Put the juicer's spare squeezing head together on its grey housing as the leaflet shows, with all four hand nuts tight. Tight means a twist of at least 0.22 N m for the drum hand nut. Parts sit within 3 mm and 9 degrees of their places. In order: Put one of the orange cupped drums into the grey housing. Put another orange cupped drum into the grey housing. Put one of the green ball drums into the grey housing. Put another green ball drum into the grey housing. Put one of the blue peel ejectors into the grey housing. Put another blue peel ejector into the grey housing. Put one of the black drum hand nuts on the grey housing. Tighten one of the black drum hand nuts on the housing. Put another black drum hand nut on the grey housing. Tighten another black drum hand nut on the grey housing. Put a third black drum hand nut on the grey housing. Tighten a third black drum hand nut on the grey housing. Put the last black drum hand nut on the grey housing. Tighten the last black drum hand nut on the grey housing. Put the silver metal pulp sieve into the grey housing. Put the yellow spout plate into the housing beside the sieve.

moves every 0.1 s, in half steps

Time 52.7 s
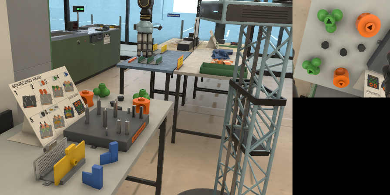C518 R500569662500600500505500400152t500408676i530590678m500590678r470590678e543393645

hold
Ri500503499r500503499
Ri500513494r500513494
Ri500520490r500520490
Ri500528482r500528482
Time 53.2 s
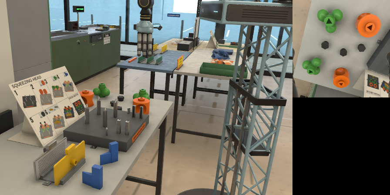C518 R500569662500600500505500400152t500408676i530605671m500590678r470605671e543393645

Ri500522485r500522485
Ri500515489r500515489
Ri500507494r500507494
hold
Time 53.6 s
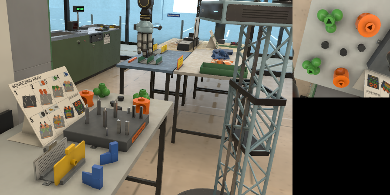C518 R500568662500600500505500400152t500407676i530624658m500590678r470624658e543393645

Ri500501499r500501499
R499506494t500504500m500497500
R500514487t500505500m500495500
R499532476
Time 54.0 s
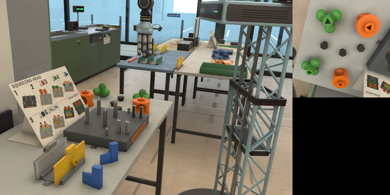C518 R500570661500600500505500400151t500411676i530623659m500586679r470623659e542393645

R498552465t500503501i500502498m500495502r500502498
R499574453t500508503i500498501m500487504r500498501
R498590443t500501500i500502498m500498500r500502498
R497602436t500504501i500501499m500493501r500501499
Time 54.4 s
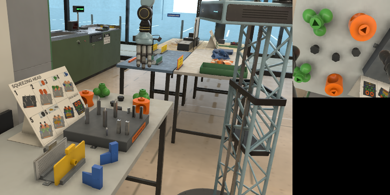C518 R500586651500600499505499400139t500416678i530619662m500578681r470619662e528402643

R496610430t500507502i500499501m500490502r500499501
R497612432t500497499i500505496m500506498r500505496
R498608434t500496498
R499596445i500505496r500505496
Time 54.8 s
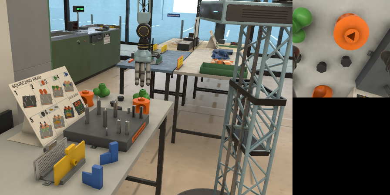C518 R499609637500600499505499400144t500415677i530622660m500582679r470622660e504421633

R500582455i500504496r500504496
R500566469
R499550480i500502498r500502498
R499530489
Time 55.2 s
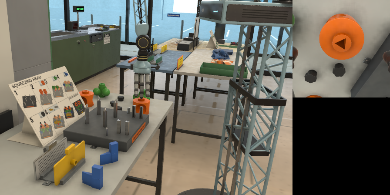C518 R499622631500600500505500400148t500413676i530625657m500584678r470625657e492436626

R502512495
hold
hold
hold
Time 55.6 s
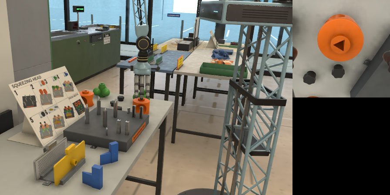C518 R499622631500600500505500400148t500413676i530625656m500584678r470625656e491437625

R502508499500488500500t500503500m500499500
R504516500500476500500t500506500m500495500
R504524500500466500500t500509500m500492500
R504526500502464499500t500511500m500490500e484530486
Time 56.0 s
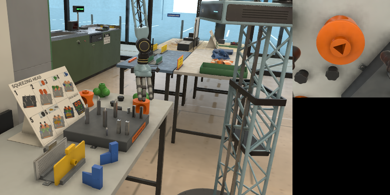C518 R500626631500600500523500403135t500420676i530625656m500578679r470625656e489440623

R504528498502462499500t500509500m500489500e482532482
R502528499500462500500t500507500m500496500e479532477
R502532499500464500500t500505500m500496500e480538479
R501534502500468500500t500497500i500499501m500497500r500499501e480538479
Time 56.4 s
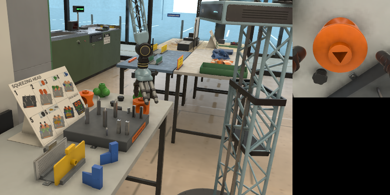C518 R500632631500600500547500412119t500428676i530625656m500571678r470625656e486447620

R500532500500480500500t500505502i500495504m500482501r500495504e486538485
R500528500t500498500i500499500m500499500r500499500e487528488
R502516499t500503499i500501499m500502499r500501499e496520496
R502506499t500502499m500507499e495506494
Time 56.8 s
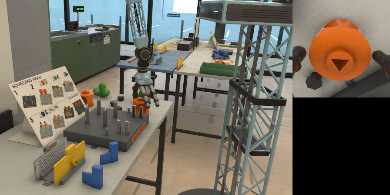C518 R500637631500600500552500415115t500428677i530624657m500566679r470624657e484453618

Rt500502499e498502496
hold
hold
Rt500504500m500497500
Rt500507500m500493500
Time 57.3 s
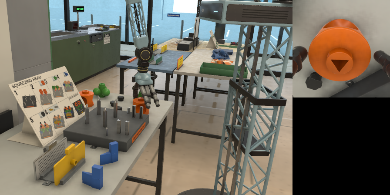C518 R500637631500600500552500415113t500430676i530625656m500567678r470625656e484453618

Rt500511500m500490500
Rt500510500m500489500
Rt500508500m500495500
Rt500494500m500499500
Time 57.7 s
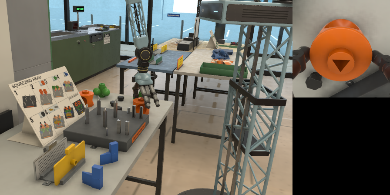C518 R500637631500600500552500415096t500438676i530625656m500558678r470625656e484453618

Rt500504501i500496503m500485500r500496503
Rt500515500i500493506m500469497r500493506
Rt500525499i500493506m500459493r500493506
Rt500525499i500492506r500492506
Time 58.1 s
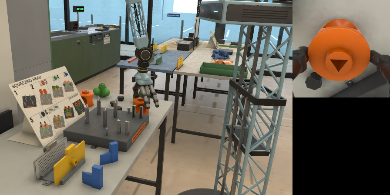C518 R500637631500600500552500415093t500437676i530619662m500554678r470619662e484453618

Rt500530497i500492506m500459491r500492506
Rt500528497i500492506m500461492r500492506
Rt500526498i500492505m500463493r500492505
Rt500524499i500492505m500465494r500492505
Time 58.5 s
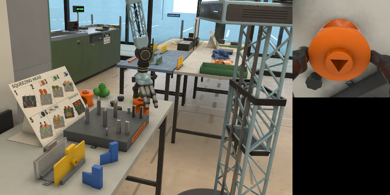C518 R500637631500600500552500415092t500438676i530609669m500554678r470609669e484453618

Rt500523499i500492505m500466494r500492505
R500498500t500522499i500492505m500468495r500492505
R500488500500502500500t500521499i500492504r500492504
R500476500500504500500i500493503m500469495r500493503
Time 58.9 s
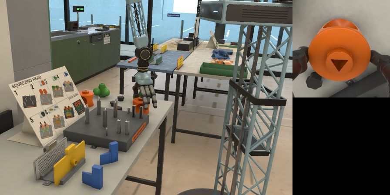C518 R500636631500600500552500415093t500438676i530601674m500554678r470601674e484453618

R500456500500510500500i500495502r500495502
R500436500500518500500i500496502r500496502
R500418500500528500500
R499406498500536500500
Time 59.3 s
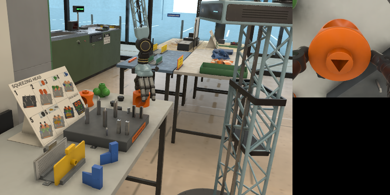C518 R500622631500600500538500408093t500438676i530595676m500554678r470595676e487440620

R493396490500544500500t500526498m500461492
R484390481500548500500t500529497m500458491
R467398461500548500500m500457491
R452414444499548498500
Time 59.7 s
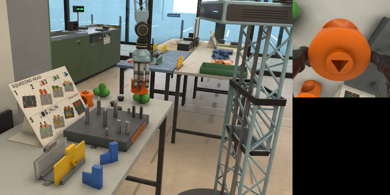C518 R495602625500600501506501400093t500438676i530594677m500554678r470594677e495419619

R437442424499548498500
R427464416499550498500
R424480410498550501500
R420486410498548501500
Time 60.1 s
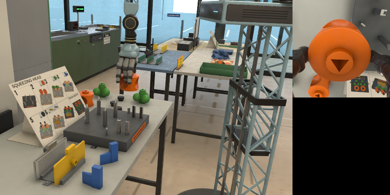C518 R481595609500600500470500404093t500438676i530594677m500554678r470594677e494410606

R424490410500548500500
R422490411500548500500
R421490410500548500500
R422490411498548501500
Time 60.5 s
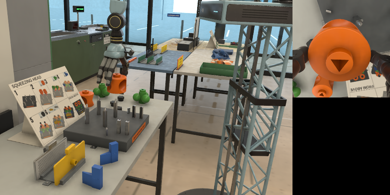C518 R465593591501600500440500420093t500438676i530594677m500554678r470594677e488410589

R424490410498548501500
R424490410500548500500e481506400
R421490410500546500500
R423492409501546502500
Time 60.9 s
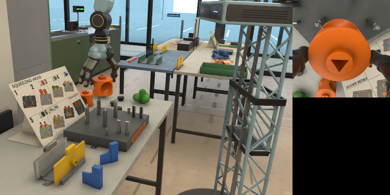C518 R449592572501600500416500445093t500438676i530594677m500554678r470594677e484411570

R428496418501544502500
R435502427501542502500
R448512441499534503500
R462522456498526501500
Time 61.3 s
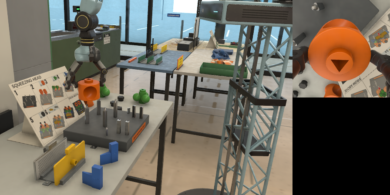C518 R437593558500600500404500471093t500438676i530594677m500554678r470594677e481416553

R479524475498518501500
R490522489500514500500
R496512497
hold
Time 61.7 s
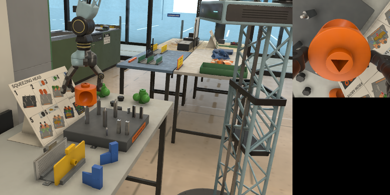C518 R434597556500600500402500479093t500438676i530594677m500554678r470594677e479421549

hold
hold
hold
hold
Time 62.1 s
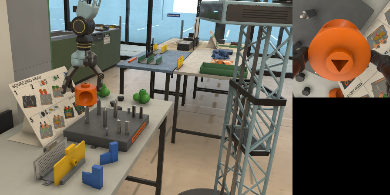C518 R434597556500600500402500478093t500438676i530594677m500554678r470594677e479421549

R504500500499500503500
R508504498
R509506500499500503500
R503508501
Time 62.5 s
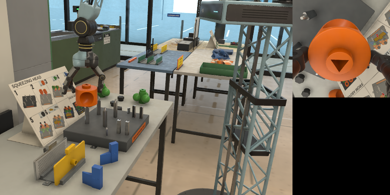C518 R436599556498600499402498478093t500438676i530594677m500554678r470594677e479421550

R500508500
R500510500
R500508500
R500508500
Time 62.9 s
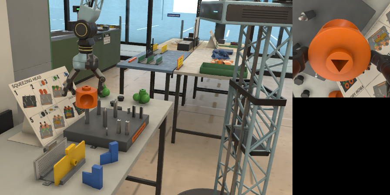C518 R436601556498600499402498478093t500438676i530594677m500554678r470594677e478423551

R500508500
R500510500
R500510500
R502510499
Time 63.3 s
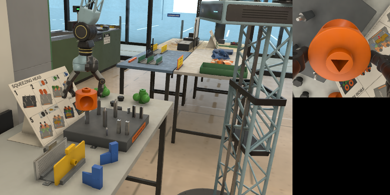C518 R435603556498600499402498478093t500438676i530594677m500554678r470594677e477425551

R503508501
R500508500
R498508501
R500508500
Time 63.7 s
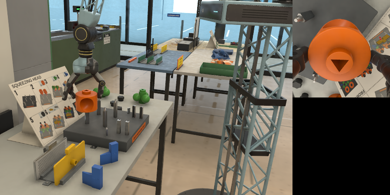C518 R435606556498600499402498478093t500438676i530594677m500554678r470594677e477427551

R500506500
hold
hold
hold
R500504500
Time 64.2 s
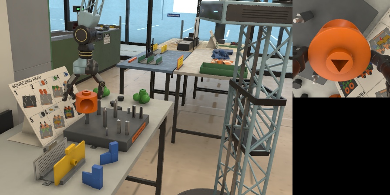C518 R435606556498600499402498478093t500438676i530594677m500554678r470594677e476428551

R500514500
R500526500
R500532500
R501536502
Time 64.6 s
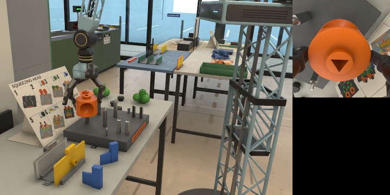C518 R436612556499600499402498478093t500438676i530594677m500554678r470594677e475432552

R500540500
R500540500
R502540499
R500534500
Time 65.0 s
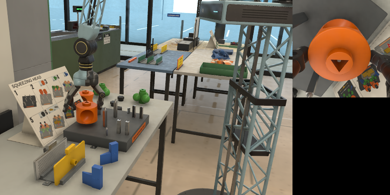C518 R436621556499600499402498478093t500438676i530594677m500554678r470594677e473440552

R500528500
R500518500
R500510500
R500504500
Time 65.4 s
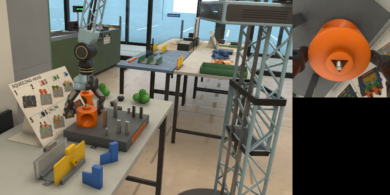C518 R436625556498600499402498478093t500438676i530594677m500554678r470594677e472445553

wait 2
Rt500515500m500478498
R500498500t500501500m500500501
Rt500499500m500501500
R500496500
R500494500t500499500m500500499
R500492500
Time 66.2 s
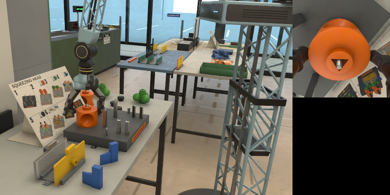C518 R436624556498600499402498478097t500436676i530594677m500556678r470594677e472444553

R500486500t500495501i500502499m500505500r500502499
R501476502t500486500i500516492m500513500r500516492
R502454504t500483500i500517491m500518500r500517491
R505436511500498500500t500484500i500517490m500517500r500517490
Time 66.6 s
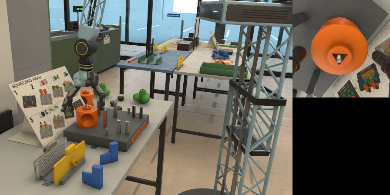C518 R436619556498600499402498478119t500425677i530606671m500567678r470606671e473439553

R510438542t500484500i500514490m500514500r500514490
R518456581501496497500t500492501i500513490m500512500r500513490
R523480614t500495501i500510492r500510492
R528496627499496498500t500496500i500506495r500506495
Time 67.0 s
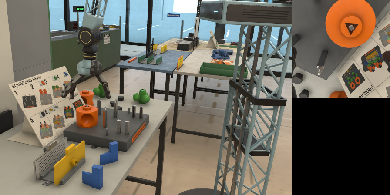C518 R439609570498600499403498476150t500411677i530621660m500584678r470621660e475430564

R529504631499496498500t500497499i500503497r500503497
R529506631500496500500t500500499
R528508632500496500500t500502499
R529508631502496499500t500502499e520506598
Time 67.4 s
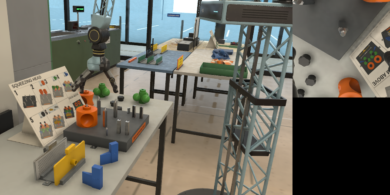C518 R445611596499600499404499473152t500410677i530624657m500585678r470624657e478430587

R528506632t500502499e522510594
R528506629500498500500t500502500e527510594
R525506631500496500500e530514597
R517508632500496500500t500501500
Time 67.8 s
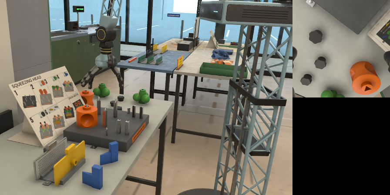C518 R450612623499600499404499470149t500412676i530624657m500585678r470624657e484432606

R495510630502496499500
R469512621502496499500
R429514596500496500500
R401516570500496500500
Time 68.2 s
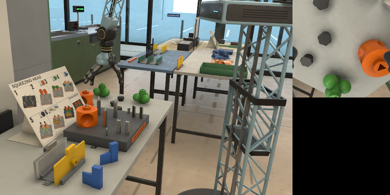C518 R445614647500600499405500468149t500413676i530624657m500585678r470624657e488441620

R384516540
R384516518503496501500
R399516508
R418520505
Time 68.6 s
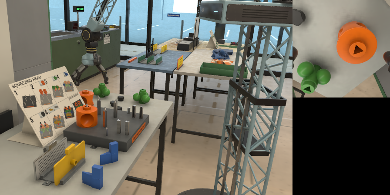C518 R422618653501600499406500465148t500413676i530624657m500585678r470624657e483456618

R442522504501498502500
R463522503
R482514500
hold
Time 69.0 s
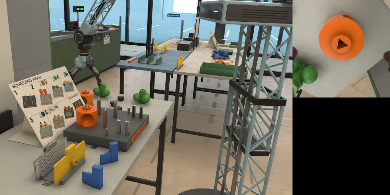C518 R414622654501600500407501464148t500413676i530624657m500585678r470624657e482467617

hold
hold
R501510497500490500500t500503500m500497500
R500518496500480500500t500507500m500494500
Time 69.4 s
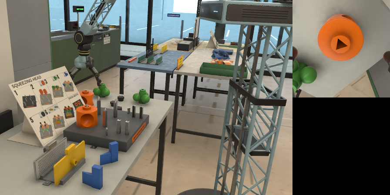C518 R413622654500600500407500462147t500414676i530624657m500584678r470624657e482467617

R502528495500472500500t500510500m500491500
R500528496501468502500t500510500m500490500
R501530497501466502500t500508500m500489500
R502532499500466500500t500506500m500496500
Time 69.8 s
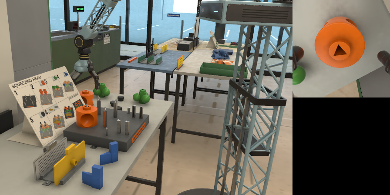C518 R414628653500600500418500443124t500425676i530624657m500573678r470624657e483472618

R500534500500472500500t500505500m500496500
R499536498500478500500t500497500m500496500r500500501
R500532500501488502500t500506502i500495504m500481501r500495504
R500526500t500499499i500501500m500499499r500500501
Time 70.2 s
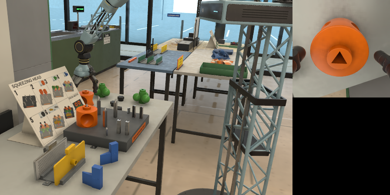C518 R413634653500600500428500431118t500426677i530624657m500568678r470625657e484479619

R500516500t500503499m500503499
R499504498500500500500r500503497
Rt500501499r500504496
hold
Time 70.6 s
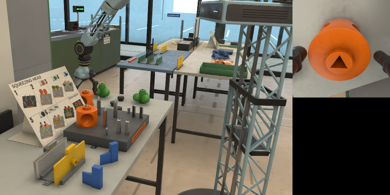C518 R414637653500600500428500430115t500429676i530625657m500567678r470621661e484481619

hold
Rt500505500m500496500r500504496
R500500500t500508500m500492500
Rt500511500m500489500
Rt500510500m500488500
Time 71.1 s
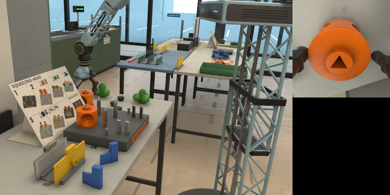C518 R414637653500600500428500430102t500436676i530625657m500561678r470620661e484481619

Rt500498500m500494500
Rt500495500m500498500
Rt500505501i500496503m500484500r500503498
Rt500518500i500493506m500469496r500499501
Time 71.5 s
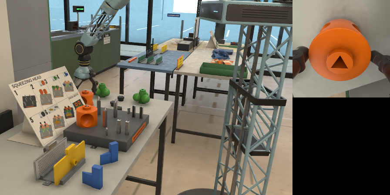C518 R413637652500600500428500430097t500435676i530624657m500556678r470620661e484481619

Rt500527499i500493506m500459493r500495504
Rt500525499i500492506m500463493r500491507
Rt500529498i500492506m500460492r500491507
Rt500526498i500492506m500463493r500492506
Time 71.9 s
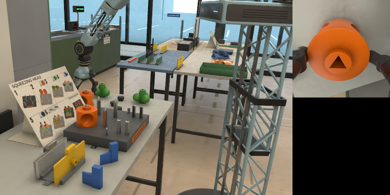C518 R414637652500600500428500430093t500437676i530615665m500553678r470614666e484481619

Rt500524499i500492505m500466494r500494504
Rt500522499i500492505m500468495r500497502
Rt500521499i500492505m500470495r500499501
R500498500t500520499i500492505m500471496r500498501
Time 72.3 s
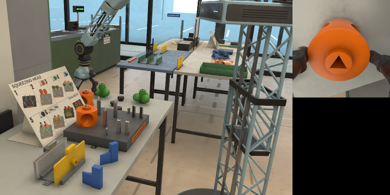C518 R414637653500600500428500430093t500437676i530606671m500553678r470609670e484481619

R500488500t500519499i500492504m500472496r500498501
R501474502r500499500
R507454505500496500500i500496502
R516436510500494500500t500519500i500496502
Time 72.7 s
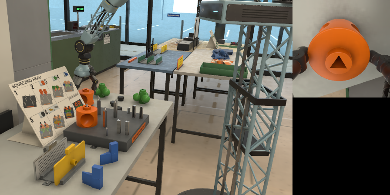C518 R414634653500600500428500430093t500437676i530598675m500553678r470602674e484476620

R530418516500490500500
R540404518500488500500
R547396505500486500500
R551394486499486498500t500527499m500462493r500507496
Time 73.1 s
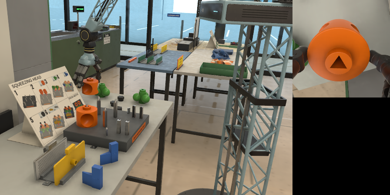C518 R421615655499600500435499424093t500436676i530595677m500553678r470601674e487454624

R550400453499486498500t500530498m500458491e511378477
R547412423499486498500e508384458
R542426396500484496500e504398445
R537436386500484496500t500530497e501412439
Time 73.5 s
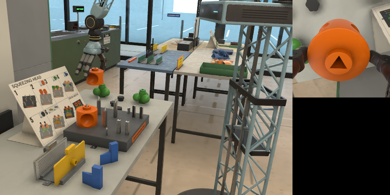C518 R431597642499600501443500418093t500437676i530595677m500553678r470606671e490430617

R533446378499484498500e499420431
R532450377499484498500
R532452377499484498500
R532452377499484498500
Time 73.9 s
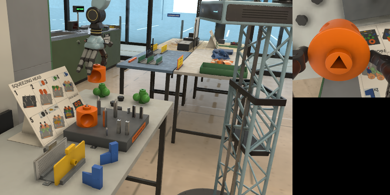C518 R437587617499600501453500412092t500437676i530595677m500553678r470607671e490415603

R531460375499484498500
R531470375501484497500
R527502388501484497500
R522536409499486498500
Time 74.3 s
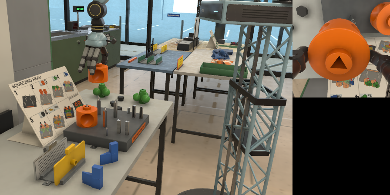C518 R443582593499600501463501407092t500437676i530595677m500553678r470607671e489406586

R515562441499488498500
R507566470499490498500
R504554489
R503536496498496501500
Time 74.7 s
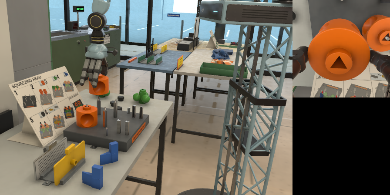C518 R445594584501600501469501405092t500437676i530595677m500553678r470607671e483415582

R502518499
hold
hold
hold
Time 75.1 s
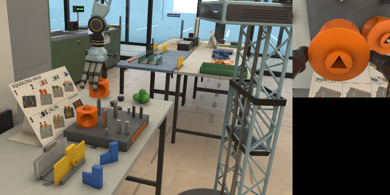C518 R445597584500600500470500405092t500437676i530595677m500553678r470607671e482418583

R500498500
R500502500
R498506501
R500508500
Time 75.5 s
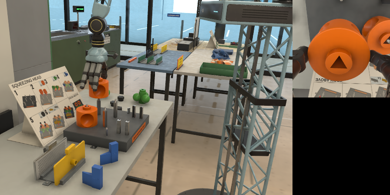C518 R445598584500600500470500405092t500437676i530595677m500553678r470607671e482418583

R500508500
R500508500498500501500
R500508500
R501508502
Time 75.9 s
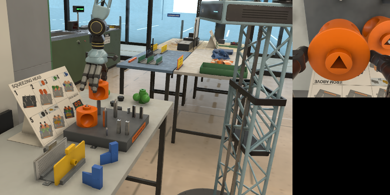C518 R445600584500600499470499405092t500437676i530595677m500553678r470607671e481420584

R500510500
R500510500
R500510500
R501508502
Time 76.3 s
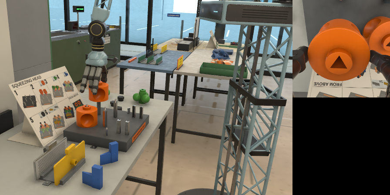C518 R445603584500600499470499405092t500437676i530595677m500553678r470607671e480423584

R502508499
R502508499
R500508500
R500508500
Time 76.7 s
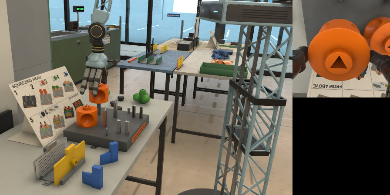C518 R445605584500600499470499405092t500437676i530595677m500553678r470607671e480424584

R500508500
hold
hold
hold
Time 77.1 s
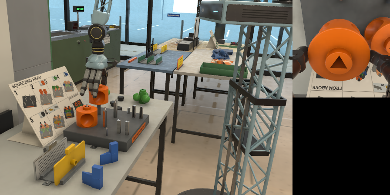C518 R445606584500600499470499405092t500437676i530595677m500553678r470607671e479426584

hold
R500506500
R500514500
R502524499
R500530500
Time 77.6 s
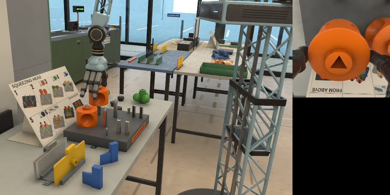C518 R445609584500600499470499405092t500437676i530595677m500553678r470607671e478428584

R502538499
R500540500
R500542500
R500540500
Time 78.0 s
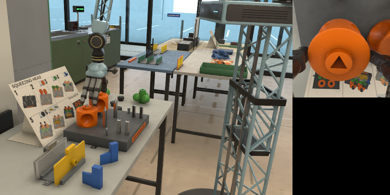C518 R445616584500600499470499405092t500437676i530595677m500553678r470607671e476436584

R502534499
R500526500
R502528499
R501526497
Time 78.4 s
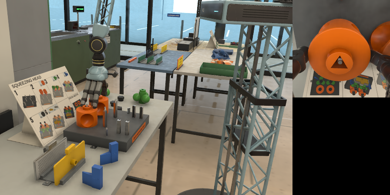C518 R445621585500600496471496404092t500438676i530598675m500554678r470607671e476440590

R501524497
R500522496511500499500
R500522496
hold
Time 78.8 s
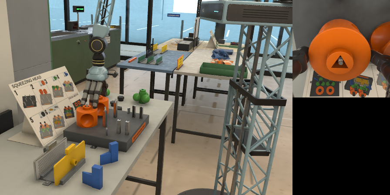C518 R445621585500600495471495404092t500438676i530598674m500554678r470607671e476441592

Rt500526498i500496502m500458491
R499516494t500524499m500462493
R499508494t500522499m500464493
R499494494m500465494
R500476496t500521499m500466494
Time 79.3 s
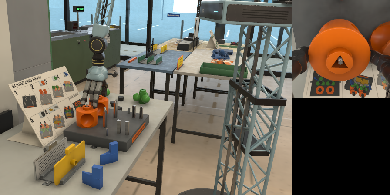C518 R445621585500600495471495404093t500438676i530598674m500554678r470607671e476440591

R500456496m500467494
R500440496t500520500m500468495
R501432497
R500430500
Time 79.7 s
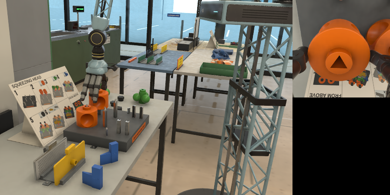C518 R445613584500600499471499404093t500437676i530595676m500554678r470607671e478430585

R500436500t500527498m500461492
R500444500t500529498m500458491
R503454501t500530497m500457490e514462493
R501464502
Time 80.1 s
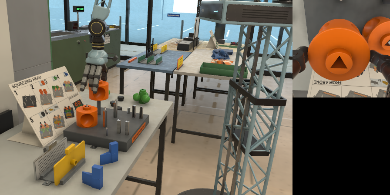C518 R445599584500600499471499404093t500437676i530595676m500553678r470607671e481420584

R500476500500508500500
R498488501500524500500
R498496501500542500500
R498500501500560500500
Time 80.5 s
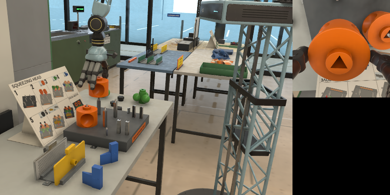C518 R445596584500600499456499410092t500438676i530595676m500554678r470607671e482417582

R500500500500572500500
R499498503500582500500
R498498501500586500500
R499498503500590500500
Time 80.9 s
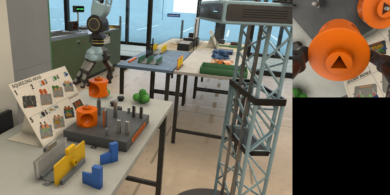C518 R445597585499600500415499447092t500438676i530595676m500554678r470607671e481417577

R500498500500592500500
R499498503500592500500
R499498503500590500500
R502498504500588500500e496504457
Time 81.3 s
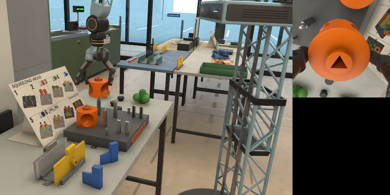C518 R444597585499600500401499510092t500438676i530595676m500554678r470607671e480418570

R501496502500584500500
R501496502501578502500
R501498502503566501500
R503500501500552500500
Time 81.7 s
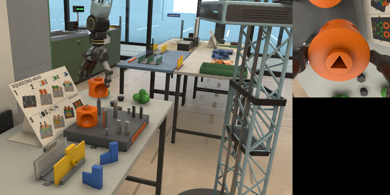C518 R445597586499600501421499562092t500438676i530595676m500554678r470607671e480419562

R502498499500532500500
R501496502500514500500
hold
R501498502500500500500
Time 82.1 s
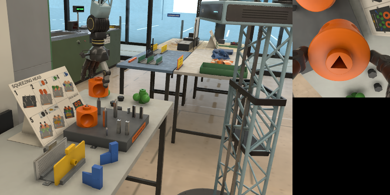C518 R445597586499600501432499573092t500438676i530595676m500554678r470607671e479419560

hold
hold
R502502499
R502506499501500502500
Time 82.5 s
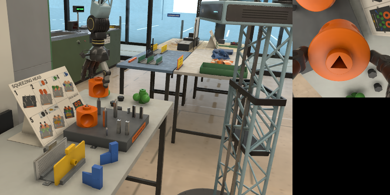C518 R445597586499600501431499573092t500438676i530595676m500554678r470607671e479419560

R502510499
R501510502
R500510500
R500510500
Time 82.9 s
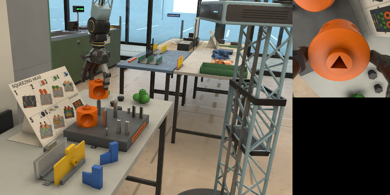C518 R445599586498600501432498573092t500438676i530595676m500554678r470607671e479421562

R502508499
R500508500
R500508500
R500510500
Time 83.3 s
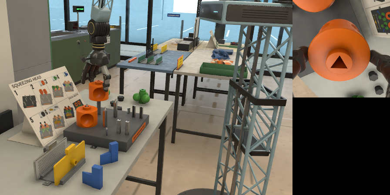C518 R445602586498600501432498573092t500438676i530595676m500554678r470607671e478423562

R500508500
R500508500
R500508500
R500510500
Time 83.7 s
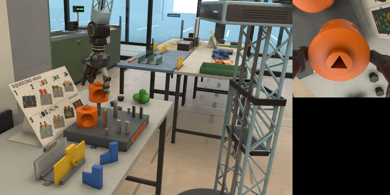C518 R445604586498600501432498573092t500438676i530595676m500554678r470607671e477425563

R500510500
R502508499
hold
hold
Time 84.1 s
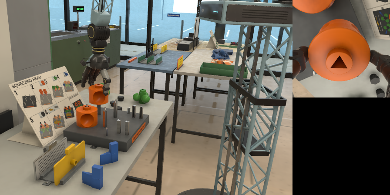C518 R445606586498600501432498573092t500438676i530595676m500554678r470607671e477427563

R501498502
hold
R500498500
R500502500
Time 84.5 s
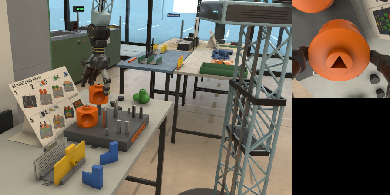C518 R445606586498600501432498573092t500438676i530595676m500554678r470607671e477427564

R500510500
R500520500
R500528500
R500534500
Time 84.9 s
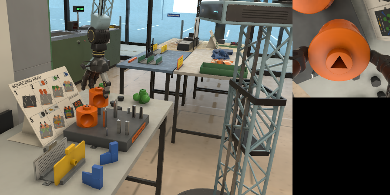C518 R445611586499600501432498573092t500438676i530595676m500554678r470607671e475430565

R500538500
R502540499
R500540500
R500538500
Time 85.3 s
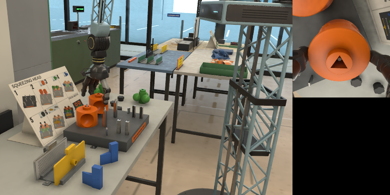C518 R445618586499600501431498573092t500438676i530595676m500554678r470607671e473438566

R500532500
R500522500
R500512500
R502506499
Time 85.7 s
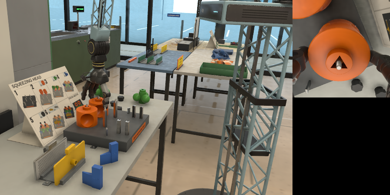C518 R445624586498600501432498573092t500438676i530595676m500554678r470607671e472443568

hold
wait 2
R500500500t500522499m500467495
R500498500t500507500m500488499r500501500
Rt500499500m500500501
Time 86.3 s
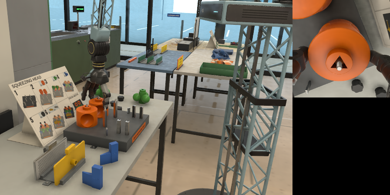C518 R445624586498600501432498573094t500437676i530595676m500554678r470607671e472443568

R500496500m500501500
R500494500r500500501
R500492500t500499500m500500499r500500501
R501486502t500497501m500502500r500499501
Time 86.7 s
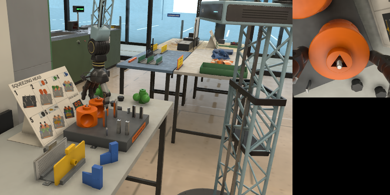C518 R445623586498600501432498573097t500435676i530595676m500556678r470607671e472442568

R501476502500502500500t500492500i500510495m500509500r500506496
R501456506500504500500t500490500i500517491m500513500r500512491
R502444517500506500500t500493500i500517490m500510500r500508494
R506458553500512500500t500497500i500516489r500505496
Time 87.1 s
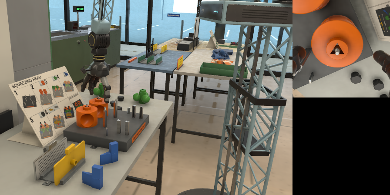C518 R445614588498600501434498575117t500426676i530611668m500567678r470613667e474435568

R508484592500520500500i500514489r500505496
R509500621500526500500t500502500i500511491
R506502629500528500500t500503500i500507494r500512490e504516565
R503502628500526500500t500503500i500504497e503522559
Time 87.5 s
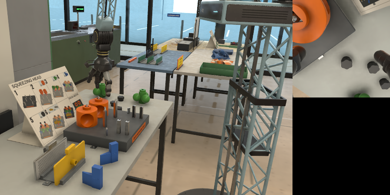C518 R447614612498600502449498586117t500428676i530623658m500568678r470619662e475435580

R498502626500526500500r500508493e504526556
R493502629502528499500e503532555
R485502628502528499500r500501499e502536548
R480502626503528501500e500542540
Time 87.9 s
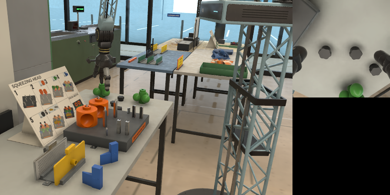C518 R445614638499600502466498594115t500429676i530625657m500568678r470624657e476441591

R478502625501526502500e501548542
R473502625501526502500e503552541
R471500626503528501500e505554547
R470502624503528501500e506562544
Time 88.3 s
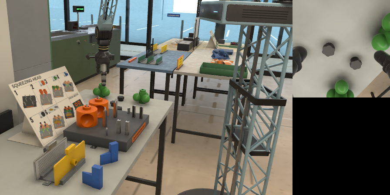C518 R440615663500600503485497599115t500429676i530625657m500568678r470625657e476452600

R469500623503528501500
R472504619503526501500
R474504614503524501500
R478508596501520502500
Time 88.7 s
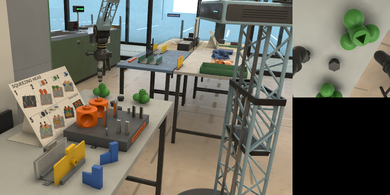C518 R434615687501600503503497600115t500429676i530625657m500568678r470625657e479467610

R481510579501516502500
R487516554503512501500
R490518534504510503500
R496514515
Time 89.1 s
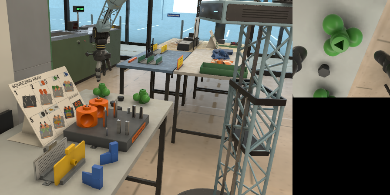C518 R432619697501600504512496599115t500429676i530625657m500568678r470625657e483479618

hold
hold
R500498500500500500500
hold
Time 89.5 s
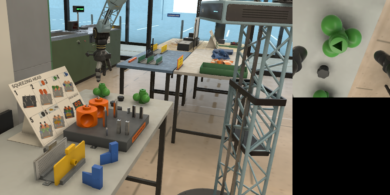C518 R432619698501600504512496599115t500429676i530625657m500568678r470625657e483479619

R500500500
hold
R500504500t500503500m500498500
R502508499t500507500m500494500
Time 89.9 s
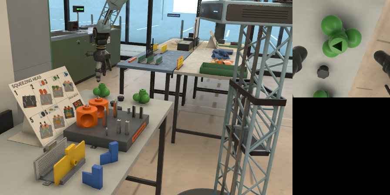C518 R432619698501600504512496599114t500430676i530625657m500567678r470625657e484479619

R505514497t500510500m500491500
R505514497t500510500m500489500
R505516497t500508500m500489500
R504516498t500506500m500489500
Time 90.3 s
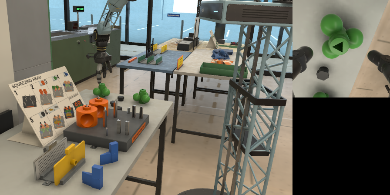C518 R433622697501600504512496599091t500440676i530625657m500555678r470625657e484481619

R504516498t500505500m500489500
R502514499t500506500m500488500
R502514499t500508500m500488500
R502516499t500508500m500488500
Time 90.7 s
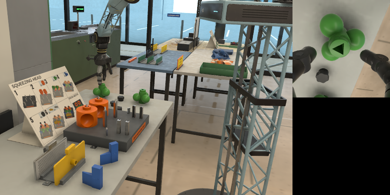C518 R433625697501600504512496599074t500445676i530625657m500543678r470625657e484484620

R502516499t500509500m500488500
R499516498t500510500m500488500
R499516498t500511500m500488500
R500516500t500512500m500494500
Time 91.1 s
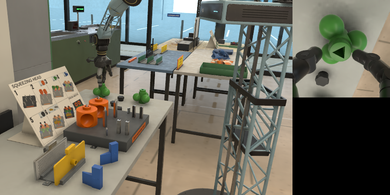C518 R433629697501600504512496599047t500457676i530625657m500528679r470625657e485487620

R500516500t500512500m500495500
R500516500t500513499m500499499
R501514497t500505499m500498499
Rt500505498i500498502m500488496r500498502
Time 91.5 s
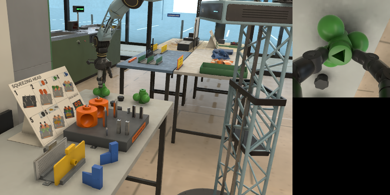C518 R433632697501600504512496599037t500467676i530625657m500527678r470625657e486490621

Rt500512496i500493506m500474491r500495505
Rt500521492m500462483r500493506
Rt500522492i500492506r500492507
Rt500523492i500492506m500463483r500492506
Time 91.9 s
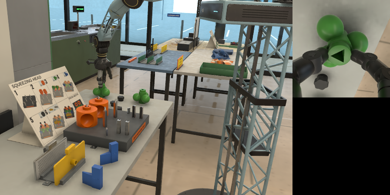C518 R433632697500600504512496599033t500468675i530617663m500524677r470617663e486490621

Ri500492506m500464484r500492506
Rt500522493i500492505r500492506
Ri500492505m500465484r500492505
R500498500t500521493i500492505m500465485
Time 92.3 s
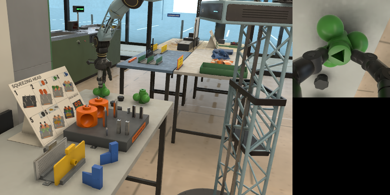C518 R433632697501600504512496599033t500468675i530608669m500524677r470609669e486490621

R500488500i500492505r500498501
R500478496i500492505r500496502
R504464480500498500500i500494503m500466485r500495503
R511460459500496500500e471434461
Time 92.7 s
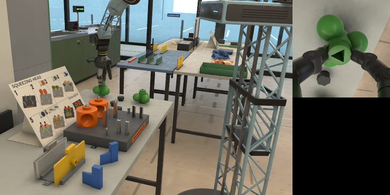C518 R434627694500600504511496599033t500468675i530598675m500524678r470603673e484485619

R521456434500494500500t500520494r500496502
R528458412500492500500i500498501m500467486
R532456394500492500500i500497501
R536456384499492498500m500468486r500498501
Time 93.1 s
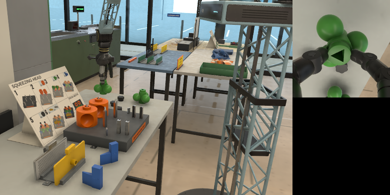C518 R439619676499600505506496600033t500467675i530595676m500524678r470599675e478466608

R536454379499490498500
R536454379499490498500e489408434
R536454379499490498500
R538456378498490496500
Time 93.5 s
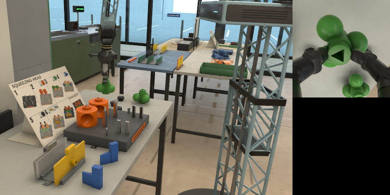C518 R446610652499600505499495600033t500467675i530594676m500524678r470598675e476445595

R536456379498490496500
R537456381499490498500
R537454381497490499500t500519494m500469487r500499500
R537454381497492499500
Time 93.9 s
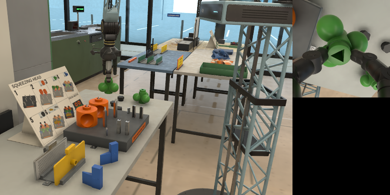C518 R454601627499600504492495600033t500467675i530594676m500524678r470597676e478428585

R537456381499492498500
R536456379499490498500r500498501
R536456379499490498500
R535456382499490498500
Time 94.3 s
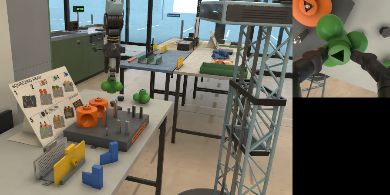C518 R461593603498600505485495599033t500467675i530594676m500524678r470595676e483414574

R534464389499490498500
R531472397497492499500
R527488415497494499500
R521502434499496498500
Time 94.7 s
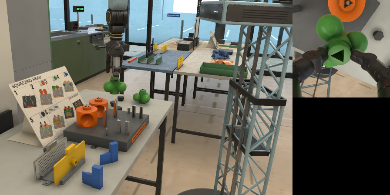C518 R467588584498600504480496598033t500467675i530594676m500524678r470595676e487406565

R514516457499496498500
R506520477
R502514495
hold
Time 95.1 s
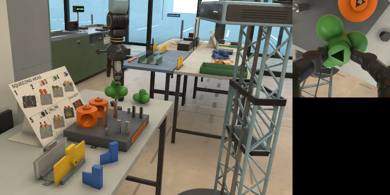C518 R468592579499600504479496598033t500467675i530594676m500524678r470595676e485408564

hold
hold
hold
hold
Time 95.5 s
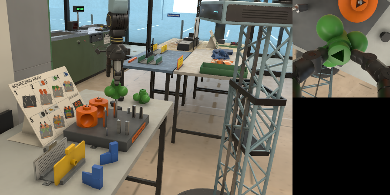C518 R468592579499600504479496598033t500467675i530594676m500524678r470595676e485408564

R501498502
hold
hold
R501500502
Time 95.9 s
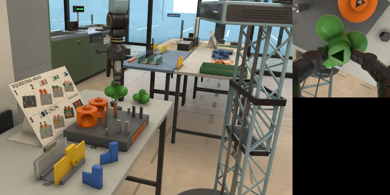C518 R468592579499600504479496598033t500467675i530594676m500524678r470595676e485408564

R501504502
R501508502502500499500
R501510502
R500510500
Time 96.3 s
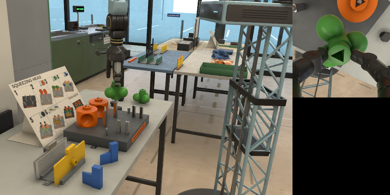C518 R468594580499600505479495598033t500467675i530594676m500524678r470595676e484410564

R502510499
R502508499
R500508500
R500508500
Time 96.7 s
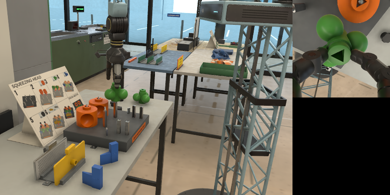C518 R468596579499600505479495598033t500467675i530594676m500524678r470595676e483412565

R501510502
R501510502
R500510500
R499508498
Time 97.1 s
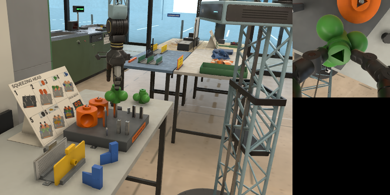C518 R468598580499600505479495598033t500467675i530594676m500524678r470595676e482414567

R500508500
R500508500
R500510500
R500508500
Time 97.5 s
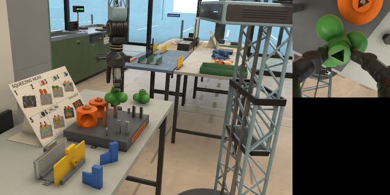C518 R468600580499600505479495598033t500467675i530594676m500524678r470595676e481416568

hold
hold
hold
hold
R501506502
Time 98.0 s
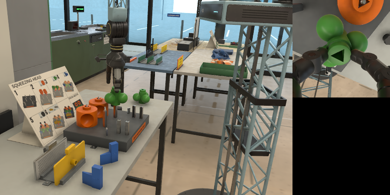C518 R468601580499600505479495598033t500467675i530594676m500524678r470595676e481416569

R501514502
R500526500
R500532500
R500538500
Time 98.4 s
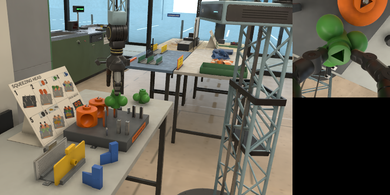C518 R468605580499600505479495598033t500467675i530594676m500524678r470595676e479421572

R500540500
R500542500
R500540500
R501534502e493538539
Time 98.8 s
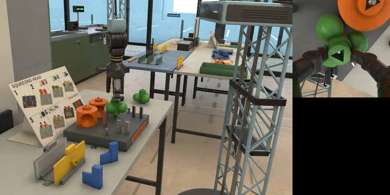C518 R468613580499600505479495598033t500467675i530594676m500524678r470595676e477429576

R503528501e495530534
R501518502e497518521
R500512500e498516514
Re500506509
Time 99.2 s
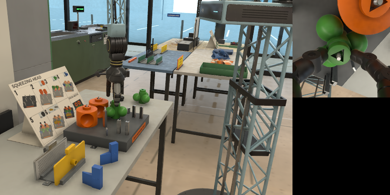C518 R468619580499600505479495598033t500467675i530594676m500524678r470595676e476434580

hold
hold
Rt500514496m500476491
Rt500505499m500492498
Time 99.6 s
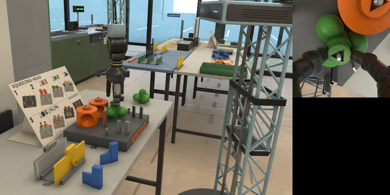C518 R468619580499600505479495598033t500467675i530594676m500524678r470595676e476434581

R501498502t500499500m500500501
Rm500501500
R501496502t500499500
R500492500m500501499
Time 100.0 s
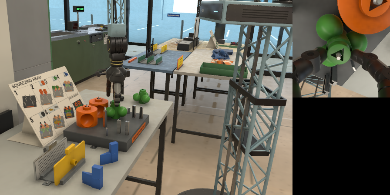C518 R468619580499600505479495598037t500465676i530594676m500526679r470595676e476434581

R500484500t500498500m500502500
R500474500500498500500t500493500i500510495m500509500r500510495
R504458509500490500500t500488500i500517491m500513500r500517491
R510446524500480500500t500487500i500517491m500515500r500522486
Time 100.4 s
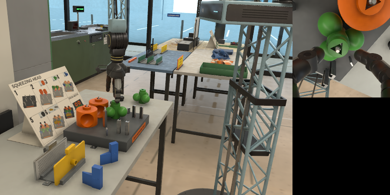C518 R469612581499600505474495596054t500457676i530606671m500535678r470607671e477428580

R521460559500468500500t500488500i500516489m500514500r500519487
R530484592500460500500t500488500i500514490m500513500r500511491
R539504615499454498500t500488500i500511491m500512500r500508493
R538508622497450499500t500490500i500508494m500510500
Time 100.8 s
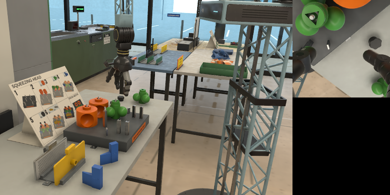C518 R475609599498600504447495585082t500444676i530622659m500550678r470622659e483423596

R542510620499450498500t500494500r500504497
R543510622500450500500t500498500i500502498
R542510620500450500500t500501500
R541510623500450500500t500502500
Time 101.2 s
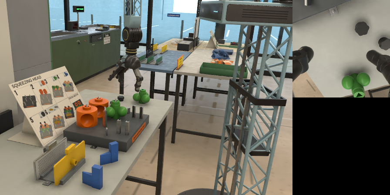C518 R482611621497600503423496564090t500441676i530624657m500554678r470625657e492426618

R541508623500450500500
R541508623500450500500
R541508623500452500500
R540510621500452500500
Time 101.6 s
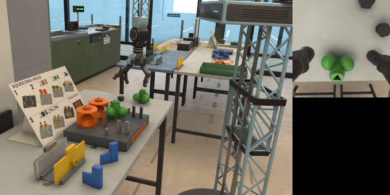C518 R490612645496600501405496532089t500442676i530624657m500554678r470625657e504428638

R539512615500452500500
R536512607500456500500
R531514594500462500500
R525516577500468500500
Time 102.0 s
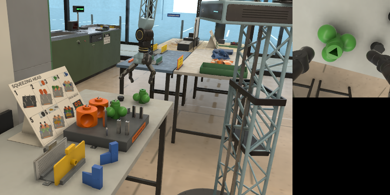C518 R499616669496600500400496498089t500442676i530625657m500554678r470625657e518432653

R519520551500476500500
R509518531501484502500
R504512513
hold
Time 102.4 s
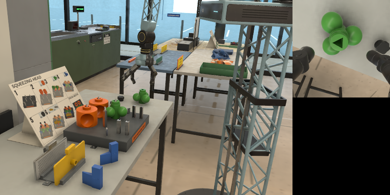C518 R501619675496600499401496488089t500442676i530625657m500554678r470625657e524436659

hold
R499500498
hold
hold
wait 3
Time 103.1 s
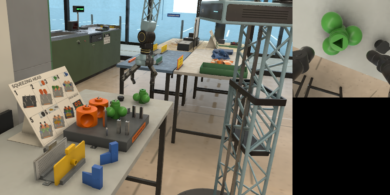C518 R501619675496600499401496488089t500442676i530625657m500554678r470625657e524436659

R501512497t500503500m500497500
R503524496t500507500m500494500
R503534496t500510500m500490500
R500534500t500512500m500489500
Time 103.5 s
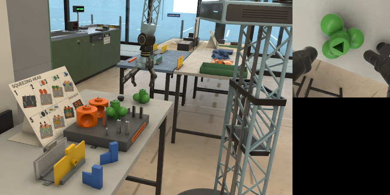C518 R501624675496600499401496488075t500449676i530625657m500548678r470625657e523440660

R500536500t500512500m500488500
R500534500t500512500m500488500
R502530499t500512500m500488500
R501522502t500512500m500488500
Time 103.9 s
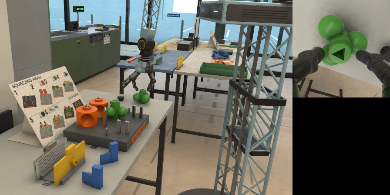C518 R501630675496600499401496488048t500462676i530625657m500534679r470625657e522447661

R502512499t500512500m500488500
Rt500511500m500494500
Rt500501500m500498500
Rt500504498i500498502m500491497r500499501
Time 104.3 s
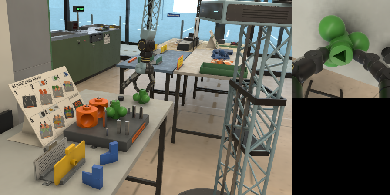C518 R501631675496600499401496488037t500468677i530624657m500529679r470625657e522448661

Ri500495504m500489496r500497503
Rt500507498i500494505m500487496r500496503
Rt500508498i500493506r500496504
Rt500509498i500494504m500487497r500496503
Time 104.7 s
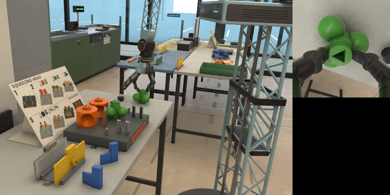C518 R501631675496600499401496488035t500468676i530618662m500527678r470620661e522448661

Rt500510498i500494504m500486496r500494504
Ri500495503m500485496r500495504
Rt500511497i500497503m500483495r500494504
Ri500497503m500482494r500495504
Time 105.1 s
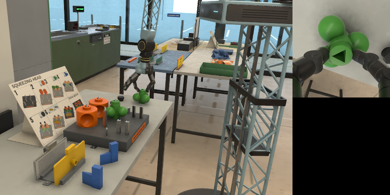C518 R501631675496600499401496488035t500469676i530613666m500527678r470614666e522448661

Rt500512497i500496503m500481494r500495504
Rm500480493r500495503
Rt500513496m500479493r500497502
Rt500514496i500496502m500477492r500498501
Rt500515496i500495503m500476492r500496502
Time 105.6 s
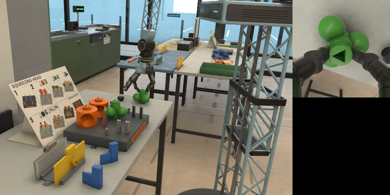C518 R501631675496600499401496488034t500469676i530608669m500527678r470609669e522448661

Rt500516495i500495503m500475491
Ri500495503m500474491r500495503
Rt500517495i500495502m500473490r500494503
Rt500518494i500495502m500472489r500494503
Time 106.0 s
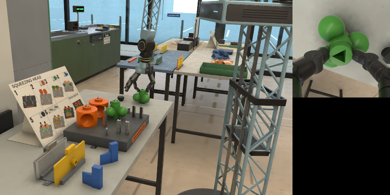C518 R501631675496600499401496488034t500469676i530602673m500527678r470603672e522448661

Ri500495502m500471489r500494503
Ri500496502r500495502
hold
R500496500
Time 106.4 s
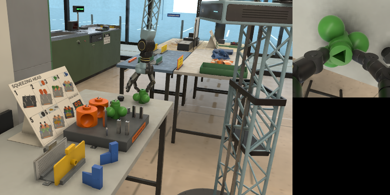C518 R501631675496600499401496488033t500469676i530596675m500527678r470596675e522448661

R500488500i500498501m500472489r500499501
R498476496500498500500
R495464480500496500500
R486458458500494500500
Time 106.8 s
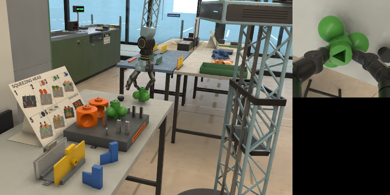C518 R500627672496600499401496487033t500469676i530595676m500526678r470596676e522444660

R477456431502492499500
R469456411501488497500
R464454393499486498500
R460450384500484500500
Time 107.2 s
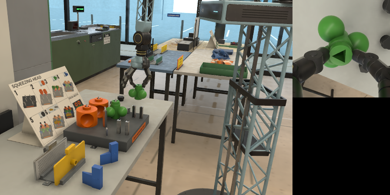C518 R494618654496600499402496478033t500469676i530595676m500527678r470595676e512435648

R462448378500484500500
R460448379499482498500
R462450378499484498500
R461450381497484499500
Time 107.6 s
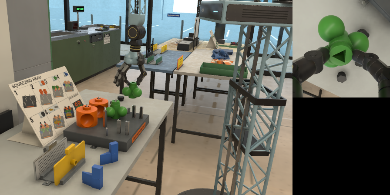C518 R486607629496600499406496467033t500469676i530595676m500526678r470595676e499424629

R460448379498484501500
R461448381500484500500
R462450378499484498500
R462450378499484498500
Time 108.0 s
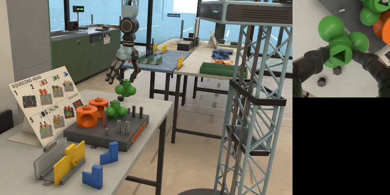C518 R478597605497600498410496457033t500469676i530595676m500526678r470595676e492414607

R460448379499484498500
R461448381500482500500
R462450378500482500500
R460450379500484500500
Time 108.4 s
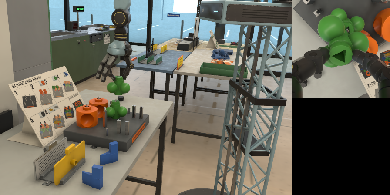C518 R471588583497600498415496447033t500469676i530595676m500526678r470595676e490404584

R458450380499484498500
R461456381497484499500
R463480386498484501500
R468506400500486500500
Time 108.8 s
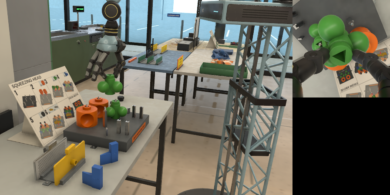C518 R462581557497600497422496437033t500469676i530595676m500526678r470595676e491398565

R475534428500488500500
R486550458500492500500
R495548485498494501500
R499534498498496501500
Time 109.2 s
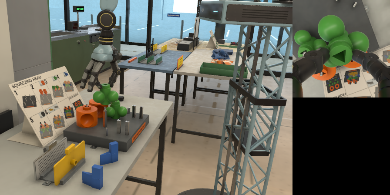C518 R459590549498600497426497433033t500469676i530595676m500526678r470595676e486407556

R500516500
hold
hold
hold
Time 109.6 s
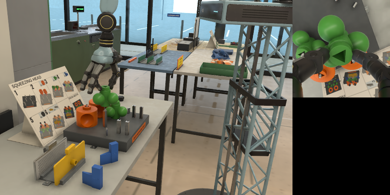C518 R459592548498600497426496433033t500469676i530595676m500526678r470595676e485409556

hold
hold
R500500500
R500506500
R498510501500502500500
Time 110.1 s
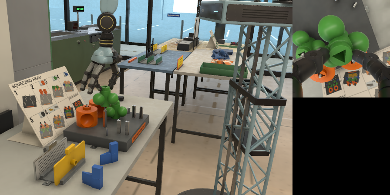C518 R459592549498600497426496433033t500469676i530595676m500526678r470595676e484409556

R498510501
R500508500
R503508501
R500508500
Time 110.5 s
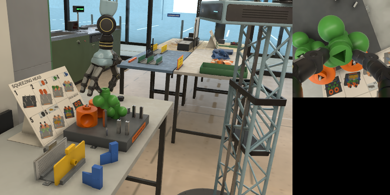C518 R459594549498600497426496433033t500469676i530595676m500526678r470595676e483411556

R498510501
R500510500
R503510501
R502508499
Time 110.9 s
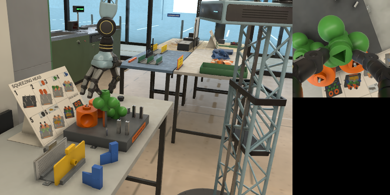C518 R459597549498600497426496433033t500469676i530595676m500526678r470595676e482414556

R500508500
R500510500
R500510500
R500508500
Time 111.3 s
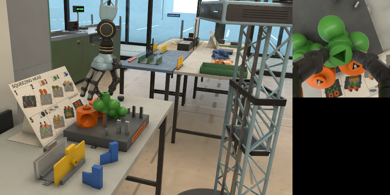C518 R459599549498600497426496433033t500469676i530595676m500526678r470595676e481416556

R500508500
R501508502
hold
hold
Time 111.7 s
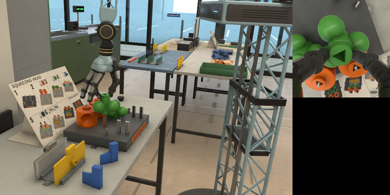C518 R459601549498600497426496433033t500469676i530595676m500526678r470595676e480417556

hold
R502506499
R502514499
R500526500
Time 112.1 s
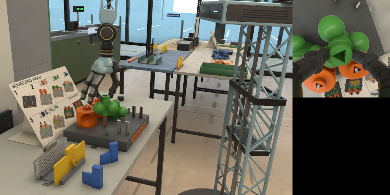C518 R459603549498600497426496433033t500469676i530595676m500526678r470595676e480419556

R498530501
R500538500
R502540499
R500540500
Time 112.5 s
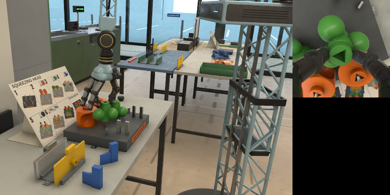C518 R459611549498600497426496433033t500469676i530595676m500526678r470595676e477426555

R501538502
R501534502
R500528500
R500518500
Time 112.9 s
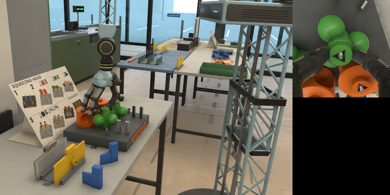C518 R459618549498600497426496433033t500469676i530595676m500526678r470595676e474433555

R502510499
R500504500
hold
hold
Rt500509498m500486496
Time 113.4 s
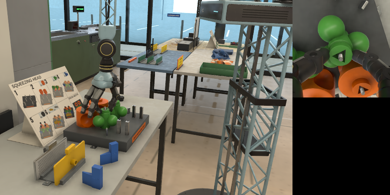C518 R459619549497600497426496433035t500469676i530595676m500527678r470595676e474434555

R500500500t500501500m500499500
Rt500499500m500501500
R500498500
R500496500t500499500m500500499
R500494500t500499500m500501500
R500486500t500495500i500502499m500505500r500502499
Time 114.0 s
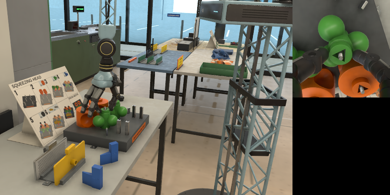C518 R459618549498600497426496433039t500467676i530595676m500529678r470595676e474434555

R501476497500498500500t500491500i500515492m500510500r500515492
R502472477500496500500t500489500i500517491m500511500r500519489
R505474451501492497500t500488500i500516490m500511500r500522486
R506486414501488497500i500515489m500508500r500515489
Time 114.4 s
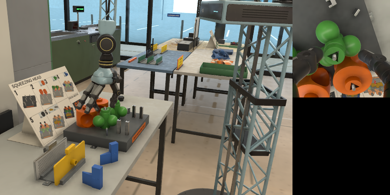C518 R459613542498600497428497430062t500456676i530612667m500541678r470616664e476429551

R507498389502484499500t500495500i500513490r500511492
R508508373502482499500i500510492r500506495
R507508367502480499500
R511506365502480499500i500503498r500501499
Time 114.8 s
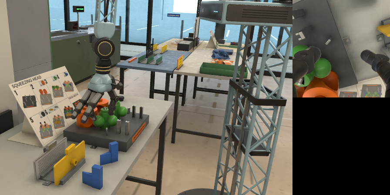C518 R460614520499600498437498423068t500453676i530623658m500544678r470624658e479430530

R511506365500480500500e537514381
R511506365500480500500e541516386
R510506363502480499500r500502498e545516393
R510506363503480501500
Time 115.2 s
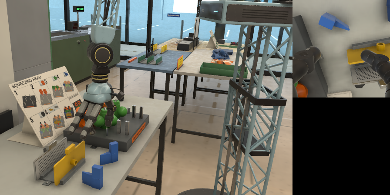C518 R462615492500600499448499415068t500453676i530625657m500544678r470623659e487433507

R508506364501480502500
R509508370500482500500
R509508379500482500500
R507512398500486500500
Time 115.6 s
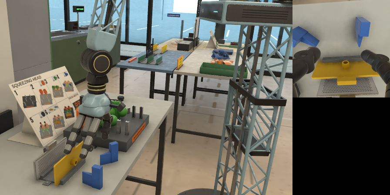C518 R464617463501600500461500408068t500453676i530625657m500544678r470623659e496438489

R505514415501488502500
R505518442500490500500
R503518461498492501500
R501514484
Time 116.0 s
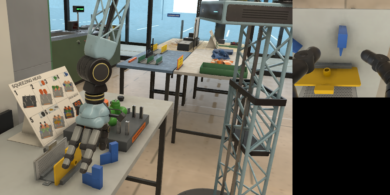C518 R465621452501600500467501406068t500453676i530625657m500544678r470623659e500444482

hold
hold
hold
hold
hold
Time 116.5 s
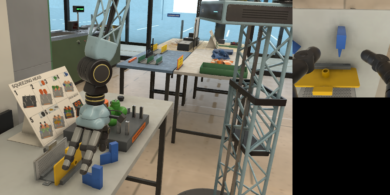C518 R465621452500600500467500406068t500453676i530625657m500544678r470623659e500445481

R503510501500502500500t500502500m500498500r500502498
R504524500t500505500m500494500
R506536499500504500500t500509500m500491500
R506540499t500511500m500489500
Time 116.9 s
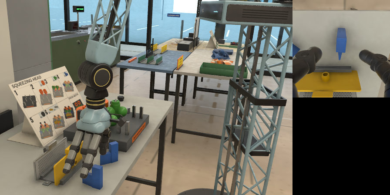C518 R466625451500600500466500406060t500456676i530625657m500540679r470622659e500449480

R504540500500504500500t500512500m500488500
R501538502t500513500m500488500
R498532501t500513500m500488500
R501524502t500513500m500488500
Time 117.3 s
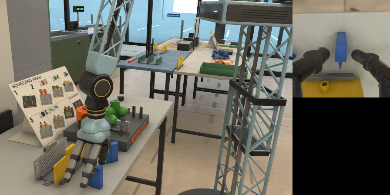C518 R466633451501600500464500407033t500470676i530625657m500526679r470622659e500456480

R501512502t500513499m500488499
R500502500t500506499m500494499
Rm500499500
Rt500507497i500498501m500487495r500501499
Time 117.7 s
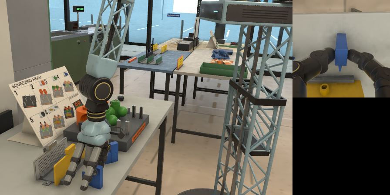C518 R466635452500600500464500407017t500478676i530625657m500519679r470622659e500458479

Rt500515494i500495505m500475489r500497502
Rt500520491i500492506m500468483r500493505
Ri500492506m500469485r500492506
Rt500520492i500492506r500494504
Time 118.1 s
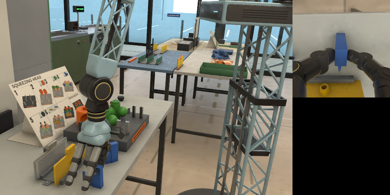C518 R466635451500600500464500407013t500480675i530617663m500517678r470612668e500458479

Ri500492506m500469484r500498502
R500494500t500520492i500492505m500468484
R500484500i500492505r500502499
R501468502500504500500i500492505
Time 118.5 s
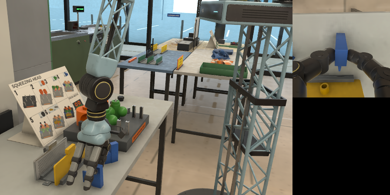C518 R466634451500600500464500407013t500480675i530609669m500517678r470608670e500456480

R500452504500510500500i500492505
R500438513500516500500i500492505m500469484
R500426527501524502500
R498426550500530500500
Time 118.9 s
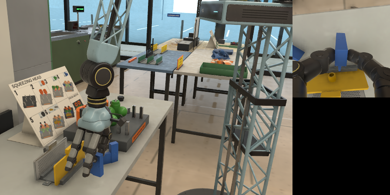C518 R466622454499600500454500411013t500480675i530599675m500517678r470607671e501445481

R499436574500532500500
R495454598500534500500
R496470609500536500500
R495480612502536499500
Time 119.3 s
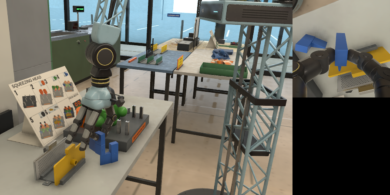C518 R466611472498600499434498425013t500480675i530598675m500517678r470607671e498432490

R495484612502534499500
R495484612501534502500
R496484614501534502500
R498484613502536499500
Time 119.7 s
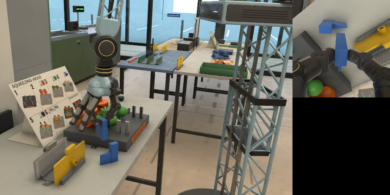C518 R465608494497600500418498443013t500480675i530598675m500517678r470607671e492426504

R497484611502536499500
R497490606502534499500
R496496600500530500500
R495504585501526502500
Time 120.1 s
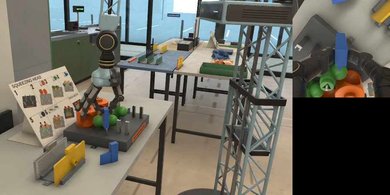C518 R464606516498600501407498464013t500480675i530598675m500517678r470607671e486423519

R498514568501522502500
R500522545502518499500
R499524525502512499500
R498518510500506500500
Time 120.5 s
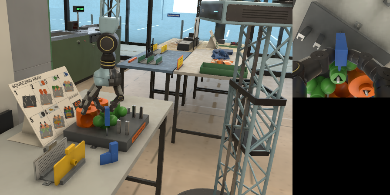C518 R464609526498600502403498476013t500480675i530598675m500517678r470607671e482426526

R501508502
hold
hold
hold
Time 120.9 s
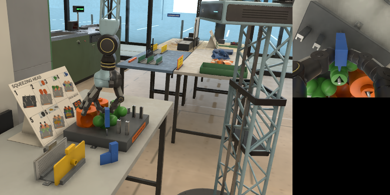C518 R464611527498600502403498477013t500480675i530598675m500517678r470607671e481427527

hold
R498504501
R499508503499500503500
R501512502
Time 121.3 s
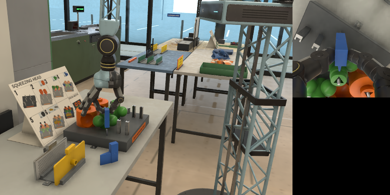C518 R464612527497600502403498477013t500480675i530598675m500517678r470607671e481427527

R501512502
R500510500
R500510500
R500510500
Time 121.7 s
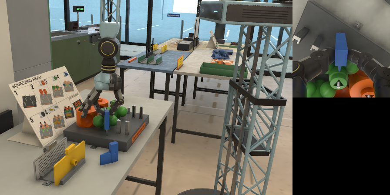C518 R464614527496600501403497477013t500480675i530598675m500517678r470607671e480430528

R500510500
R500510500
R500510500
R500510500
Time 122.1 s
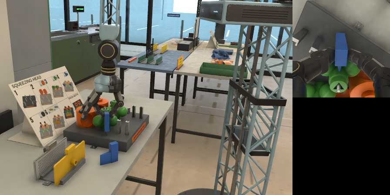C518 R464616527497600501403497477013t500480675i530598675m500517678r470607671e479432528

R500510500
R500512500
R500512500
R500510500
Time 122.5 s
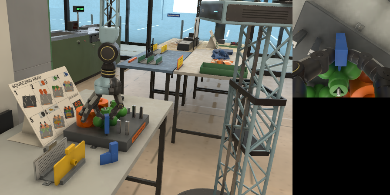C518 R464619527497600501403497477013t500480675i530598675m500517678r470607671e479434528

R500508500
R500510500
R500512500
R501512502
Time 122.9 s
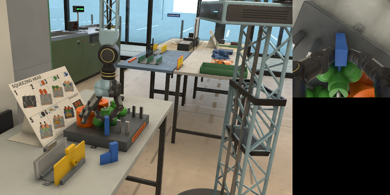C518 R464621527497600501403497477013t500480675i530598675m500517678r470607671e478436528

R501510502
hold
hold
hold
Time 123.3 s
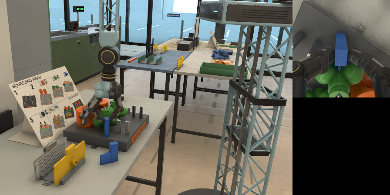C518 R464622527497600501403497477013t500480675i530598675m500517678r470607671e478438528

Rt500516494m500474488r500501500
R500498500t500506498m500490496
R500496500t500499500m500500501
R500496500m500501500r500500501
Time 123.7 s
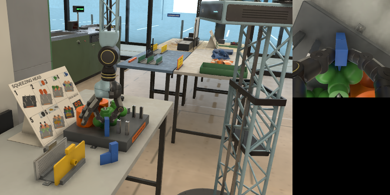C518 R464622527496600501403497477016t500479675i530598675m500519679r470607671e478437528

R500494500t500499500r500498502
R500492500m500500499r500498501
R500484500t500498500m500502499r500500501
R502478499500498500500t500493500i500508496m500507499r500507496
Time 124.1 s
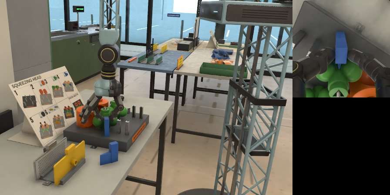C518 R464620527496600501403497477019t500477676i530598675m500520678r470606671e478436528

R503466496500486500500t500488500i500515491m500512500r500513491
R504462489499470498500t500487500i500519487m500512500r500513490
R505470475501452497500t500487500i500516488m500512500r500510492
R513488462501438497500t500488500i500512491m500511500r500508493
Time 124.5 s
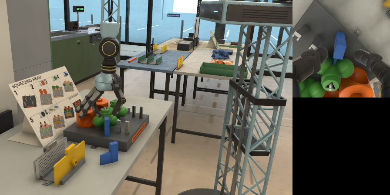C518 R465614524497600500411498454047t500464676i530618663m500534678r470618663e480429527

R516496452501428497500t500488500i500508493m500511500r500505496
R517498449499424498500t500490500i500505496m500509500r500505496
R515496450500424500500t500494500m500506500r500505496
R515496450500424500500i500504496
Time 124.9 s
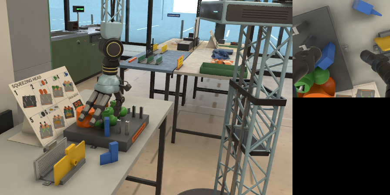C518 R468613513498600499447498415067t500454676i530623658m500544678r470623659e483429520

R516498447502424499500i500502498
R516502447501424497500
R517504449501424497500i500503497
R515508450502424499500
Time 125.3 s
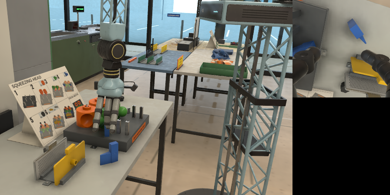C518 R471613503500600499499499400068t500453676i530622659m500544678r470624657e485429513

R513514454500428500500
R513520458500432500500
R509524473502442499500
R505526484502452499500
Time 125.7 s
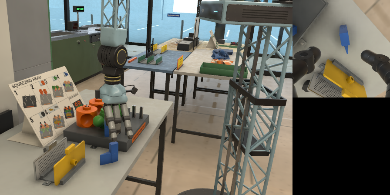C518 R474618495500600500544500410068t500453676i530622659m500544678r470624657e487433507

R502524490500464500500
R500518496498474501500
R502510499500486500500
hold
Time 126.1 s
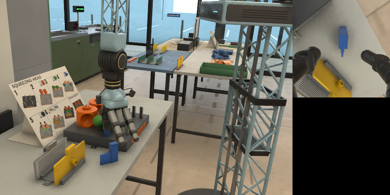C518 R474621494500600500558500419068t500453676i530622659m500544678r470624657e486437506

hold
hold
hold
R503510501t500504500i500502498m500497500
R504524500498498501500t500507500m500493500
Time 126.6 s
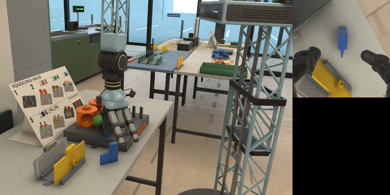C518 R474621494500600500558500418067t500453676i530622659m500544678r470624657e486437506

R507536501t500510500m500490500
R505540502500498500500t500512500i500503497m500488500
R504540500500498500500t500512500m500488500
R500538500t500512500m500488500
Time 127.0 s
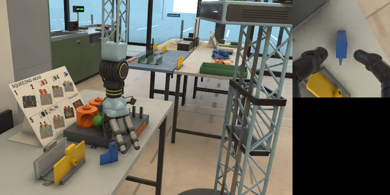C518 R475629494500600500559500419043t500465676i530621660m500532678r470624657e486445503

R500532500t500512500m500489500
R501524502t500512500m500488500
R500512500t500512500m500489500
R500504500t500506498i500503497m500491497r500498501
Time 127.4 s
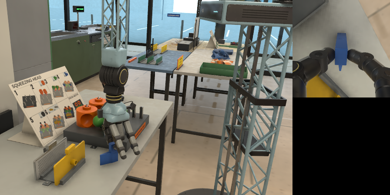C518 R475634494500600500559500419016t500479676i530621660m500519679r470624657e485450502

Rt500513495i500499500m500480491r500495504
R501500502500498500500t500520490i500496503m500468483r500493506
Rt500521490i500494505m500468483r500492506
Rt500522490i500495504m500466483r500492506
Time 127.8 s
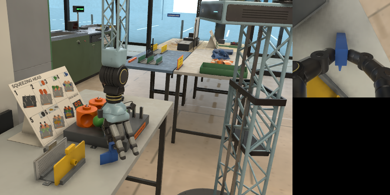C518 R475635494500600500560500420013t500480675i530613667m500517677r470616664e485450502

Ri500496503m500466482r500492506
Rr500492505
Ri500497502r500492505
R500494500r500492505
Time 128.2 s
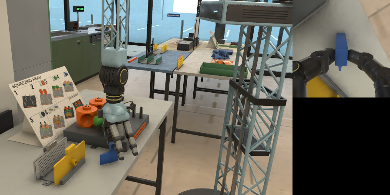C518 R475635494500600500560500420013t500480675i530610669m500517677r470608669e485450502

R500482500r500492505
R500464500i500499501r500492505
R500444500
R502424504
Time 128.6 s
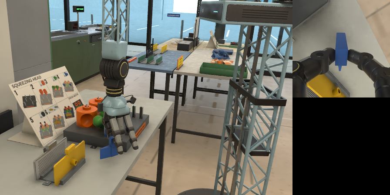C518 R475626494500600500560500420013t500480675i530607671m500517677r470599675e486443503

R501404506500498500500
R503392523
R504388549500498500500
R508404583499496498500
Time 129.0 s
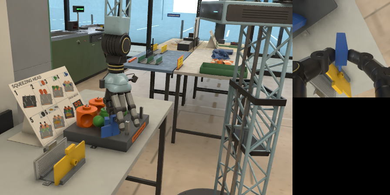C518 R476607499499600499561500421013t500480675i530606672m500517677r470598675e489423510

R510430609
R512456628499498498500
R512474632500498500500
R514482636500498500500
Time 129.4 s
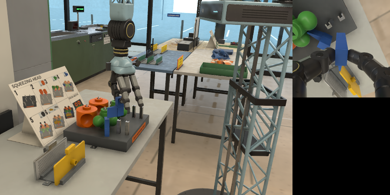C518 R478596523499600499563499422013t500480675i530606672m500517677r470598675e488411527

R512484637499496498500
R512486637e484484611
R511486638500498500500e489486613
R514484636500498500500e495486616
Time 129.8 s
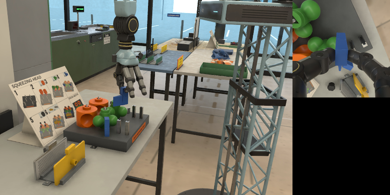C518 R481593554500600498565499424013t500480675i530606672m500517677r470598675e486408548

R513484634
R514492636500498500500
R512504637500498500500
R511526622500496500500
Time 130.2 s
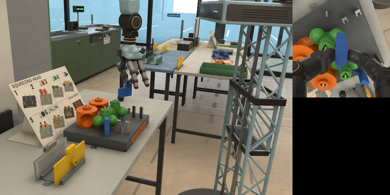C518 R483592578500600498566498425013t500481675i530606672m500517677r470598675e486407572

R508554597
R505572564500498500500
R502574535500498500500
R501560515
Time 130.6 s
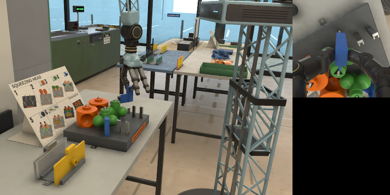C518 R485606593500600497567497426013t500481675i530606672m500517677r470598675e481420583

R501544506
R498526501
hold
hold
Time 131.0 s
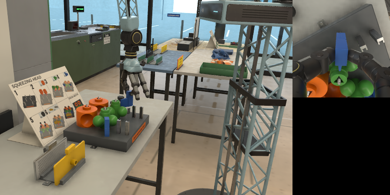C518 R484611594500600497567498426013t500481675i530606672m500517677r470598675e478427581

hold
hold
R500500500
R500504500
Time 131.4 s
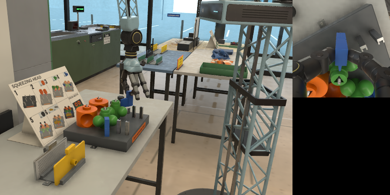C518 R485611594500600497567498426013t500481675i530606672m500517677r470598675e478427580

R498508501498500501500
R497512499
R498512501
R500510500
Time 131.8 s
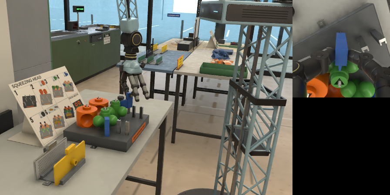C518 R484613594499600496567498426013t500481675i530606672m500517677r470598675e477429581

R500510500
R500510500
R500510500
R502510499
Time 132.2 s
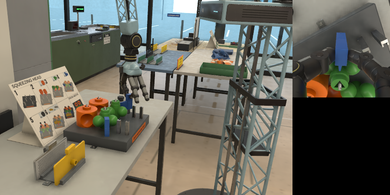C518 R484615593499600496567498426013t500481675i530606672m500517677r470598675e476431580

R502510499
R500510500
R498510501
R500510500
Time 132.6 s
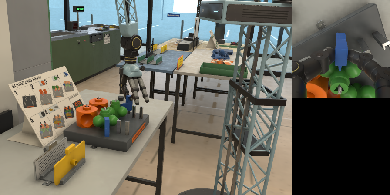C518 R484618594500600496567498426013t500481675i530606672m500517677r470598675e476434580

R500510500
R500510500
R500510500
R502510499
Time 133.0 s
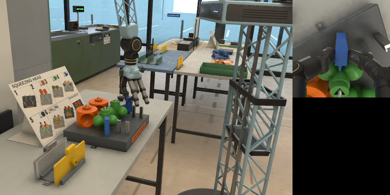C518 R484620594499600496567498426013t500481675i530606672m500517677r470598675e475436579

R502510499
R500512500
R498510501
R500506500
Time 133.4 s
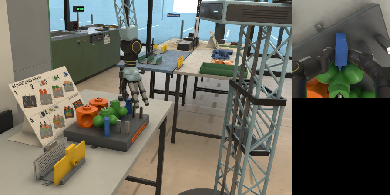C518 R484622594499600496567498426013t500481675i530606672m500517677r470598675e474438578

R500502500
hold
R500500500
hold
Rt500513495m500478491
Rt500502499i500501500m500496499
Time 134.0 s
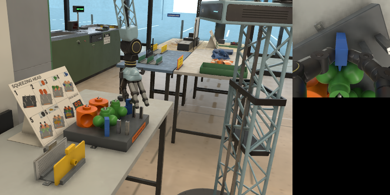C518 R484622593499600496567498426013t500480675i530606672m500517677r470598675e474439578

R500498500t500499500m500501500
R500496500
R500496500t500499500i500500501
R500494500i500500501m500500499
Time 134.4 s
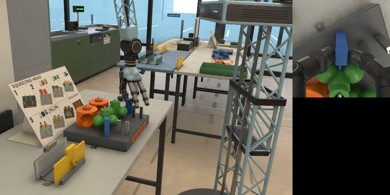C518 R484622593499600496567498426018t500478675i530607671m500520678r470598675e474438578

R500492500t500496500i500499501m500503500
R500484500t500491500i500508494m500509500r500512493
R501470502500502500500t500486500i500512492m500513500r500519488
R499450507500510500500t500486500i500512491m500513500r500520487
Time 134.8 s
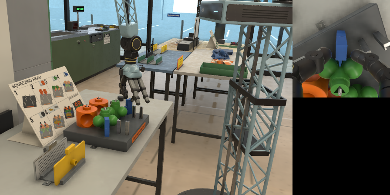C518 R484617594499600497567498425036t500469675i530611668m500529677r470611668e475435579

R497444521500522500500t500487501i500509493m500512501r500514490
R489458550500534500500t500488501i500505496m500512501r500509492
R485478577499540498500t500488500i500506495m500512500r500506495
R480496590499544498500t500487500i500507494m500512500r500504496
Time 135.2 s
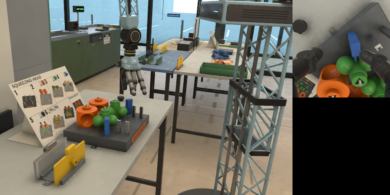C518 R482610605499600497547498412064t500455676i530620661m500543678r470621661e482425595

R480504595500546500500t500487500m500512500
R482508594500546500500t500488500m500511500r500504496
R478508596502548499500r500503497
R476510604502550499500
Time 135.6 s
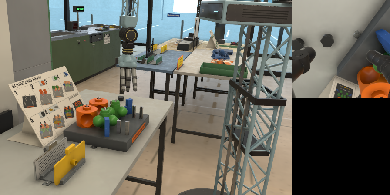C518 R477611624499600498515499401088t500443676i530624657m500555678r470621661e493427621

R476510608500552500500
R476510608500554500500r500503497
R477510610500554500500e552530577
R475510611500554500500e546532564
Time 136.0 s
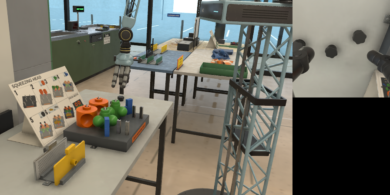C518 R473613644499600499481499402090t500442676i530624657m500555678r470619662e506432641

R474510609501554502500r500503497e542534557
R474514609503554501500
R476524608502554499500r500503497
R475538597502552499500r500507494
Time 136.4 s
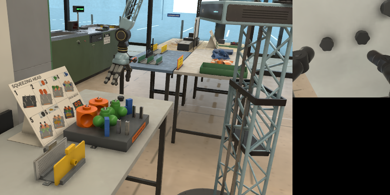C518 R468617669500600499441499419090t500442676i530625657m500555678r470617663e513441652

R481556583500550500500
R487568560500544500500
R493568539503538501500r500503497
R494558519503530501500
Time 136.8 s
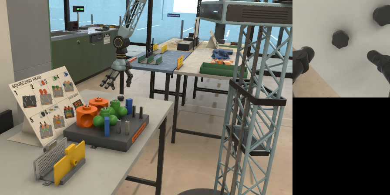C518 R465630681500600499420500440090t500442676i530624657m500555678r470624658e514457656

R496544506503522501500
R501530502502512499500
hold
hold
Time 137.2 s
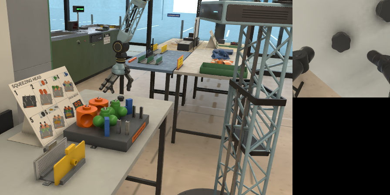C518 R465636681501600499415500447090t500442676i530624657m500555678r470624657e512464655

R499498498501500502500
hold
hold
R501512497t500502500m500498500
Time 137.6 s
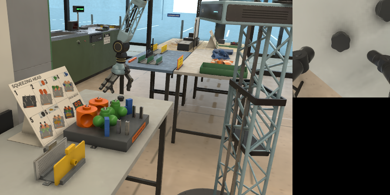C518 R465636681500600500415500447090t500442676i530625657m500555678r470625657e512463655

R504524496t500505500m500495500
R504532496t500509500m500491500
R502530499t500511500m500489500
R502532499t500512500m500488500
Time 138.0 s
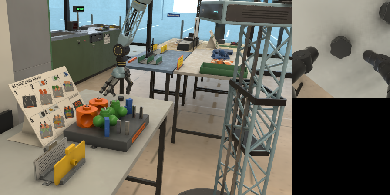C518 R466642680500600500415500447072t500450676i530625657m500546678r470625657e512468655

R502532499t500512500m500488500
R500528500t500512500m500488500
R501524497t500512500m500488500
R500512500t500512500m500488500
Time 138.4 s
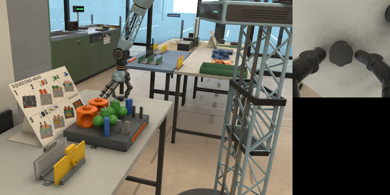C518 R466647680500600500415500447045t500463676i530625657m500532678r470625657e511474655

R500504500t500511500m500495500
R500500500t500505500m500495500
Rt500504499m500491498r500499501
Rt500512496i500496503m500477492r500494505
Rt500520492i500492506m500466485r500493506
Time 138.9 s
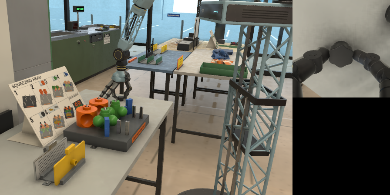C518 R466647680500600500415500447038t500468676i530624657m500529679r470624657e511474655

Ri500492507m500468487r500492506
Rt500521493i500492506r500492506
Ri500492506m500468487r500492506
R500494500t500521493i500492506m500466487r500492505
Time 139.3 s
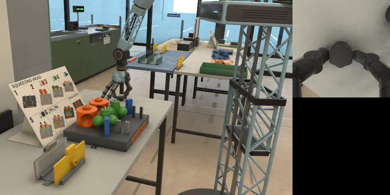C518 R466648680500600500415500447035t500469675i530611668m500528678r470614666e511475655

R500482500500498500500i500497502r500492505
R500466496500492500500r500492505
R501448488500484500500m500467486r500492505
R502440468500474500500i500499501m500468487r500492505
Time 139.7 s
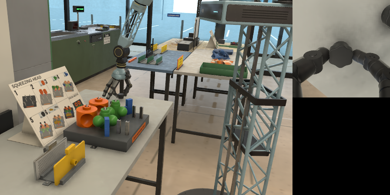C518 R466642679500600500418500442035t500469675i530608670m500528678r470604672e511468655

R501440439500462500500t500520493i500497502r500492504
R502446410499452498500
R502448392499446498500i500499500
R504450382499442498500r500497501
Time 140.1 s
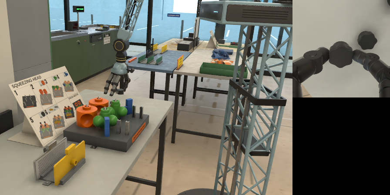C518 R466630663500600500440500420035t500469675i530605672m500528678r470596676e507453649

R504448382500440500500i500499500
R504448382499440498500t500520494i500496502
R504448382499442498500i500494503
R504450382499442498500
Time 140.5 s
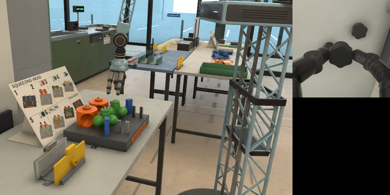C518 R467620639500600500479500402035t500469675i530602673m500528678r470594676e498438635

R503450380499442498500i500495502
R503450380499442498500
R504448382499442498500i500496502m500469488
R502448383500442500500i500497501
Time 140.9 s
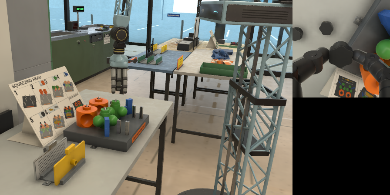C518 R467611618500600500515500401035t500469675i530597675m500528678r470594676e491426616

R504450382500440500500
R503452385499444498500
R503456394501448497500
R502464410499454498500
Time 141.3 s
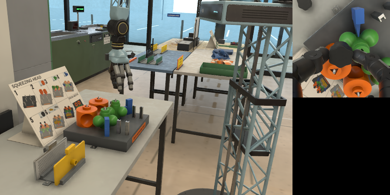C518 R468599592500600500557501418035t500469675i530595676m500528678r470594676e487415596

R504474422499462498500
R502484441500472500500
R502494459500480500500
R499500476
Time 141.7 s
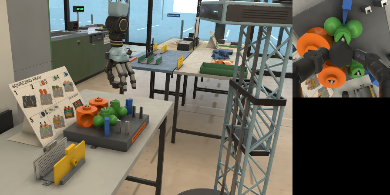C518 R468596579500600500574501432035t500469675i530595676m500528678r470594676e486412584

R500500491499496498500
hold
hold
hold
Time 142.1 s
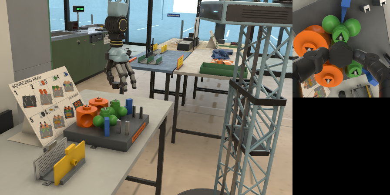C518 R468596578500600500575500434035t500469675i530595676m500528678r470594676e486412586

hold
hold
R501512502
R501526502
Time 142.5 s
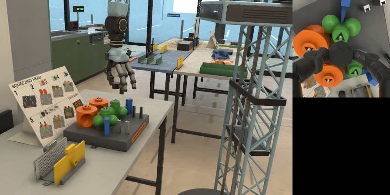C518 R468596578500600500575500434035t500469675i530595676m500528678r470594676e485412586

R500540500
R500546500501500502500
R500544500
R499538498
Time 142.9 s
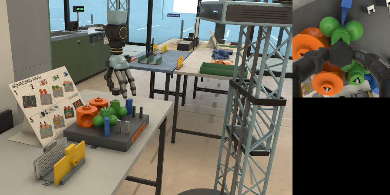C518 R468605578500600500575500434035t500469675i530595676m500528678r470594676e480420578

R498528501
R501522502
R501514502
R502514499
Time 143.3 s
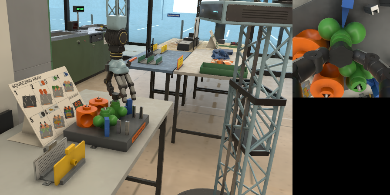C518 R468610578500600500575500434035t500469675i530595676m500528678r470594676e478425574

R499512498
R498510501
hold
R500502500
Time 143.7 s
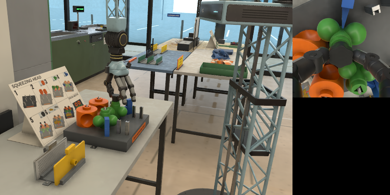C518 R468612578500600500575500434035t500469676i530595676m500528678r470594676e477427573

hold
hold
R500502500500544500500t500518494m500471489
R500502500500588500500t500517495m500473490
R500502500500610500500
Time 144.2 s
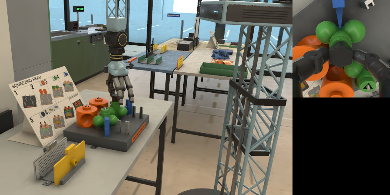C518 R468612578500600500553500415035t500469676i530595676m500528678r470594676e477427575

R500502500501612502500t500516495m500474490
R500502500501612502500m500474491
R500502500500612500500
R500502500498612501500m500475491
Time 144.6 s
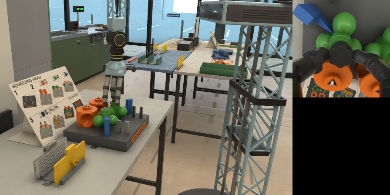C518 R468612578500600500478500402035t500469676i530595676m500528678r470594676e477427575

R500502500498614501500
R502502499500614500500
R502502499500612500500
R502502499500612500500
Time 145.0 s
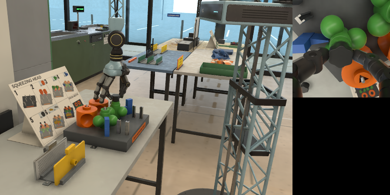C518 R468612578499600500415500447035t500469676i530595676m500528678r470594676e477427576

R502502499500612500500
R502502499500612500500
R502502499500612500500
R502502499498612501500
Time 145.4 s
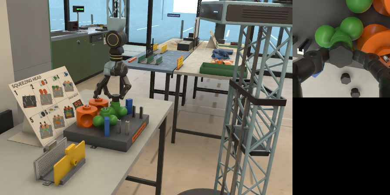C518 R468612578500600501403499523035t500469676i530595676m500528678r470594676e477427577

R502502499498612501500
R502502499498612501500
R503502496500612500500
R503502496500612500500
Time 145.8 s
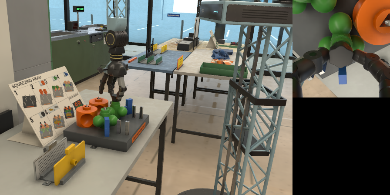C518 R468612578499600500447499585035t500469675i530595676m500528678r470594676e478427578

R501502497498612501500
R501500497498612501500
R501500497497612499500
R501502497499612498500
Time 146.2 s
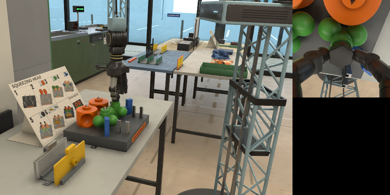C518 R468612579499600500513500599035t500469675i530595676m500528678r470594676e478427580

R501500497500612500500
R501500497498612501500e508504552
R501502497498604501500e513508581
R501500497498568501500
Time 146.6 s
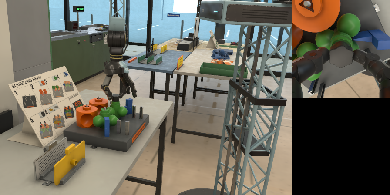C518 R468612579500600500580500560035t500469675i530595676m500528678r470594676e479428587

hold
hold
hold
Rt500507498m500487496
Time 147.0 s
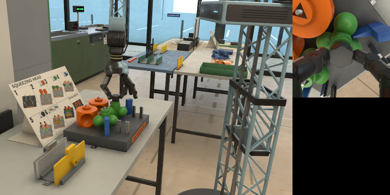C518 R468612578500600501590500543036t500469675i530595676m500528678r470594676e480428592

R499496498500496500500t500499500m500499500
R499496498500494500500m500501500
R500498496500486500500
R501498497498454501500t500499500
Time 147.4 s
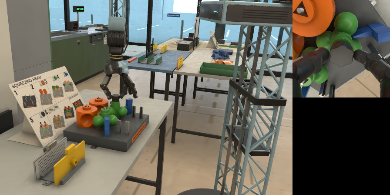C518 R468612578500600501588500547040t500468676i530595676m500531678r470594676e480427590

R500498500500416500500m500500499
R498498501500394500500t500497500m500502500
R499500498500388500500m500503500
R501500502500390500500
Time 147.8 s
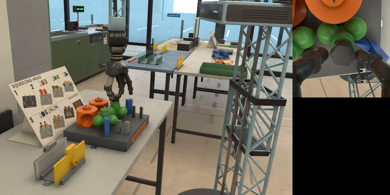C518 R468612578500600500540500592044t500466676i530595676m500533678r470594676e478427582

R502500504500390500500
R500500500502390499500i500513493m500501500r500514493
R499500498502390499500t500499500i500520489r500517491
R500500500500392500500r500517490
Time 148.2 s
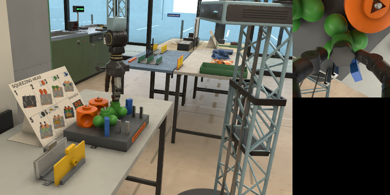C518 R468612578500600500463500593045t500465676i530605671m500534678r470604672e478427578

R501500502500392500500i500515490r500516489
R501500502500392500500i500512491r500514490
R501500497500392500500i500510492r500511491
R501500497500392500500
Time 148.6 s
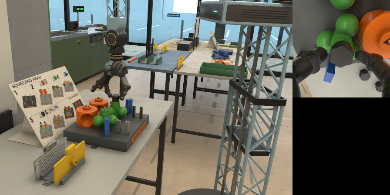C518 R468612578500600500413500549046t500464676i530620661m500534678r470621660e478427578

R501500502500392500500
R499498503500392500500r500505496
R500498500500392500500r500505496
R500500500502392499500
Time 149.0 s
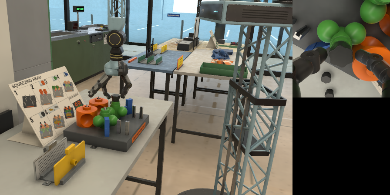C518 R468611578500600500407499464046t500464676i530624657m500534678r470622660e478426578

R501500502502392499500r500503497
R500500500500392500500
R501500502500392500500
R501500502500390500500
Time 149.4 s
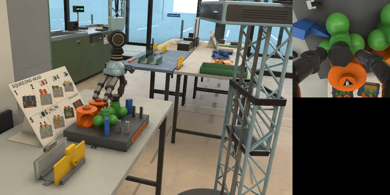C518 R468612578500600500459500409046t500464676i530624657m500534678r470625657e478427576

R500500500500390500500
R500500500500392500500
R498500501500392500500
R498500501500392500500
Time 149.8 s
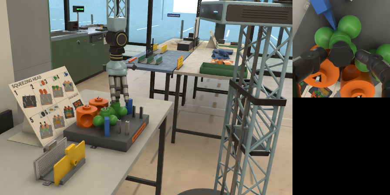C518 R468612578500600500535500407046t500464676i530624657m500534678r470625657e477427576

R500500500500400500500
R502500499502436499500
R500500500500474500500
hold
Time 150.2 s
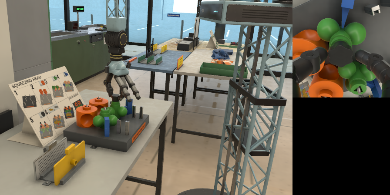C518 R468612578500600500576500434046t500464676i530624657m500534678r470625657e477427575

R500500500500502500500
hold
hold
R500498500500502500500t500503500m500496500
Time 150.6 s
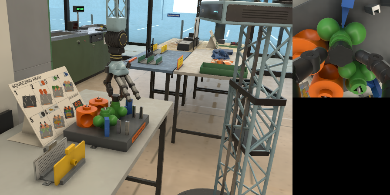C518 R468612578500600500575500434046t500464676i530624657m500534678r470625657e477427575

R499498503500504500500t500504500m500495500
R499500503500506500500t500504500m500495500
R500500500500506500500t500504500m500495500
R500502500500506500500t500504500m500500499
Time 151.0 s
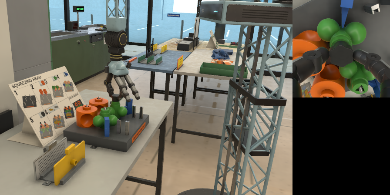C518 R468612578500600500573500431039t500468676i530624657m500530678r470625657e477427576

R500502500501512502500t500502500m500496499
R500502500501546502500t500507498i500495504m500487496r500495504
R501502497500584500500t500512496i500493506m500478493r500493506
R501500502500606500500t500515495i500493506m500476492r500493506
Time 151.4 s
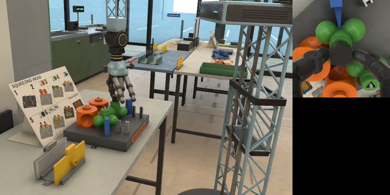C518 R468612578500600500548500412035t500469676i530621660m500528677r470621660e477427574

R501500502500610500500t500516495i500492506r500492506
R503500501500610500500t500515496i500492506r500492506
R502500499498608501500i500492506r500492506
R503500501498608501500i500492505r500492505
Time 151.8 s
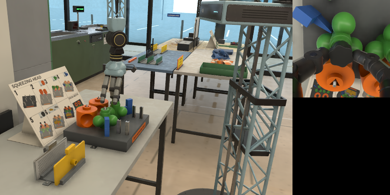C518 R468612578500600500473500404034t500470675i530612667m500528677r470612667e477427576

R502500499500608500500i500492505r500492505
R502500499500610500500i500493504r500492505
R502500499500610500500i500492504r500492505
R502500499498608501500r500492504
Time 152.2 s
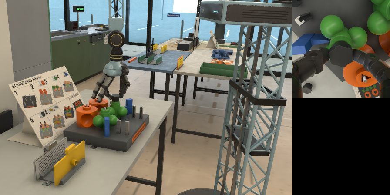C518 R468612578500600500413500451034t500470675i530603673m500528677r470603673e477427576

R502500499500608500500i500494503r500495502
R502500499500608500500i500494502r500497501
R501500497500608500500r500496501
R501500497498608501500
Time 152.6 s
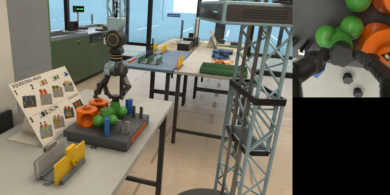C518 R468612578500600500403500526034t500470675i530595676m500528678r470597675e477427577

R499500498498608501500
R499500498500608500500
R499498498500608500500
R499498498500610500500
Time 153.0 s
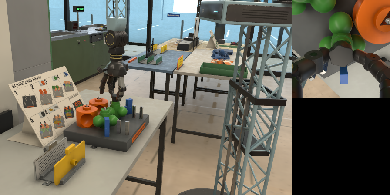C518 R468612578500600500449500586034t500470675i530594676m500528678r470594676e478427578

R499500498500610500500
R499500498500608500500
R499498498501608502500
R499498498501608502500
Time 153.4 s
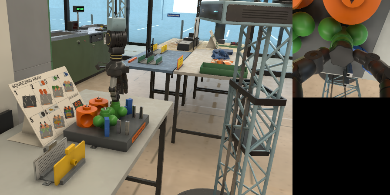C518 R468612578500600500525500597034t500470675i530594676m500528678r470594676e478427579

R500500500498608501500e505500538
R500500500498608501500e509500554
R500498500500602500500e513504572
R500498500500566500500
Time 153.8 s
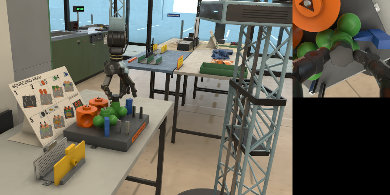C518 R468612578500600500580500560034t500470675i530594676m500528678r470594676e479428588

hold
hold
hold
Rt500507498m500488497
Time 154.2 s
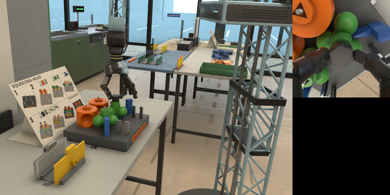C518 R468612578500600500590500543034t500470676i530594676m500528678r470594676e480428592

R500496500500496500500t500499500m500499500
R500496500500494500500m500501500
R500498500500488500500
R500498500500452500500t500499500m500500499
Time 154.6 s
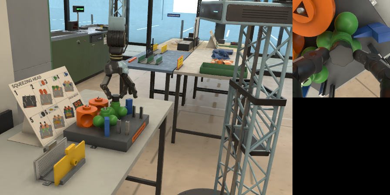C518 R468612578500600500588500547038t500468676i530594676m500530678r470594676e480427591

R500498500500414500500i500502499m500501500r500502499
R501498497500394500500t500496500i500504498m500504500r500504498
R502500499500390500500t500496500m500504500
R501500502500390500500t500497500
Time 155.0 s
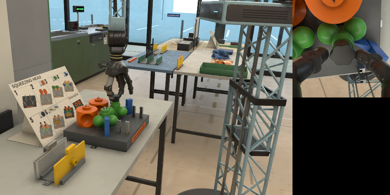C518 R468611578500600500549500587043t500466676i530596675m500533678r470596675e478427581

R499500503500390500500i500507497m500501500r500507497
R499500498500392500500i500517491r500517491
R500500500502392499500i500516491m500499500r500516490
R501500502502392499500i500515490r500515490
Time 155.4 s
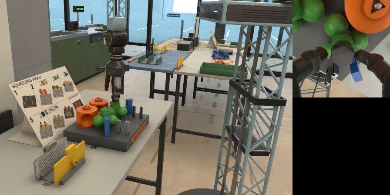C518 R468612578500600500463500593047t500464676i530611667m500535678r470611668e478427578

R501500502500392500500i500512491r500512491
R502500499500392500500i500510492r500510493
R502500499500390500500r500506495
R500498500500390500500r500503498
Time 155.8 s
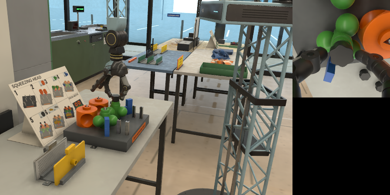C518 R468612578500600500408500540046t500464676i530623658m500534678r470624658e478427578

R500498500500392500500
R501500502500392500500i500501499r500504496
R501500502500392500500r500503497
R500500500500392500500r500503497
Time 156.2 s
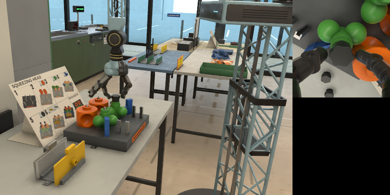C518 R468612578500600500404500473046t500464676i530624657m500534678r470623659e478427578

R500500500502392499500r500504497
R500500500502392499500
R498500501500392500500r500502498
R499500503500392500500
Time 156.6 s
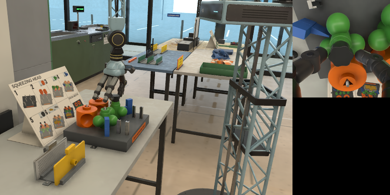C518 R468612578500600500459500409046t500464676i530625657m500534678r470625657e477427576

R501500502500392500500
R500500500500392500500
R499500498500392500500
R500500500502392499500
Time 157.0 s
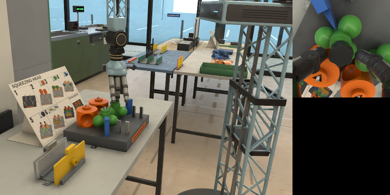C518 R468612578500600500535500406046t500464676i530625657m500534678r470625657e477427576

R500500500502398499500
R500498500500434500500
hold
hold
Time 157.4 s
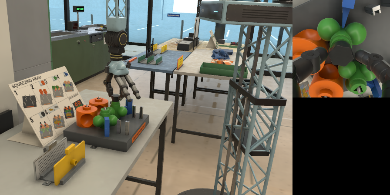C518 R468611578500600500576500434046t500464676i530625657m500534678r470625657e477426575

hold
hold
Rt500504500m500497500
R500500500500504500500t500505500m500495500
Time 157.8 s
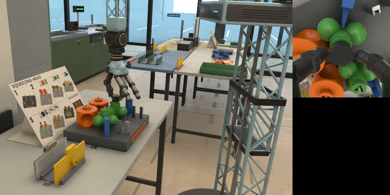C518 R468611578500600500575500434045t500465676i530625657m500533678r470625657e477426575

R500500500500506500500t500505500m500495500
R500500500500506500500t500505500m500495500
R500502500500504500500t500501500m500499500
R500502500500512500500t500506498i500497503m500490497r500497503
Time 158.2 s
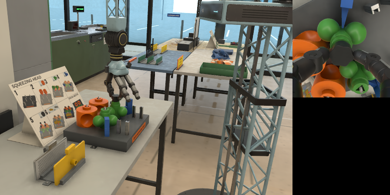C518 R468612578500600500573500431038t500469676i530625657m500530678r470625657e477427575

R500502500500546500500t500512496i500493506m500481494r500493506
R500502500500584500500t500516495i500493506m500476492r500493506
R500502500500606500500t500515495i500492506r500492506
R500500500500610500500t500515495i500492506m500476492r500492506
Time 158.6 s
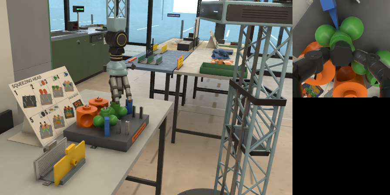C518 R468612578500600500531500405035t500470675i530618663m500529678r470618663e477427576

R500500500500610500500i500492506r500492506
R500500500500610500500i500492505r500492505
R500500500500608500500i500492505r500492505
R500500500500608500500i500492505r500492505
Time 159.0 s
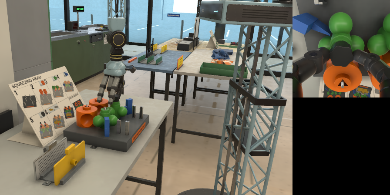C518 R468612578500600500455500411035t500470675i530608669m500528678r470608670e477427577

R500500500500608500500i500492505r500492505
R500500500501608502500i500492505r500493504
R500500500501608502500
R500500500500610500500
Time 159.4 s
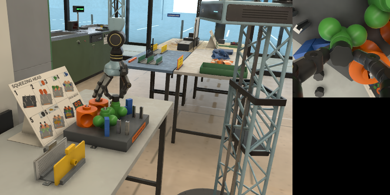C518 R468612578499600500405500468035t500470675i530599675m500528678r470600675e477427577

R500500500500610500500
R500500500500608500500
R500500500500608500500
R500500500498608501500
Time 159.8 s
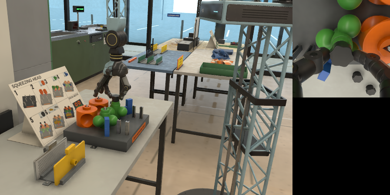C518 R468612578500600500410500544035t500470675i530598676m500528678r470599675e477427577

R500500500498608501500
R500500500500608500500
R500500500500608500500
R500500500500608500500
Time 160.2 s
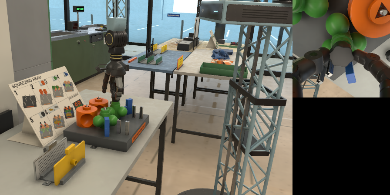C518 R468612578500600500467500594035t500470675i530598676m500528678r470599675e478427578

R500500500500610500500
R500500500500610500500
R502500499500608500500
R502498499498608501500e507500541
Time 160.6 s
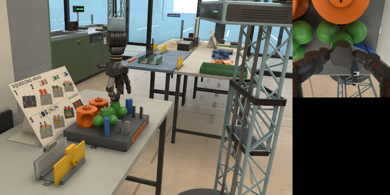C518 R468612578500600500544500590035t500470675i530598676m500529678r470599675e478427579

R500500500498608501500e511500562
R500500500500602500500
R502498499500566500500e512506559
hold
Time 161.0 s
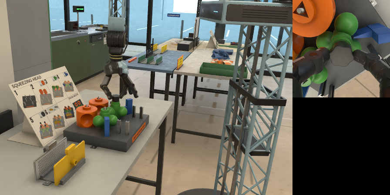C518 R468612578500600501590500543035t500470675i530598676m500528678r470599675e480428590

hold
hold
R501498497500496500500t500508498m500488497r500499500
R499498498500494500500t500501500m500499500r500499500
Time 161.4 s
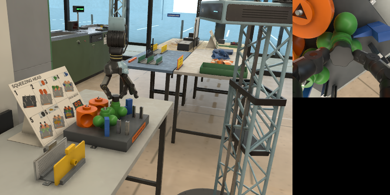C518 R468612578500600500591500542035t500470675i530598676m500528678r470599675e480428592

R499498498500494500500t500499500m500501500r500501500
R501498497500486500500r500501500
R502498499500448500500t500499500m500500499
R500500500500408500500t500499500m500500499
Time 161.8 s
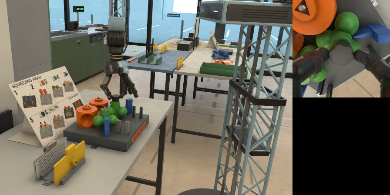C518 R468612578500600500583500556039t500468676i530598676m500531678r470599675e479427588

R500500500500386500500t500496500m500503500
R500500500500384500500m500503500
R501498502500384500500m500502500
R501498502500384500500i500509495r500508495
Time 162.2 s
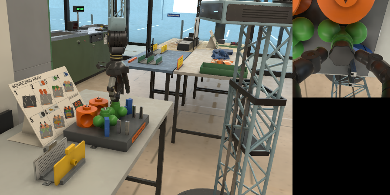C518 R468612578500600500527500596044t500465676i530598676m500533678r470599675e478427580

R500500500500384500500i500515491r500514491
R500500500500384500500i500515491r500519487
R501500502500384500500i500513491r500516489
R501500502500384500500i500510492r500512491
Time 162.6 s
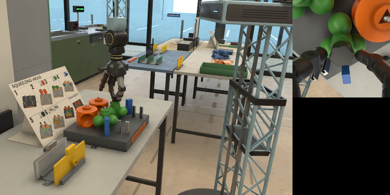C518 R468612578500600500446500584046t500464676i530613667m500534678r470614665e478427579

R500500500500384500500i500506495r500507494
R500500500502384499500i500505495
R500500500502384499500i500506495r500503497
R502500499500384500500i500505496r500505496
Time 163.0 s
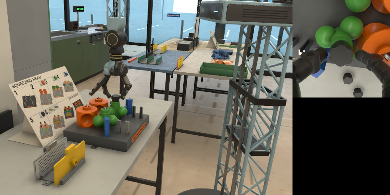C518 R468612578500600500401500517046t500464676i530617664m500534678r470621661e477427577

R500500500500386500500
R501500502500386500500i500505496
R500498500500384500500i500505496r500501499
R500500500500384500500
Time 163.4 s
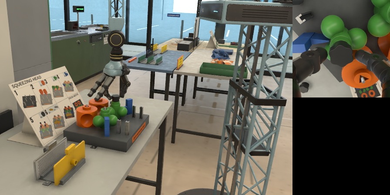C518 R468612578500600500428500431046t500464676i530622659m500534678r470625656e477427577

R500500500500384500500
R501500502500386500500
R500498500502386499500
R498500501502384499500
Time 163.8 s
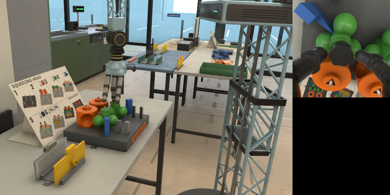C518 R468612578500600500502500400046t500464676i530625657m500534678r470625657e477427576

R498500501500384500500
R501500502500392500500
R501500502500432500500
R501500497500474500500
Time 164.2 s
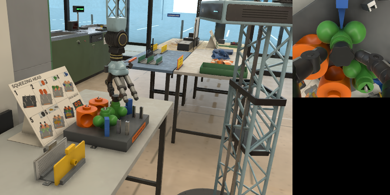C518 R468612579500600500567500426046t500464676i530625657m500534678r470625657e477427575

hold
hold
hold
Rt500503500m500497500
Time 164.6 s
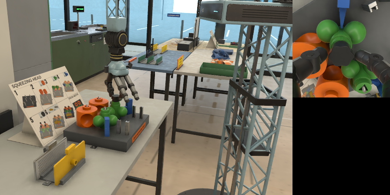C518 R468612578500600500568500427046t500464676i530625657m500534678r470625657e477427575

R500500500500504500500t500505500m500494500
R500500500500506500500m500491500
R500500500500506500500t500505500m500496500
R500500500500504500500t500501500m500499500
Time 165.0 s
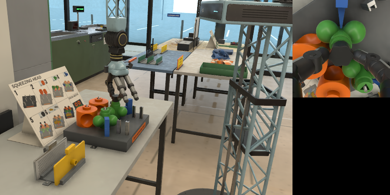C518 R468612578500600500566500425038t500468676i530625657m500530678r470625657e477427575

R500502500500512500500t500508498i500496503m500488497r500497503
R500502500500548500500t500516495i500493506m500476492r500493506
R500502500500586500500t500521492i500493506m500468487r500493506
R500500500500608500500t500520493i500492506m500470488r500492506
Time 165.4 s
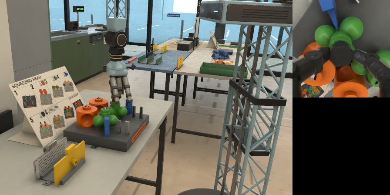C518 R468612578500600500530500405034t500470675i530618662m500528677r470619662e477427576

R500500500500612500500t500521493i500492506m500469488r500492506
R500500500501612502500i500492506r500492506
R500500500501612502500i500492505r500492505
R500500500500612500500i500492505r500492505
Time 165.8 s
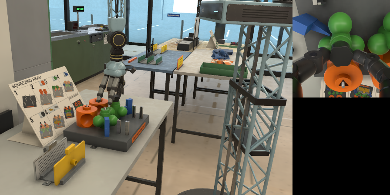C518 R468612578500600500452500412034t500470675i530608669m500528677r470609669e477427576

R500500500500612500500i500492505r500492505
R500500500500612500500i500492505r500492505
R500500500500610500500i500493504r500492504
R500500500500610500500
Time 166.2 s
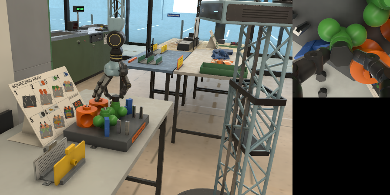C518 R468612578500600500404500473034t500470675i530600674m500528677r470600674e477427577

R500500500500612500500
R500498500500612500500i500498501r500496501
R502498499500612500500
R502500499500610500500
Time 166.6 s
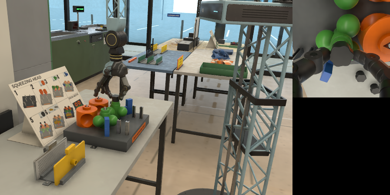C518 R468612578500600500414500551034t500470675i530598675m500528678r470595676e477427577

R502498499500610500500
R500498500500610500500
R500500500498612501500
R502498499498612501500
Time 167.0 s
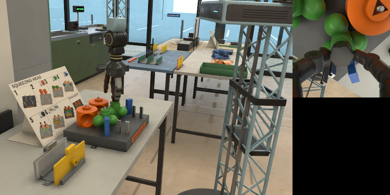C518 R468612578500600500476500597034t500470675i530598676m500528678r470594676e478427578

R502498499500606500500
R500498500500582500500
R501498497500558500500
R502498499500542500500
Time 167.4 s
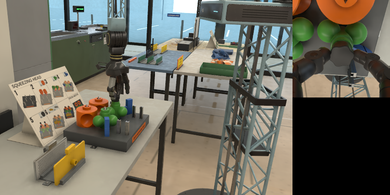C518 R468612578500600500530500595034t500470675i530598676m500528678r470594676e478427580

R500498500500540500500
R502498499500540500500
R502498499498540501500e505500524
R500498500498540501500e505500529
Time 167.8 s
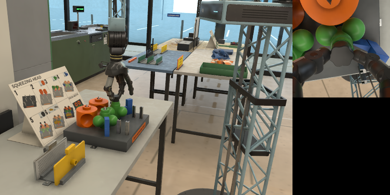C518 R468612578500600500556500583034t500470675i530598676m500528678r470594676e478427581

R500498500498540501500
R501498497500540500500
R501498497500540500500e504500522
R499498498500530500500
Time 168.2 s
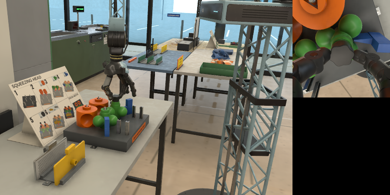C518 R468612578500600501574500567034t500471675i530598676m500528678r470594676e479427585

R500498500498522501500
R500500500500498500500t500519494m500470488
hold
hold
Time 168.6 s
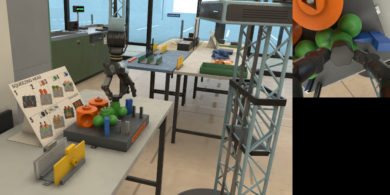C518 R468612578500600501576499565034t500471675i530598676m500528678r470594676e479427585

hold
hold
R500498500t500515495m500475491
Rt500506498m500490497
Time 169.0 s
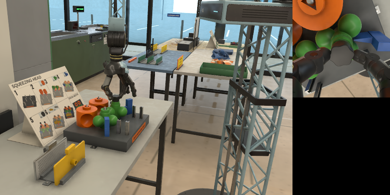C518 R468612578500600501576500565034t500471675i530598676m500528678r470594676e479427585

R500496500t500499500m500500501
Rm500501500
R500494500
R500492500t500499500m500500499
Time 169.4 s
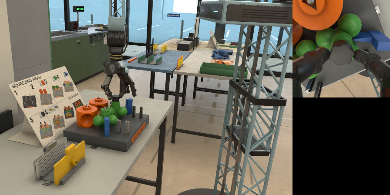C518 R468611578500600501576500565038t500469676i530598676m500531678r470594676e479427585

R500484500t500498500i500502499m500502500r500502499
R500476500500496500500t500493500i500509495m500506500r500510495e503476461
R501460502500484500500t500489500i500516491m500509500r500519489
R503448510500468500500t500488500i500520487m500511500r500518490e512452425
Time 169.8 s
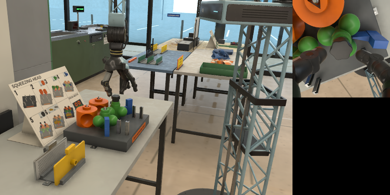C518 R468605579500600500571500570052t500461676i530609669m500537678r470607669e479422577

R499446530500452500500t500488500i500516488m500511500r500519488e516452456
R501460555500440500500t500488500i500510491m500512500r500513491e515466499
R499486579500434500500t500488500i500505496m500512500r500508493e510490542
R499510588499430498500t500488500i500503497m500511500r500503497e504512572
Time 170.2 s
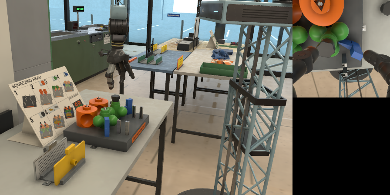C518 R468599590499600500536500593079t500448676i530618663m500550678r470621661e483415576

R498524590499428498500r500504496e503528586
R496528591500426500500t500495500i500505496r500503497e504530585
R498530590501428502500i500507494e507532581
R497530589501428502500r500503497e509534581
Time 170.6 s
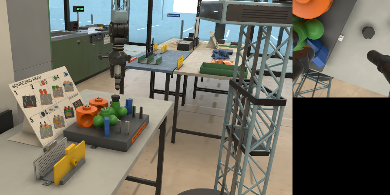C518 R467605609499600500484500599090t500442676i530621660m500555678r470619662e483421593

R498538586500428500500r500503497e509540581
R496546582500428500500i500503497r500503497
R498558572500428500500r500506494
R497566562501430502500r500507494
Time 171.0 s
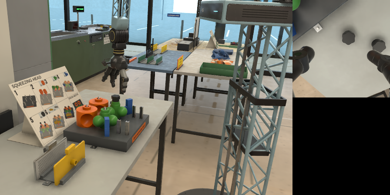C518 R467615625500600499437501578090t500442676i530622660m500556678r470618663e485430608

R500574545501432502500i500504497
R498576532501436502500r500503497
R500570518500444500500i500503497r500503497
R500558509501454502500i500501499
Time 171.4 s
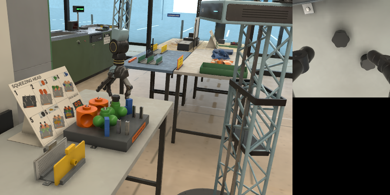C518 R467630631501600499410501544090t500442676i530625657m500556678r470620661e485445618

R499544503501466502500r500505496
R501530502501478502500
R498516501501488502500
R502506499r500501499
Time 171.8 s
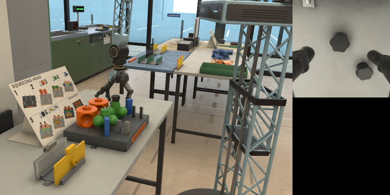C518 R466636631500600499405500530090t500442676i530625657m500556678r470625657e485452620

hold
hold
hold
R501512497t500503500m500497500
R503524496t500507500m500493500
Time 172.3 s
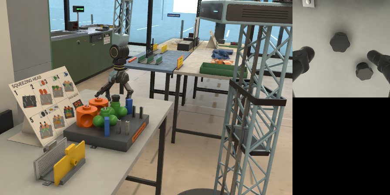C518 R467636631499600500405500530090t500442676i530625657m500555678r470625657e485453620

R504532496501500497500t500510500m500490500
R503532496t500512500m500489500
R500532496t500511500m500488500
R499530498t500511500m500488500
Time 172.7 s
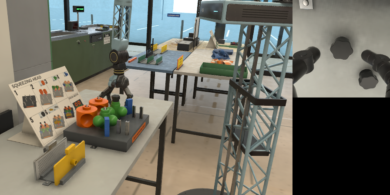C518 R467642630501600500405501530070t500452676i530625657m500545678r470625657e484459619

R500528500t500512500m500488500
R500522500t500512500m500488500
R502514499t500512500m500488500
Rt500507500m500495500
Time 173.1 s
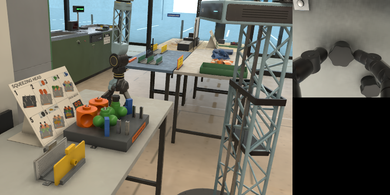C518 R467648630501600500405501530040t500466676i530625657m500530678r470625657e483464619

Rt500502500m500499500
Rt500508498i500497503m500486496r500497502
Rt500516495i500493506m500473490r500494505
Rt500521492i500493506m500466486r500493506
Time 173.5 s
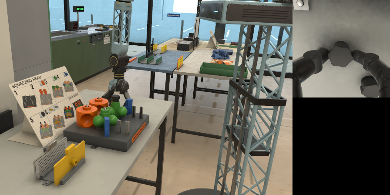C518 R467648630501600500405501530035t500468676i530621660m500527678r470621660e483464619

Rt500520493i500492506m500470488r500492506
Rt500520493i500492506r500492506
Rt500519494i500492506r500492506
R500494500i500492505m500471489r500492505
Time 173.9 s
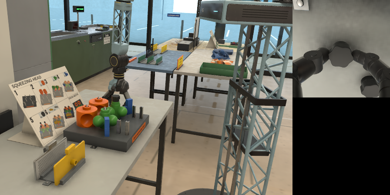C518 R467648630501600500405501530035t500469675i530613666m500527678r470613666e483464619

R500484500500498500500i500492505r500492505
R500468500500490500500i500492505r500492505
R500452500500478500500i500492505r500492505
R500438500500462500500t500518494i500492504r500492504
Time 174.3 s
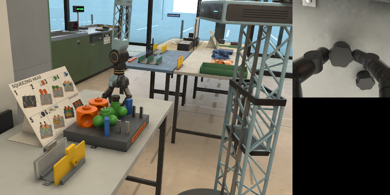C518 R467640630500600500402500520035t500469676i530602673m500527678r470602673e484458619

R500428500500450500500
R502420499500440500500
R501410497499432498500i500496502r500496501
R499406494499428498500
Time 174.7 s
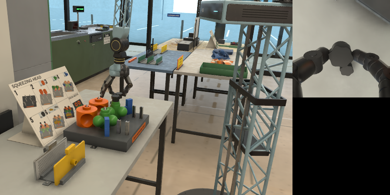C518 R467626630500600500402500482035t500469675i530598675m500527678r470597675e487442620

R499406485499426498500
R497414468499426498500
R496422451499426498500
R494436434500426500500
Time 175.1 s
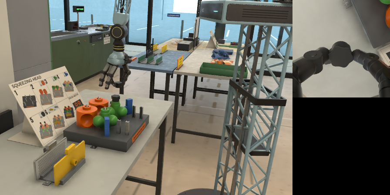C518 R466606622500600500429500430035t500469675i530595677m500527678r470594676e491425616

R492450421500426500500
R491466411499428498500
R490478409501428497500
R491484406502426499500
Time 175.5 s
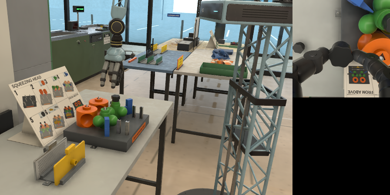C518 R465600607500600500467500406035t500469675i530595677m500527678r470594676e489417605

R490488404500426500500
R492490403499428498500
R491488406499428498500
R490488404499426498500
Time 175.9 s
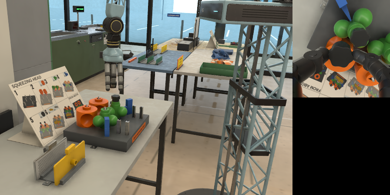C518 R463597585500600500525500403035t500469675i530595677m500527678r470594676e485414591

R490488404500426500500
R490490404498428501500
R490490404498428501500
R491490411500430500500
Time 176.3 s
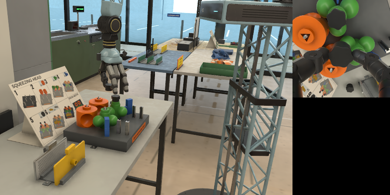C518 R461595566500600500570500429035t500469675i530595677m500527678r470594676e484413579

R491492415500434500500
R492496426500444500500
R494500438499454498500
R496502455499464498500
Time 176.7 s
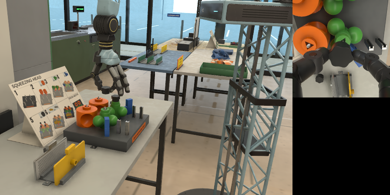C518 R459594552500600500590500457035t500469675i530595677m500527678r470594676e483413573

R497506472498476501500
R498506483498486501500
R501504493
R500500500500498500500
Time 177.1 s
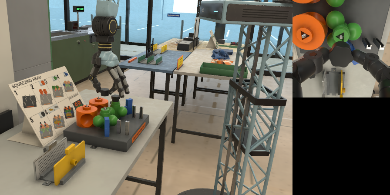C518 R459596548500600500595500469035t500469675i530595677m500527678r470594676e482415572

hold
hold
R501512497
R500526500
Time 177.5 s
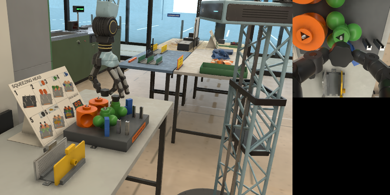C518 R459596548500600500595500469035t500469675i530595677m500527678r470594676e482415572

R500540500
R500546500
R502544499
R502538499
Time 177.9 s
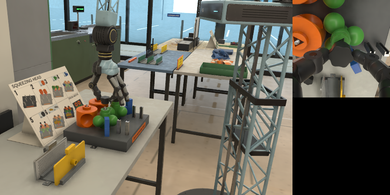C518 R459606548500600500595500469035t500469675i530595677m500527678r470594676e478423567

R500528500
R500522500
R500516500
R500512500
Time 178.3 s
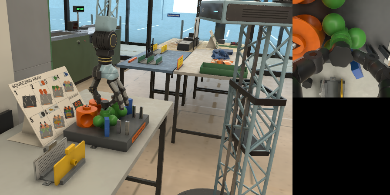C518 R459610548500600500595500469035t500469675i530595677m500527678r470594676e476427564

R500512500
R500510500
R500506500
hold
hold
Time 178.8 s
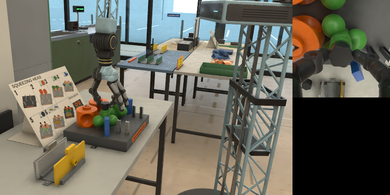C518 R459612548500600500595500469035t500469675i530595677m500527678r470594676e476429563

R499502498501546502500t500517495m500473490
R499502498501590502500t500516495m500474490
R499502498500614500500m500475491
R499502498500618500500t500515496
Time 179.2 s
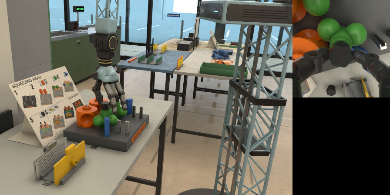C518 R459612548500600500569500428035t500469676i530595677m500527678r470594676e476428557

R500502500500618500500m500476492
R500502500500618500500
R500502500500618500500
R500502500500618500500
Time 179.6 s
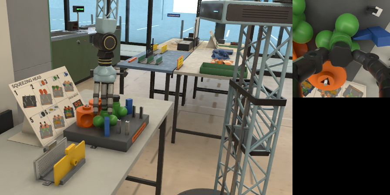C518 R459612548500600500504500400035t500469676i530595677m500527678r470594676e476428554

R502502499501616502500
R502502499501616502500
R502502499500618500500
R502502499498618501500
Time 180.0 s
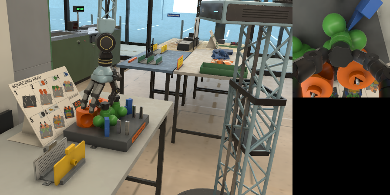C518 R459612548500600501423500437035t500469676i530595677m500527678r470594676e476428550

R502502499498618501500m500477492
R502500499500616500500
R502502499500616500500
R503502496500618500500
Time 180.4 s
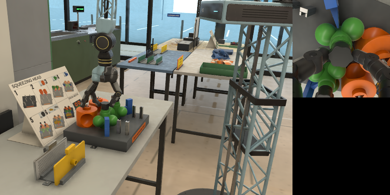C518 R459612549500600501401500513035t500469676i530595677m500527678r470594676e477428548

R503500496498618501500
R503500496498618501500t500514496m500477492
R501500497500616500500t500513496m500477492
R501500497500610500500
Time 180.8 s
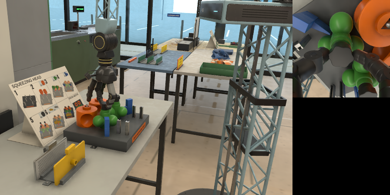C518 R459612549500600500442499582035t500469676i530595677m500528678r470594676e477428545

R500500496500572500500
R501500497
hold
hold
R501498497t500507499m500488497
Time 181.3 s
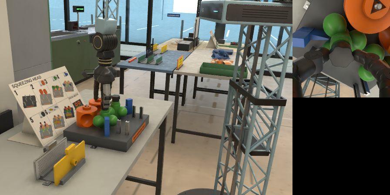C518 R459612549500600501471499596035t500470675i530595677m500528678r470594676e477428543

R501496497497496499500t500499500m500499500
Rm500501500
R501498497500488500500
R501500497500452500500t500499500
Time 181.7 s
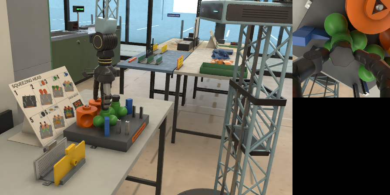C518 R459612548500600500467500594039t500468676i530595677m500531679r470594676e477428544

R501500497500410500500t500498500i500502499m500500499r500502499
R501500502500388500500t500495500i500504498m500503499r500504498
R500498500500386500500t500496500
R500498500500386500500
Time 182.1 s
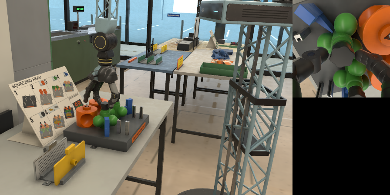C518 R459612548500600500414500551045t500465676i530597675m500534678r470597674e477427547

R500500500500386500500i500514492m500501500r500514493
R501502502500386500500i500518489r500518490
R501500502500386500500i500518488r500516490
R501500502502386499500i500515489r500514490
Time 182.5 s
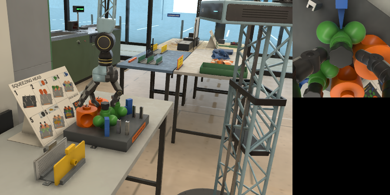C518 R459612548499600500402499481047t500464676i530611667m500535678r470611667e477427550

R501500502502388499500i500510492r500511492
R500500500501388497500i500507495
R498500501499388498500r500504497
R500500500500386500500
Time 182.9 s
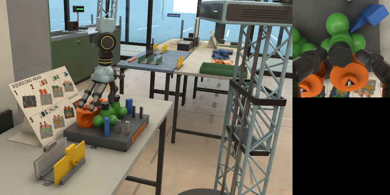C518 R459612548500600500455500411047t500464676i530624658m500535678r470624658e476428552

R501500502500386500500i500501499
R500498500500386500500
R498500501500388500500
R500500500500388500500e500500513
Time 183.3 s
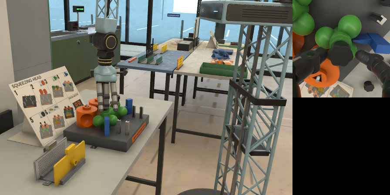C518 R459611548500600500534500406047t500464676i530625657m500535678r470624658e476428555

R500500500500388500500r500501499
R500500500500386500500e499502525
R501500502500394500500
R501500502500432500500
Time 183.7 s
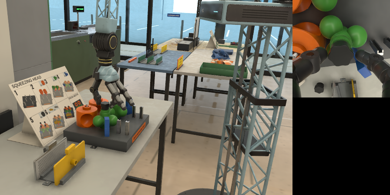C518 R459612548500600500591500459047t500464676i530625657m500535678r470623658e476428560

R500500500500474500500
hold
Rr500502498
hold
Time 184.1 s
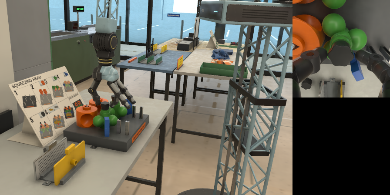C518 R459612548500600500595500470047t500464676i530625657m500535678r470623658e476428562

Rt500503500m500497500
R501498502500504500500t500505500m500495500r500502498
Rr500502498
R501500502500506500500t500505500m500495500
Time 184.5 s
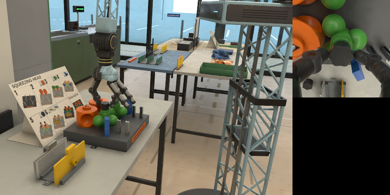C518 R459611549500600500595500468040t500467676i530625657m500531678r470622659e476428562

R500502500500506500500t500499500m500495500
R500502500500506500500t500503499i500499501m500496499r500502498
R500502500500528500500t500509497i500494505m500487496r500499500
R500502500500568500500t500515496i500493506m500479493r500496504
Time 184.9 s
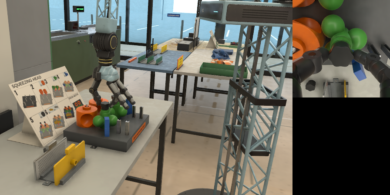C518 R459612549500600500592500460037t500468676i530624658m500529678r470621660e476428561

R499502498500602500500t500516495i500493506m500478492r500493506
R499500498500614500500i500492506m500478493r500493505
R500500500500614500500i500492506r500493505
R500500500500614500500t500515496i500492506m500478493r500493505
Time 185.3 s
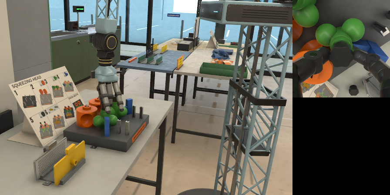C518 R459612549500600500539500408035t500469675i530614665m500528677r470612667e476428556

R500500500500614500500i500492505r500493505
R500500500500612500500i500492505r500494504
R500500500501612502500i500492505r500498501
R500500500501612502500i500492504r500501499
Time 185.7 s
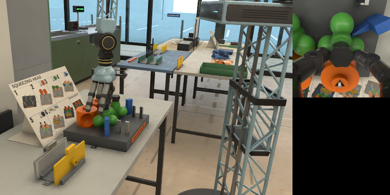C518 R459612549500600500460500408035t500470675i530605672m500529677r470605672e476428552

R500500500500614500500i500494503r500499500
R500500500500614500500r500497502
R500500500500612500500i500496502r500495502
R500500500500612500500
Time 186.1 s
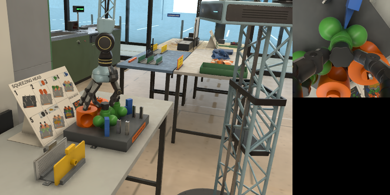C518 R459612548500600500406500466035t500470675i530599675m500529678r470604673e477428549

R500500500500612500500
R501500502500614500500i500497501m500477492r500495502
R501500502500614500500r500493503
R502498499500612500500
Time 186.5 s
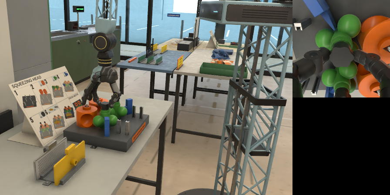C518 R459612549500600500411500545035t500470675i530595676m500529677r470598675e477428547

R503498501500612500500
R503500501501612502500
R502498499500590500500
R502498499500546500500
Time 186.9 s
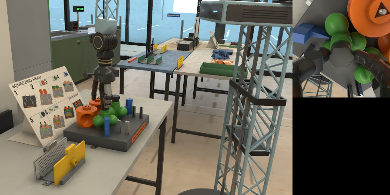C518 R459612549500600500466500594035t500470675i530594676m500529678r470595676e477428544

R502500499500512500500
hold
hold
R502498499500496500500t500507498m500488497
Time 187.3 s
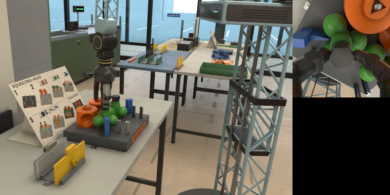C518 R459612549500600500471500596035t500470675i530594676m500529678r470595676e477428543

R503496501500494500500t500499500m500499500
R503496501500492500500m500501500
R503498501500486500500t500499500
R502498499500450500500
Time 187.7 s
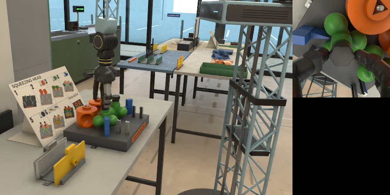C518 R459612549500600500464500593040t500468676i530594676m500531678r470594676e477428544

R500498500500412500500t500499500m500500499
R500500500500390500500t500497500m500502500
R500500500500384500500m500503500
R500500500499384498500
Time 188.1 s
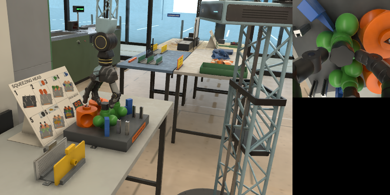C518 R459612549499600500409499541044t500466676i530594676m500533678r470594676e477428547

R501500502499386498500t500498500i500509496m500501500r500509496
R501500502500386500500i500519490r500519490
R500500500500386500500i500520489r500520489
R500498500500386500500t500499500i500516489r500517488
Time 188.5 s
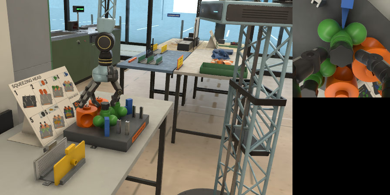C518 R459612548500600500408500461046t500465676i530613667m500534678r470613667e477427550

R500500500500388500500i500511492r500512490
R501500502500388500500i500505496r500509492
R500500500502386499500r500507495
R500500500502386499500i500505496
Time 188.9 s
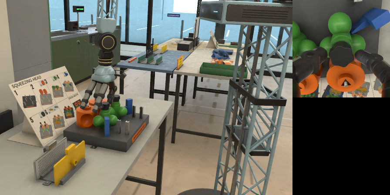C518 R459612548500600500465500406046t500464676i530620662m500534678r470624657e476427552

R500500500500386500500i500505495
R499500503500388500500i500505496
R499500503500388500500i500504496
R499500498500386500500i500505496e498500514
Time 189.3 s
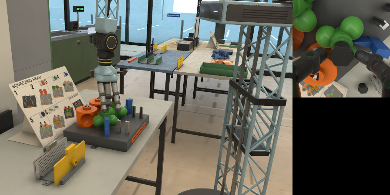C518 R459612549500600500535500406046t500464676i530623659m500534678r470624657e476428555

R500500500500386500500i500502498
R501500502500386500500
R501500502500394500500e498504532
R500500500500432500500i500502498e500502522
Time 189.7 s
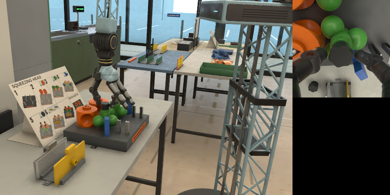C518 R459612549500600500594500467046t500464676i530622659m500534678r470624657e476428561

Re500500509
Re500500500
R500498500500502500500e500500500
hold
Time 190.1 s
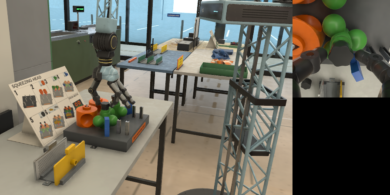C518 R459612549500600500596500471046t500464676i530622659m500534678r470624657e476428562

hold
hold
R500500500500502500500t500503500i500502498m500497500
R500500500500504500500t500505500m500495500
R500500500500506500500
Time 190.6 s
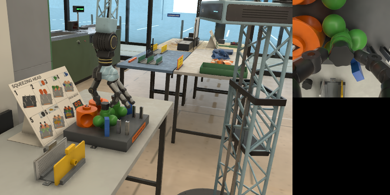C518 R459612549500600500595500469040t500467676i530622660m500531678r470624657e476428562

R500500500500506500500t500505500m500495500
R500502500500504500500t500500501m500499500
R500502500500512500500t500505499i500502498m500491498r500498501
R500502500500548500500t500511497i500498501m500483495r500495505
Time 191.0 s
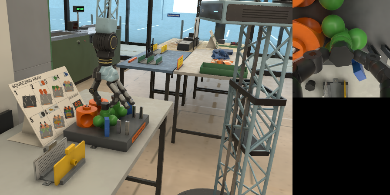C518 R459612549500600500592500461037t500468676i530621661m500529678r470623658e476428561

R500500500500588500500t500516495i500494505m500477492r500493506
R500500500500610500500i500493506r500492506
R500500500500614500500t500516495i500494504m500477492r500492506
R500500500500614500500i500495504r500492506
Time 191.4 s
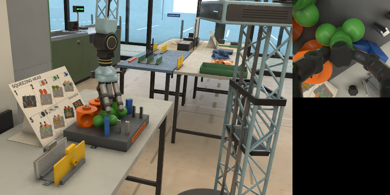C518 R459612549500600500540500408034t500470676i530611668m500528678r470614665e476428556

R500500500500614500500i500495503r500492505
R500498500500612500500i500494504r500492505
R500498500501612502500r500492505
R500500500501612502500i500495503r500492505
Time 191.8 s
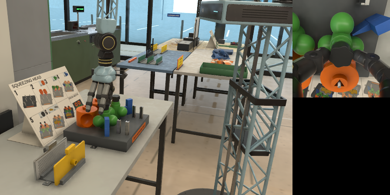C518 R459612549500600500470500404034t500470676i530606671m500528678r470606671e476428553

R500498500500614500500r500492504
R500498500500614500500
R500498500500612500500
R500498500500612500500i500498501r500496502
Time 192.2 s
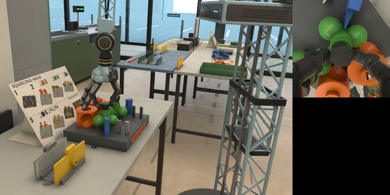C518 R459612548500600500406500465034t500470676i530603673m500528678r470598675e476428550

R500498500500612500500
R501498502500614500500
R502498499500614500500
R502498499500612500500i500498501
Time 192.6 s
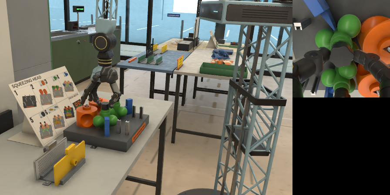C518 R459612549500600500410500544034t500470676i530602674m500528678r470595677e477428548

R502498499500612500500
R502498499500612500500
R502498499500606500500
R502498499500568500500
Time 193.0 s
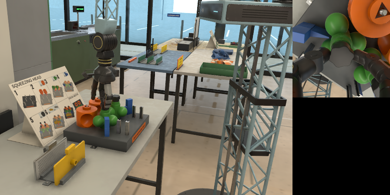C518 R459612549500600500466500594034t500470676i530600674m500528678r470595677e477428544

R502498499500526500500
hold
R502498499500498500500
hold
R502498499500496500500t500507498m500488497
R502496499500494500500t500499500m500499500
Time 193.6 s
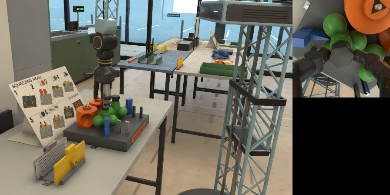C518 R459612549500600500470500595035t500470676i530600674m500528678r470595677e477428544

R502496499500494500500m500501500
R502496499500494500500t500499500
R500498500500472500500t500499500m500500499
R501500502500430500500
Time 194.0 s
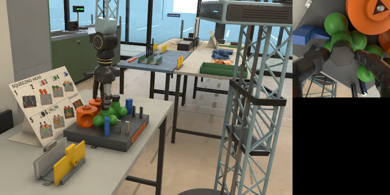C518 R459612548500600501462499592039t500469676i530600674m500531678r470595677e477428544

R501500502500398500500t500496500m500502499
R500500500499386498500t500496500m500503500
R500500500499384498500m500503500
R500500500500386500500i500511493r500514493
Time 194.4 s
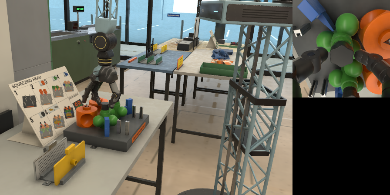C518 R459612548500600500408500540045t500465676i530600674m500533678r470595677e477428547

R501500502500386500500i500515491r500519490
R500498500500386500500i500519487r500518489
R500500500500386500500i500513490r500512491
R500500500500388500500i500506495r500509493
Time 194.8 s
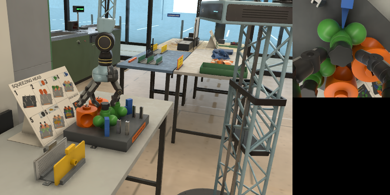C518 R459612548500600500408500461046t500464676i530617664m500534678r470613666e477427550

R501500502502388499500i500508493r500511491
R501498502502388499500i500509492
R500500500500386500500i500505496
R500500500499386498500i500504496
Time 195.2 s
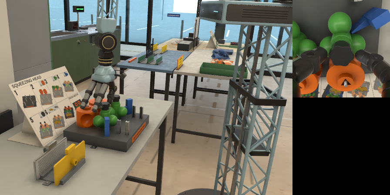C518 R459612549500600500456500410046t500464676i530622659m500534678r470623658e476427552

R501500502499386498500
R499500503500388500500i500502498
R500500500500388500500e499500507
R500500500500388500500
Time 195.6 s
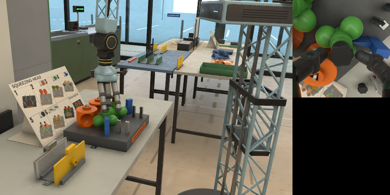C518 R459612549500600500543500410046t500464676i530625657m500534678r470624657e476428556

R500500500500384500500
R501500502500382500500
R500500500500410500500
R498500501500454500500
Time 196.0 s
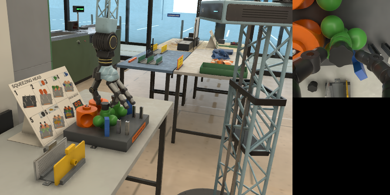C518 R459612549500600500594500466046t500464676i530625657m500534678r470624657e476428561

R499500498
hold
hold
R500498500500504500500t500502500m500499500
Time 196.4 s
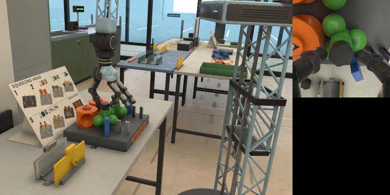C518 R459612549500600500596500471046t500464676i530625657m500534678r470624657e476428562

R500500500500506500500t500505500m500496500
hold
R500500500500504500500t500505500m500496500
R500500500500506500500t500501500m500496500
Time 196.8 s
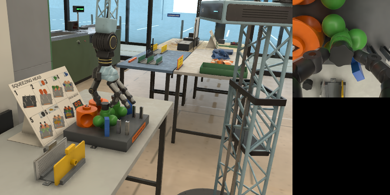C518 R459612548500600500595500468039t500468676i530625657m500531678r470624657e476428561

R501502502500512500500t500499500m500496501
R501502502500548500500t500503499i500499501m500496499
R500502500500588500500t500510497i500494505m500488496r500495504
R499500498501610502500t500516495i500493506m500480493r500493506
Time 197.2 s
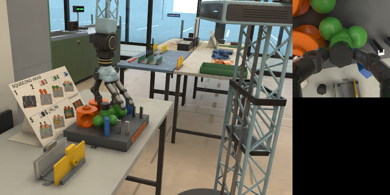C518 R459612549500600500579500439037t500468676i530624658m500529678r470624658e476428559

R499500498501614502500t500517495i500493506m500478492r500493506
R499498498500614500500i500492506m500477492r500492506
R499498498500614500500i500492506r500492506
R499498498500614500500i500492506r500492506
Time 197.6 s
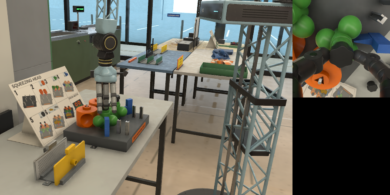C518 R459612549500600500510500401035t500470675i530614665m500529677r470614665e476428554

R499498498501614502500i500492505r500492505
R500498500501614502500i500492505r500492505
R498498501500614500500i500492505r500492505
R498498501498614501500i500492504r500492505
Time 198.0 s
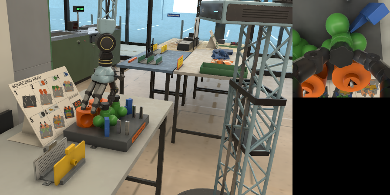C518 R459612548500600500434500425035t500470675i530605672m500528677r470605672e476428551

R500498500500614500500
R500498500500612500500
R500498500500612500500i500495502r500499500
R501498502500614500500
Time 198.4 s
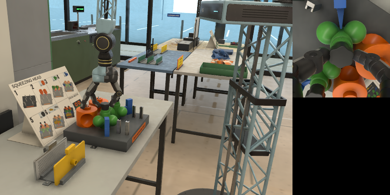C518 R459612548500600500400500495035t500470675i530598675m500528677r470599675e476428549

R501498502500614500500
R501498502500614500500r500498501
R501498502501614502500
R503498501500614500500
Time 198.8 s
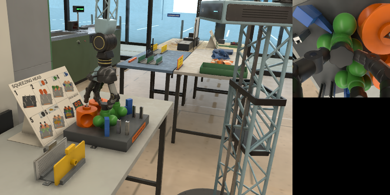C518 R459612548500600500429500570035t500470675i530595676m500529677r470598675e477428546

R503498501500606500500
R503498501500568500500
hold
hold
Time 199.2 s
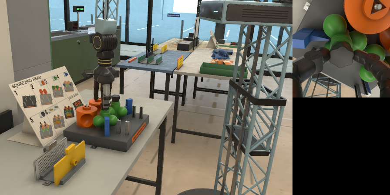C518 R459612549500600500472500596035t500470675i530595676m500529677r470597676e477428544

hold
R503496501500496500500t500508498m500488497
R503494501500494500500t500501500m500499500
R503496501500492500500t500499500m500501500
R503496501500486500500
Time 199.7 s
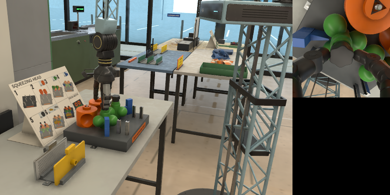C518 R459612549500600500470500595038t500469676i530595676m500530678r470597676e477428544

R503498501500450500500t500499499m500500499
R502498499500410500500t500499500m500500499
R500500500500388500500t500496500m500503500
R500500500500384500500m500503500
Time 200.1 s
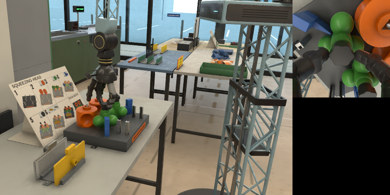C518 R459612549499600500426500567041t500467676i530595676m500532678r470597676e477428547

R500500500502384499500t500498500
R500500500502384499500t500498500i500514493r500514492
R502500499499386498500i500520489r500520488
R501500502499386498500i500522486r500520487
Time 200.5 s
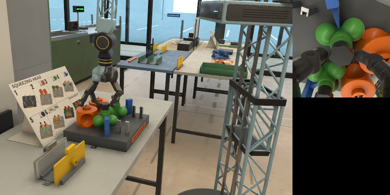C518 R459612548500600500400500491046t500464676i530606671m500534678r470608670e477428549

R501500502500386500500i500515489r500513490
R500500500500386500500i500511491r500509492
R500500500500388500500i500507494r500507494
R498500501500388500500
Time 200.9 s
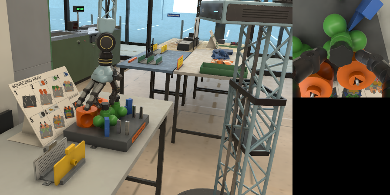C518 R459612548500600500431500428046t500464676i530621660m500534678r470621660e476428552

R501500502500386500500
R500500500502386499500i500501499
R500500500502386499500
R500500500500386500500
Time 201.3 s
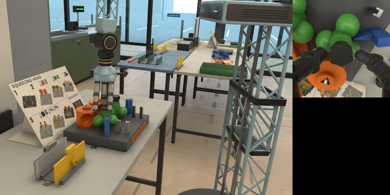C518 R459612548500600500515500401046t500464676i530624657m500534678r470624657e476428554

R501498502500386500500
R501498502500386500500
R498500501500388500500e498502528
R500500500500394500500
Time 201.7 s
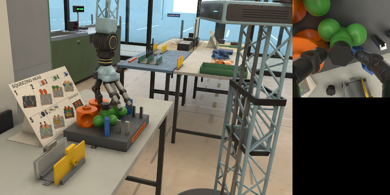C518 R459612549500600500583500444046t500464676i530624657m500534678r470624657e476428559

R498500501500432500500
R500500500500474500500
hold
hold
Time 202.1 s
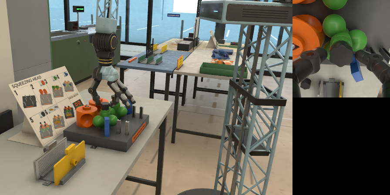C518 R459612549500600500596500472046t500464676i530624657m500534678r470624657e476428562

hold
R500498500500502500500t500503500m500497500
R500498500500504500500t500505500m500494500
R500500500500506500500m500495500
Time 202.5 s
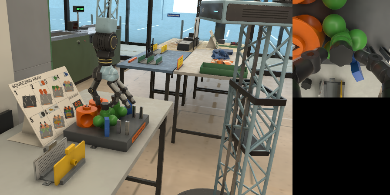C518 R459612549500600500595500470042t500466676i530624657m500532678r470624657e476428562

R500502500500506500500t500505500m500496500
R500502500500504500500t500503499m500496499
R500502500500512500500t500510497i500496503m500484495r500495504
R500502500500546500500t500517494i500494505m500472490r500493506
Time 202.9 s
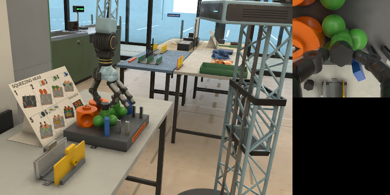C518 R459612549500600500594500465037t500468675i530624657m500529677r470624658e476428561

R500502500500584500500t500520493i500492506m500469488r500493506
R500500500500604500500t500520493i500492506m500469488r500492506
R500500500500608500500i500492506r500492506
R500500500500608500500t500520494i500492505r500492506
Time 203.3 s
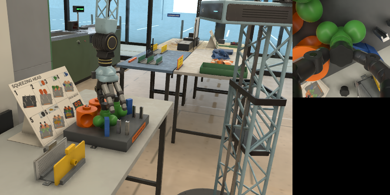C518 R459612549500600500552500415035t500469675i530614664m500528677r470614665e476428557

R500500500500608500500i500492505r500492505
R500500500500608500500i500492505r500492505
R500500500501608502500i500494504r500492505
R500500500501608502500i500494504r500492505
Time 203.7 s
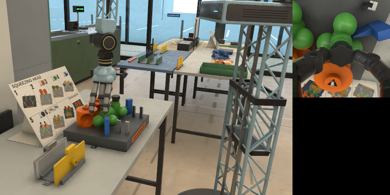C518 R459612549500600500487500401035t500470675i530606670m500528677r470606671e476428553

R500500500500606500500i500493504
R500500500500606500500i500493504r500497502
R500500500500606500500i500493504r500499500
R502500499500608500500
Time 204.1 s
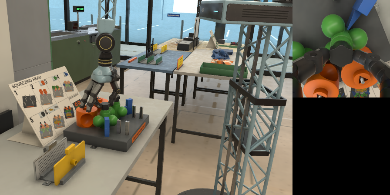C518 R459612549500600500416500445035t500470675i530598675m500528677r470600675e476428550

R502500499500608500500
R500500500500608500500i500498501r500498501
R502500499500602500500
R502500499501580502500
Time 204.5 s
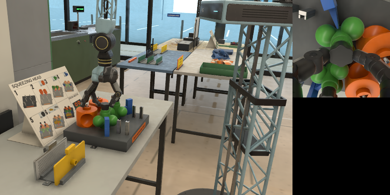C518 R459612549500600500402500518035t500470675i530595676m500528677r470598675e476428548

R502500499501556502500
R502500499500542500500
R500500500500538500500
R500500500500538500500
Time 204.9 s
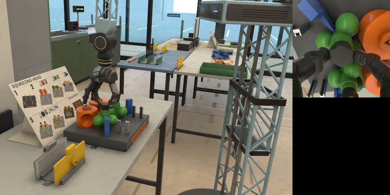C518 R459612549500600500414500551035t500470675i530595676m500529677r470597676e477428547

R502500499500538500500
R502500499500540500500
R500500500500540500500
R502498499500540500500
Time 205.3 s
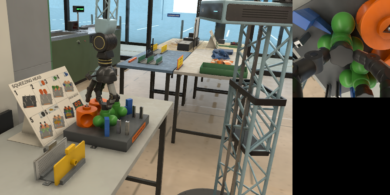C518 R459612549500600500429500570034t500470675i530595676m500528677r470597676e477428546

R502498499500540500500
R500500500500532500500
R500500500500520500500
R500498500500514500500
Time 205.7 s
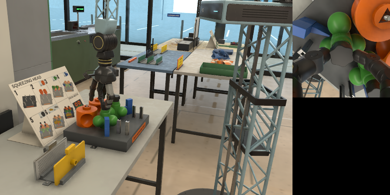C518 R459612549500600500448500586034t500471675i530595676m500528677r470597676e477428545

R500500500500498500500
hold
hold
hold
hold
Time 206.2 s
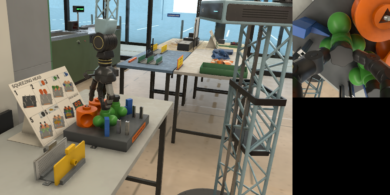C518 R459612549500600500447500585034t500471675i530595676m500528677r470597676e477428545

Rt500513496m500478493r500499500
R500498500t500504499m500493498r500499500
R500496500t500499500m500500501r500501500
R500496500m500501500r500501500
R500494500t500499500
R501492502m500500499
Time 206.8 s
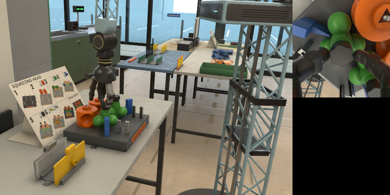C518 R459612549500600500447500585038t500469675i530595676m500531678r470597676e477428544

R501486502t500497499m500502499
R500478500500498500500t500492500i500511494m500507500r500510494
R495462494500486500500t500487500i500517491m500511500r500518489
R486454485500474500500t500487501i500520488m500513501r500520487
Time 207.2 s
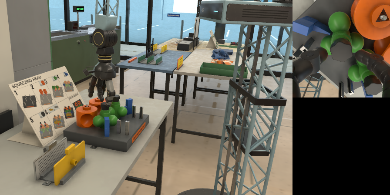C518 R458607548500600500444500583050t500463675i530603672m500536677r470605671e479423544

R463476467500458500500t500487501i500516489m500513501r500515489
R443508448500444500500t500488500i500514490m500512500r500511491
R429536435501436497500t500487500i500510492m500512500r500507494
R423544431500432500500r500505496
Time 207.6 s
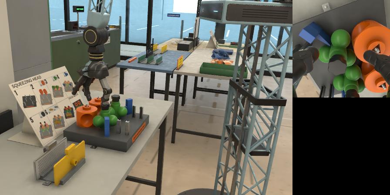C518 R448607539500600500419500558079t500448676i530621660m500551678r470622659e480426534

R425546430500432500500
R426546432500432500500
R425546430498432501500t500498500i500501499
R423546431499430503500
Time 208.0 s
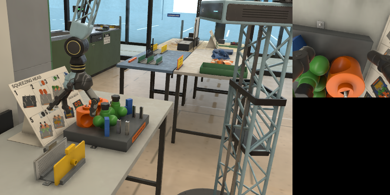C518 R433616525501600500401501513089t500443676i530624658m500556678r470624657e477440526

R424544433499430503500
R426546432499432503500
R429546435498436501500
R434546439498438501500
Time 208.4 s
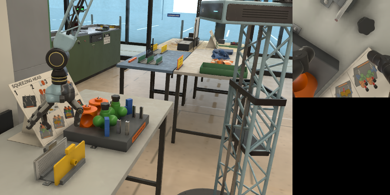C518 R418626511501600501406501465090t500442676i530624657m500556678r470624657e475457523

R442542451499448503500
R455538460499456503500
R471532472499468503500
R483526484498478501500
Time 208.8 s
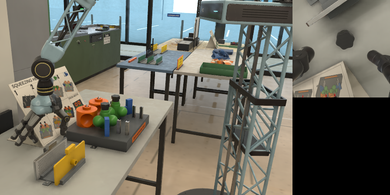C518 R408633502501600501423501436090t500442676i530624657m500556678r470624657e475472523

R492516493496488502500
hold
hold
hold
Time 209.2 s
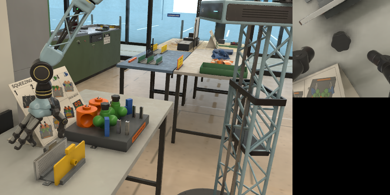C518 R407635502500600500427500432090t500442676i530624657m500556678r470624657e474474524

hold
R502512499t500503500m500497500
R504524498t500507500m500493500
R505534497503500501500t500510500m500490500
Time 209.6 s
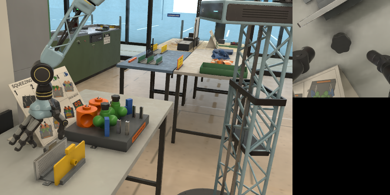C518 R408638501501600500426500432086t500444676i530624657m500553678r470624657e475477524

R504532498t500512500m500488500
R504532498t500511500m500488500
R501530502t500511500m500488500
R498528501t500512500m500488500
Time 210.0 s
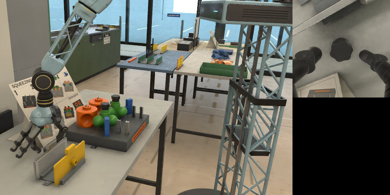C518 R408644501500600501426501432060t500456676i530624657m500540678r470624657e476483523

R501524502t500512500m500488500
R500514500t500512500m500488500
Rt500507500m500495500
Rt500506500m500495500
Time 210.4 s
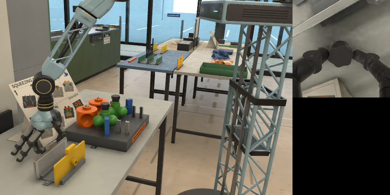C518 R408648501500600501426500432037t500468676i530624657m500528679r470624657e476487523

Rt500508498i500497502m500487496r500498502
Rt500515495i500493506m500475491r500494505
Rt500519493i500493506m500469487r500493506
Rt500517494i500492506m500472489r500492506
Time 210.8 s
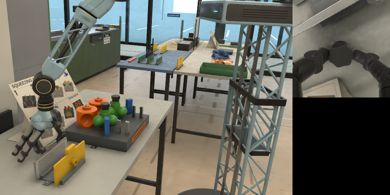C518 R408648501500600501426500432034t500469676i530619661m500527678r470620661e476487523

Ri500492506r500492506
Ri500492506m500473490r500492506
R500492500i500492505r500492505
R500482500t500516495i500492505m500474491r500492505
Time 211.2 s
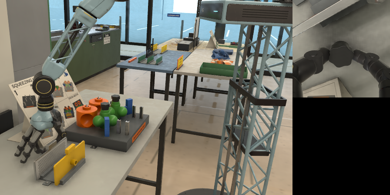C518 R408647501500600501426500432034t500470676i530610668m500527678r470611668e476486523

R500466500500494500500i500492505r500492505
R502450504500484500500i500492505r500492505
R504430507500474500500i500492504r500493504
R509416518500464500500i500494503
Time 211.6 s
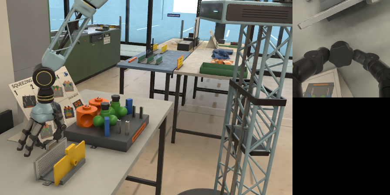C518 R408638502499600501434500425034t500470676i530600674m500527678r470601674e475476524

R516406532499456498500
R525404550501450497500i500496502r500498501
R536410567501446497500
R544422583501444497500
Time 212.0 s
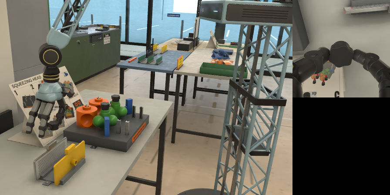C518 R412622509499600500458500409034t500470676i530596676m500527678r470599675e473453533

R548434592501444497500
R549444598501444497500
R551448598501446497500
R551448598501446497500
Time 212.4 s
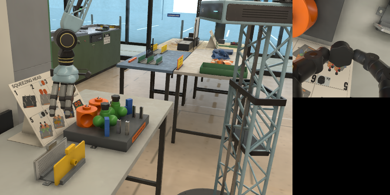C518 R423607529499600500501500400034t500470676i530595677m500527678r470598675e474435550

R549450594499448498500
R545454589499452498500
R539462579501458497500
R532470564501464497500e517464552
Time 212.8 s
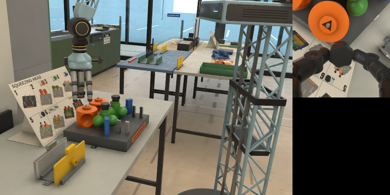C518 R432598547499600500535500406034t500470676i530595677m500527678r470598675e478423567

R526482547501474497500e512476538
R519494533500482500500
R512502521500490500500
hold
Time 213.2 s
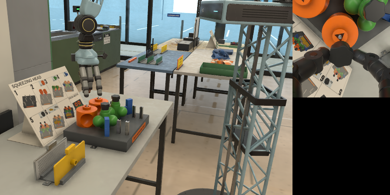C518 R437596555499600500549500413034t500470676i530595677m500527678r470598675e480420573

R500500500501500497500
hold
hold
hold
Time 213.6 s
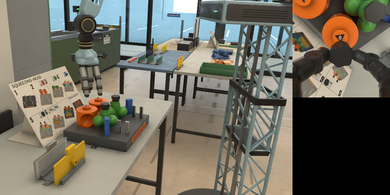C518 R437596555500600500549500413034t500470676i530595677m500527678r470598675e480420573

hold
R500512500
R499526503
R499540503
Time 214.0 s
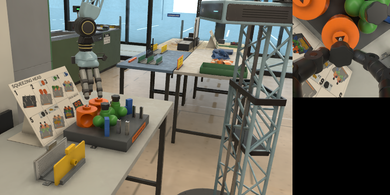C518 R437598555501600500549500413034t500470676i530595677m500527678r470598675e479422573

R496544502
R500544500
R500536500499500503500
R501528502
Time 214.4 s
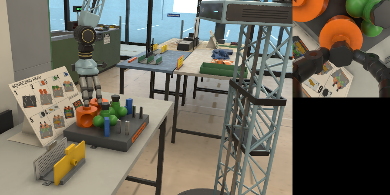C518 R436607555500600500549500413034t500470676i530595677m500527678r470598675e476430572

R501520502
R500516500
R501514497
R500512500
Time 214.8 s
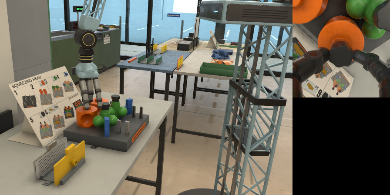C518 R436611555500600500549500413034t500470676i530595677m500527678r470598675e475433572

R500510500
hold
R500502500
hold
hold
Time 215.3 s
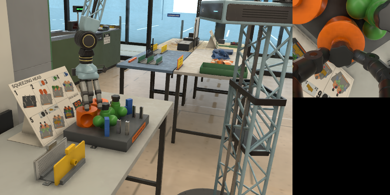C518 R436612555500600500549500413034t500470676i530595677m500527678r470598675e474434572

R500500500500546500500t500514496m500476492r500499500
R500500500500592500500t500513496m500478492
R500500500500614500500t500512497m500478493r500499500
R500500500500616500500m500479493r500497501
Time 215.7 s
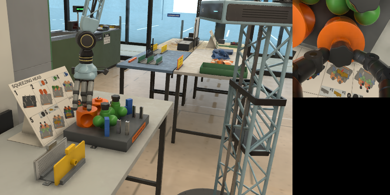C518 R436612555500600499490499401035t500469676i530595677m500527678r470597676e474433566

R500500500500616500500
R500500500500616500500
R500500500500614500500
R500500500500614500500
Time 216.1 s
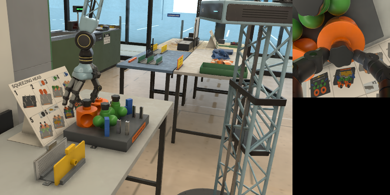C518 R436612556499600500420499440035t500469676i530595677m500527678r470594676e474433558

R501500497500614500500
R501500497500614500500
R501500497500614500500
R501500497500614500500
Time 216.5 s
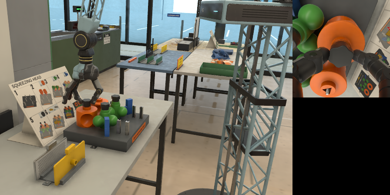C518 R436612556500600500402500517035t500469676i530595677m500527678r470594676e475433549

R501500497500616500500t500512497m500480494e505508446
R501500497500616500500
R500500496500614500500
R498500496500614500500t500511497m500480494
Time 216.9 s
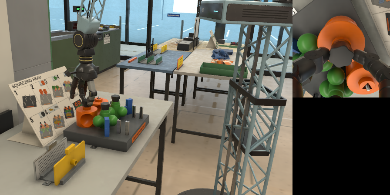C518 R436612556500600500446500584035t500469676i530595677m500528678r470594676e476435539

R498500496500612500500m500481494
R498500496500610500500
R498500496500606500500e511520441
R498500496501602502500
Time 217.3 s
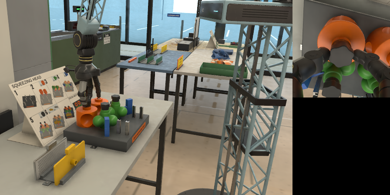C518 R436612556500600500521500598035t500470676i530595677m500528678r470594676e478438527

R498500496501574502500
R498500496500536500500
Rt500509497m500481494
hold
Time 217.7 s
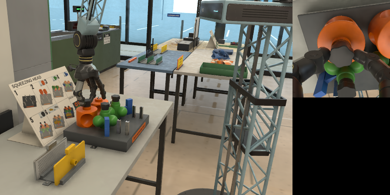C518 R436612556500600500545500589035t500470676i530595677m500528678r470594676e479440522

hold
R499496498498496501500t500506498m500487496
R499494498498494501500t500502500m500496499
R499496498500492500500t500499500m500499500
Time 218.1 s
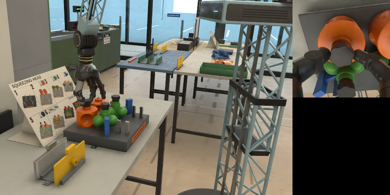C518 R436612556500600500544500590036t500470676i530595677m500529679r470594676e479439523

R499496498500486500500m500501500
R499498498500454500500t500499500
R500498500500422500500t500498500e493486535
R499500503500400500500t500496500m500501499
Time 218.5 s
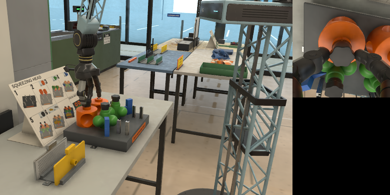C518 R436611555500600500507500600040t500468676i530595677m500532679r470594676e478438526

R502500499500392500500t500495500i500511494m500503499r500511494
R500500500500388500500i500517491r500519489
R501500502500386500500i500517490m500502500r500522487
R501500502499386498500i500516489r500518488
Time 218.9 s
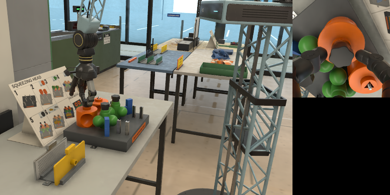C518 R436611555499600500441499581047t500464676i530609669m500535678r470610667e476434537

R502500499499386498500i500514490r500513491
R500498500500386500500i500512491m500499500r500508494
R501500502500386500500r500505496
R501500502500386500500
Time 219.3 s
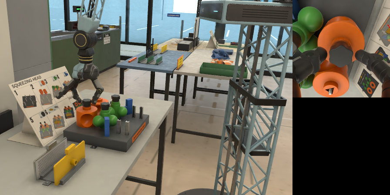C518 R436611555499600500401499513047t500464676i530624658m500534678r470624658e475433548

R500500500500386500500i500501499
R500498500500386500500
R501500502500388500500
R501500502500388500500
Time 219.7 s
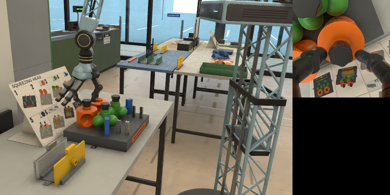C518 R436611555499600500430499429047t500464676i530623658m500534678r470625657e475432557

R500500500502386499500e498502532
R500500500502386499500
R500500500500386500500i500502498
R501500502499386498500e500504545
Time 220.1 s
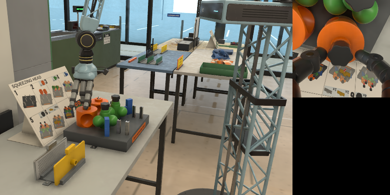C518 R436611555499600500504500400047t500464676i530623658m500534678r470625657e474433564

R499500503499388498500
R499500498500416500500
R500500500500458500500
hold
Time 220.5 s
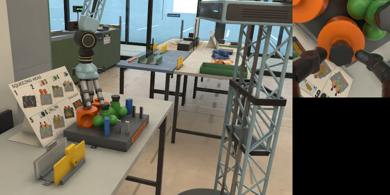C518 R436611555500600500551500414047t500464676i530623659m500534678r470625657e474433571

hold
hold
R500500500500504500500t500502500i500502498m500498500
R501500502t500505500m500495500
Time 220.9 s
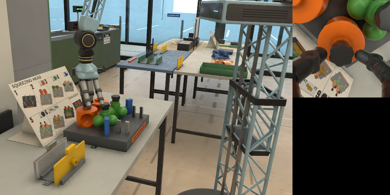C518 R436611555500600500550500413045t500464676i530622659m500533678r470625657e474434571

R501500502500506500500m500495500
R501500502500506500500t500505500m500495500
R500500500500506500500t500505500m500499500
R500502500500512500500t500505499i500502498m500491498r500499501
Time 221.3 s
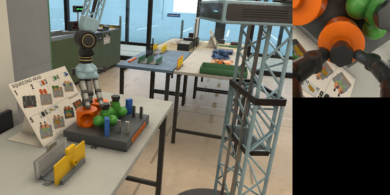C518 R436612556500600500546500411038t500469676i530622660m500530678r470625657e474434571

R500502500500548500500t500510497i500498502m500482495r500495504
R500502500501588502500t500515495i500494505m500475491r500491507
R500500500501610502500t500514495i500492506r500492507
R500500500500614500500t500515495i500492506m500475491r500492506
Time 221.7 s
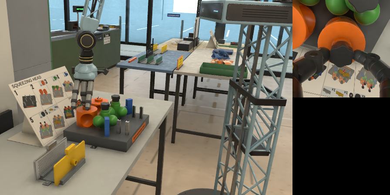C518 R436612556500600500487500401035t500470676i530613667m500528678r470617664e474433564

R500500500500614500500i500494504m500476492r500492506
R500500500500614500500i500498501r500492506
R500498500500614500500r500492505
R500498500500614500500
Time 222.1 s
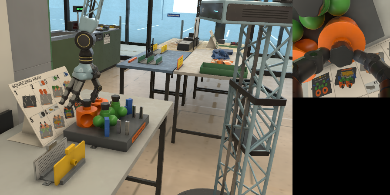C518 R436612556500600500425500434035t500470675i530604673m500529678r470609670e474433557

R500500500500614500500i500504498r500498501
R500498500500614500500m500475492r500496502
R500498500500612500500r500495503
R500498500500612500500
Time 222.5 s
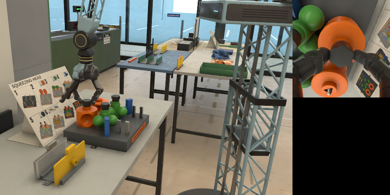C518 R436612556500600500402500519035t500470675i530608671m500528678r470602673e475433549

R500498500500614500500i500499500r500496502e505508444
R500498500500614500500
R500498500500614500500i500497502m500476492
R500498500500612500500i500495503r500498500
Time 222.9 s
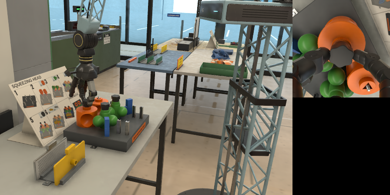C518 R436612556500600500438500579035t500470675i530606671m500528678r470599675e476435538

R500498500500610500500
R500498500500608500500i500498501m500477492r500497501
R500498500500606500500i500499500r500497501
R500498500500602500500
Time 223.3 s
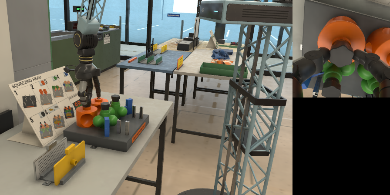C518 R436612556500600500520500598035t500470675i530602673m500528678r470595676e478438528

R500498500500574500500i500498501
R500498500500536500500i500496502
hold
hold
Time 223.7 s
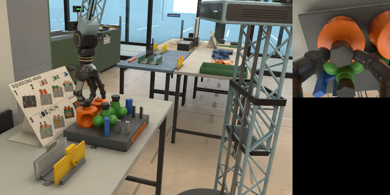C518 R436612556500600500544500590035t500470675i530598675m500528678r470594676e479440523

hold
hold
R500498500500500500500i500498500
R500496500
hold
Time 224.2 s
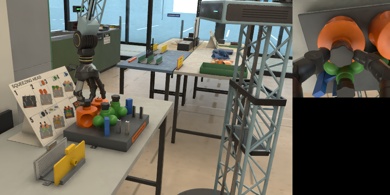C518 R436612556500600500544500590035t500470675i530596676m500528678r470594676e479440522

Ri500499501
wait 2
R500494500500498500500t500510497i500499500m500483495
R500494500500496500500t500503499i500500499m500495499
R500494500500494500500t500499500i500501499m500501500
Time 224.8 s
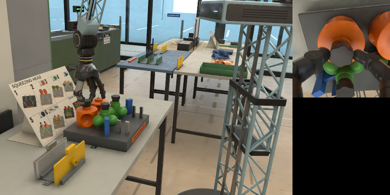C518 R436612556500600500542500591037t500469676i530595676m500529679r470594676e479440522

R500494500500488500500
R501496502500458500500t500499500
R501500502500424500500t500499500m500500499e492486538
R501502502500402500500t500496500m500503500
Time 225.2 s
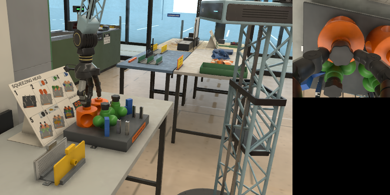C518 R436611556500600500515500599039t500468676i530596676m500531678r470594676e478438526

R502500499500394500500t500495500m500504500
R500498500500390500500
R500498500500388500500t500498500i500510495r500510495
R501502502499386498500i500519489r500520489
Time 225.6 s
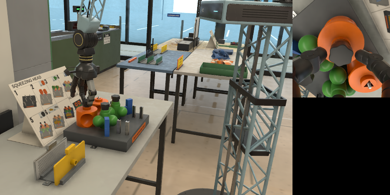C518 R436611556499600501434499575047t500463676i530600673m500534678r470599674e476434537

R503500501499386498500i500520488r500518490
R500500500500386500500i500518488r500516490
R500498500500386500500i500511492r500512491
R500500500500386500500i500507494r500510492
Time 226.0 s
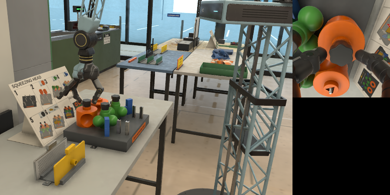C518 R436611556499600500400499503047t500463676i530622660m500534678r470619662e475433547

R501500502499388498500i500503497r500507494
R501500502499388498500i500504496e498498537
R501500502500388500500
R500500500500386500500
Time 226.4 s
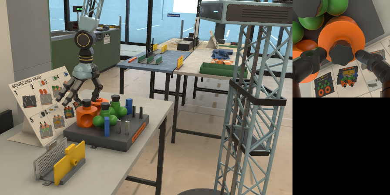C518 R436611556500600500429500430047t500463676i530621661m500534678r470624657e475432555

R500500500500386500500
R499500503500386500500
R501500502500388500500
R502500499500388500500
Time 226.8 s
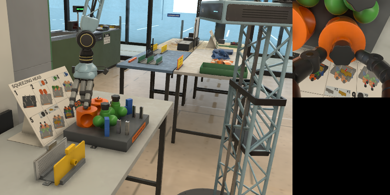C518 R436611556500600500503500400047t500463676i530621661m500534678r470624657e474432564

R500500500500388500500
R500500500500414500500
R498498501500458500500
hold
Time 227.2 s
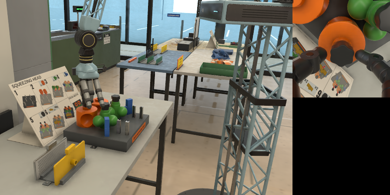C518 R436611556500600500550500413047t500463676i530621661m500534678r470624657e475433571

hold
hold
R501500502
hold
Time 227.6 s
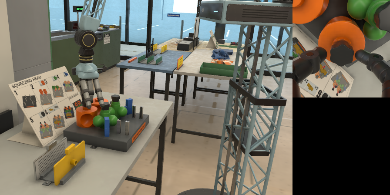C518 R436611556500600500549500413047t500463676i530621661m500534678r470624657e475433571

R501502502
hold
hold
hold
R502500499i500504496m500499500
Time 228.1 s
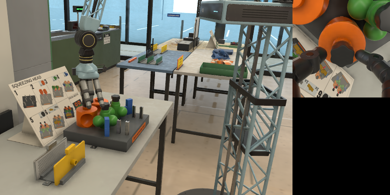C518 R436611556500600500549500413047t500463676i530621661m500534678r470624657e475433571

R502500499500502500500t500504500m500496500
R501500497500504500500t500505500m500495500
R499500498500504500500m500495500
R500500500500504500500t500505500m500495500
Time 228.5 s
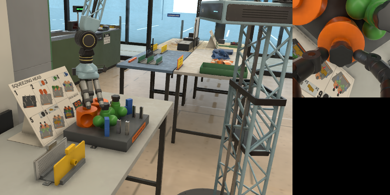C518 R437612555500600500547500412040t500467676i530620661m500531678r470624657e475433571

R501500502500506500500t500502500m500496499
R500502500500512500500t500507498i500502498m500487496r500496504
R500502500500548500500t500513496i500498502m500478493r500493506
R500502500500588500500t500515495i500494505m500476491
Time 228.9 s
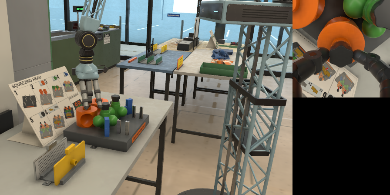C518 R437612556500600500541500409037t500468676i530619662m500529678r470623658e474433569

R500500500500610500500t500515496i500493505m500476492r500492506
R500500500500614500500i500493505r500492506
R500500500500614500500t500515496i500494504r500492506
R498500501500612500500i500493504m500476492r500492505
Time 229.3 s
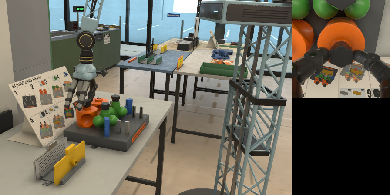C518 R437612555500600500457500410035t500470675i530611668m500529678r470612667e474433561

R498500501500612500500i500493504r500492505
R501500502500612500500i500493504r500492505
R501500502500612500500i500493504r500492505
R501500502500612500500
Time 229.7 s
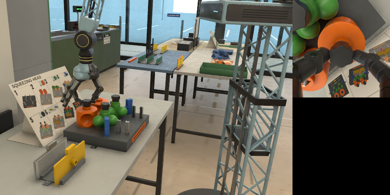C518 R437612555500600500405500468035t500470675i530603673m500529678r470603673e475433553

R501500502500614500500e504504445
R501500502500614500500i500497501r500499500
R501500502500612500500
R501500502500612500500
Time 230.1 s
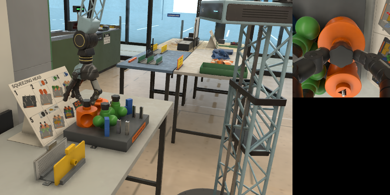C518 R436612555499600500412500547035t500470675i530598675m500529678r470599675e475434543

R501500502500612500500i500497501r500497501
R503500501502612499500
R503498501502610499500
R503498501500608500500r500497501
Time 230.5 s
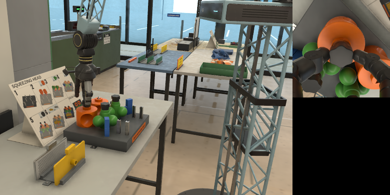C518 R436612556500600500472500596035t500469676i530595676m500528678r470597675e477436532

R503500501500606500500
R503498501500604500500
R502498499500574500500
R502500499500534500500
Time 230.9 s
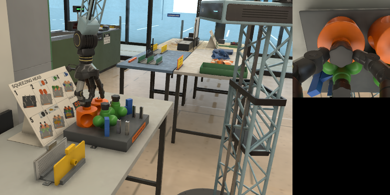C518 R436612556499600500539500592035t500469676i530595676m500528678r470594676e479440523

R502498499
hold
hold
R504498498500496500500t500510497m500484495
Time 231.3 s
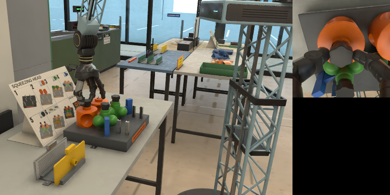C518 R436612556500600500542500591035t500469676i530595676m500528678r470594676e479440522

R504496498500494500500t500502499m500496499
R502496499500494500500t500499500m500501500
R502498499500488500500
R502498499500458500500t500499500
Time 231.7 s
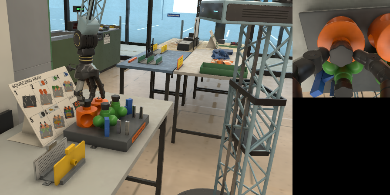C518 R436612556500600500539500592039t500468676i530595676m500530678r470594676e479439523

R502498499500424500500m500500499
R500498500500400500500t500496500m500503500
R500500500500394500500
R500500500500390500500t500497500m500503500
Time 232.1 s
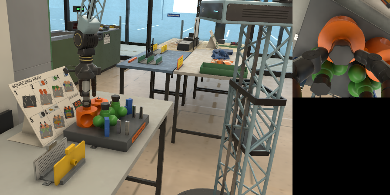C518 R437612556499600500476500597044t500465676i530595676m500533678r470594676e477436532

R501500502500388500500i500514493r500514493
R501500502500386500500i500517491r500517491
R501500502500386500500i500517490r500517490
R500500500499386498500i500515489r500516489
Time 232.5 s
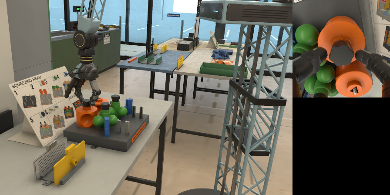C518 R437612556499600500413499550047t500464676i530610668m500534678r470609669e475433543

R500500500501388497500i500513490r500514490
R500498500500388500500i500510492r500511492e497496535
R500498500500388500500i500506495r500506495
R501500502500386500500
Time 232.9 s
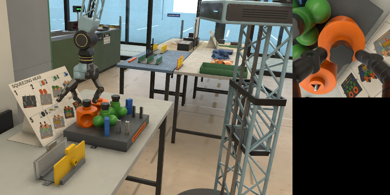C518 R437611556500600500404500472047t500464676i530623658m500534678r470624658e475432551

R501500502500386500500
R500500500500388500500
R500500500500388500500r500502498
R500500500500388500500
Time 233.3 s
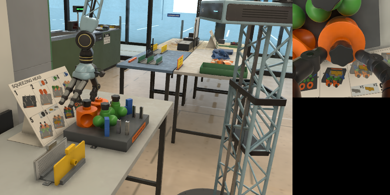C518 R437612556499600500446500416047t500464676i530624657m500534678r470623658e474432559

R500500500500386500500
R501500502500386500500
R501500502502388499500
R500500500502416499500
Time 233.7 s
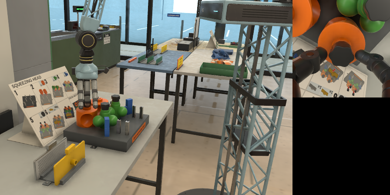C518 R437612556500600500534500406047t500464676i530624657m500534678r470623659e474433568

R498500501500460500500
hold
hold
hold
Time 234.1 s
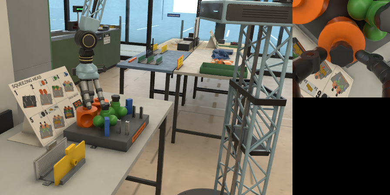C518 R436612556500600500550500413047t500464676i530624657m500534678r470623659e474433571

Rt500502500m500498500r500502498
R500500500500504500500t500505500m500495500
R500498500500506500500
R500500500500506500500t500505500m500496500
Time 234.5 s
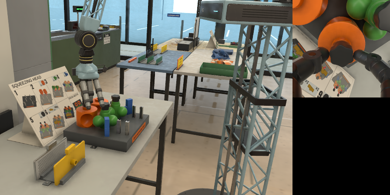C518 R436612556500600500547500412039t500468676i530624657m500531678r470622659e474433570

R500500500500504500500t500505500m500501500
R500502500500512500500t500504499i500499501m500494499r500502498
R500502500500548500500t500509497i500493506m500485495r500498501
R502502499500586500500t500514495m500475492r500495504
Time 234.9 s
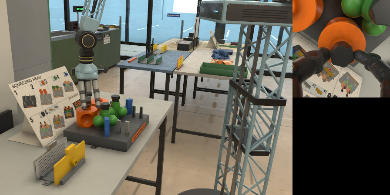C518 R437612556500600500527500404035t500470675i530621660m500529677r470619662e474433569

R501500497500608500500i500492506r500492506
R500500500500614500500t500514496i500492506r500494504
R500500500500614500500i500492506r500496503
R500498500500612500500i500492505r500499500
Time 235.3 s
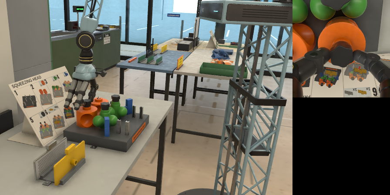C518 R437612556500600500458500409034t500471675i530613666m500529677r470607671e474433561

R500498500500612500500i500492505r500501499
R500500500500612500500i500492505e502500454
R500500500501612502500i500492505
R500498500501612502500i500492505r500504497
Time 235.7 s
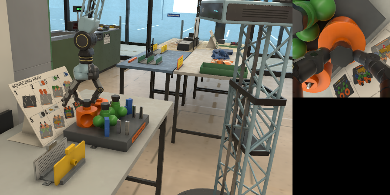C518 R437612555500600500403500477034t500471675i530602673m500529677r470603673e474433552

R500498500500612500500
R501498502500612500500
R501498502500612500500
R501498502500612500500
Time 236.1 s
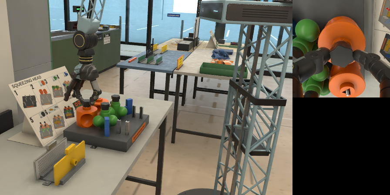C518 R436612555500600500416500554034t500471675i530598676m500529677r470602674e475434543

R501498502500612500500
R501498502500610500500e509512442
R503498501500610500500
R503498501500608500500
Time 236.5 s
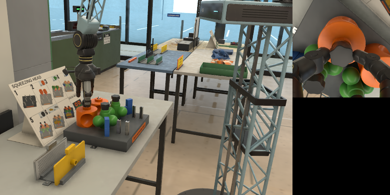C518 R436612556500600500479500598034t500470676i530598676m500528677r470602674e477436532

R503498501500606500500
R503498501500602500500
R502498499502572499500
R502498499502532499500
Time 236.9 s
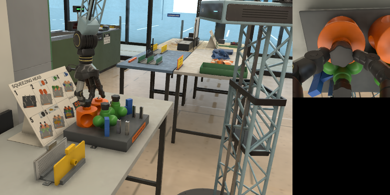C518 R436612556500600500539500592034t500470676i530598676m500528678r470602674e478440523

hold
hold
Rt500510497m500485496r500504498
R502496499500496500500t500502499m500496499r500501499
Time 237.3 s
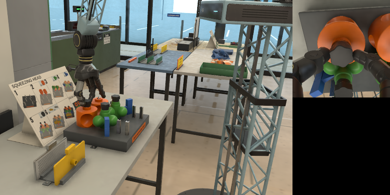C518 R436612556500600500539500592035t500470676i530598676m500528678r470602674e479440522

R502496499500494500500t500499500m500501500r500501500
R503496501500486500500r500499501
R502498499500456500500t500499500r500496503
R502498499500420500500t500499500m500500499r500497502e493486535
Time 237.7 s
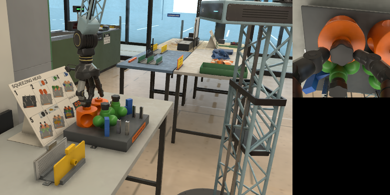C518 R437612555500600500526500597039t500468676i530598676m500531678r470602674e478439524

R501500502500398500500t500496500i500505497m500503500r500504498
R501500502500392500500t500495500m500503500
R499500503500392500500t500496500
R500498500500390500500t500498500i500512492m500501500r500512492
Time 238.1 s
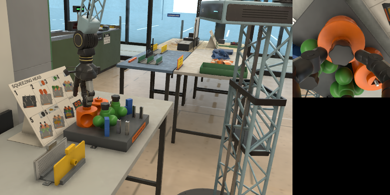C518 R437612556500600500454499589046t500464676i530602673m500533678r470604673e477435534

R500500500500388500500i500516490r500510493
R500500500500388500500i500516489r500515489
R500500500500388500500i500512490r500508494
R500500500499388498500i500508493r500508493
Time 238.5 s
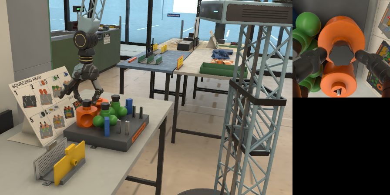C518 R437612556499600500402499519046t500464676i530620661m500534678r470619662e475433545

R501500502499388498500r500506494
R501500502500388500500r500505496
R500498500500388500500r500506495
R500498500500388500500r500503497
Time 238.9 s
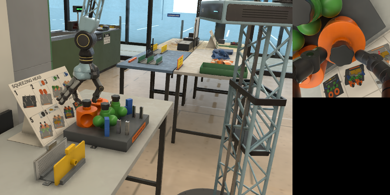C518 R437612555500600500419500442046t500464676i530624657m500534678r470622660e475433554

R500500500500388500500r500504496e498500532
R501502502500388500500
R501500502502388499500
R500500500502388499500
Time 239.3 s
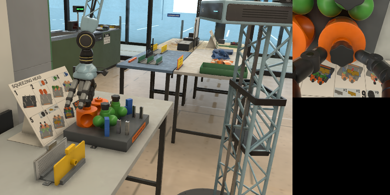C518 R437612556500600500486500401046t500464676i530624657m500534678r470624657e474433561

R500500500500390500500
R501500502500390500500
R499498503500420500500
R500498500500464500500
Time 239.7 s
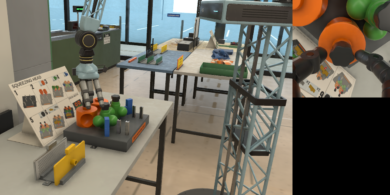C518 R436612556499600500549501413046t500464676i530624657m500534678r470624657e474433569

hold
hold
R500500500
Rt500503500m500498500
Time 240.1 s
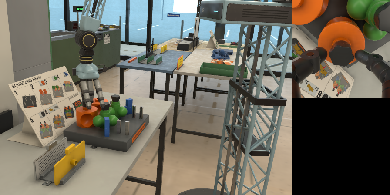C518 R437612556499600500549501413046t500464676i530624657m500534678r470624657e474433569

R500500500500502500500t500505500m500495500
R500500500500504500500t500505500
R500500500500504500500t500505500m500495500
R500500500500504500500t500505500m500501500
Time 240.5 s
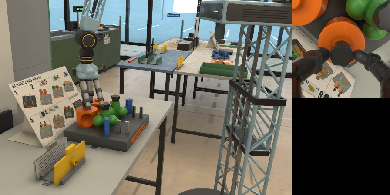C518 R437612556499600500547501412038t500468676i530624657m500530678r470624657e474433569

R500502500500506500500t500505499i500499501m500492498r500499501
R500502500500518500500t500512496i500494505m500479493r500494505
R502502499500554500500t500519493i500493506m500468488r500493506
R500502500500586500500t500520493i500492506m500468488r500492506
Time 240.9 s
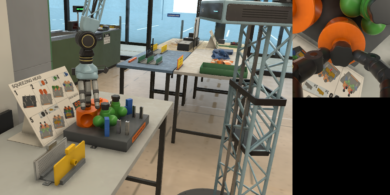C518 R437612556500600500523500403035t500470676i530619662m500528677r470619661e474433567

R500500500500604500500t500521493i500492506m500468488r500492506
R500500500498606501500i500492506r500492506
R500500500498606501500i500492505r500492505
R500500500500606500500i500492505r500492505
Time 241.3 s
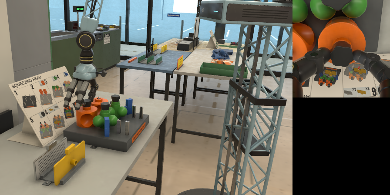C518 R437612556499600500459499409034t500471675i530611668m500529678r470611667e474433561

R500500500500606500500t500520493i500492505r500492505
R500500500500606500500i500492505r500492505
R498500501500606500500i500492505r500492505
R498500501500606500500i500493503r500491504
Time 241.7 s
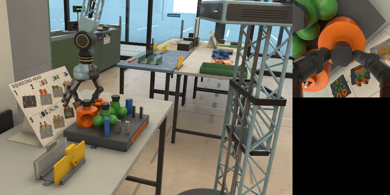C518 R437612555500600500404500471034t500471675i530600674m500528678r470601674e474433553

R498500501500606500500e504504453
R501500502500604500500
R501500502500604500500i500498501r500498501
R501500502500606500500
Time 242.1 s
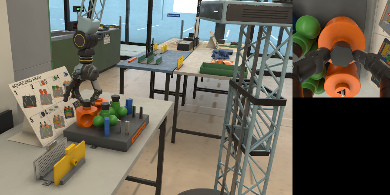C518 R436612555500600500410500545034t500471675i530596676m500528678r470595676e475434544

R501500502500606500500
R501500502500598500500
R501500502500574500500
R501500502500552500500
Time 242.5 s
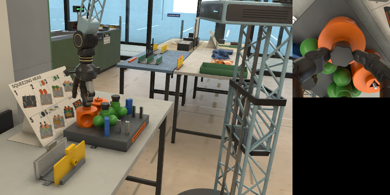C518 R436612555499600500449500586034t500471675i530595676m500528678r470594676e476435536

R501498502502542499500
R503498501502540499500
R503500501500540500500
R503500501500542500500
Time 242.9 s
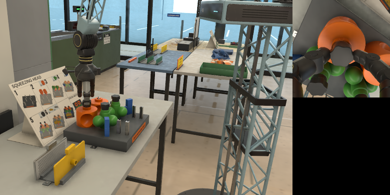C518 R436612555500600500477500597034t500471675i530595676m500528678r470594676e477437531

R503498501500542500500
R503498501500542500500e505510470
R503500501500542500500
R503500501500538500500
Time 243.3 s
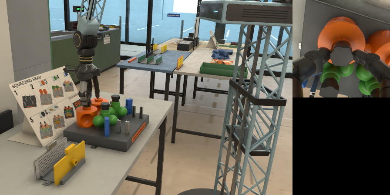C518 R436612556499600500509500600034t500470676i530595676m500528678r470594676e478438526

R500500500500498500500
hold
hold
hold
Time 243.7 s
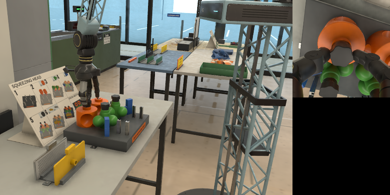C518 R436612556499600500505500600034t500470675i530595676m500528678r470594676e478438526

hold
R501498502t500518494m500472490
Rt500508498m500487497
R500496500t500499500m500500501
R502494499m500501500
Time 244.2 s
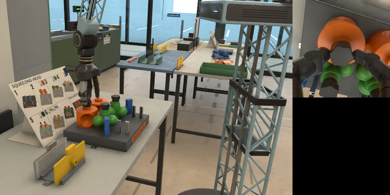C518 R436612556500600500506500600036t500469676i530595676m500529678r470594676e478438526

R502494499
R500492500t500500499m500500499
R500486500t500499499m500501499
R501476502500498500500t500494500i500505497m500505500r500506497
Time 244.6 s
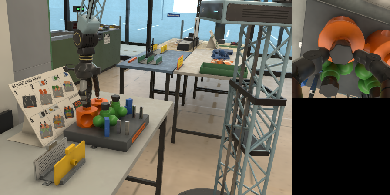C518 R436610556499600500505500600039t500468675i530595676m500531678r470594676e478437526

R503456505500494500500t500490500i500516491m500510500r500516491
R504440516500488500500t500488500i500517491m500511500r500517491
R510446547500480500500t500488500i500516490m500512500r500516490
R518466581499474498500t500488500i500514490m500511500r500514491
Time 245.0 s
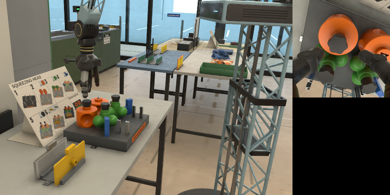C518 R437600559499600500497500600061t500457675i530612667m500542678r470611667e480427529

R523496609499470498500t500487500i500512491m500512500r500512491
R524518620499468498500t500488500i500509493m500511500r500509493e478502616
R525530622500468500500i500505496r500504496e478516623
R526532619500468500500r500505496
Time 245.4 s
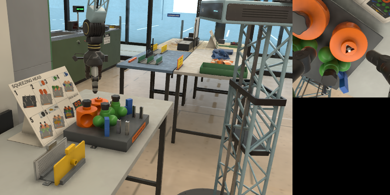C518 R442602582500600500475500597086t500445676i530623658m500554678r470621661e477426551

R527534621500468500500t500497500
R526532623500468500500
R526532623500468500500r500501499
R527532621500468500500
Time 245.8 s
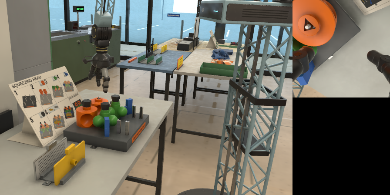C518 R447608604500600500456500590090t500442676i530624657m500556678r470625657e476431577

R528532620500470500500
R527532621500470500500
R525534622501468502500
R525538617501468502500
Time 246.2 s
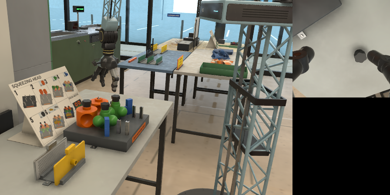C518 R452615628501600500437501577090t500442676i530625657m500556678r470625657e479438600

R523546609500470500500
R522556594500472500500e520560577
R514564569501476502500
R509562545501480502500
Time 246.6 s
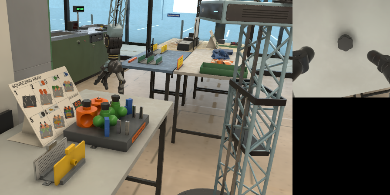C518 R457627651500600500420501560090t500442676i530625657m500556678r470625657e484450617

R504552522501486502500
R503540510501490502500
R501522502
R500506500500498500500
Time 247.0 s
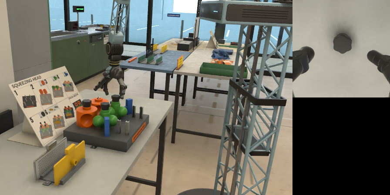C518 R458635654500600500416500554090t500442676i530625657m500556678r470625657e485458621

hold
hold
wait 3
R499500498
hold
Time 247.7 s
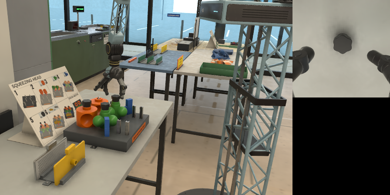C518 R458635654500600499416500554090t500442676i530625657m500556678r470625657e485458621

R499500498
hold
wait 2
R499512503t500504500m500496500
R499524503t500507500m500493500
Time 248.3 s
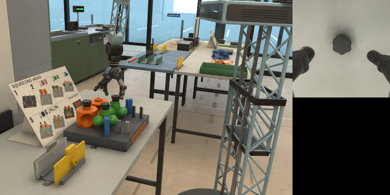C518 R457636654500600500416500554089t500442676i530625657m500555678r470625657e485459621

R499534503t500511500m500490500
R497532504503500501500t500512500m500489500
R501532502t500512500m500488500
R500530500t500512500m500488500
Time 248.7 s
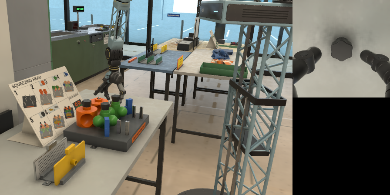C518 R457644654500600500416500554062t500456676i530625657m500541678r470625657e484466621

R498528501t500511500m500488500
R500524500t500512500m500488500
R500514500t500512500m500489500
Rt500502499m500496499
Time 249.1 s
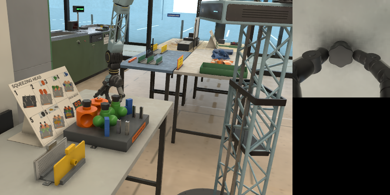C518 R457648654500600500416500554038t500468676i530625657m500529678r470625657e484470621

Rt500509497i500498502m500485495r500496503
Rt500518494i500494505m500471489r500493506
Rt500525492i500490508m500464485r500493506
Rr500492506
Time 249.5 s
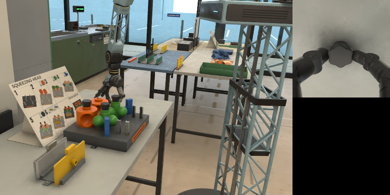C518 R457648654500600500416500554035t500468675i530619662m500527677r470619662e484470621

Rt500525491i500492506m500465485r500492506
Rt500524492i500492505r500492506
Ri500492505r500492505
R500492500i500492505r500492505
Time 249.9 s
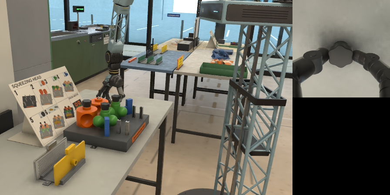C518 R457648654500600500416500554034t500469675i530609669m500527677r470610669e484470621

R500482500i500492505r500492505
R498466496500494500500i500492505r500492505
R498450492500486500500i500493504
R496438473500474500500
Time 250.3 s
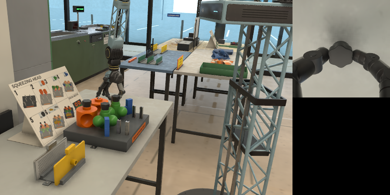C518 R457642654500600501413499550034t500469675i530600674m500527677r470601674e484464621

R492434448500466500500
R488434421499458498500
R483432403499452498500
R483432394499448498500
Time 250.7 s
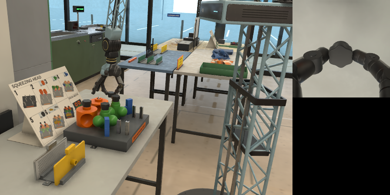C518 R454626637499600500402499519034t500469675i530598675m500527677r470599675e483449615

R483432394499448498500
R483434394499448498500
R481434395499448498500
R481434395499448498500
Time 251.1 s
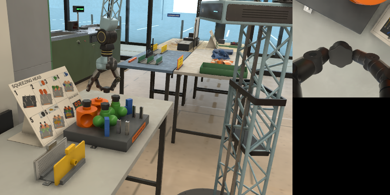C518 R451614618499600500401499486034t500469675i530598675m500527677r470599675e481434601

R483432394499448498500
R485436398499450498500e501438421
R484440405500454500500
R486450418500460500500
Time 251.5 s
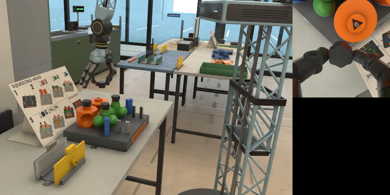C518 R447600595499600500414499449034t500469675i530598675m500527677r470599675e481421586

R488460432499466498500
R490476449499474498500
R493488463499484498500
R497498477500490500500
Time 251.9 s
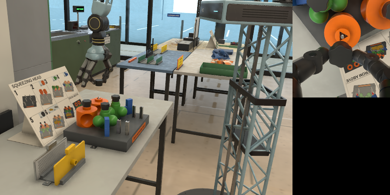C518 R445596586500600500423500436034t500469675i530598675m500527677r470599675e482416578

R497500490500496500500
hold
hold
hold
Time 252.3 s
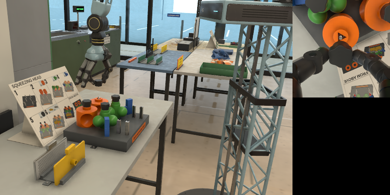C518 R445596585500600500424500435034t500469675i530598675m500527677r470599675e482416577

R502512499
R503526501
R501540502
R499544503
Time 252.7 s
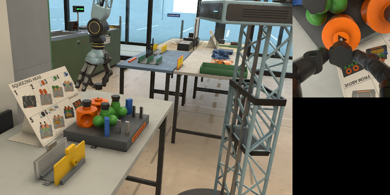C518 R445601585500600500424500435034t500469675i530598675m500527677r470599675e480420578

R500544500
R502538499
R500528500
R498520501
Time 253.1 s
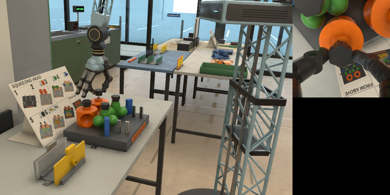C518 R445609585500600500424500435034t500469675i530598675m500527677r470599675e477427578

R500516500
R502514499
R500512500
R500510500
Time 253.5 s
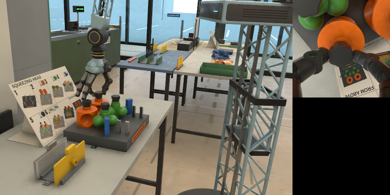C518 R445612585500600500424500435034t500469675i530598675m500527677r470599675e476430579

hold
hold
hold
hold
R501500502500542500500t500521493i500499500m500469488r500501499
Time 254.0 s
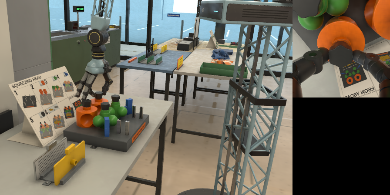C518 R445612585500600500424500435034t500469675i530598675m500527677r470599675e476431579

R500500500500584500500t500519494m500471490
R500502500500606500500t500518494i500498500m500473490r500500499
R500502500500608500500t500517495i500497501m500474491r500498501
R500500500500608500500t500516495m500475491r500497501
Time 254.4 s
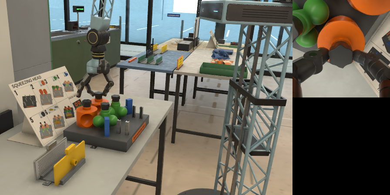C518 R445612585500600500400500496035t500469675i530596676m500528677r470599675e475431573

R500500500500608500500m500476492r500496502e495506458
R500500500500606500500t500515495r500497501
R499500498500606500500m500477492r500498501
R499500498500606500500
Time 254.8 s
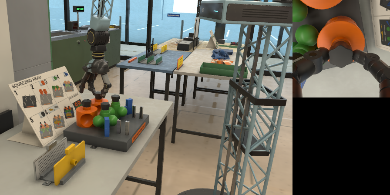C518 R445612585500600500425500566035t500469675i530594676m500528677r470595676e475432565

R499500498500608500500
R499500498500608500500
R499500498500606500500e497518436
R499500498500604500500
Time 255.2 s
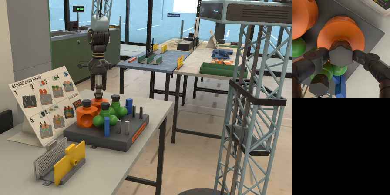C518 R446612586500600500492500600035t500469675i530594676m500528677r470595677e474434555

R499500498500602500500
R499500498500598500500
R497500499500594500500t500514496m500477493
R497500499500592500500
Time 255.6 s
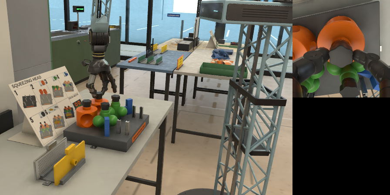C518 R446612585500600500559500581035t500469675i530594676m500528677r470595677e474438544

R497500499500590500500e504520453
R497500499500578500500
R497500499500546500500
hold
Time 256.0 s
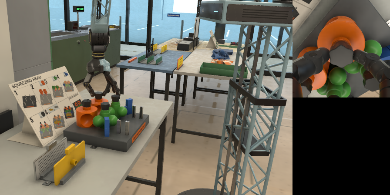C518 R446612585500600500592500540035t500470675i530594676m500528678r470595677e474442537

hold
R499498498t500512496m500479493
R499496498500494500500t500505499m500490498
R497496499500492500500t500499500m500500501
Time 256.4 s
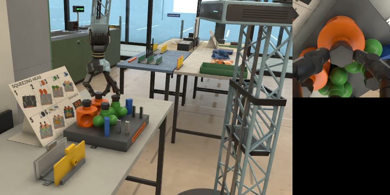C518 R446612585500600500592500540036t500469675i530594676m500529678r470595677e474442536

R497496499500486500500m500501500
R500498500498458501500t500499500
R500500500498426501500t500499500m500499499
R499500503500410500500t500498500m500500499
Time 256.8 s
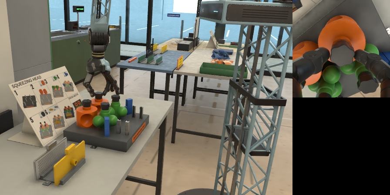C518 R445612585500600500577500563040t500468675i530594676m500531678r470595677e474439540

R500498500500406500500t500497500m500502499e498482537
R502498499500404500500t500498500
R503500501500402500500
R501500502500400500500t500499500i500509496m500501500r500509496e500482554
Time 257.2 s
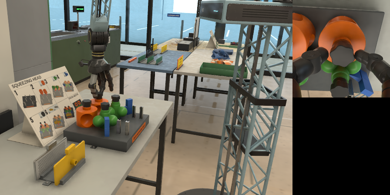C518 R445612585500600500520500598044t500466675i530594676m500533678r470595677e474436549

R500500500498396501500t500498500i500517491r500517491
R500500500498394501500i500517491r500521487e502484553
R503500501500394500500i500516489r500519487
R500498500500394500500i500514490
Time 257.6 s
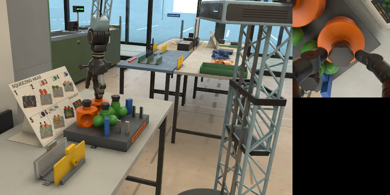C518 R445612585500600500448500586045t500465675i530612667m500534678r470615665e474433559

R500498500500394500500i500512491r500509493
R501500502500394500500
R503502501500394500500t500499501i500503497r500503497
R500500500500396500500i500502498
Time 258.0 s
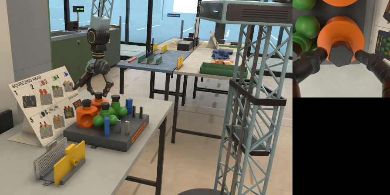C518 R445612585499600500404499526046t500464675i530622659m500534678r470623659e475431569

R500500500499396498500i500503497
R500500500499394498500i500504496r500504496
R501500502500394500500i500504496
R501498502500410500500
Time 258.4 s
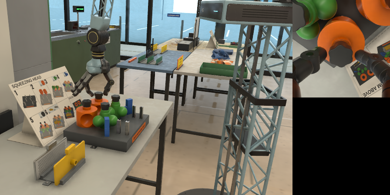C518 R445612585500600500412500453047t500463676i530622660m500534678r470622660e476431576

R500498500500450500500
R500500500
hold
hold
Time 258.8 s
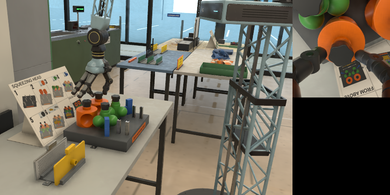C518 R445611585500600500425500434047t500463676i530622660m500534678r470622660e476430578

Rt500502500i500503497r500503497
R502500499500504500500t500505500m500496501
R502500499500506500500t500506500
R502500499500506500500t500506499m500496500
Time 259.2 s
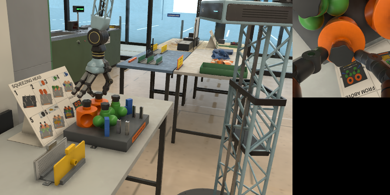C518 R445612585500600500423500436041t500467676i530621660m500531678r470621660e476430578

R500500500500504500500t500506500m500494500
R500502500500512500500t500504499i500503497m500494498r500503497
R500502500500546500500t500509497i500500499m500485495r500500499
R500502500500582500500t500514495i500496503m500477492r500496503
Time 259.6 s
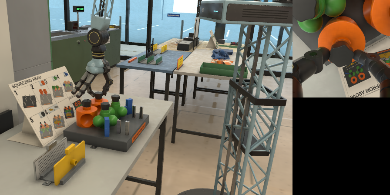C518 R445612585500600500415500448036t500469676i530619662m500529678r470620662e476431577

R500500500500602500500t500515495i500494505r500494505
R500500500500606500500t500515495i500494504m500476492r500494504
R500500500500606500500i500496503r500496503
R500500500500606500500i500497502r500497502
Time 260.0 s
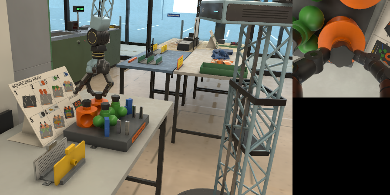C518 R445612585500600500400500509035t500470675i530611668m500528678r470611668e475431571

R500500500500606500500i500495503r500495503e496506451
R500500500500604500500i500497502r500497502
R500500500500604500500i500497502r500497502
R500498500500604500500i500496502r500496502
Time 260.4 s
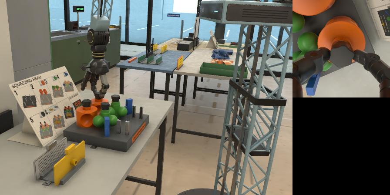C518 R445612585500600499441500581034t500470675i530607671m500528678r470608670e474433562

R500498500500606500500i500498501r500497501
R500500500502606499500i500498501r500498501
R500498500502604499500i500497502r500496502
R500498500500600500500r500495503
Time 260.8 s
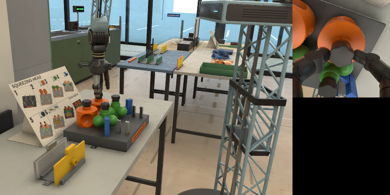C518 R445612585500600500512500599034t500470675i530604672m500528678r470604672e474436550

R500500500500596500500
R500498500500594500500i500500499r500497501e502520450
R500498500500592500500
R500498500500592500500i500500499r500499500
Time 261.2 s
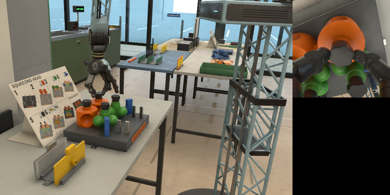C518 R445612585500600500566500575035t500470675i530601674m500528678r470598675e474440541

R500498500500578500500i500496502r500497501
R500498500500546500500i500494503r500496501
hold
hold
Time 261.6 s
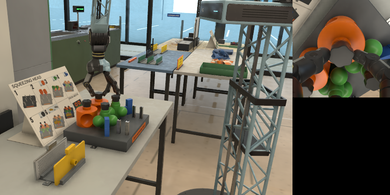C518 R445612585500600500592500539035t500470675i530598675m500528678r470595676e474441537

hold
hold
hold
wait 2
R500496500500498500500t500509498i500499500m500486496
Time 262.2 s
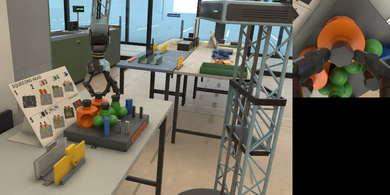C518 R445612585500600500592500540034t500470675i530596676m500528678r470594676e474441537

R500494500500496500500t500502500i500499500m500497500
R500494500500494500500t500499500i500501500m500501500
R500496500500488500500i500501500
R502498499500460500500t500499499m500500499e500492509
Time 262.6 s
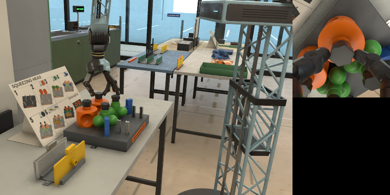C518 R445611585500600500590500543038t500469676i530596676m500530679r470594676e474441537

R502498499500430500500m500500499
R500498500500412500500t500496500i500503498m500503500r500504498e498484532
R499498503500408500500t500496500m500503500
R501500502500406500500m500503500e499482543
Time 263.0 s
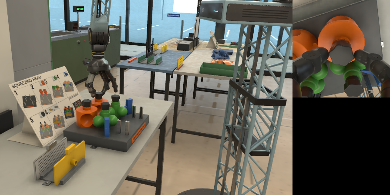C518 R445611585500600500559500580042t500467675i530597675m500532678r470595675e474438543

R502500499498402501500i500512493r500511494e499482547
R502500499498398501500i500518489m500501500r500518490
R501498502500396500500i500520487r500517490
R501500502500396500500i500515489r500516489
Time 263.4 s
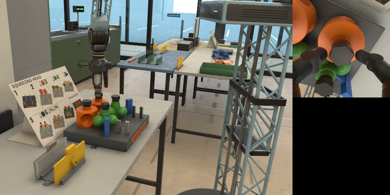C518 R445611585500600500493500600047t500464675i530611667m500534678r470609668e474434553

R500500500500394500500i500509493r500510493
R500500500500394500500i500505496r500508494
R501500502500394500500r500505496
R501500502500394500500i500502499
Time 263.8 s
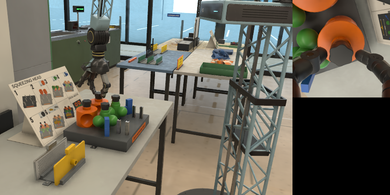C518 R445611585500600500420500561047t500464675i530624658m500534678r470623658e475432564

R501500502500396500500
R500500500499396498500
R502500499499394498500
R500500500500394500500
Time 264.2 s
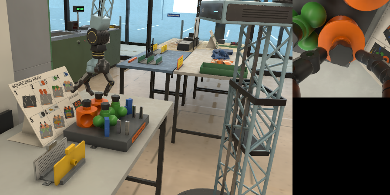C518 R445611585500600500401500489047t500464675i530623658m500534678r470624657e476431572

R501500502500396500500i500502498
R501498502500412500500
R500498500500450500500
R500500500500484500500
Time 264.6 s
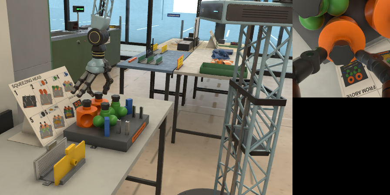C518 R445611586500600500424500435047t500464675i530623659m500534678r470624657e476430578

hold
hold
hold
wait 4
R500500500500502500500t500502500i500502498m500497500
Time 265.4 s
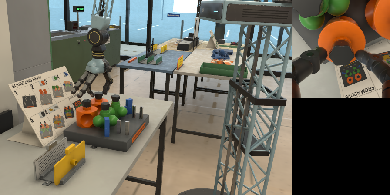C518 R445611585500600500424500435047t500464675i530623659m500534678r470624657e476430578

R500500500500504500500t500504500m500495500
R502500499500504500500
R502500499500504500500t500504500m500495500
R500502500500506500500t500504500m500501500
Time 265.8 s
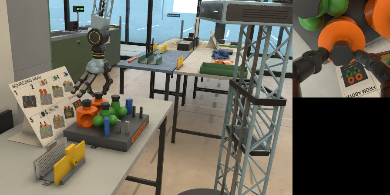C518 R446611585500600500422500437040t500468675i530622659m500531678r470624657e476430578

R501502502500512500500t500504500
R501502502500544500500t500504499i500501499m500491498r500498501
R500502500500580500500t500509498i500498502m500481495r500493506e496502473
R499500498500602500500t500513496i500494505m500474492r500493506
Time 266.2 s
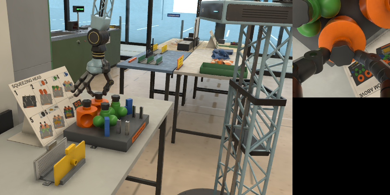C518 R446612586500600500407500463036t500470675i530621660m500529678r470622659e476431575

R501500497500606500500i500492506r500492506
R502500499500606500500t500515496i500491506m500476492r500492506
R502500499500606500500t500515495i500494504r500492506e496504462
R502500499500604500500i500498501r500492505e496508455
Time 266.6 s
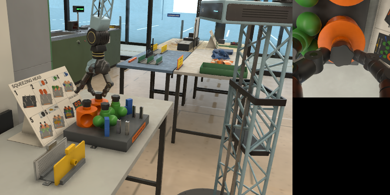C518 R446612585500600500404500528034t500470675i530609670m500528678r470614666e475432568

R500500500500604500500r500492505
R500500500500604500500i500503498r500492505
R500500500500604500500r500492505
R500498500500604500500r500492504e498514443
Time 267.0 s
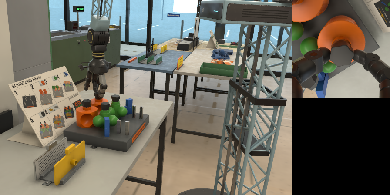C518 R446612585500600500457501590034t500470675i530604673m500528678r470603672e474433558

R500498500500604500500
R500500500500604500500
R500500500500602500500r500496501
R500498500502596499500
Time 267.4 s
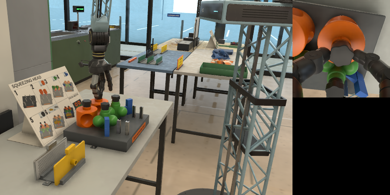C518 R446612585500600499529501596034t500470675i530604673m500528678r470597675e474437548

R500498500502592499500e503520447
R500498500500592500500
R500498500500592500500
R500498500500578500500e503516465
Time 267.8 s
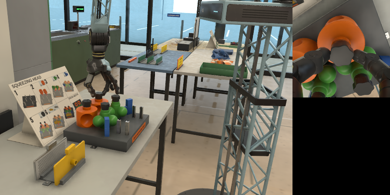C518 R446612585500600500576500565034t500470675i530604673m500528678r470594676e474440539

R500498500500544500500
hold
hold
hold
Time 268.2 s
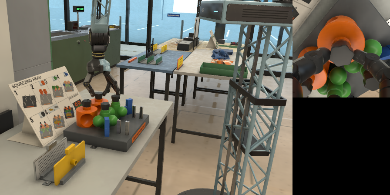C518 R446612585500600500591500541034t500470675i530604673m500528678r470594676e474442536

hold
Rt500509498i500502499m500486496
R500496500500496500500t500501500i500501500m500497500
Rt500499500m500501500
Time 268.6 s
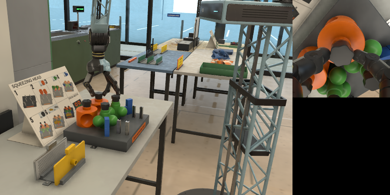C518 R446612585500600500591500542036t500469676i530605672m500529678r470594676e475442536

R500498500500490500500i500499500
R500498500500460500500t500499499m500500499
R501500502500428500500m500500499
R501500502500410500500t500496500i500506496m500504500r500504498
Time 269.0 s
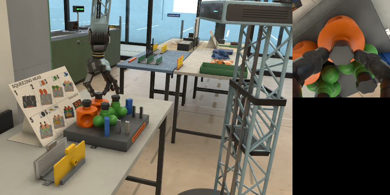C518 R446612585500600500576500564040t500467675i530599676m500531678r470594676e474440539

R500500500500408500500t500496500m500504500e498482537
R500498500500408500500t500496500m500503500
R502500499498406501500t500498500i500515490r500514493e499482543
R501500502498404501500i500512492r500518490
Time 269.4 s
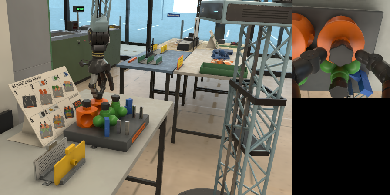C518 R446612585500600500521500598047t500464675i530603674m500534678r470600673e474437547

R501500502500400500500i500518487
R499498498500396500500i500511492r500515489
R501500497500394500500r500511492
R501500502500394500500i500505496r500509493
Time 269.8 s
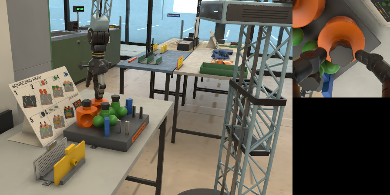C518 R445612585500600500458500591047t500464675i530616664m500534678r470618662e474433557

R501500502500394500500i500505495
R500498500500396500500i500505495
R502498499499396498500i500505496r500502498
R500500500499396498500i500508493
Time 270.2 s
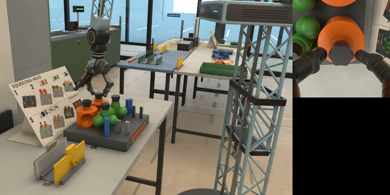C518 R446611585500600500404500529047t500464675i530619662m500534678r470622659e475431567

R501500502500396500500
R501500502498396501500i500504496
R500500500498394501500
R500500500500408500500
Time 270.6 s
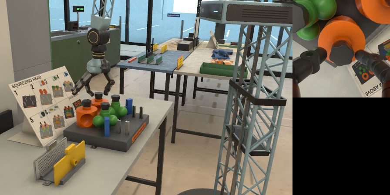C518 R446611585500600500411500455047t500464675i530624657m500534678r470623659e476430576

R500500500500446500500
R502500499500482500500
hold
hold
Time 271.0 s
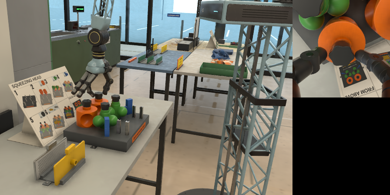C518 R446612585500600500424500435047t500464675i530625657m500534678r470623659e476430578

Rr500502498
R500500500500504500500t500503500m500496500
R500498500500506500500t500504500m500495500
R500500500500506500500
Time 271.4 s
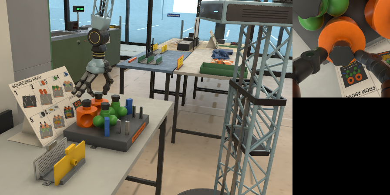C518 R446612585500600500423499437043t500465675i530625657m500532678r470622659e476430578

R500500500500506500500t500504500m500500501
R501502502500512500500t500504501m500501500
R501502502500544500500t500500501
R500502500500582500500t500504499i500498502m500490497r500501499e494504465
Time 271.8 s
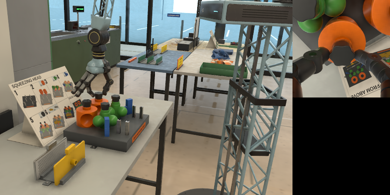C518 R446612586500600500415499448040t500469676i530625657m500532678r470622660e476431577

R499500498500604500500t500510497i500493506m500480494r500498502
R499500498500608500500t500515495m500474492r500494505
R502500499500606500500i500492506r500492506
R502498499500606500500t500515495i500492506r500491506
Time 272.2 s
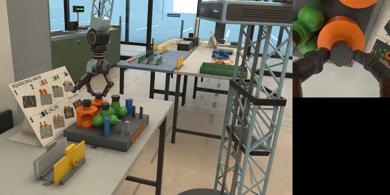C518 R445612585500600500402500520035t500470675i530618662m500528677r470616665e475431569

R502498499500606500500i500492506r500494504
R500498500500606500500i500492505r500498501
R500498500500606500500i500492505
R500498500500604500500i500492505r500503498
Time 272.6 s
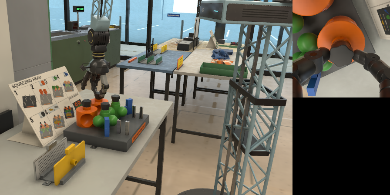C518 R446612585500600500435500576035t500470675i530609668m500528678r470604673e474433560

R500498500500604500500i500492505
R500498500500602500500i500492505e500518437
R500498500500600500500i500493504
R500498500500596500500
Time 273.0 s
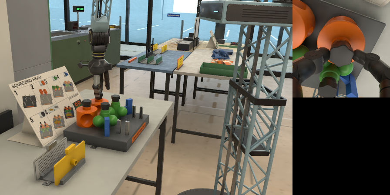C518 R446612585500600500512500599035t500470675i530599675m500528678r470604673e474437548

R500498500500596500500
R500498500500594500500
R500498500500592500500e503518456
R500498500500590500500
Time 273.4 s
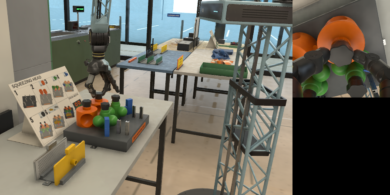C518 R446612585500600500571500570035t500470675i530597676m500528678r470604673e474440539

R500498500500584500500
R500498500500554500500
hold
hold
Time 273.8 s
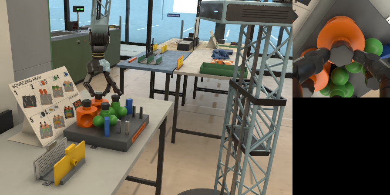C518 R446612585500600500593500537035t500470675i530597676m500528678r470604673e475442535

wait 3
R500496500
hold
hold
R500494500t500507498m500488497r500502499
R500494500498496501500t500499500m500499500r500501500
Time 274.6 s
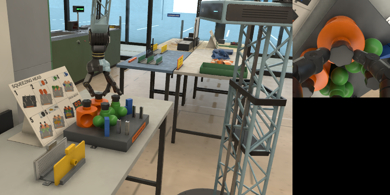C518 R446612585500600500593500537035t500469675i530597676m500529678r470605672e475442535

R500494500498494501500m500501500
R500496500500490500500t500499500r500499500
R500498500500462500500t500499500m500500499e500496504
R500500500500430500500t500499500i500502499m500501500r500502499
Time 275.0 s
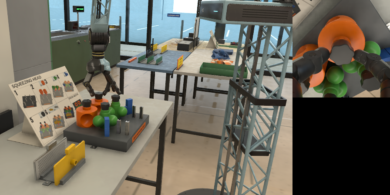C518 R445611585500600500584500554039t500468676i530597676m500531678r470600675e475441536

R501500502501412502500t500496500m500503500
R501500502500408500500m500503500
R501498502500406500500e498482537
R499500498500404500500i500513492r500509494
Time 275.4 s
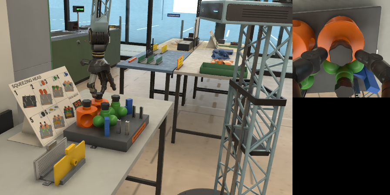C518 R445611585500600500533500594046t500465676i530599675m500534678r470604673e474438543

R502500499500404500500i500516490r500514490
R501500502500402500500i500520487r500512492
R501498502500400500500i500515489r500506495
R500500500500396500500i500510492r500507494
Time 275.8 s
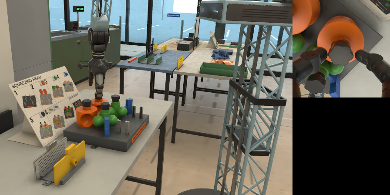C518 R445611585500600501464499593046t500464676i530620661m500534678r470616664e474434553

R502500499500394500500r500509493
R500500500499394498500i500503497
R501498502499394498500e503492546
R500500500500394500500r500501499
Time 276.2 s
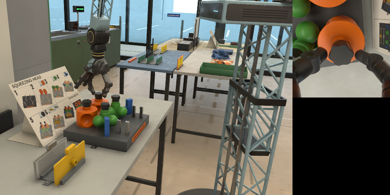C518 R445611585500600500409500543046t500464676i530624657m500534678r470623659e475432564

R501500502498394501500
R501500502498394501500r500502498
R501500502500394500500
R501500497500394500500
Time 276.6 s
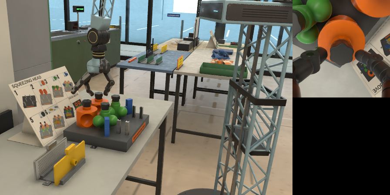C518 R445611586499600500405499468046t500464676i530624657m500534678r470623659e476430574

R501500497500400500500
R501498502500436500500r500503497
hold
hold
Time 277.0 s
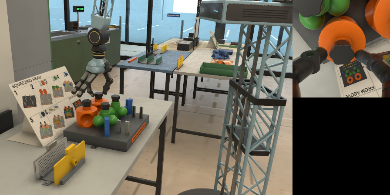C518 R446611586499600500424499435046t500464676i530624657m500534678r470622659e476430578

hold
hold
R500500500500500500500
R500502500
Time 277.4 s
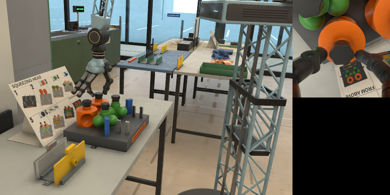C518 R445611585500600500424499435046t500464676i530624657m500534678r470622659e476430578

hold
hold
hold
R500500500500502500500t500503500m500497500r500502498
R500500500500504500500t500504500m500495500
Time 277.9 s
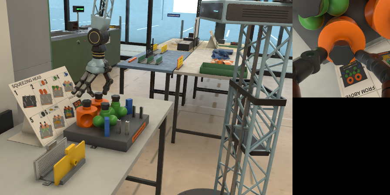C518 R445612585500600500423499436044t500465676i530624657m500533678r470622660e476430578

R500500500500504500500t500504500
R501500502500506500500t500504500m500495500r500503497
Rt500504500m500501500
R502502499500512500500t500502500m500495499
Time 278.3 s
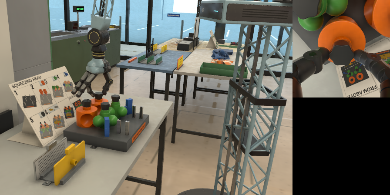C518 R445612586500600500421499439039t500469676i530624657m500531678r470621660e476430578

R502502499500546500500t500507498i500495505m500486496r500500499e496504475
R500502500500582500500t500512496i500493506m500476492r500497503
R500500500500604500500t500514496i500493506m500475492r500493505
R500500500499608498500t500515496i500490508m500476492r500493505
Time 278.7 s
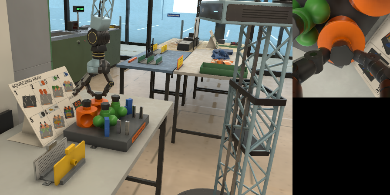C518 R445612585500600500400500492035t500470675i530615665m500528678r470615665e475431572

R500500500499608498500i500493505r500493505
R500500500500606500500i500495503r500492505
R500500500500606500500r500492505
R500500500500606500500i500501500r500493504
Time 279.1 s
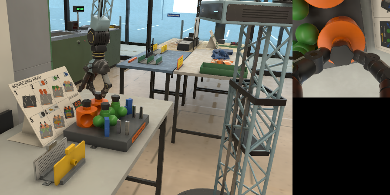C518 R446612585500600499417500556034t500470675i530605672m500528678r470607670e475432564

R500500500502606499500r500493504
R500498500502606499500
R500500500500606500500i500500499r500495503e498516438
R500500500500604500500i500497502r500496502
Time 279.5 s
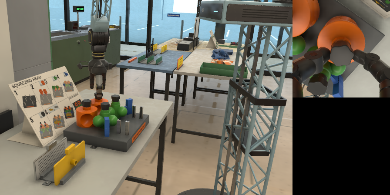C518 R446612585500600499487501599034t500470676i530607671m500528678r470600674e474435553

R500498500500600500500i500495503
R500498500500598500500i500494503m500478492
R500500500500596500500t500514495i500498501r500499500
R500498500502594499500i500498501m500478493r500499500
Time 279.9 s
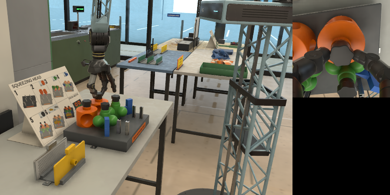C518 R446612585500600499547501589034t500470676i530601674m500528678r470597676e474439543

R500498500502592499500i500497501r500498500e504520453
R500498500500590500500
R501498502500584500500
R501498502500554500500i500496501m500477492r500499501
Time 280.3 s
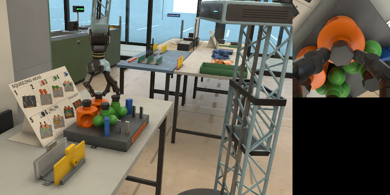C518 R446612585500600500590500544034t500470675i530598675m500528678r470595676e474442536

R500498500500522500500
hold
Rt500510497i500498501m500484495
Rt500506498m500490497r500499500
hold
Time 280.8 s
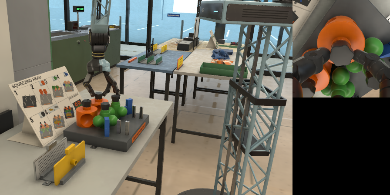C518 R446612585500600500594500535036t500469675i530594676m500528678r470594677e475442535

hold
Ri500501500
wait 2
R500496500500498500500t500503499m500495499
R500494500500496500500t500499500i500499500m500499500e502496495
R500496500500496500500m500501500e502498495
R500498500500490500500t500499500e501498497
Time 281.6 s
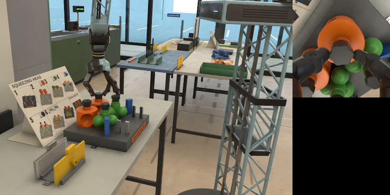C518 R446611585500600500593500537038t500468676i530594676m500530678r470594677e475442534

R500500500500462500500t500499500m500501500e499492512
R500500500500430500500t500499500
R501500502500412500500t500496500m500503500e497484530
R501498502500410500500t500497500m500503499
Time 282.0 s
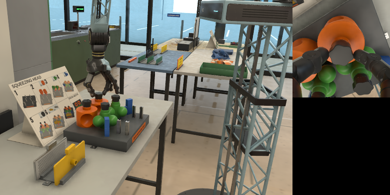C518 R446612586500600500571500571041t500467676i530594676m500531678r470594677e474440538

R500498500500410500500i500504498r500504498e499482534
R500500500498408501500i500517491m500501500r500516492e498482541
R500500500498406501500i500520489r500517491
R501500502500404500500i500517490r500520488
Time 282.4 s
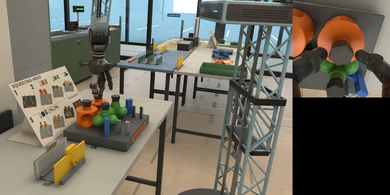C518 R445611586500600500513500599046t500464676i530607670m500534678r470606671e474437546

R502500499500400500500i500514490r500516489
R502500499500396500500i500511491r500513490
R500498500500394500500t500499500i500509493
R501500502500392500500r500503497
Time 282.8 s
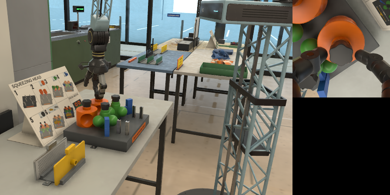C518 R446612585500600500443500582046t500464676i530622659m500534678r470621660e474433557

R500500500500392500500i500503498r500504496
R500500500500394500500e504492547
R500498500499394498500
R502500499499392498500r500503497
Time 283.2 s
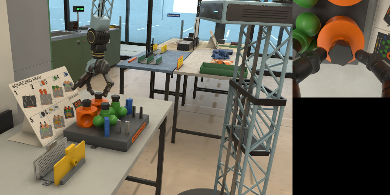C518 R445611585500600501404499529046t500464676i530625657m500534678r470621660e475431567

R501500502500392500500
R501500502498394501500
R501500502500396500500r500503497
R500500500500428500500
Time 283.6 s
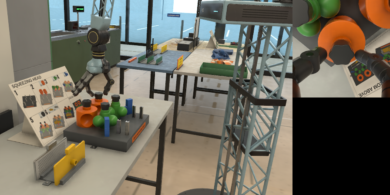C518 R445611586500600500411500454047t500464676i530625657m500534678r470620661e476430576

R501500497500468500500r500503497
Rr500503497
Rr500506494
hold
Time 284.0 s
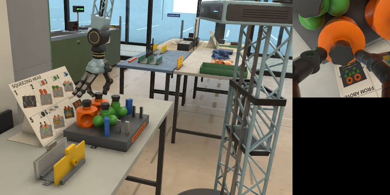C518 R446611585500600500424500434047t500464676i530625657m500534678r470618663e476430577

Rr500507494
hold
Rr500503497
Rr500503497
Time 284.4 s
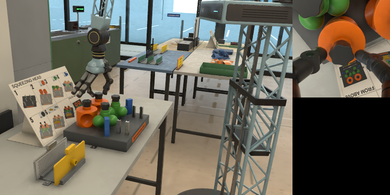C518 R446611585500600500424500435047t500464676i530625657m500534678r470622659e476430577

Rr500503497
hold
hold
R500500500500502500500t500502500m500497500r500503497
R500500500500504500500t500506500m500495500
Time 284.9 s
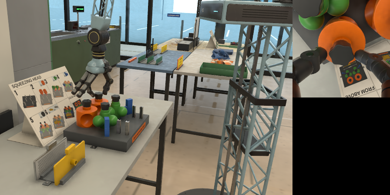C518 R445612585500600500424500436045t500464676i530625657m500533678r470621660e476430577

R500500500500506500500t500509500m500495500
R500500500500506500500t500504500m500495500
R500502500t500501500m500500499
R500504500500512500500t500506498i500498501m500487496r500503498
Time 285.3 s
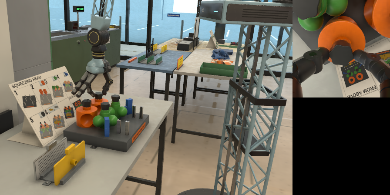C518 R445612585500600500421500438038t500468676i530625657m500530678r470620661e476430577

R500504500500548500500t500514496i500495504m500476492r500499501
R500502500500586500500t500521493i500493506m500467488r500495504e495504467
R502500499500608500500i500492506r500492506
R502500499500612500500t500521493i500492506r500492506
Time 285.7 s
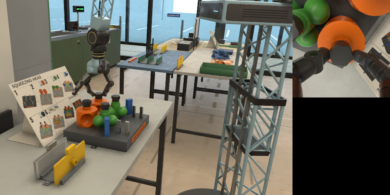C518 R445612585500600500401500484034t500470675i530618662m500528677r470617664e475431571

R500500500500610500500i500492506r500492506
R500500500500610500500i500492505r500492505
R500500500500610500500i500492505r500492505e496510446
R500500500500610500500i500492505
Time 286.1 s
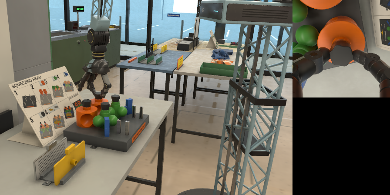C518 R446612585500600500426500567034t500470675i530607670m500528677r470606671e474433562

R500500500500608500500i500492505r500494503
R500500500500608500500i500492505r500494503
R500500500500604500500
R500500500500602500500r500495503e501520439
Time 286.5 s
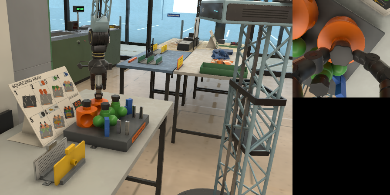C518 R446612585500600500492500600034t500470675i530599675m500528677r470600674e474435551

R500500500500598500500r500495502
R500498500500594500500
R500500500500584500500
R500500500500564500500r500498501
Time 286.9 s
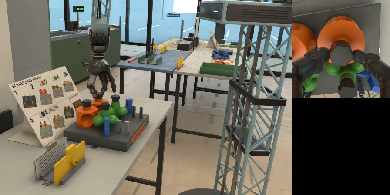C518 R446612585500600500553500585034t500470675i530598675m500528677r470595676e474439541

R500498500500548500500
R500498500500538500500e501510479
R500500500500536500500
R500498500500538500500
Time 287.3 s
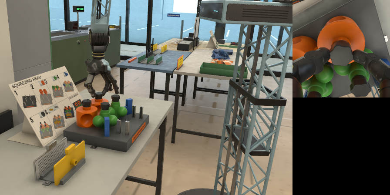C518 R446612585500600500572500570034t500470675i530598675m500528677r470594677e474441537

R500498500500538500500
R500500500500538500500
R500498500500534500500
R500498500500526500500
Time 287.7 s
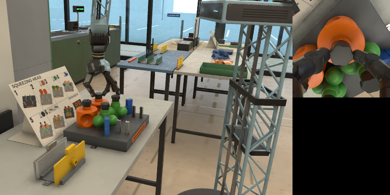C518 R446612585500600500588500547035t500470675i530598675m500528678r470594677e474442535

R500500500498518501500
R500500500500498500500
hold
hold
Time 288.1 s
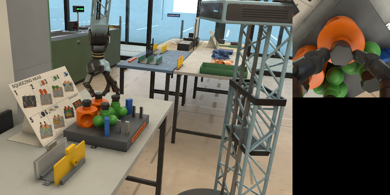C518 R446612585500600500588499548034t500470675i530598675m500528678r470594677e475443535

hold
hold
R500498500t500515495m500476492
Rt500505499m500492498
R500496500t500499500m500500501
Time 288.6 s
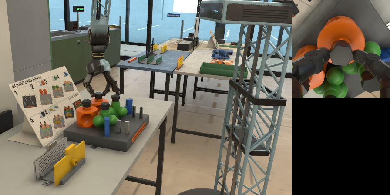C518 R445612585500600500588499547036t500470676i530598675m500529678r470594677e475443535

R500494500m500501500
R500494500t500499500
R500492500m500500499
R503486501t500497499m500502499
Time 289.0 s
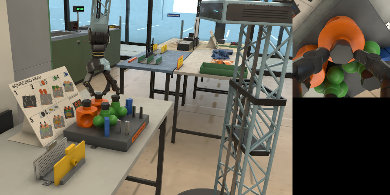C518 R445611585500600500588500547039t500468676i530598675m500531678r470594677e475442534

R502476499500498500500t500493500i500509495m500506500r500510495
R499458489500494500500t500490500i500515491m500510500r500517491
R494444474500490500500t500488500i500519487m500511500r500517491
R483454439500486500500t500487500i500517488m500512500r500516489e524468445
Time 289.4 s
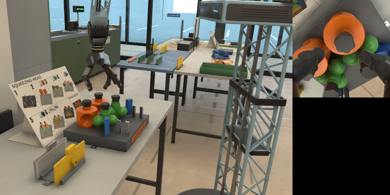C518 R445602582500600500586500551059t500458676i530614666m500541678r470611668e477435532

R476476407500482500500t500487500i500512491m500512500r500513490e526486427
R468496382500478500500t500487500i500508494m500512500r500511491e528504412
R466500374500476500500t500487500m500512500r500508493
R468502373500476500500t500489500i500502498m500510500r500505496
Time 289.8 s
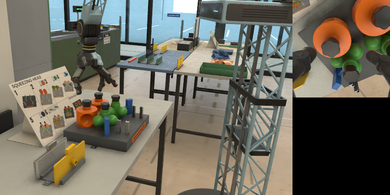C518 R439600562500600500578500562084t500446676i530623658m500553678r470622659e483434516

R466502374500476500500t500492500m500507500
R465502372500476500500
R464502370500476500500e537522421
R467500371498476501500e537524426
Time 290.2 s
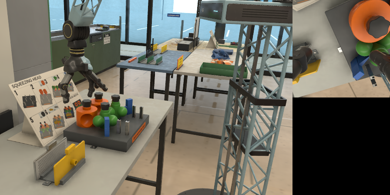C518 R431601532500600501565499576098t500438676i530625657m500560678r470625657e489437500

R468502373498476501500e534528434
R466500374500476500500
R463500373500476500500
R465502372498476501500
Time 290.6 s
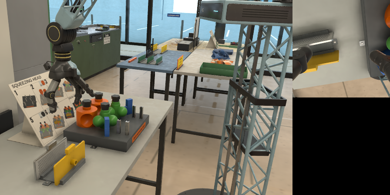C518 R424601506501600501551499586098t500438676i530625657m500560678r470625657e497443487

R466506374498476501500
R470518381498478501500
R471530392499480503500e513562469
R477544418498482501500e506566481
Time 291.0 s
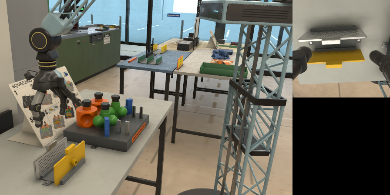C518 R418604485500600500539499592098t500438676i530625657m500560678r470625657e501453479

R484552445498484501500
R491552473498488501500
R495542489499492503500
R499522498
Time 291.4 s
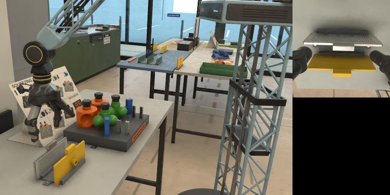C518 R416615477500600501530499595098t500438676i530625657m500560678r470625657e500465478

hold
R501498502498500501500
hold
hold
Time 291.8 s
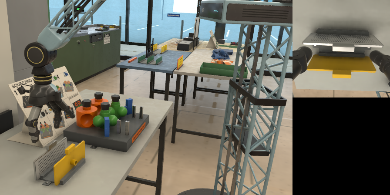C518 R416615477500600500530500595098t500438676i530625657m500560678r470625657e500465478

R507512501t500506500m500496500
R513522503t500509500m500493500
R515532504t500512500m500490500
R513536503t500509500m500489500
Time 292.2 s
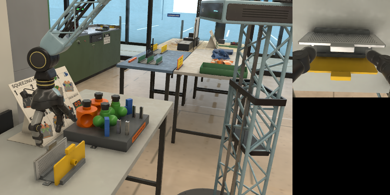C518 R418620478500600500530500595082t500447676i530625657m500552678r470625657e500467478

R510540502t500506500m500488500
R505540502t500507500m500488500
R500532500t500509500m500488500
R500524500t500511500m500488500
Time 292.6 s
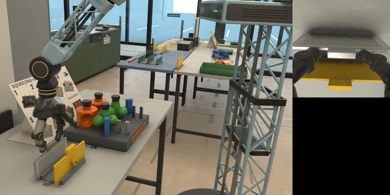C518 R419627478500600500530500595060t500455676i530625657m500539678r470625657e499473479

Rt500512500m500488500
R500504500t500512500m500495500
Rt500500499m500499500
Rt500506498i500497503m500486496r500498502
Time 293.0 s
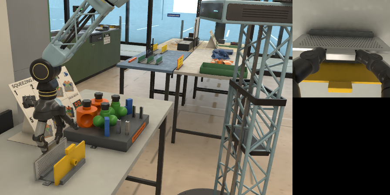C518 R419628478500600500530500595047t500462676i530625657m500533678r470625657e499474479

Rt500515495i500493506m500472490r500494505
Rt500523493i500493506m500463485r500491507
Ri500492506m500466486r500492507
Rt500525493i500492506m500464486r500492506
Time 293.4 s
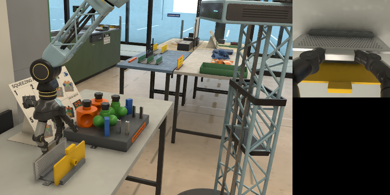C518 R419628478500600500530500595043t500463675i530618663m500530677r470617663e499474480

Ri500492506r500492506
R500492500i500492505r500492505
R501482502i500492505r500492505
R500462500i500492505m500463485r500493504
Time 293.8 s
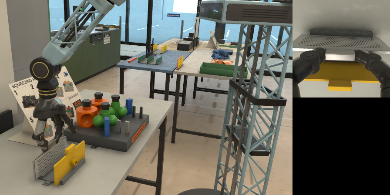C518 R419626478500600500530500595043t500464675i530607670m500530677r470607670e499473479

R501444502i500492505r500492504e508456489
R500422500e510438488
R501402502t500523493m500464485r500494503e516420487
R501384502r500494503e521408487
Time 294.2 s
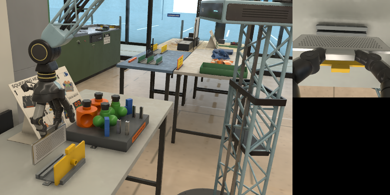C518 R419610478499600500530501595043t500464675i530600675m500530677r470599674e501460477

R505374506e524402490
R514372520e526392498
R531380540e528384506
R554406567e525392514
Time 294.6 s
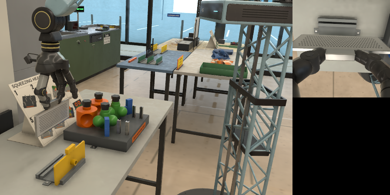C518 R422588482499600500530501595043t500464675i530600675m500530677r470595676e507438477

R571438588e520404521
R579470601501500497500e507422532
R584490606e496432542
R586500609e489442550
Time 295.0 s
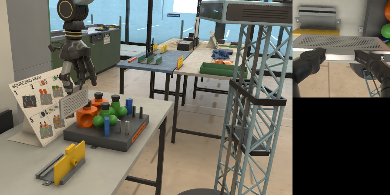C518 R440580503499600499530501595043t500464675i530600675m500530677r470595676e509420483

R587502607e484446557
R587500607e479448566
R585498607e475450575
R585500607e471456586
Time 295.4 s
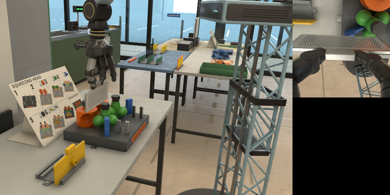C518 R457580525499600500530500595043t500464675i530600675m500530677r470595676e505408498

R581500605e469460594
R580502598e474474578
R576506594e478490554
R573516589e473502554
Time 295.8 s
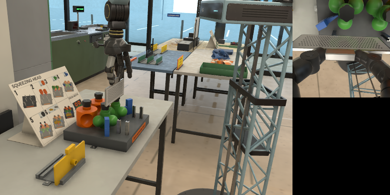C518 R473581544500600500530500595043t500464675i530600675m500530677r470595676e499402515

R563532578e461518562
R552546568499498498500e458540541
R537558548e460562504
R524560526e467572478
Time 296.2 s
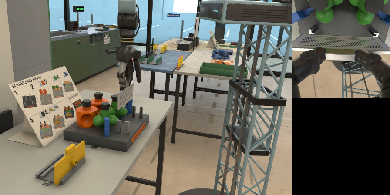C518 R482589556500600499529501596043t500464675i530600675m500530677r470595676e491409522

R512552510e476562474
R504538507e486546480
R502520504e493524490
Re499508494
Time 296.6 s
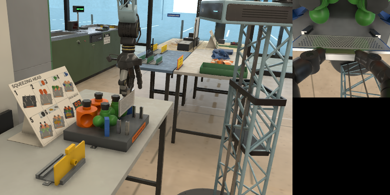C518 R484598558501600499529500596043t500464675i530600675m500530677r470595676e487419519

hold
hold
hold
R501500502501500502500
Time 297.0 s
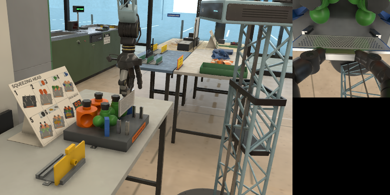C518 R484598558500600499529500596043t500464675i530600675m500530677r470595676e487420518

R502504504503502501500
R504508503
R502510504
R501510502
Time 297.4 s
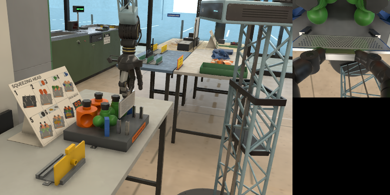C518 R484600558500600501530499595043t500464675i530600675m500530677r470595676e487422517

R500510500
R502510499
R501510502
R501510502
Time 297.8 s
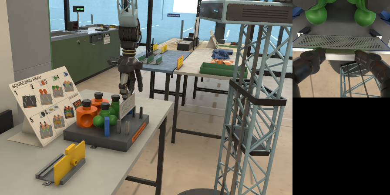C518 R484602558500600501530499595043t500464675i530600675m500530677r470595676e486424516

R498506501
hold
hold
R502506499
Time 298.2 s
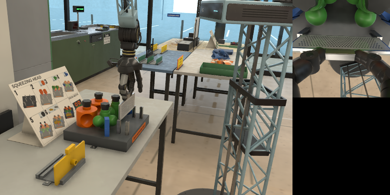C518 R484603558500600501530499595043t500464675i530600675m500530677r470595676e486426515

R502516499
R500526500
R501532502501500502500
R500538500
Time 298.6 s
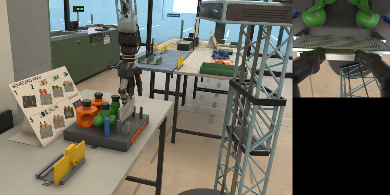C518 R484609558500600501530499595043t500464675i530600675m500530677r470595676e485431513

R502540499
R500536500
R501528502
R500520500
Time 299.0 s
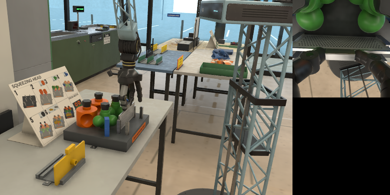C518 R484616558500600501530499595043t500464675i530600675m500530677r470595676e483440511

R500512500
hold
hold
hold
hold
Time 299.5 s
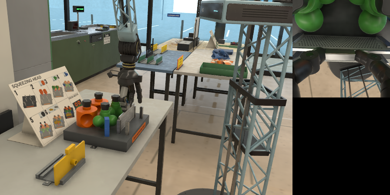C518 R484617558499600501530499595043t500464675i530600675m500530677r470595676e483442510

Rt500512497m500481494
Rt500499500m500499500
R500496500m500501500
hold
R500494500t500500499
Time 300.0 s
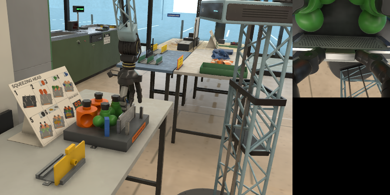C518 R484617558499600501530499595048t500462675i530600675m500533678r470595676e483441510

R501492502t500499500m500500499
R501486502t500495500i500502499m500504500r500502499
R500476500t500490501i500513492m500512500r500515492
R498452496t500486500i500514491m500514500r500517491
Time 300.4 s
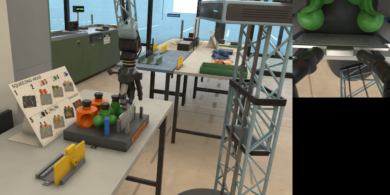C518 R484613558499600501530499595060t500456675i530606671m500539678r470603673e483438511

R495434489t500487500i500513491m500514500r500516490
R481424467t500488500i500512491m500512500r500514490
R466432441499500498500t500489500i500511491m500512500r500512491
R458458425t500489500i500509493m500511500r500510492
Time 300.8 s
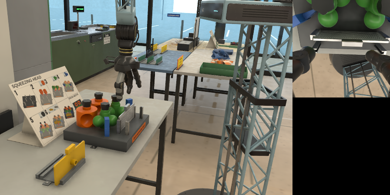C518 R480599550499600501530499595089t500442676i530621660m500554678r470621660e488420515

R457488423t500493500
R457506423t500497500r500502498
R457510428i500501499r500503497e498504501
R461510435e515518441
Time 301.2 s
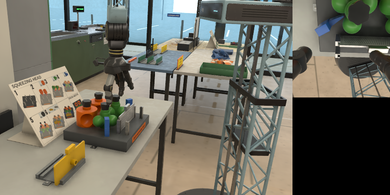C518 R471599535500600501530499595098t500438676i530624657m500560678r470622660e488416521

R467512434
R463512427r500504496e524526423
R451514415e521528436
R444518405e522536433
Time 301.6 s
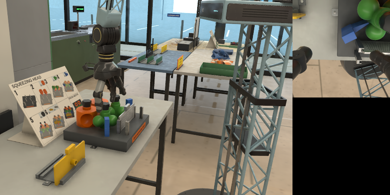C518 R464602522500600501530499595098t500438676i530625657m500560678r470622659e493421504

R438520390
R437522384r500503497
R437522382
R435522387
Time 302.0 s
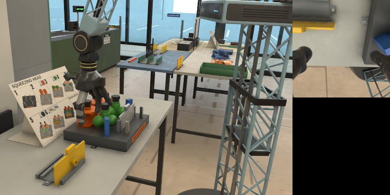C518 R450607496501600501530499595098t500438676i530625657m500560678r470621660e501433484

R437520391r500505496
R442522397
R452522412r500503497
R460524433
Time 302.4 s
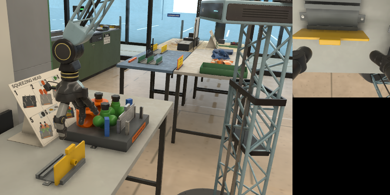C518 R438611477501600501530499595098t500438676i530625657m500560678r470625657e507448473

R472524453496500502500
R482524473
R492514488
hold
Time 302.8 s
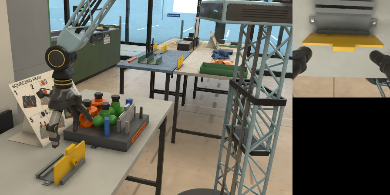C518 R435615471500600500530499595098t500438676i530625657m500560678r470625657e507455471

hold
hold
R501502502m500499500
R507510501t500504500m500495500
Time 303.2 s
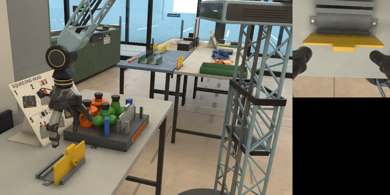C518 R435615471500600500530500595098t500438676i530625657m500560678r470625657e507455472

R513520503t500507500m500492500
R515530504t500511500m500489500
R513534504t500510500m500489500
R510536502m500488500
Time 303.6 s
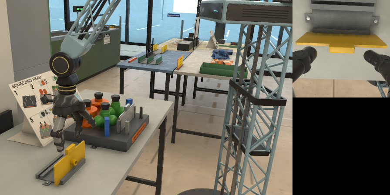C518 R438621472500600500530500595079t500447676i530625657m500549678r470625657e507458472

R503536501t500507500m500488500
R500532500t500508500m500488500
R501524502t500511500m500488500e501524497
R500512500t500512500m500490500
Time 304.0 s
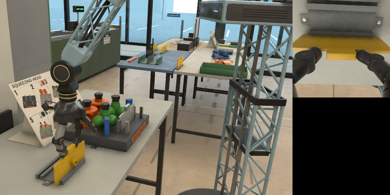C518 R438628472500600500530500595054t500457676i530625657m500534678r470625657e506463472

Rt500512500m500496500
R500500500t500507500m500500501
Rt500505499i500498502m500489497r500498502
Rt500512496i500494505m500473491r500493506
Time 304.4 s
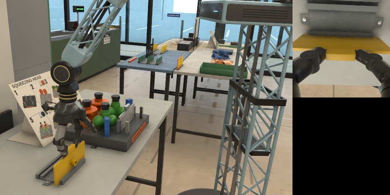C518 R438628472500600500530500595045t500463676i530624657m500532678r470624657e506464472

Rt500521493i500493506m500460483
Rt500522493i500493506m500463485r500492506
Rt500525493i500492506m500463485r500492506
Ri500492506r500492506
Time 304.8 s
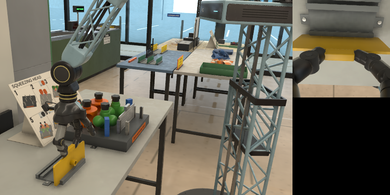C518 R438628472500600500530500595043t500463675i530617664m500529677r470616664e506464472

R500492500t500524493i500492506r500492505
R500482500i500492505m500464485r500492505
R500464500i500493504r500492505
R500446500t500523493i500497502m500464486r500492505
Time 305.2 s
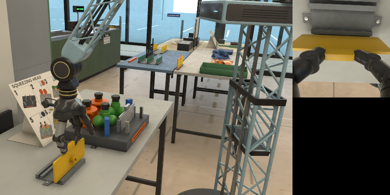C518 R438623472500600500530500595043t500463675i530605671m500529677r470605671e507461472

R502426504i500495503r500492505
R504406507
R513394522i500497501r500496502
R527390540i500498501m500465486
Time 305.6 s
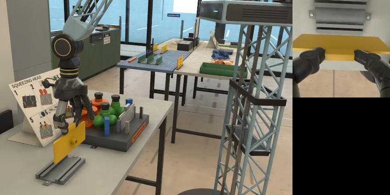C518 R440604475499600500530501595043t500463675i530602673m500529678r470598675e509445472

R544406565e519394520
R556428586i500496502m500466486r500499500
R568452600t500522494i500497501r500499500
R570468608
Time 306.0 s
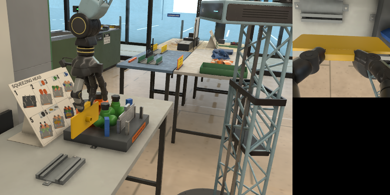C518 R452591492499600499530501595043t500463675i530598675m500529678r470596676e511423479

R573478611501498497500i500498501r500498501
R573482611i500497501
R572482609
R571482607e471454581
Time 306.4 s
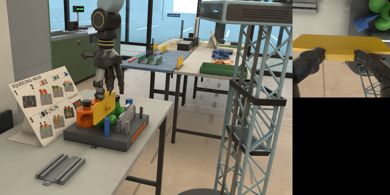C518 R466587514499600500529501596043t500463675i530595676m500529678r470595677e504410497

R568482605i500499500e484466557
R567484598e491476540
R563486594e487478554
R561490590e489488537
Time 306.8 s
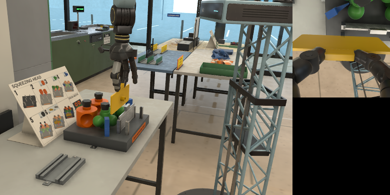C518 R480583534500600500530500596043t500463675i530595676m500529678r470594677e501403510

R558494590e496504504
R557510583e490530480
R554530576e478556473
R544548565e468578471
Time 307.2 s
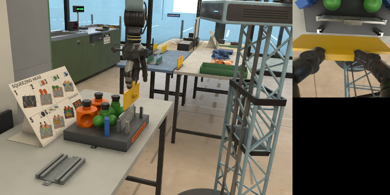C518 R490586548500600500529500596043t500463675i530595676m500529678r470594677e498408509

R527558545e467584470
R513554522e474574475
R505542506e486554480
R504524503e494532487
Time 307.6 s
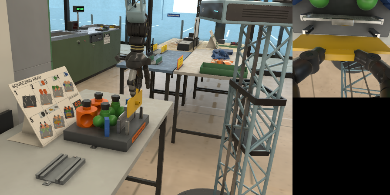C518 R494597555500600500529500596043t500463675i530595676m500529678r470594677e492423504

R501510502e498514492
Re500502496
hold
hold
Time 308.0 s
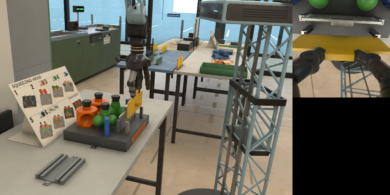C518 R494598555500600500529500596043t500463675i530595676m500529678r470594677e492424503

hold
R501504502
R502508504
R502510504502502499500
R501510502
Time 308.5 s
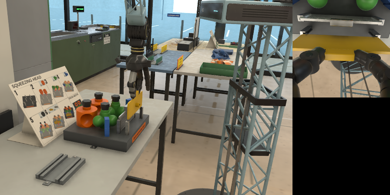C518 R494599555500600500529500596043t500463675i530595676m500529678r470594677e492426503

R500510500
R500512500
R500510500
R501510502
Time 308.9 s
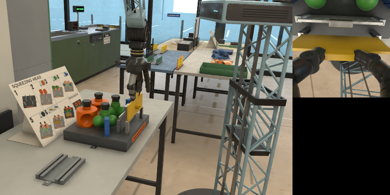C518 R494602555501600501530499595043t500463675i530595676m500529678r470594677e491429503

R500508500
hold
R500500500
hold
hold
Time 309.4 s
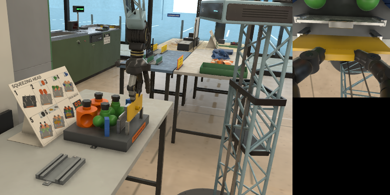C518 R494603555501600501530499595043t500463675i530595676m500529678r470594677e491430502

R501508502
R500516500
R500526500
R500532500
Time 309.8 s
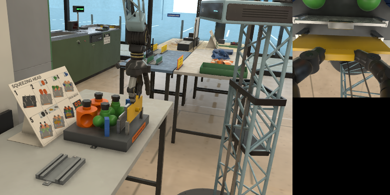C518 R494606555501600501530499595043t500463675i530595676m500529678r470594677e490433501

R501540502
R500540500
R500536500
R500530500
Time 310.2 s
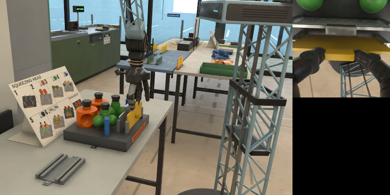C518 R494614555501600501530499595043t500463675i530595676m500529678r470594677e488442500

R501520502
R500512500
hold
hold
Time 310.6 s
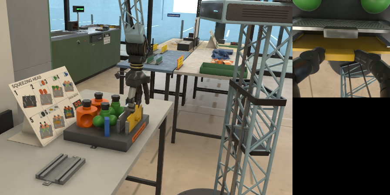C518 R494617555501600501530499595043t500463675i530595676m500529678r470594677e487446499

hold
Rt500517496m500474491
Rt500506499m500491498
R500498500t500499500m500500501
R500496500m500501500
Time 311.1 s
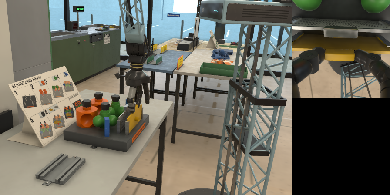C518 R494617555501600501530499595045t500462676i530595676m500531678r470594677e487446499

R500496500t500499500
R501494502t500499500m500500499
R501488502t500497500m500502499
R500478500t500493500i500510495m500508500r500510495
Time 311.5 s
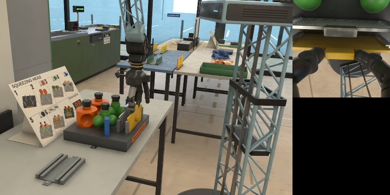C518 R494615555501600501530499595049t500460676i530595676m500532678r470594677e488444500

R500460500t500489500i500517491m500513500r500517491
R500442500t500488500i500517491m500514500r500521487
R501424502498500501500t500488500i500516489m500513500r500519487
R500410500t500491500i500514490m500510500r500513490
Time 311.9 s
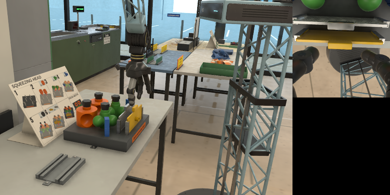C518 R494604555500600501530499595074t500448676i530613666m500546678r470615665e490432501

R501402502t500495500i500511491r500509493
R501404502t500498500i500507494r500505496
R503416501t500501500i500502498r500503497
R500430500t500501500i500505496
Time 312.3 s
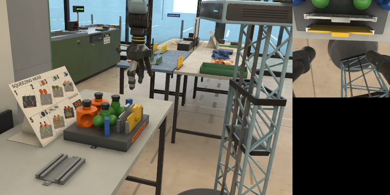C518 R494585555500600500530500595085t500444676i530620661m500552678r470624658e497410509

R500448500i500505496r500501499
R500464500r500504496
R500480500
Rr500504496
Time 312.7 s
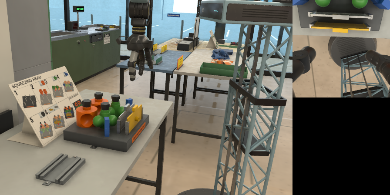C518 R494577556500600500530500595084t500445676i530624658m500552678r470622659e501400514

R500500500
hold
hold
hold
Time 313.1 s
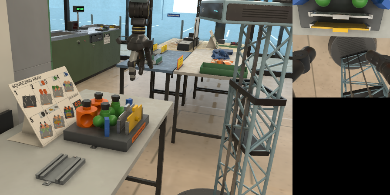C518 R494577555500600500530500595084t500445676i530623658m500552678r470622659e501400514

hold
hold
hold
hold
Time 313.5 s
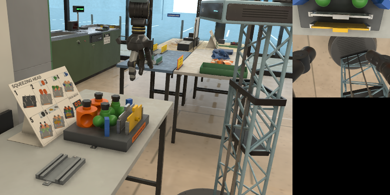C518 R494577555500600500530500595084t500445676i530623658m500552678r470622659e501400514

hold
hold
hold
hold
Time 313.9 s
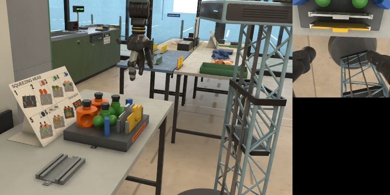C518 R494577555500600500530500595084t500445676i530623658m500552678r470622659e501400514

done
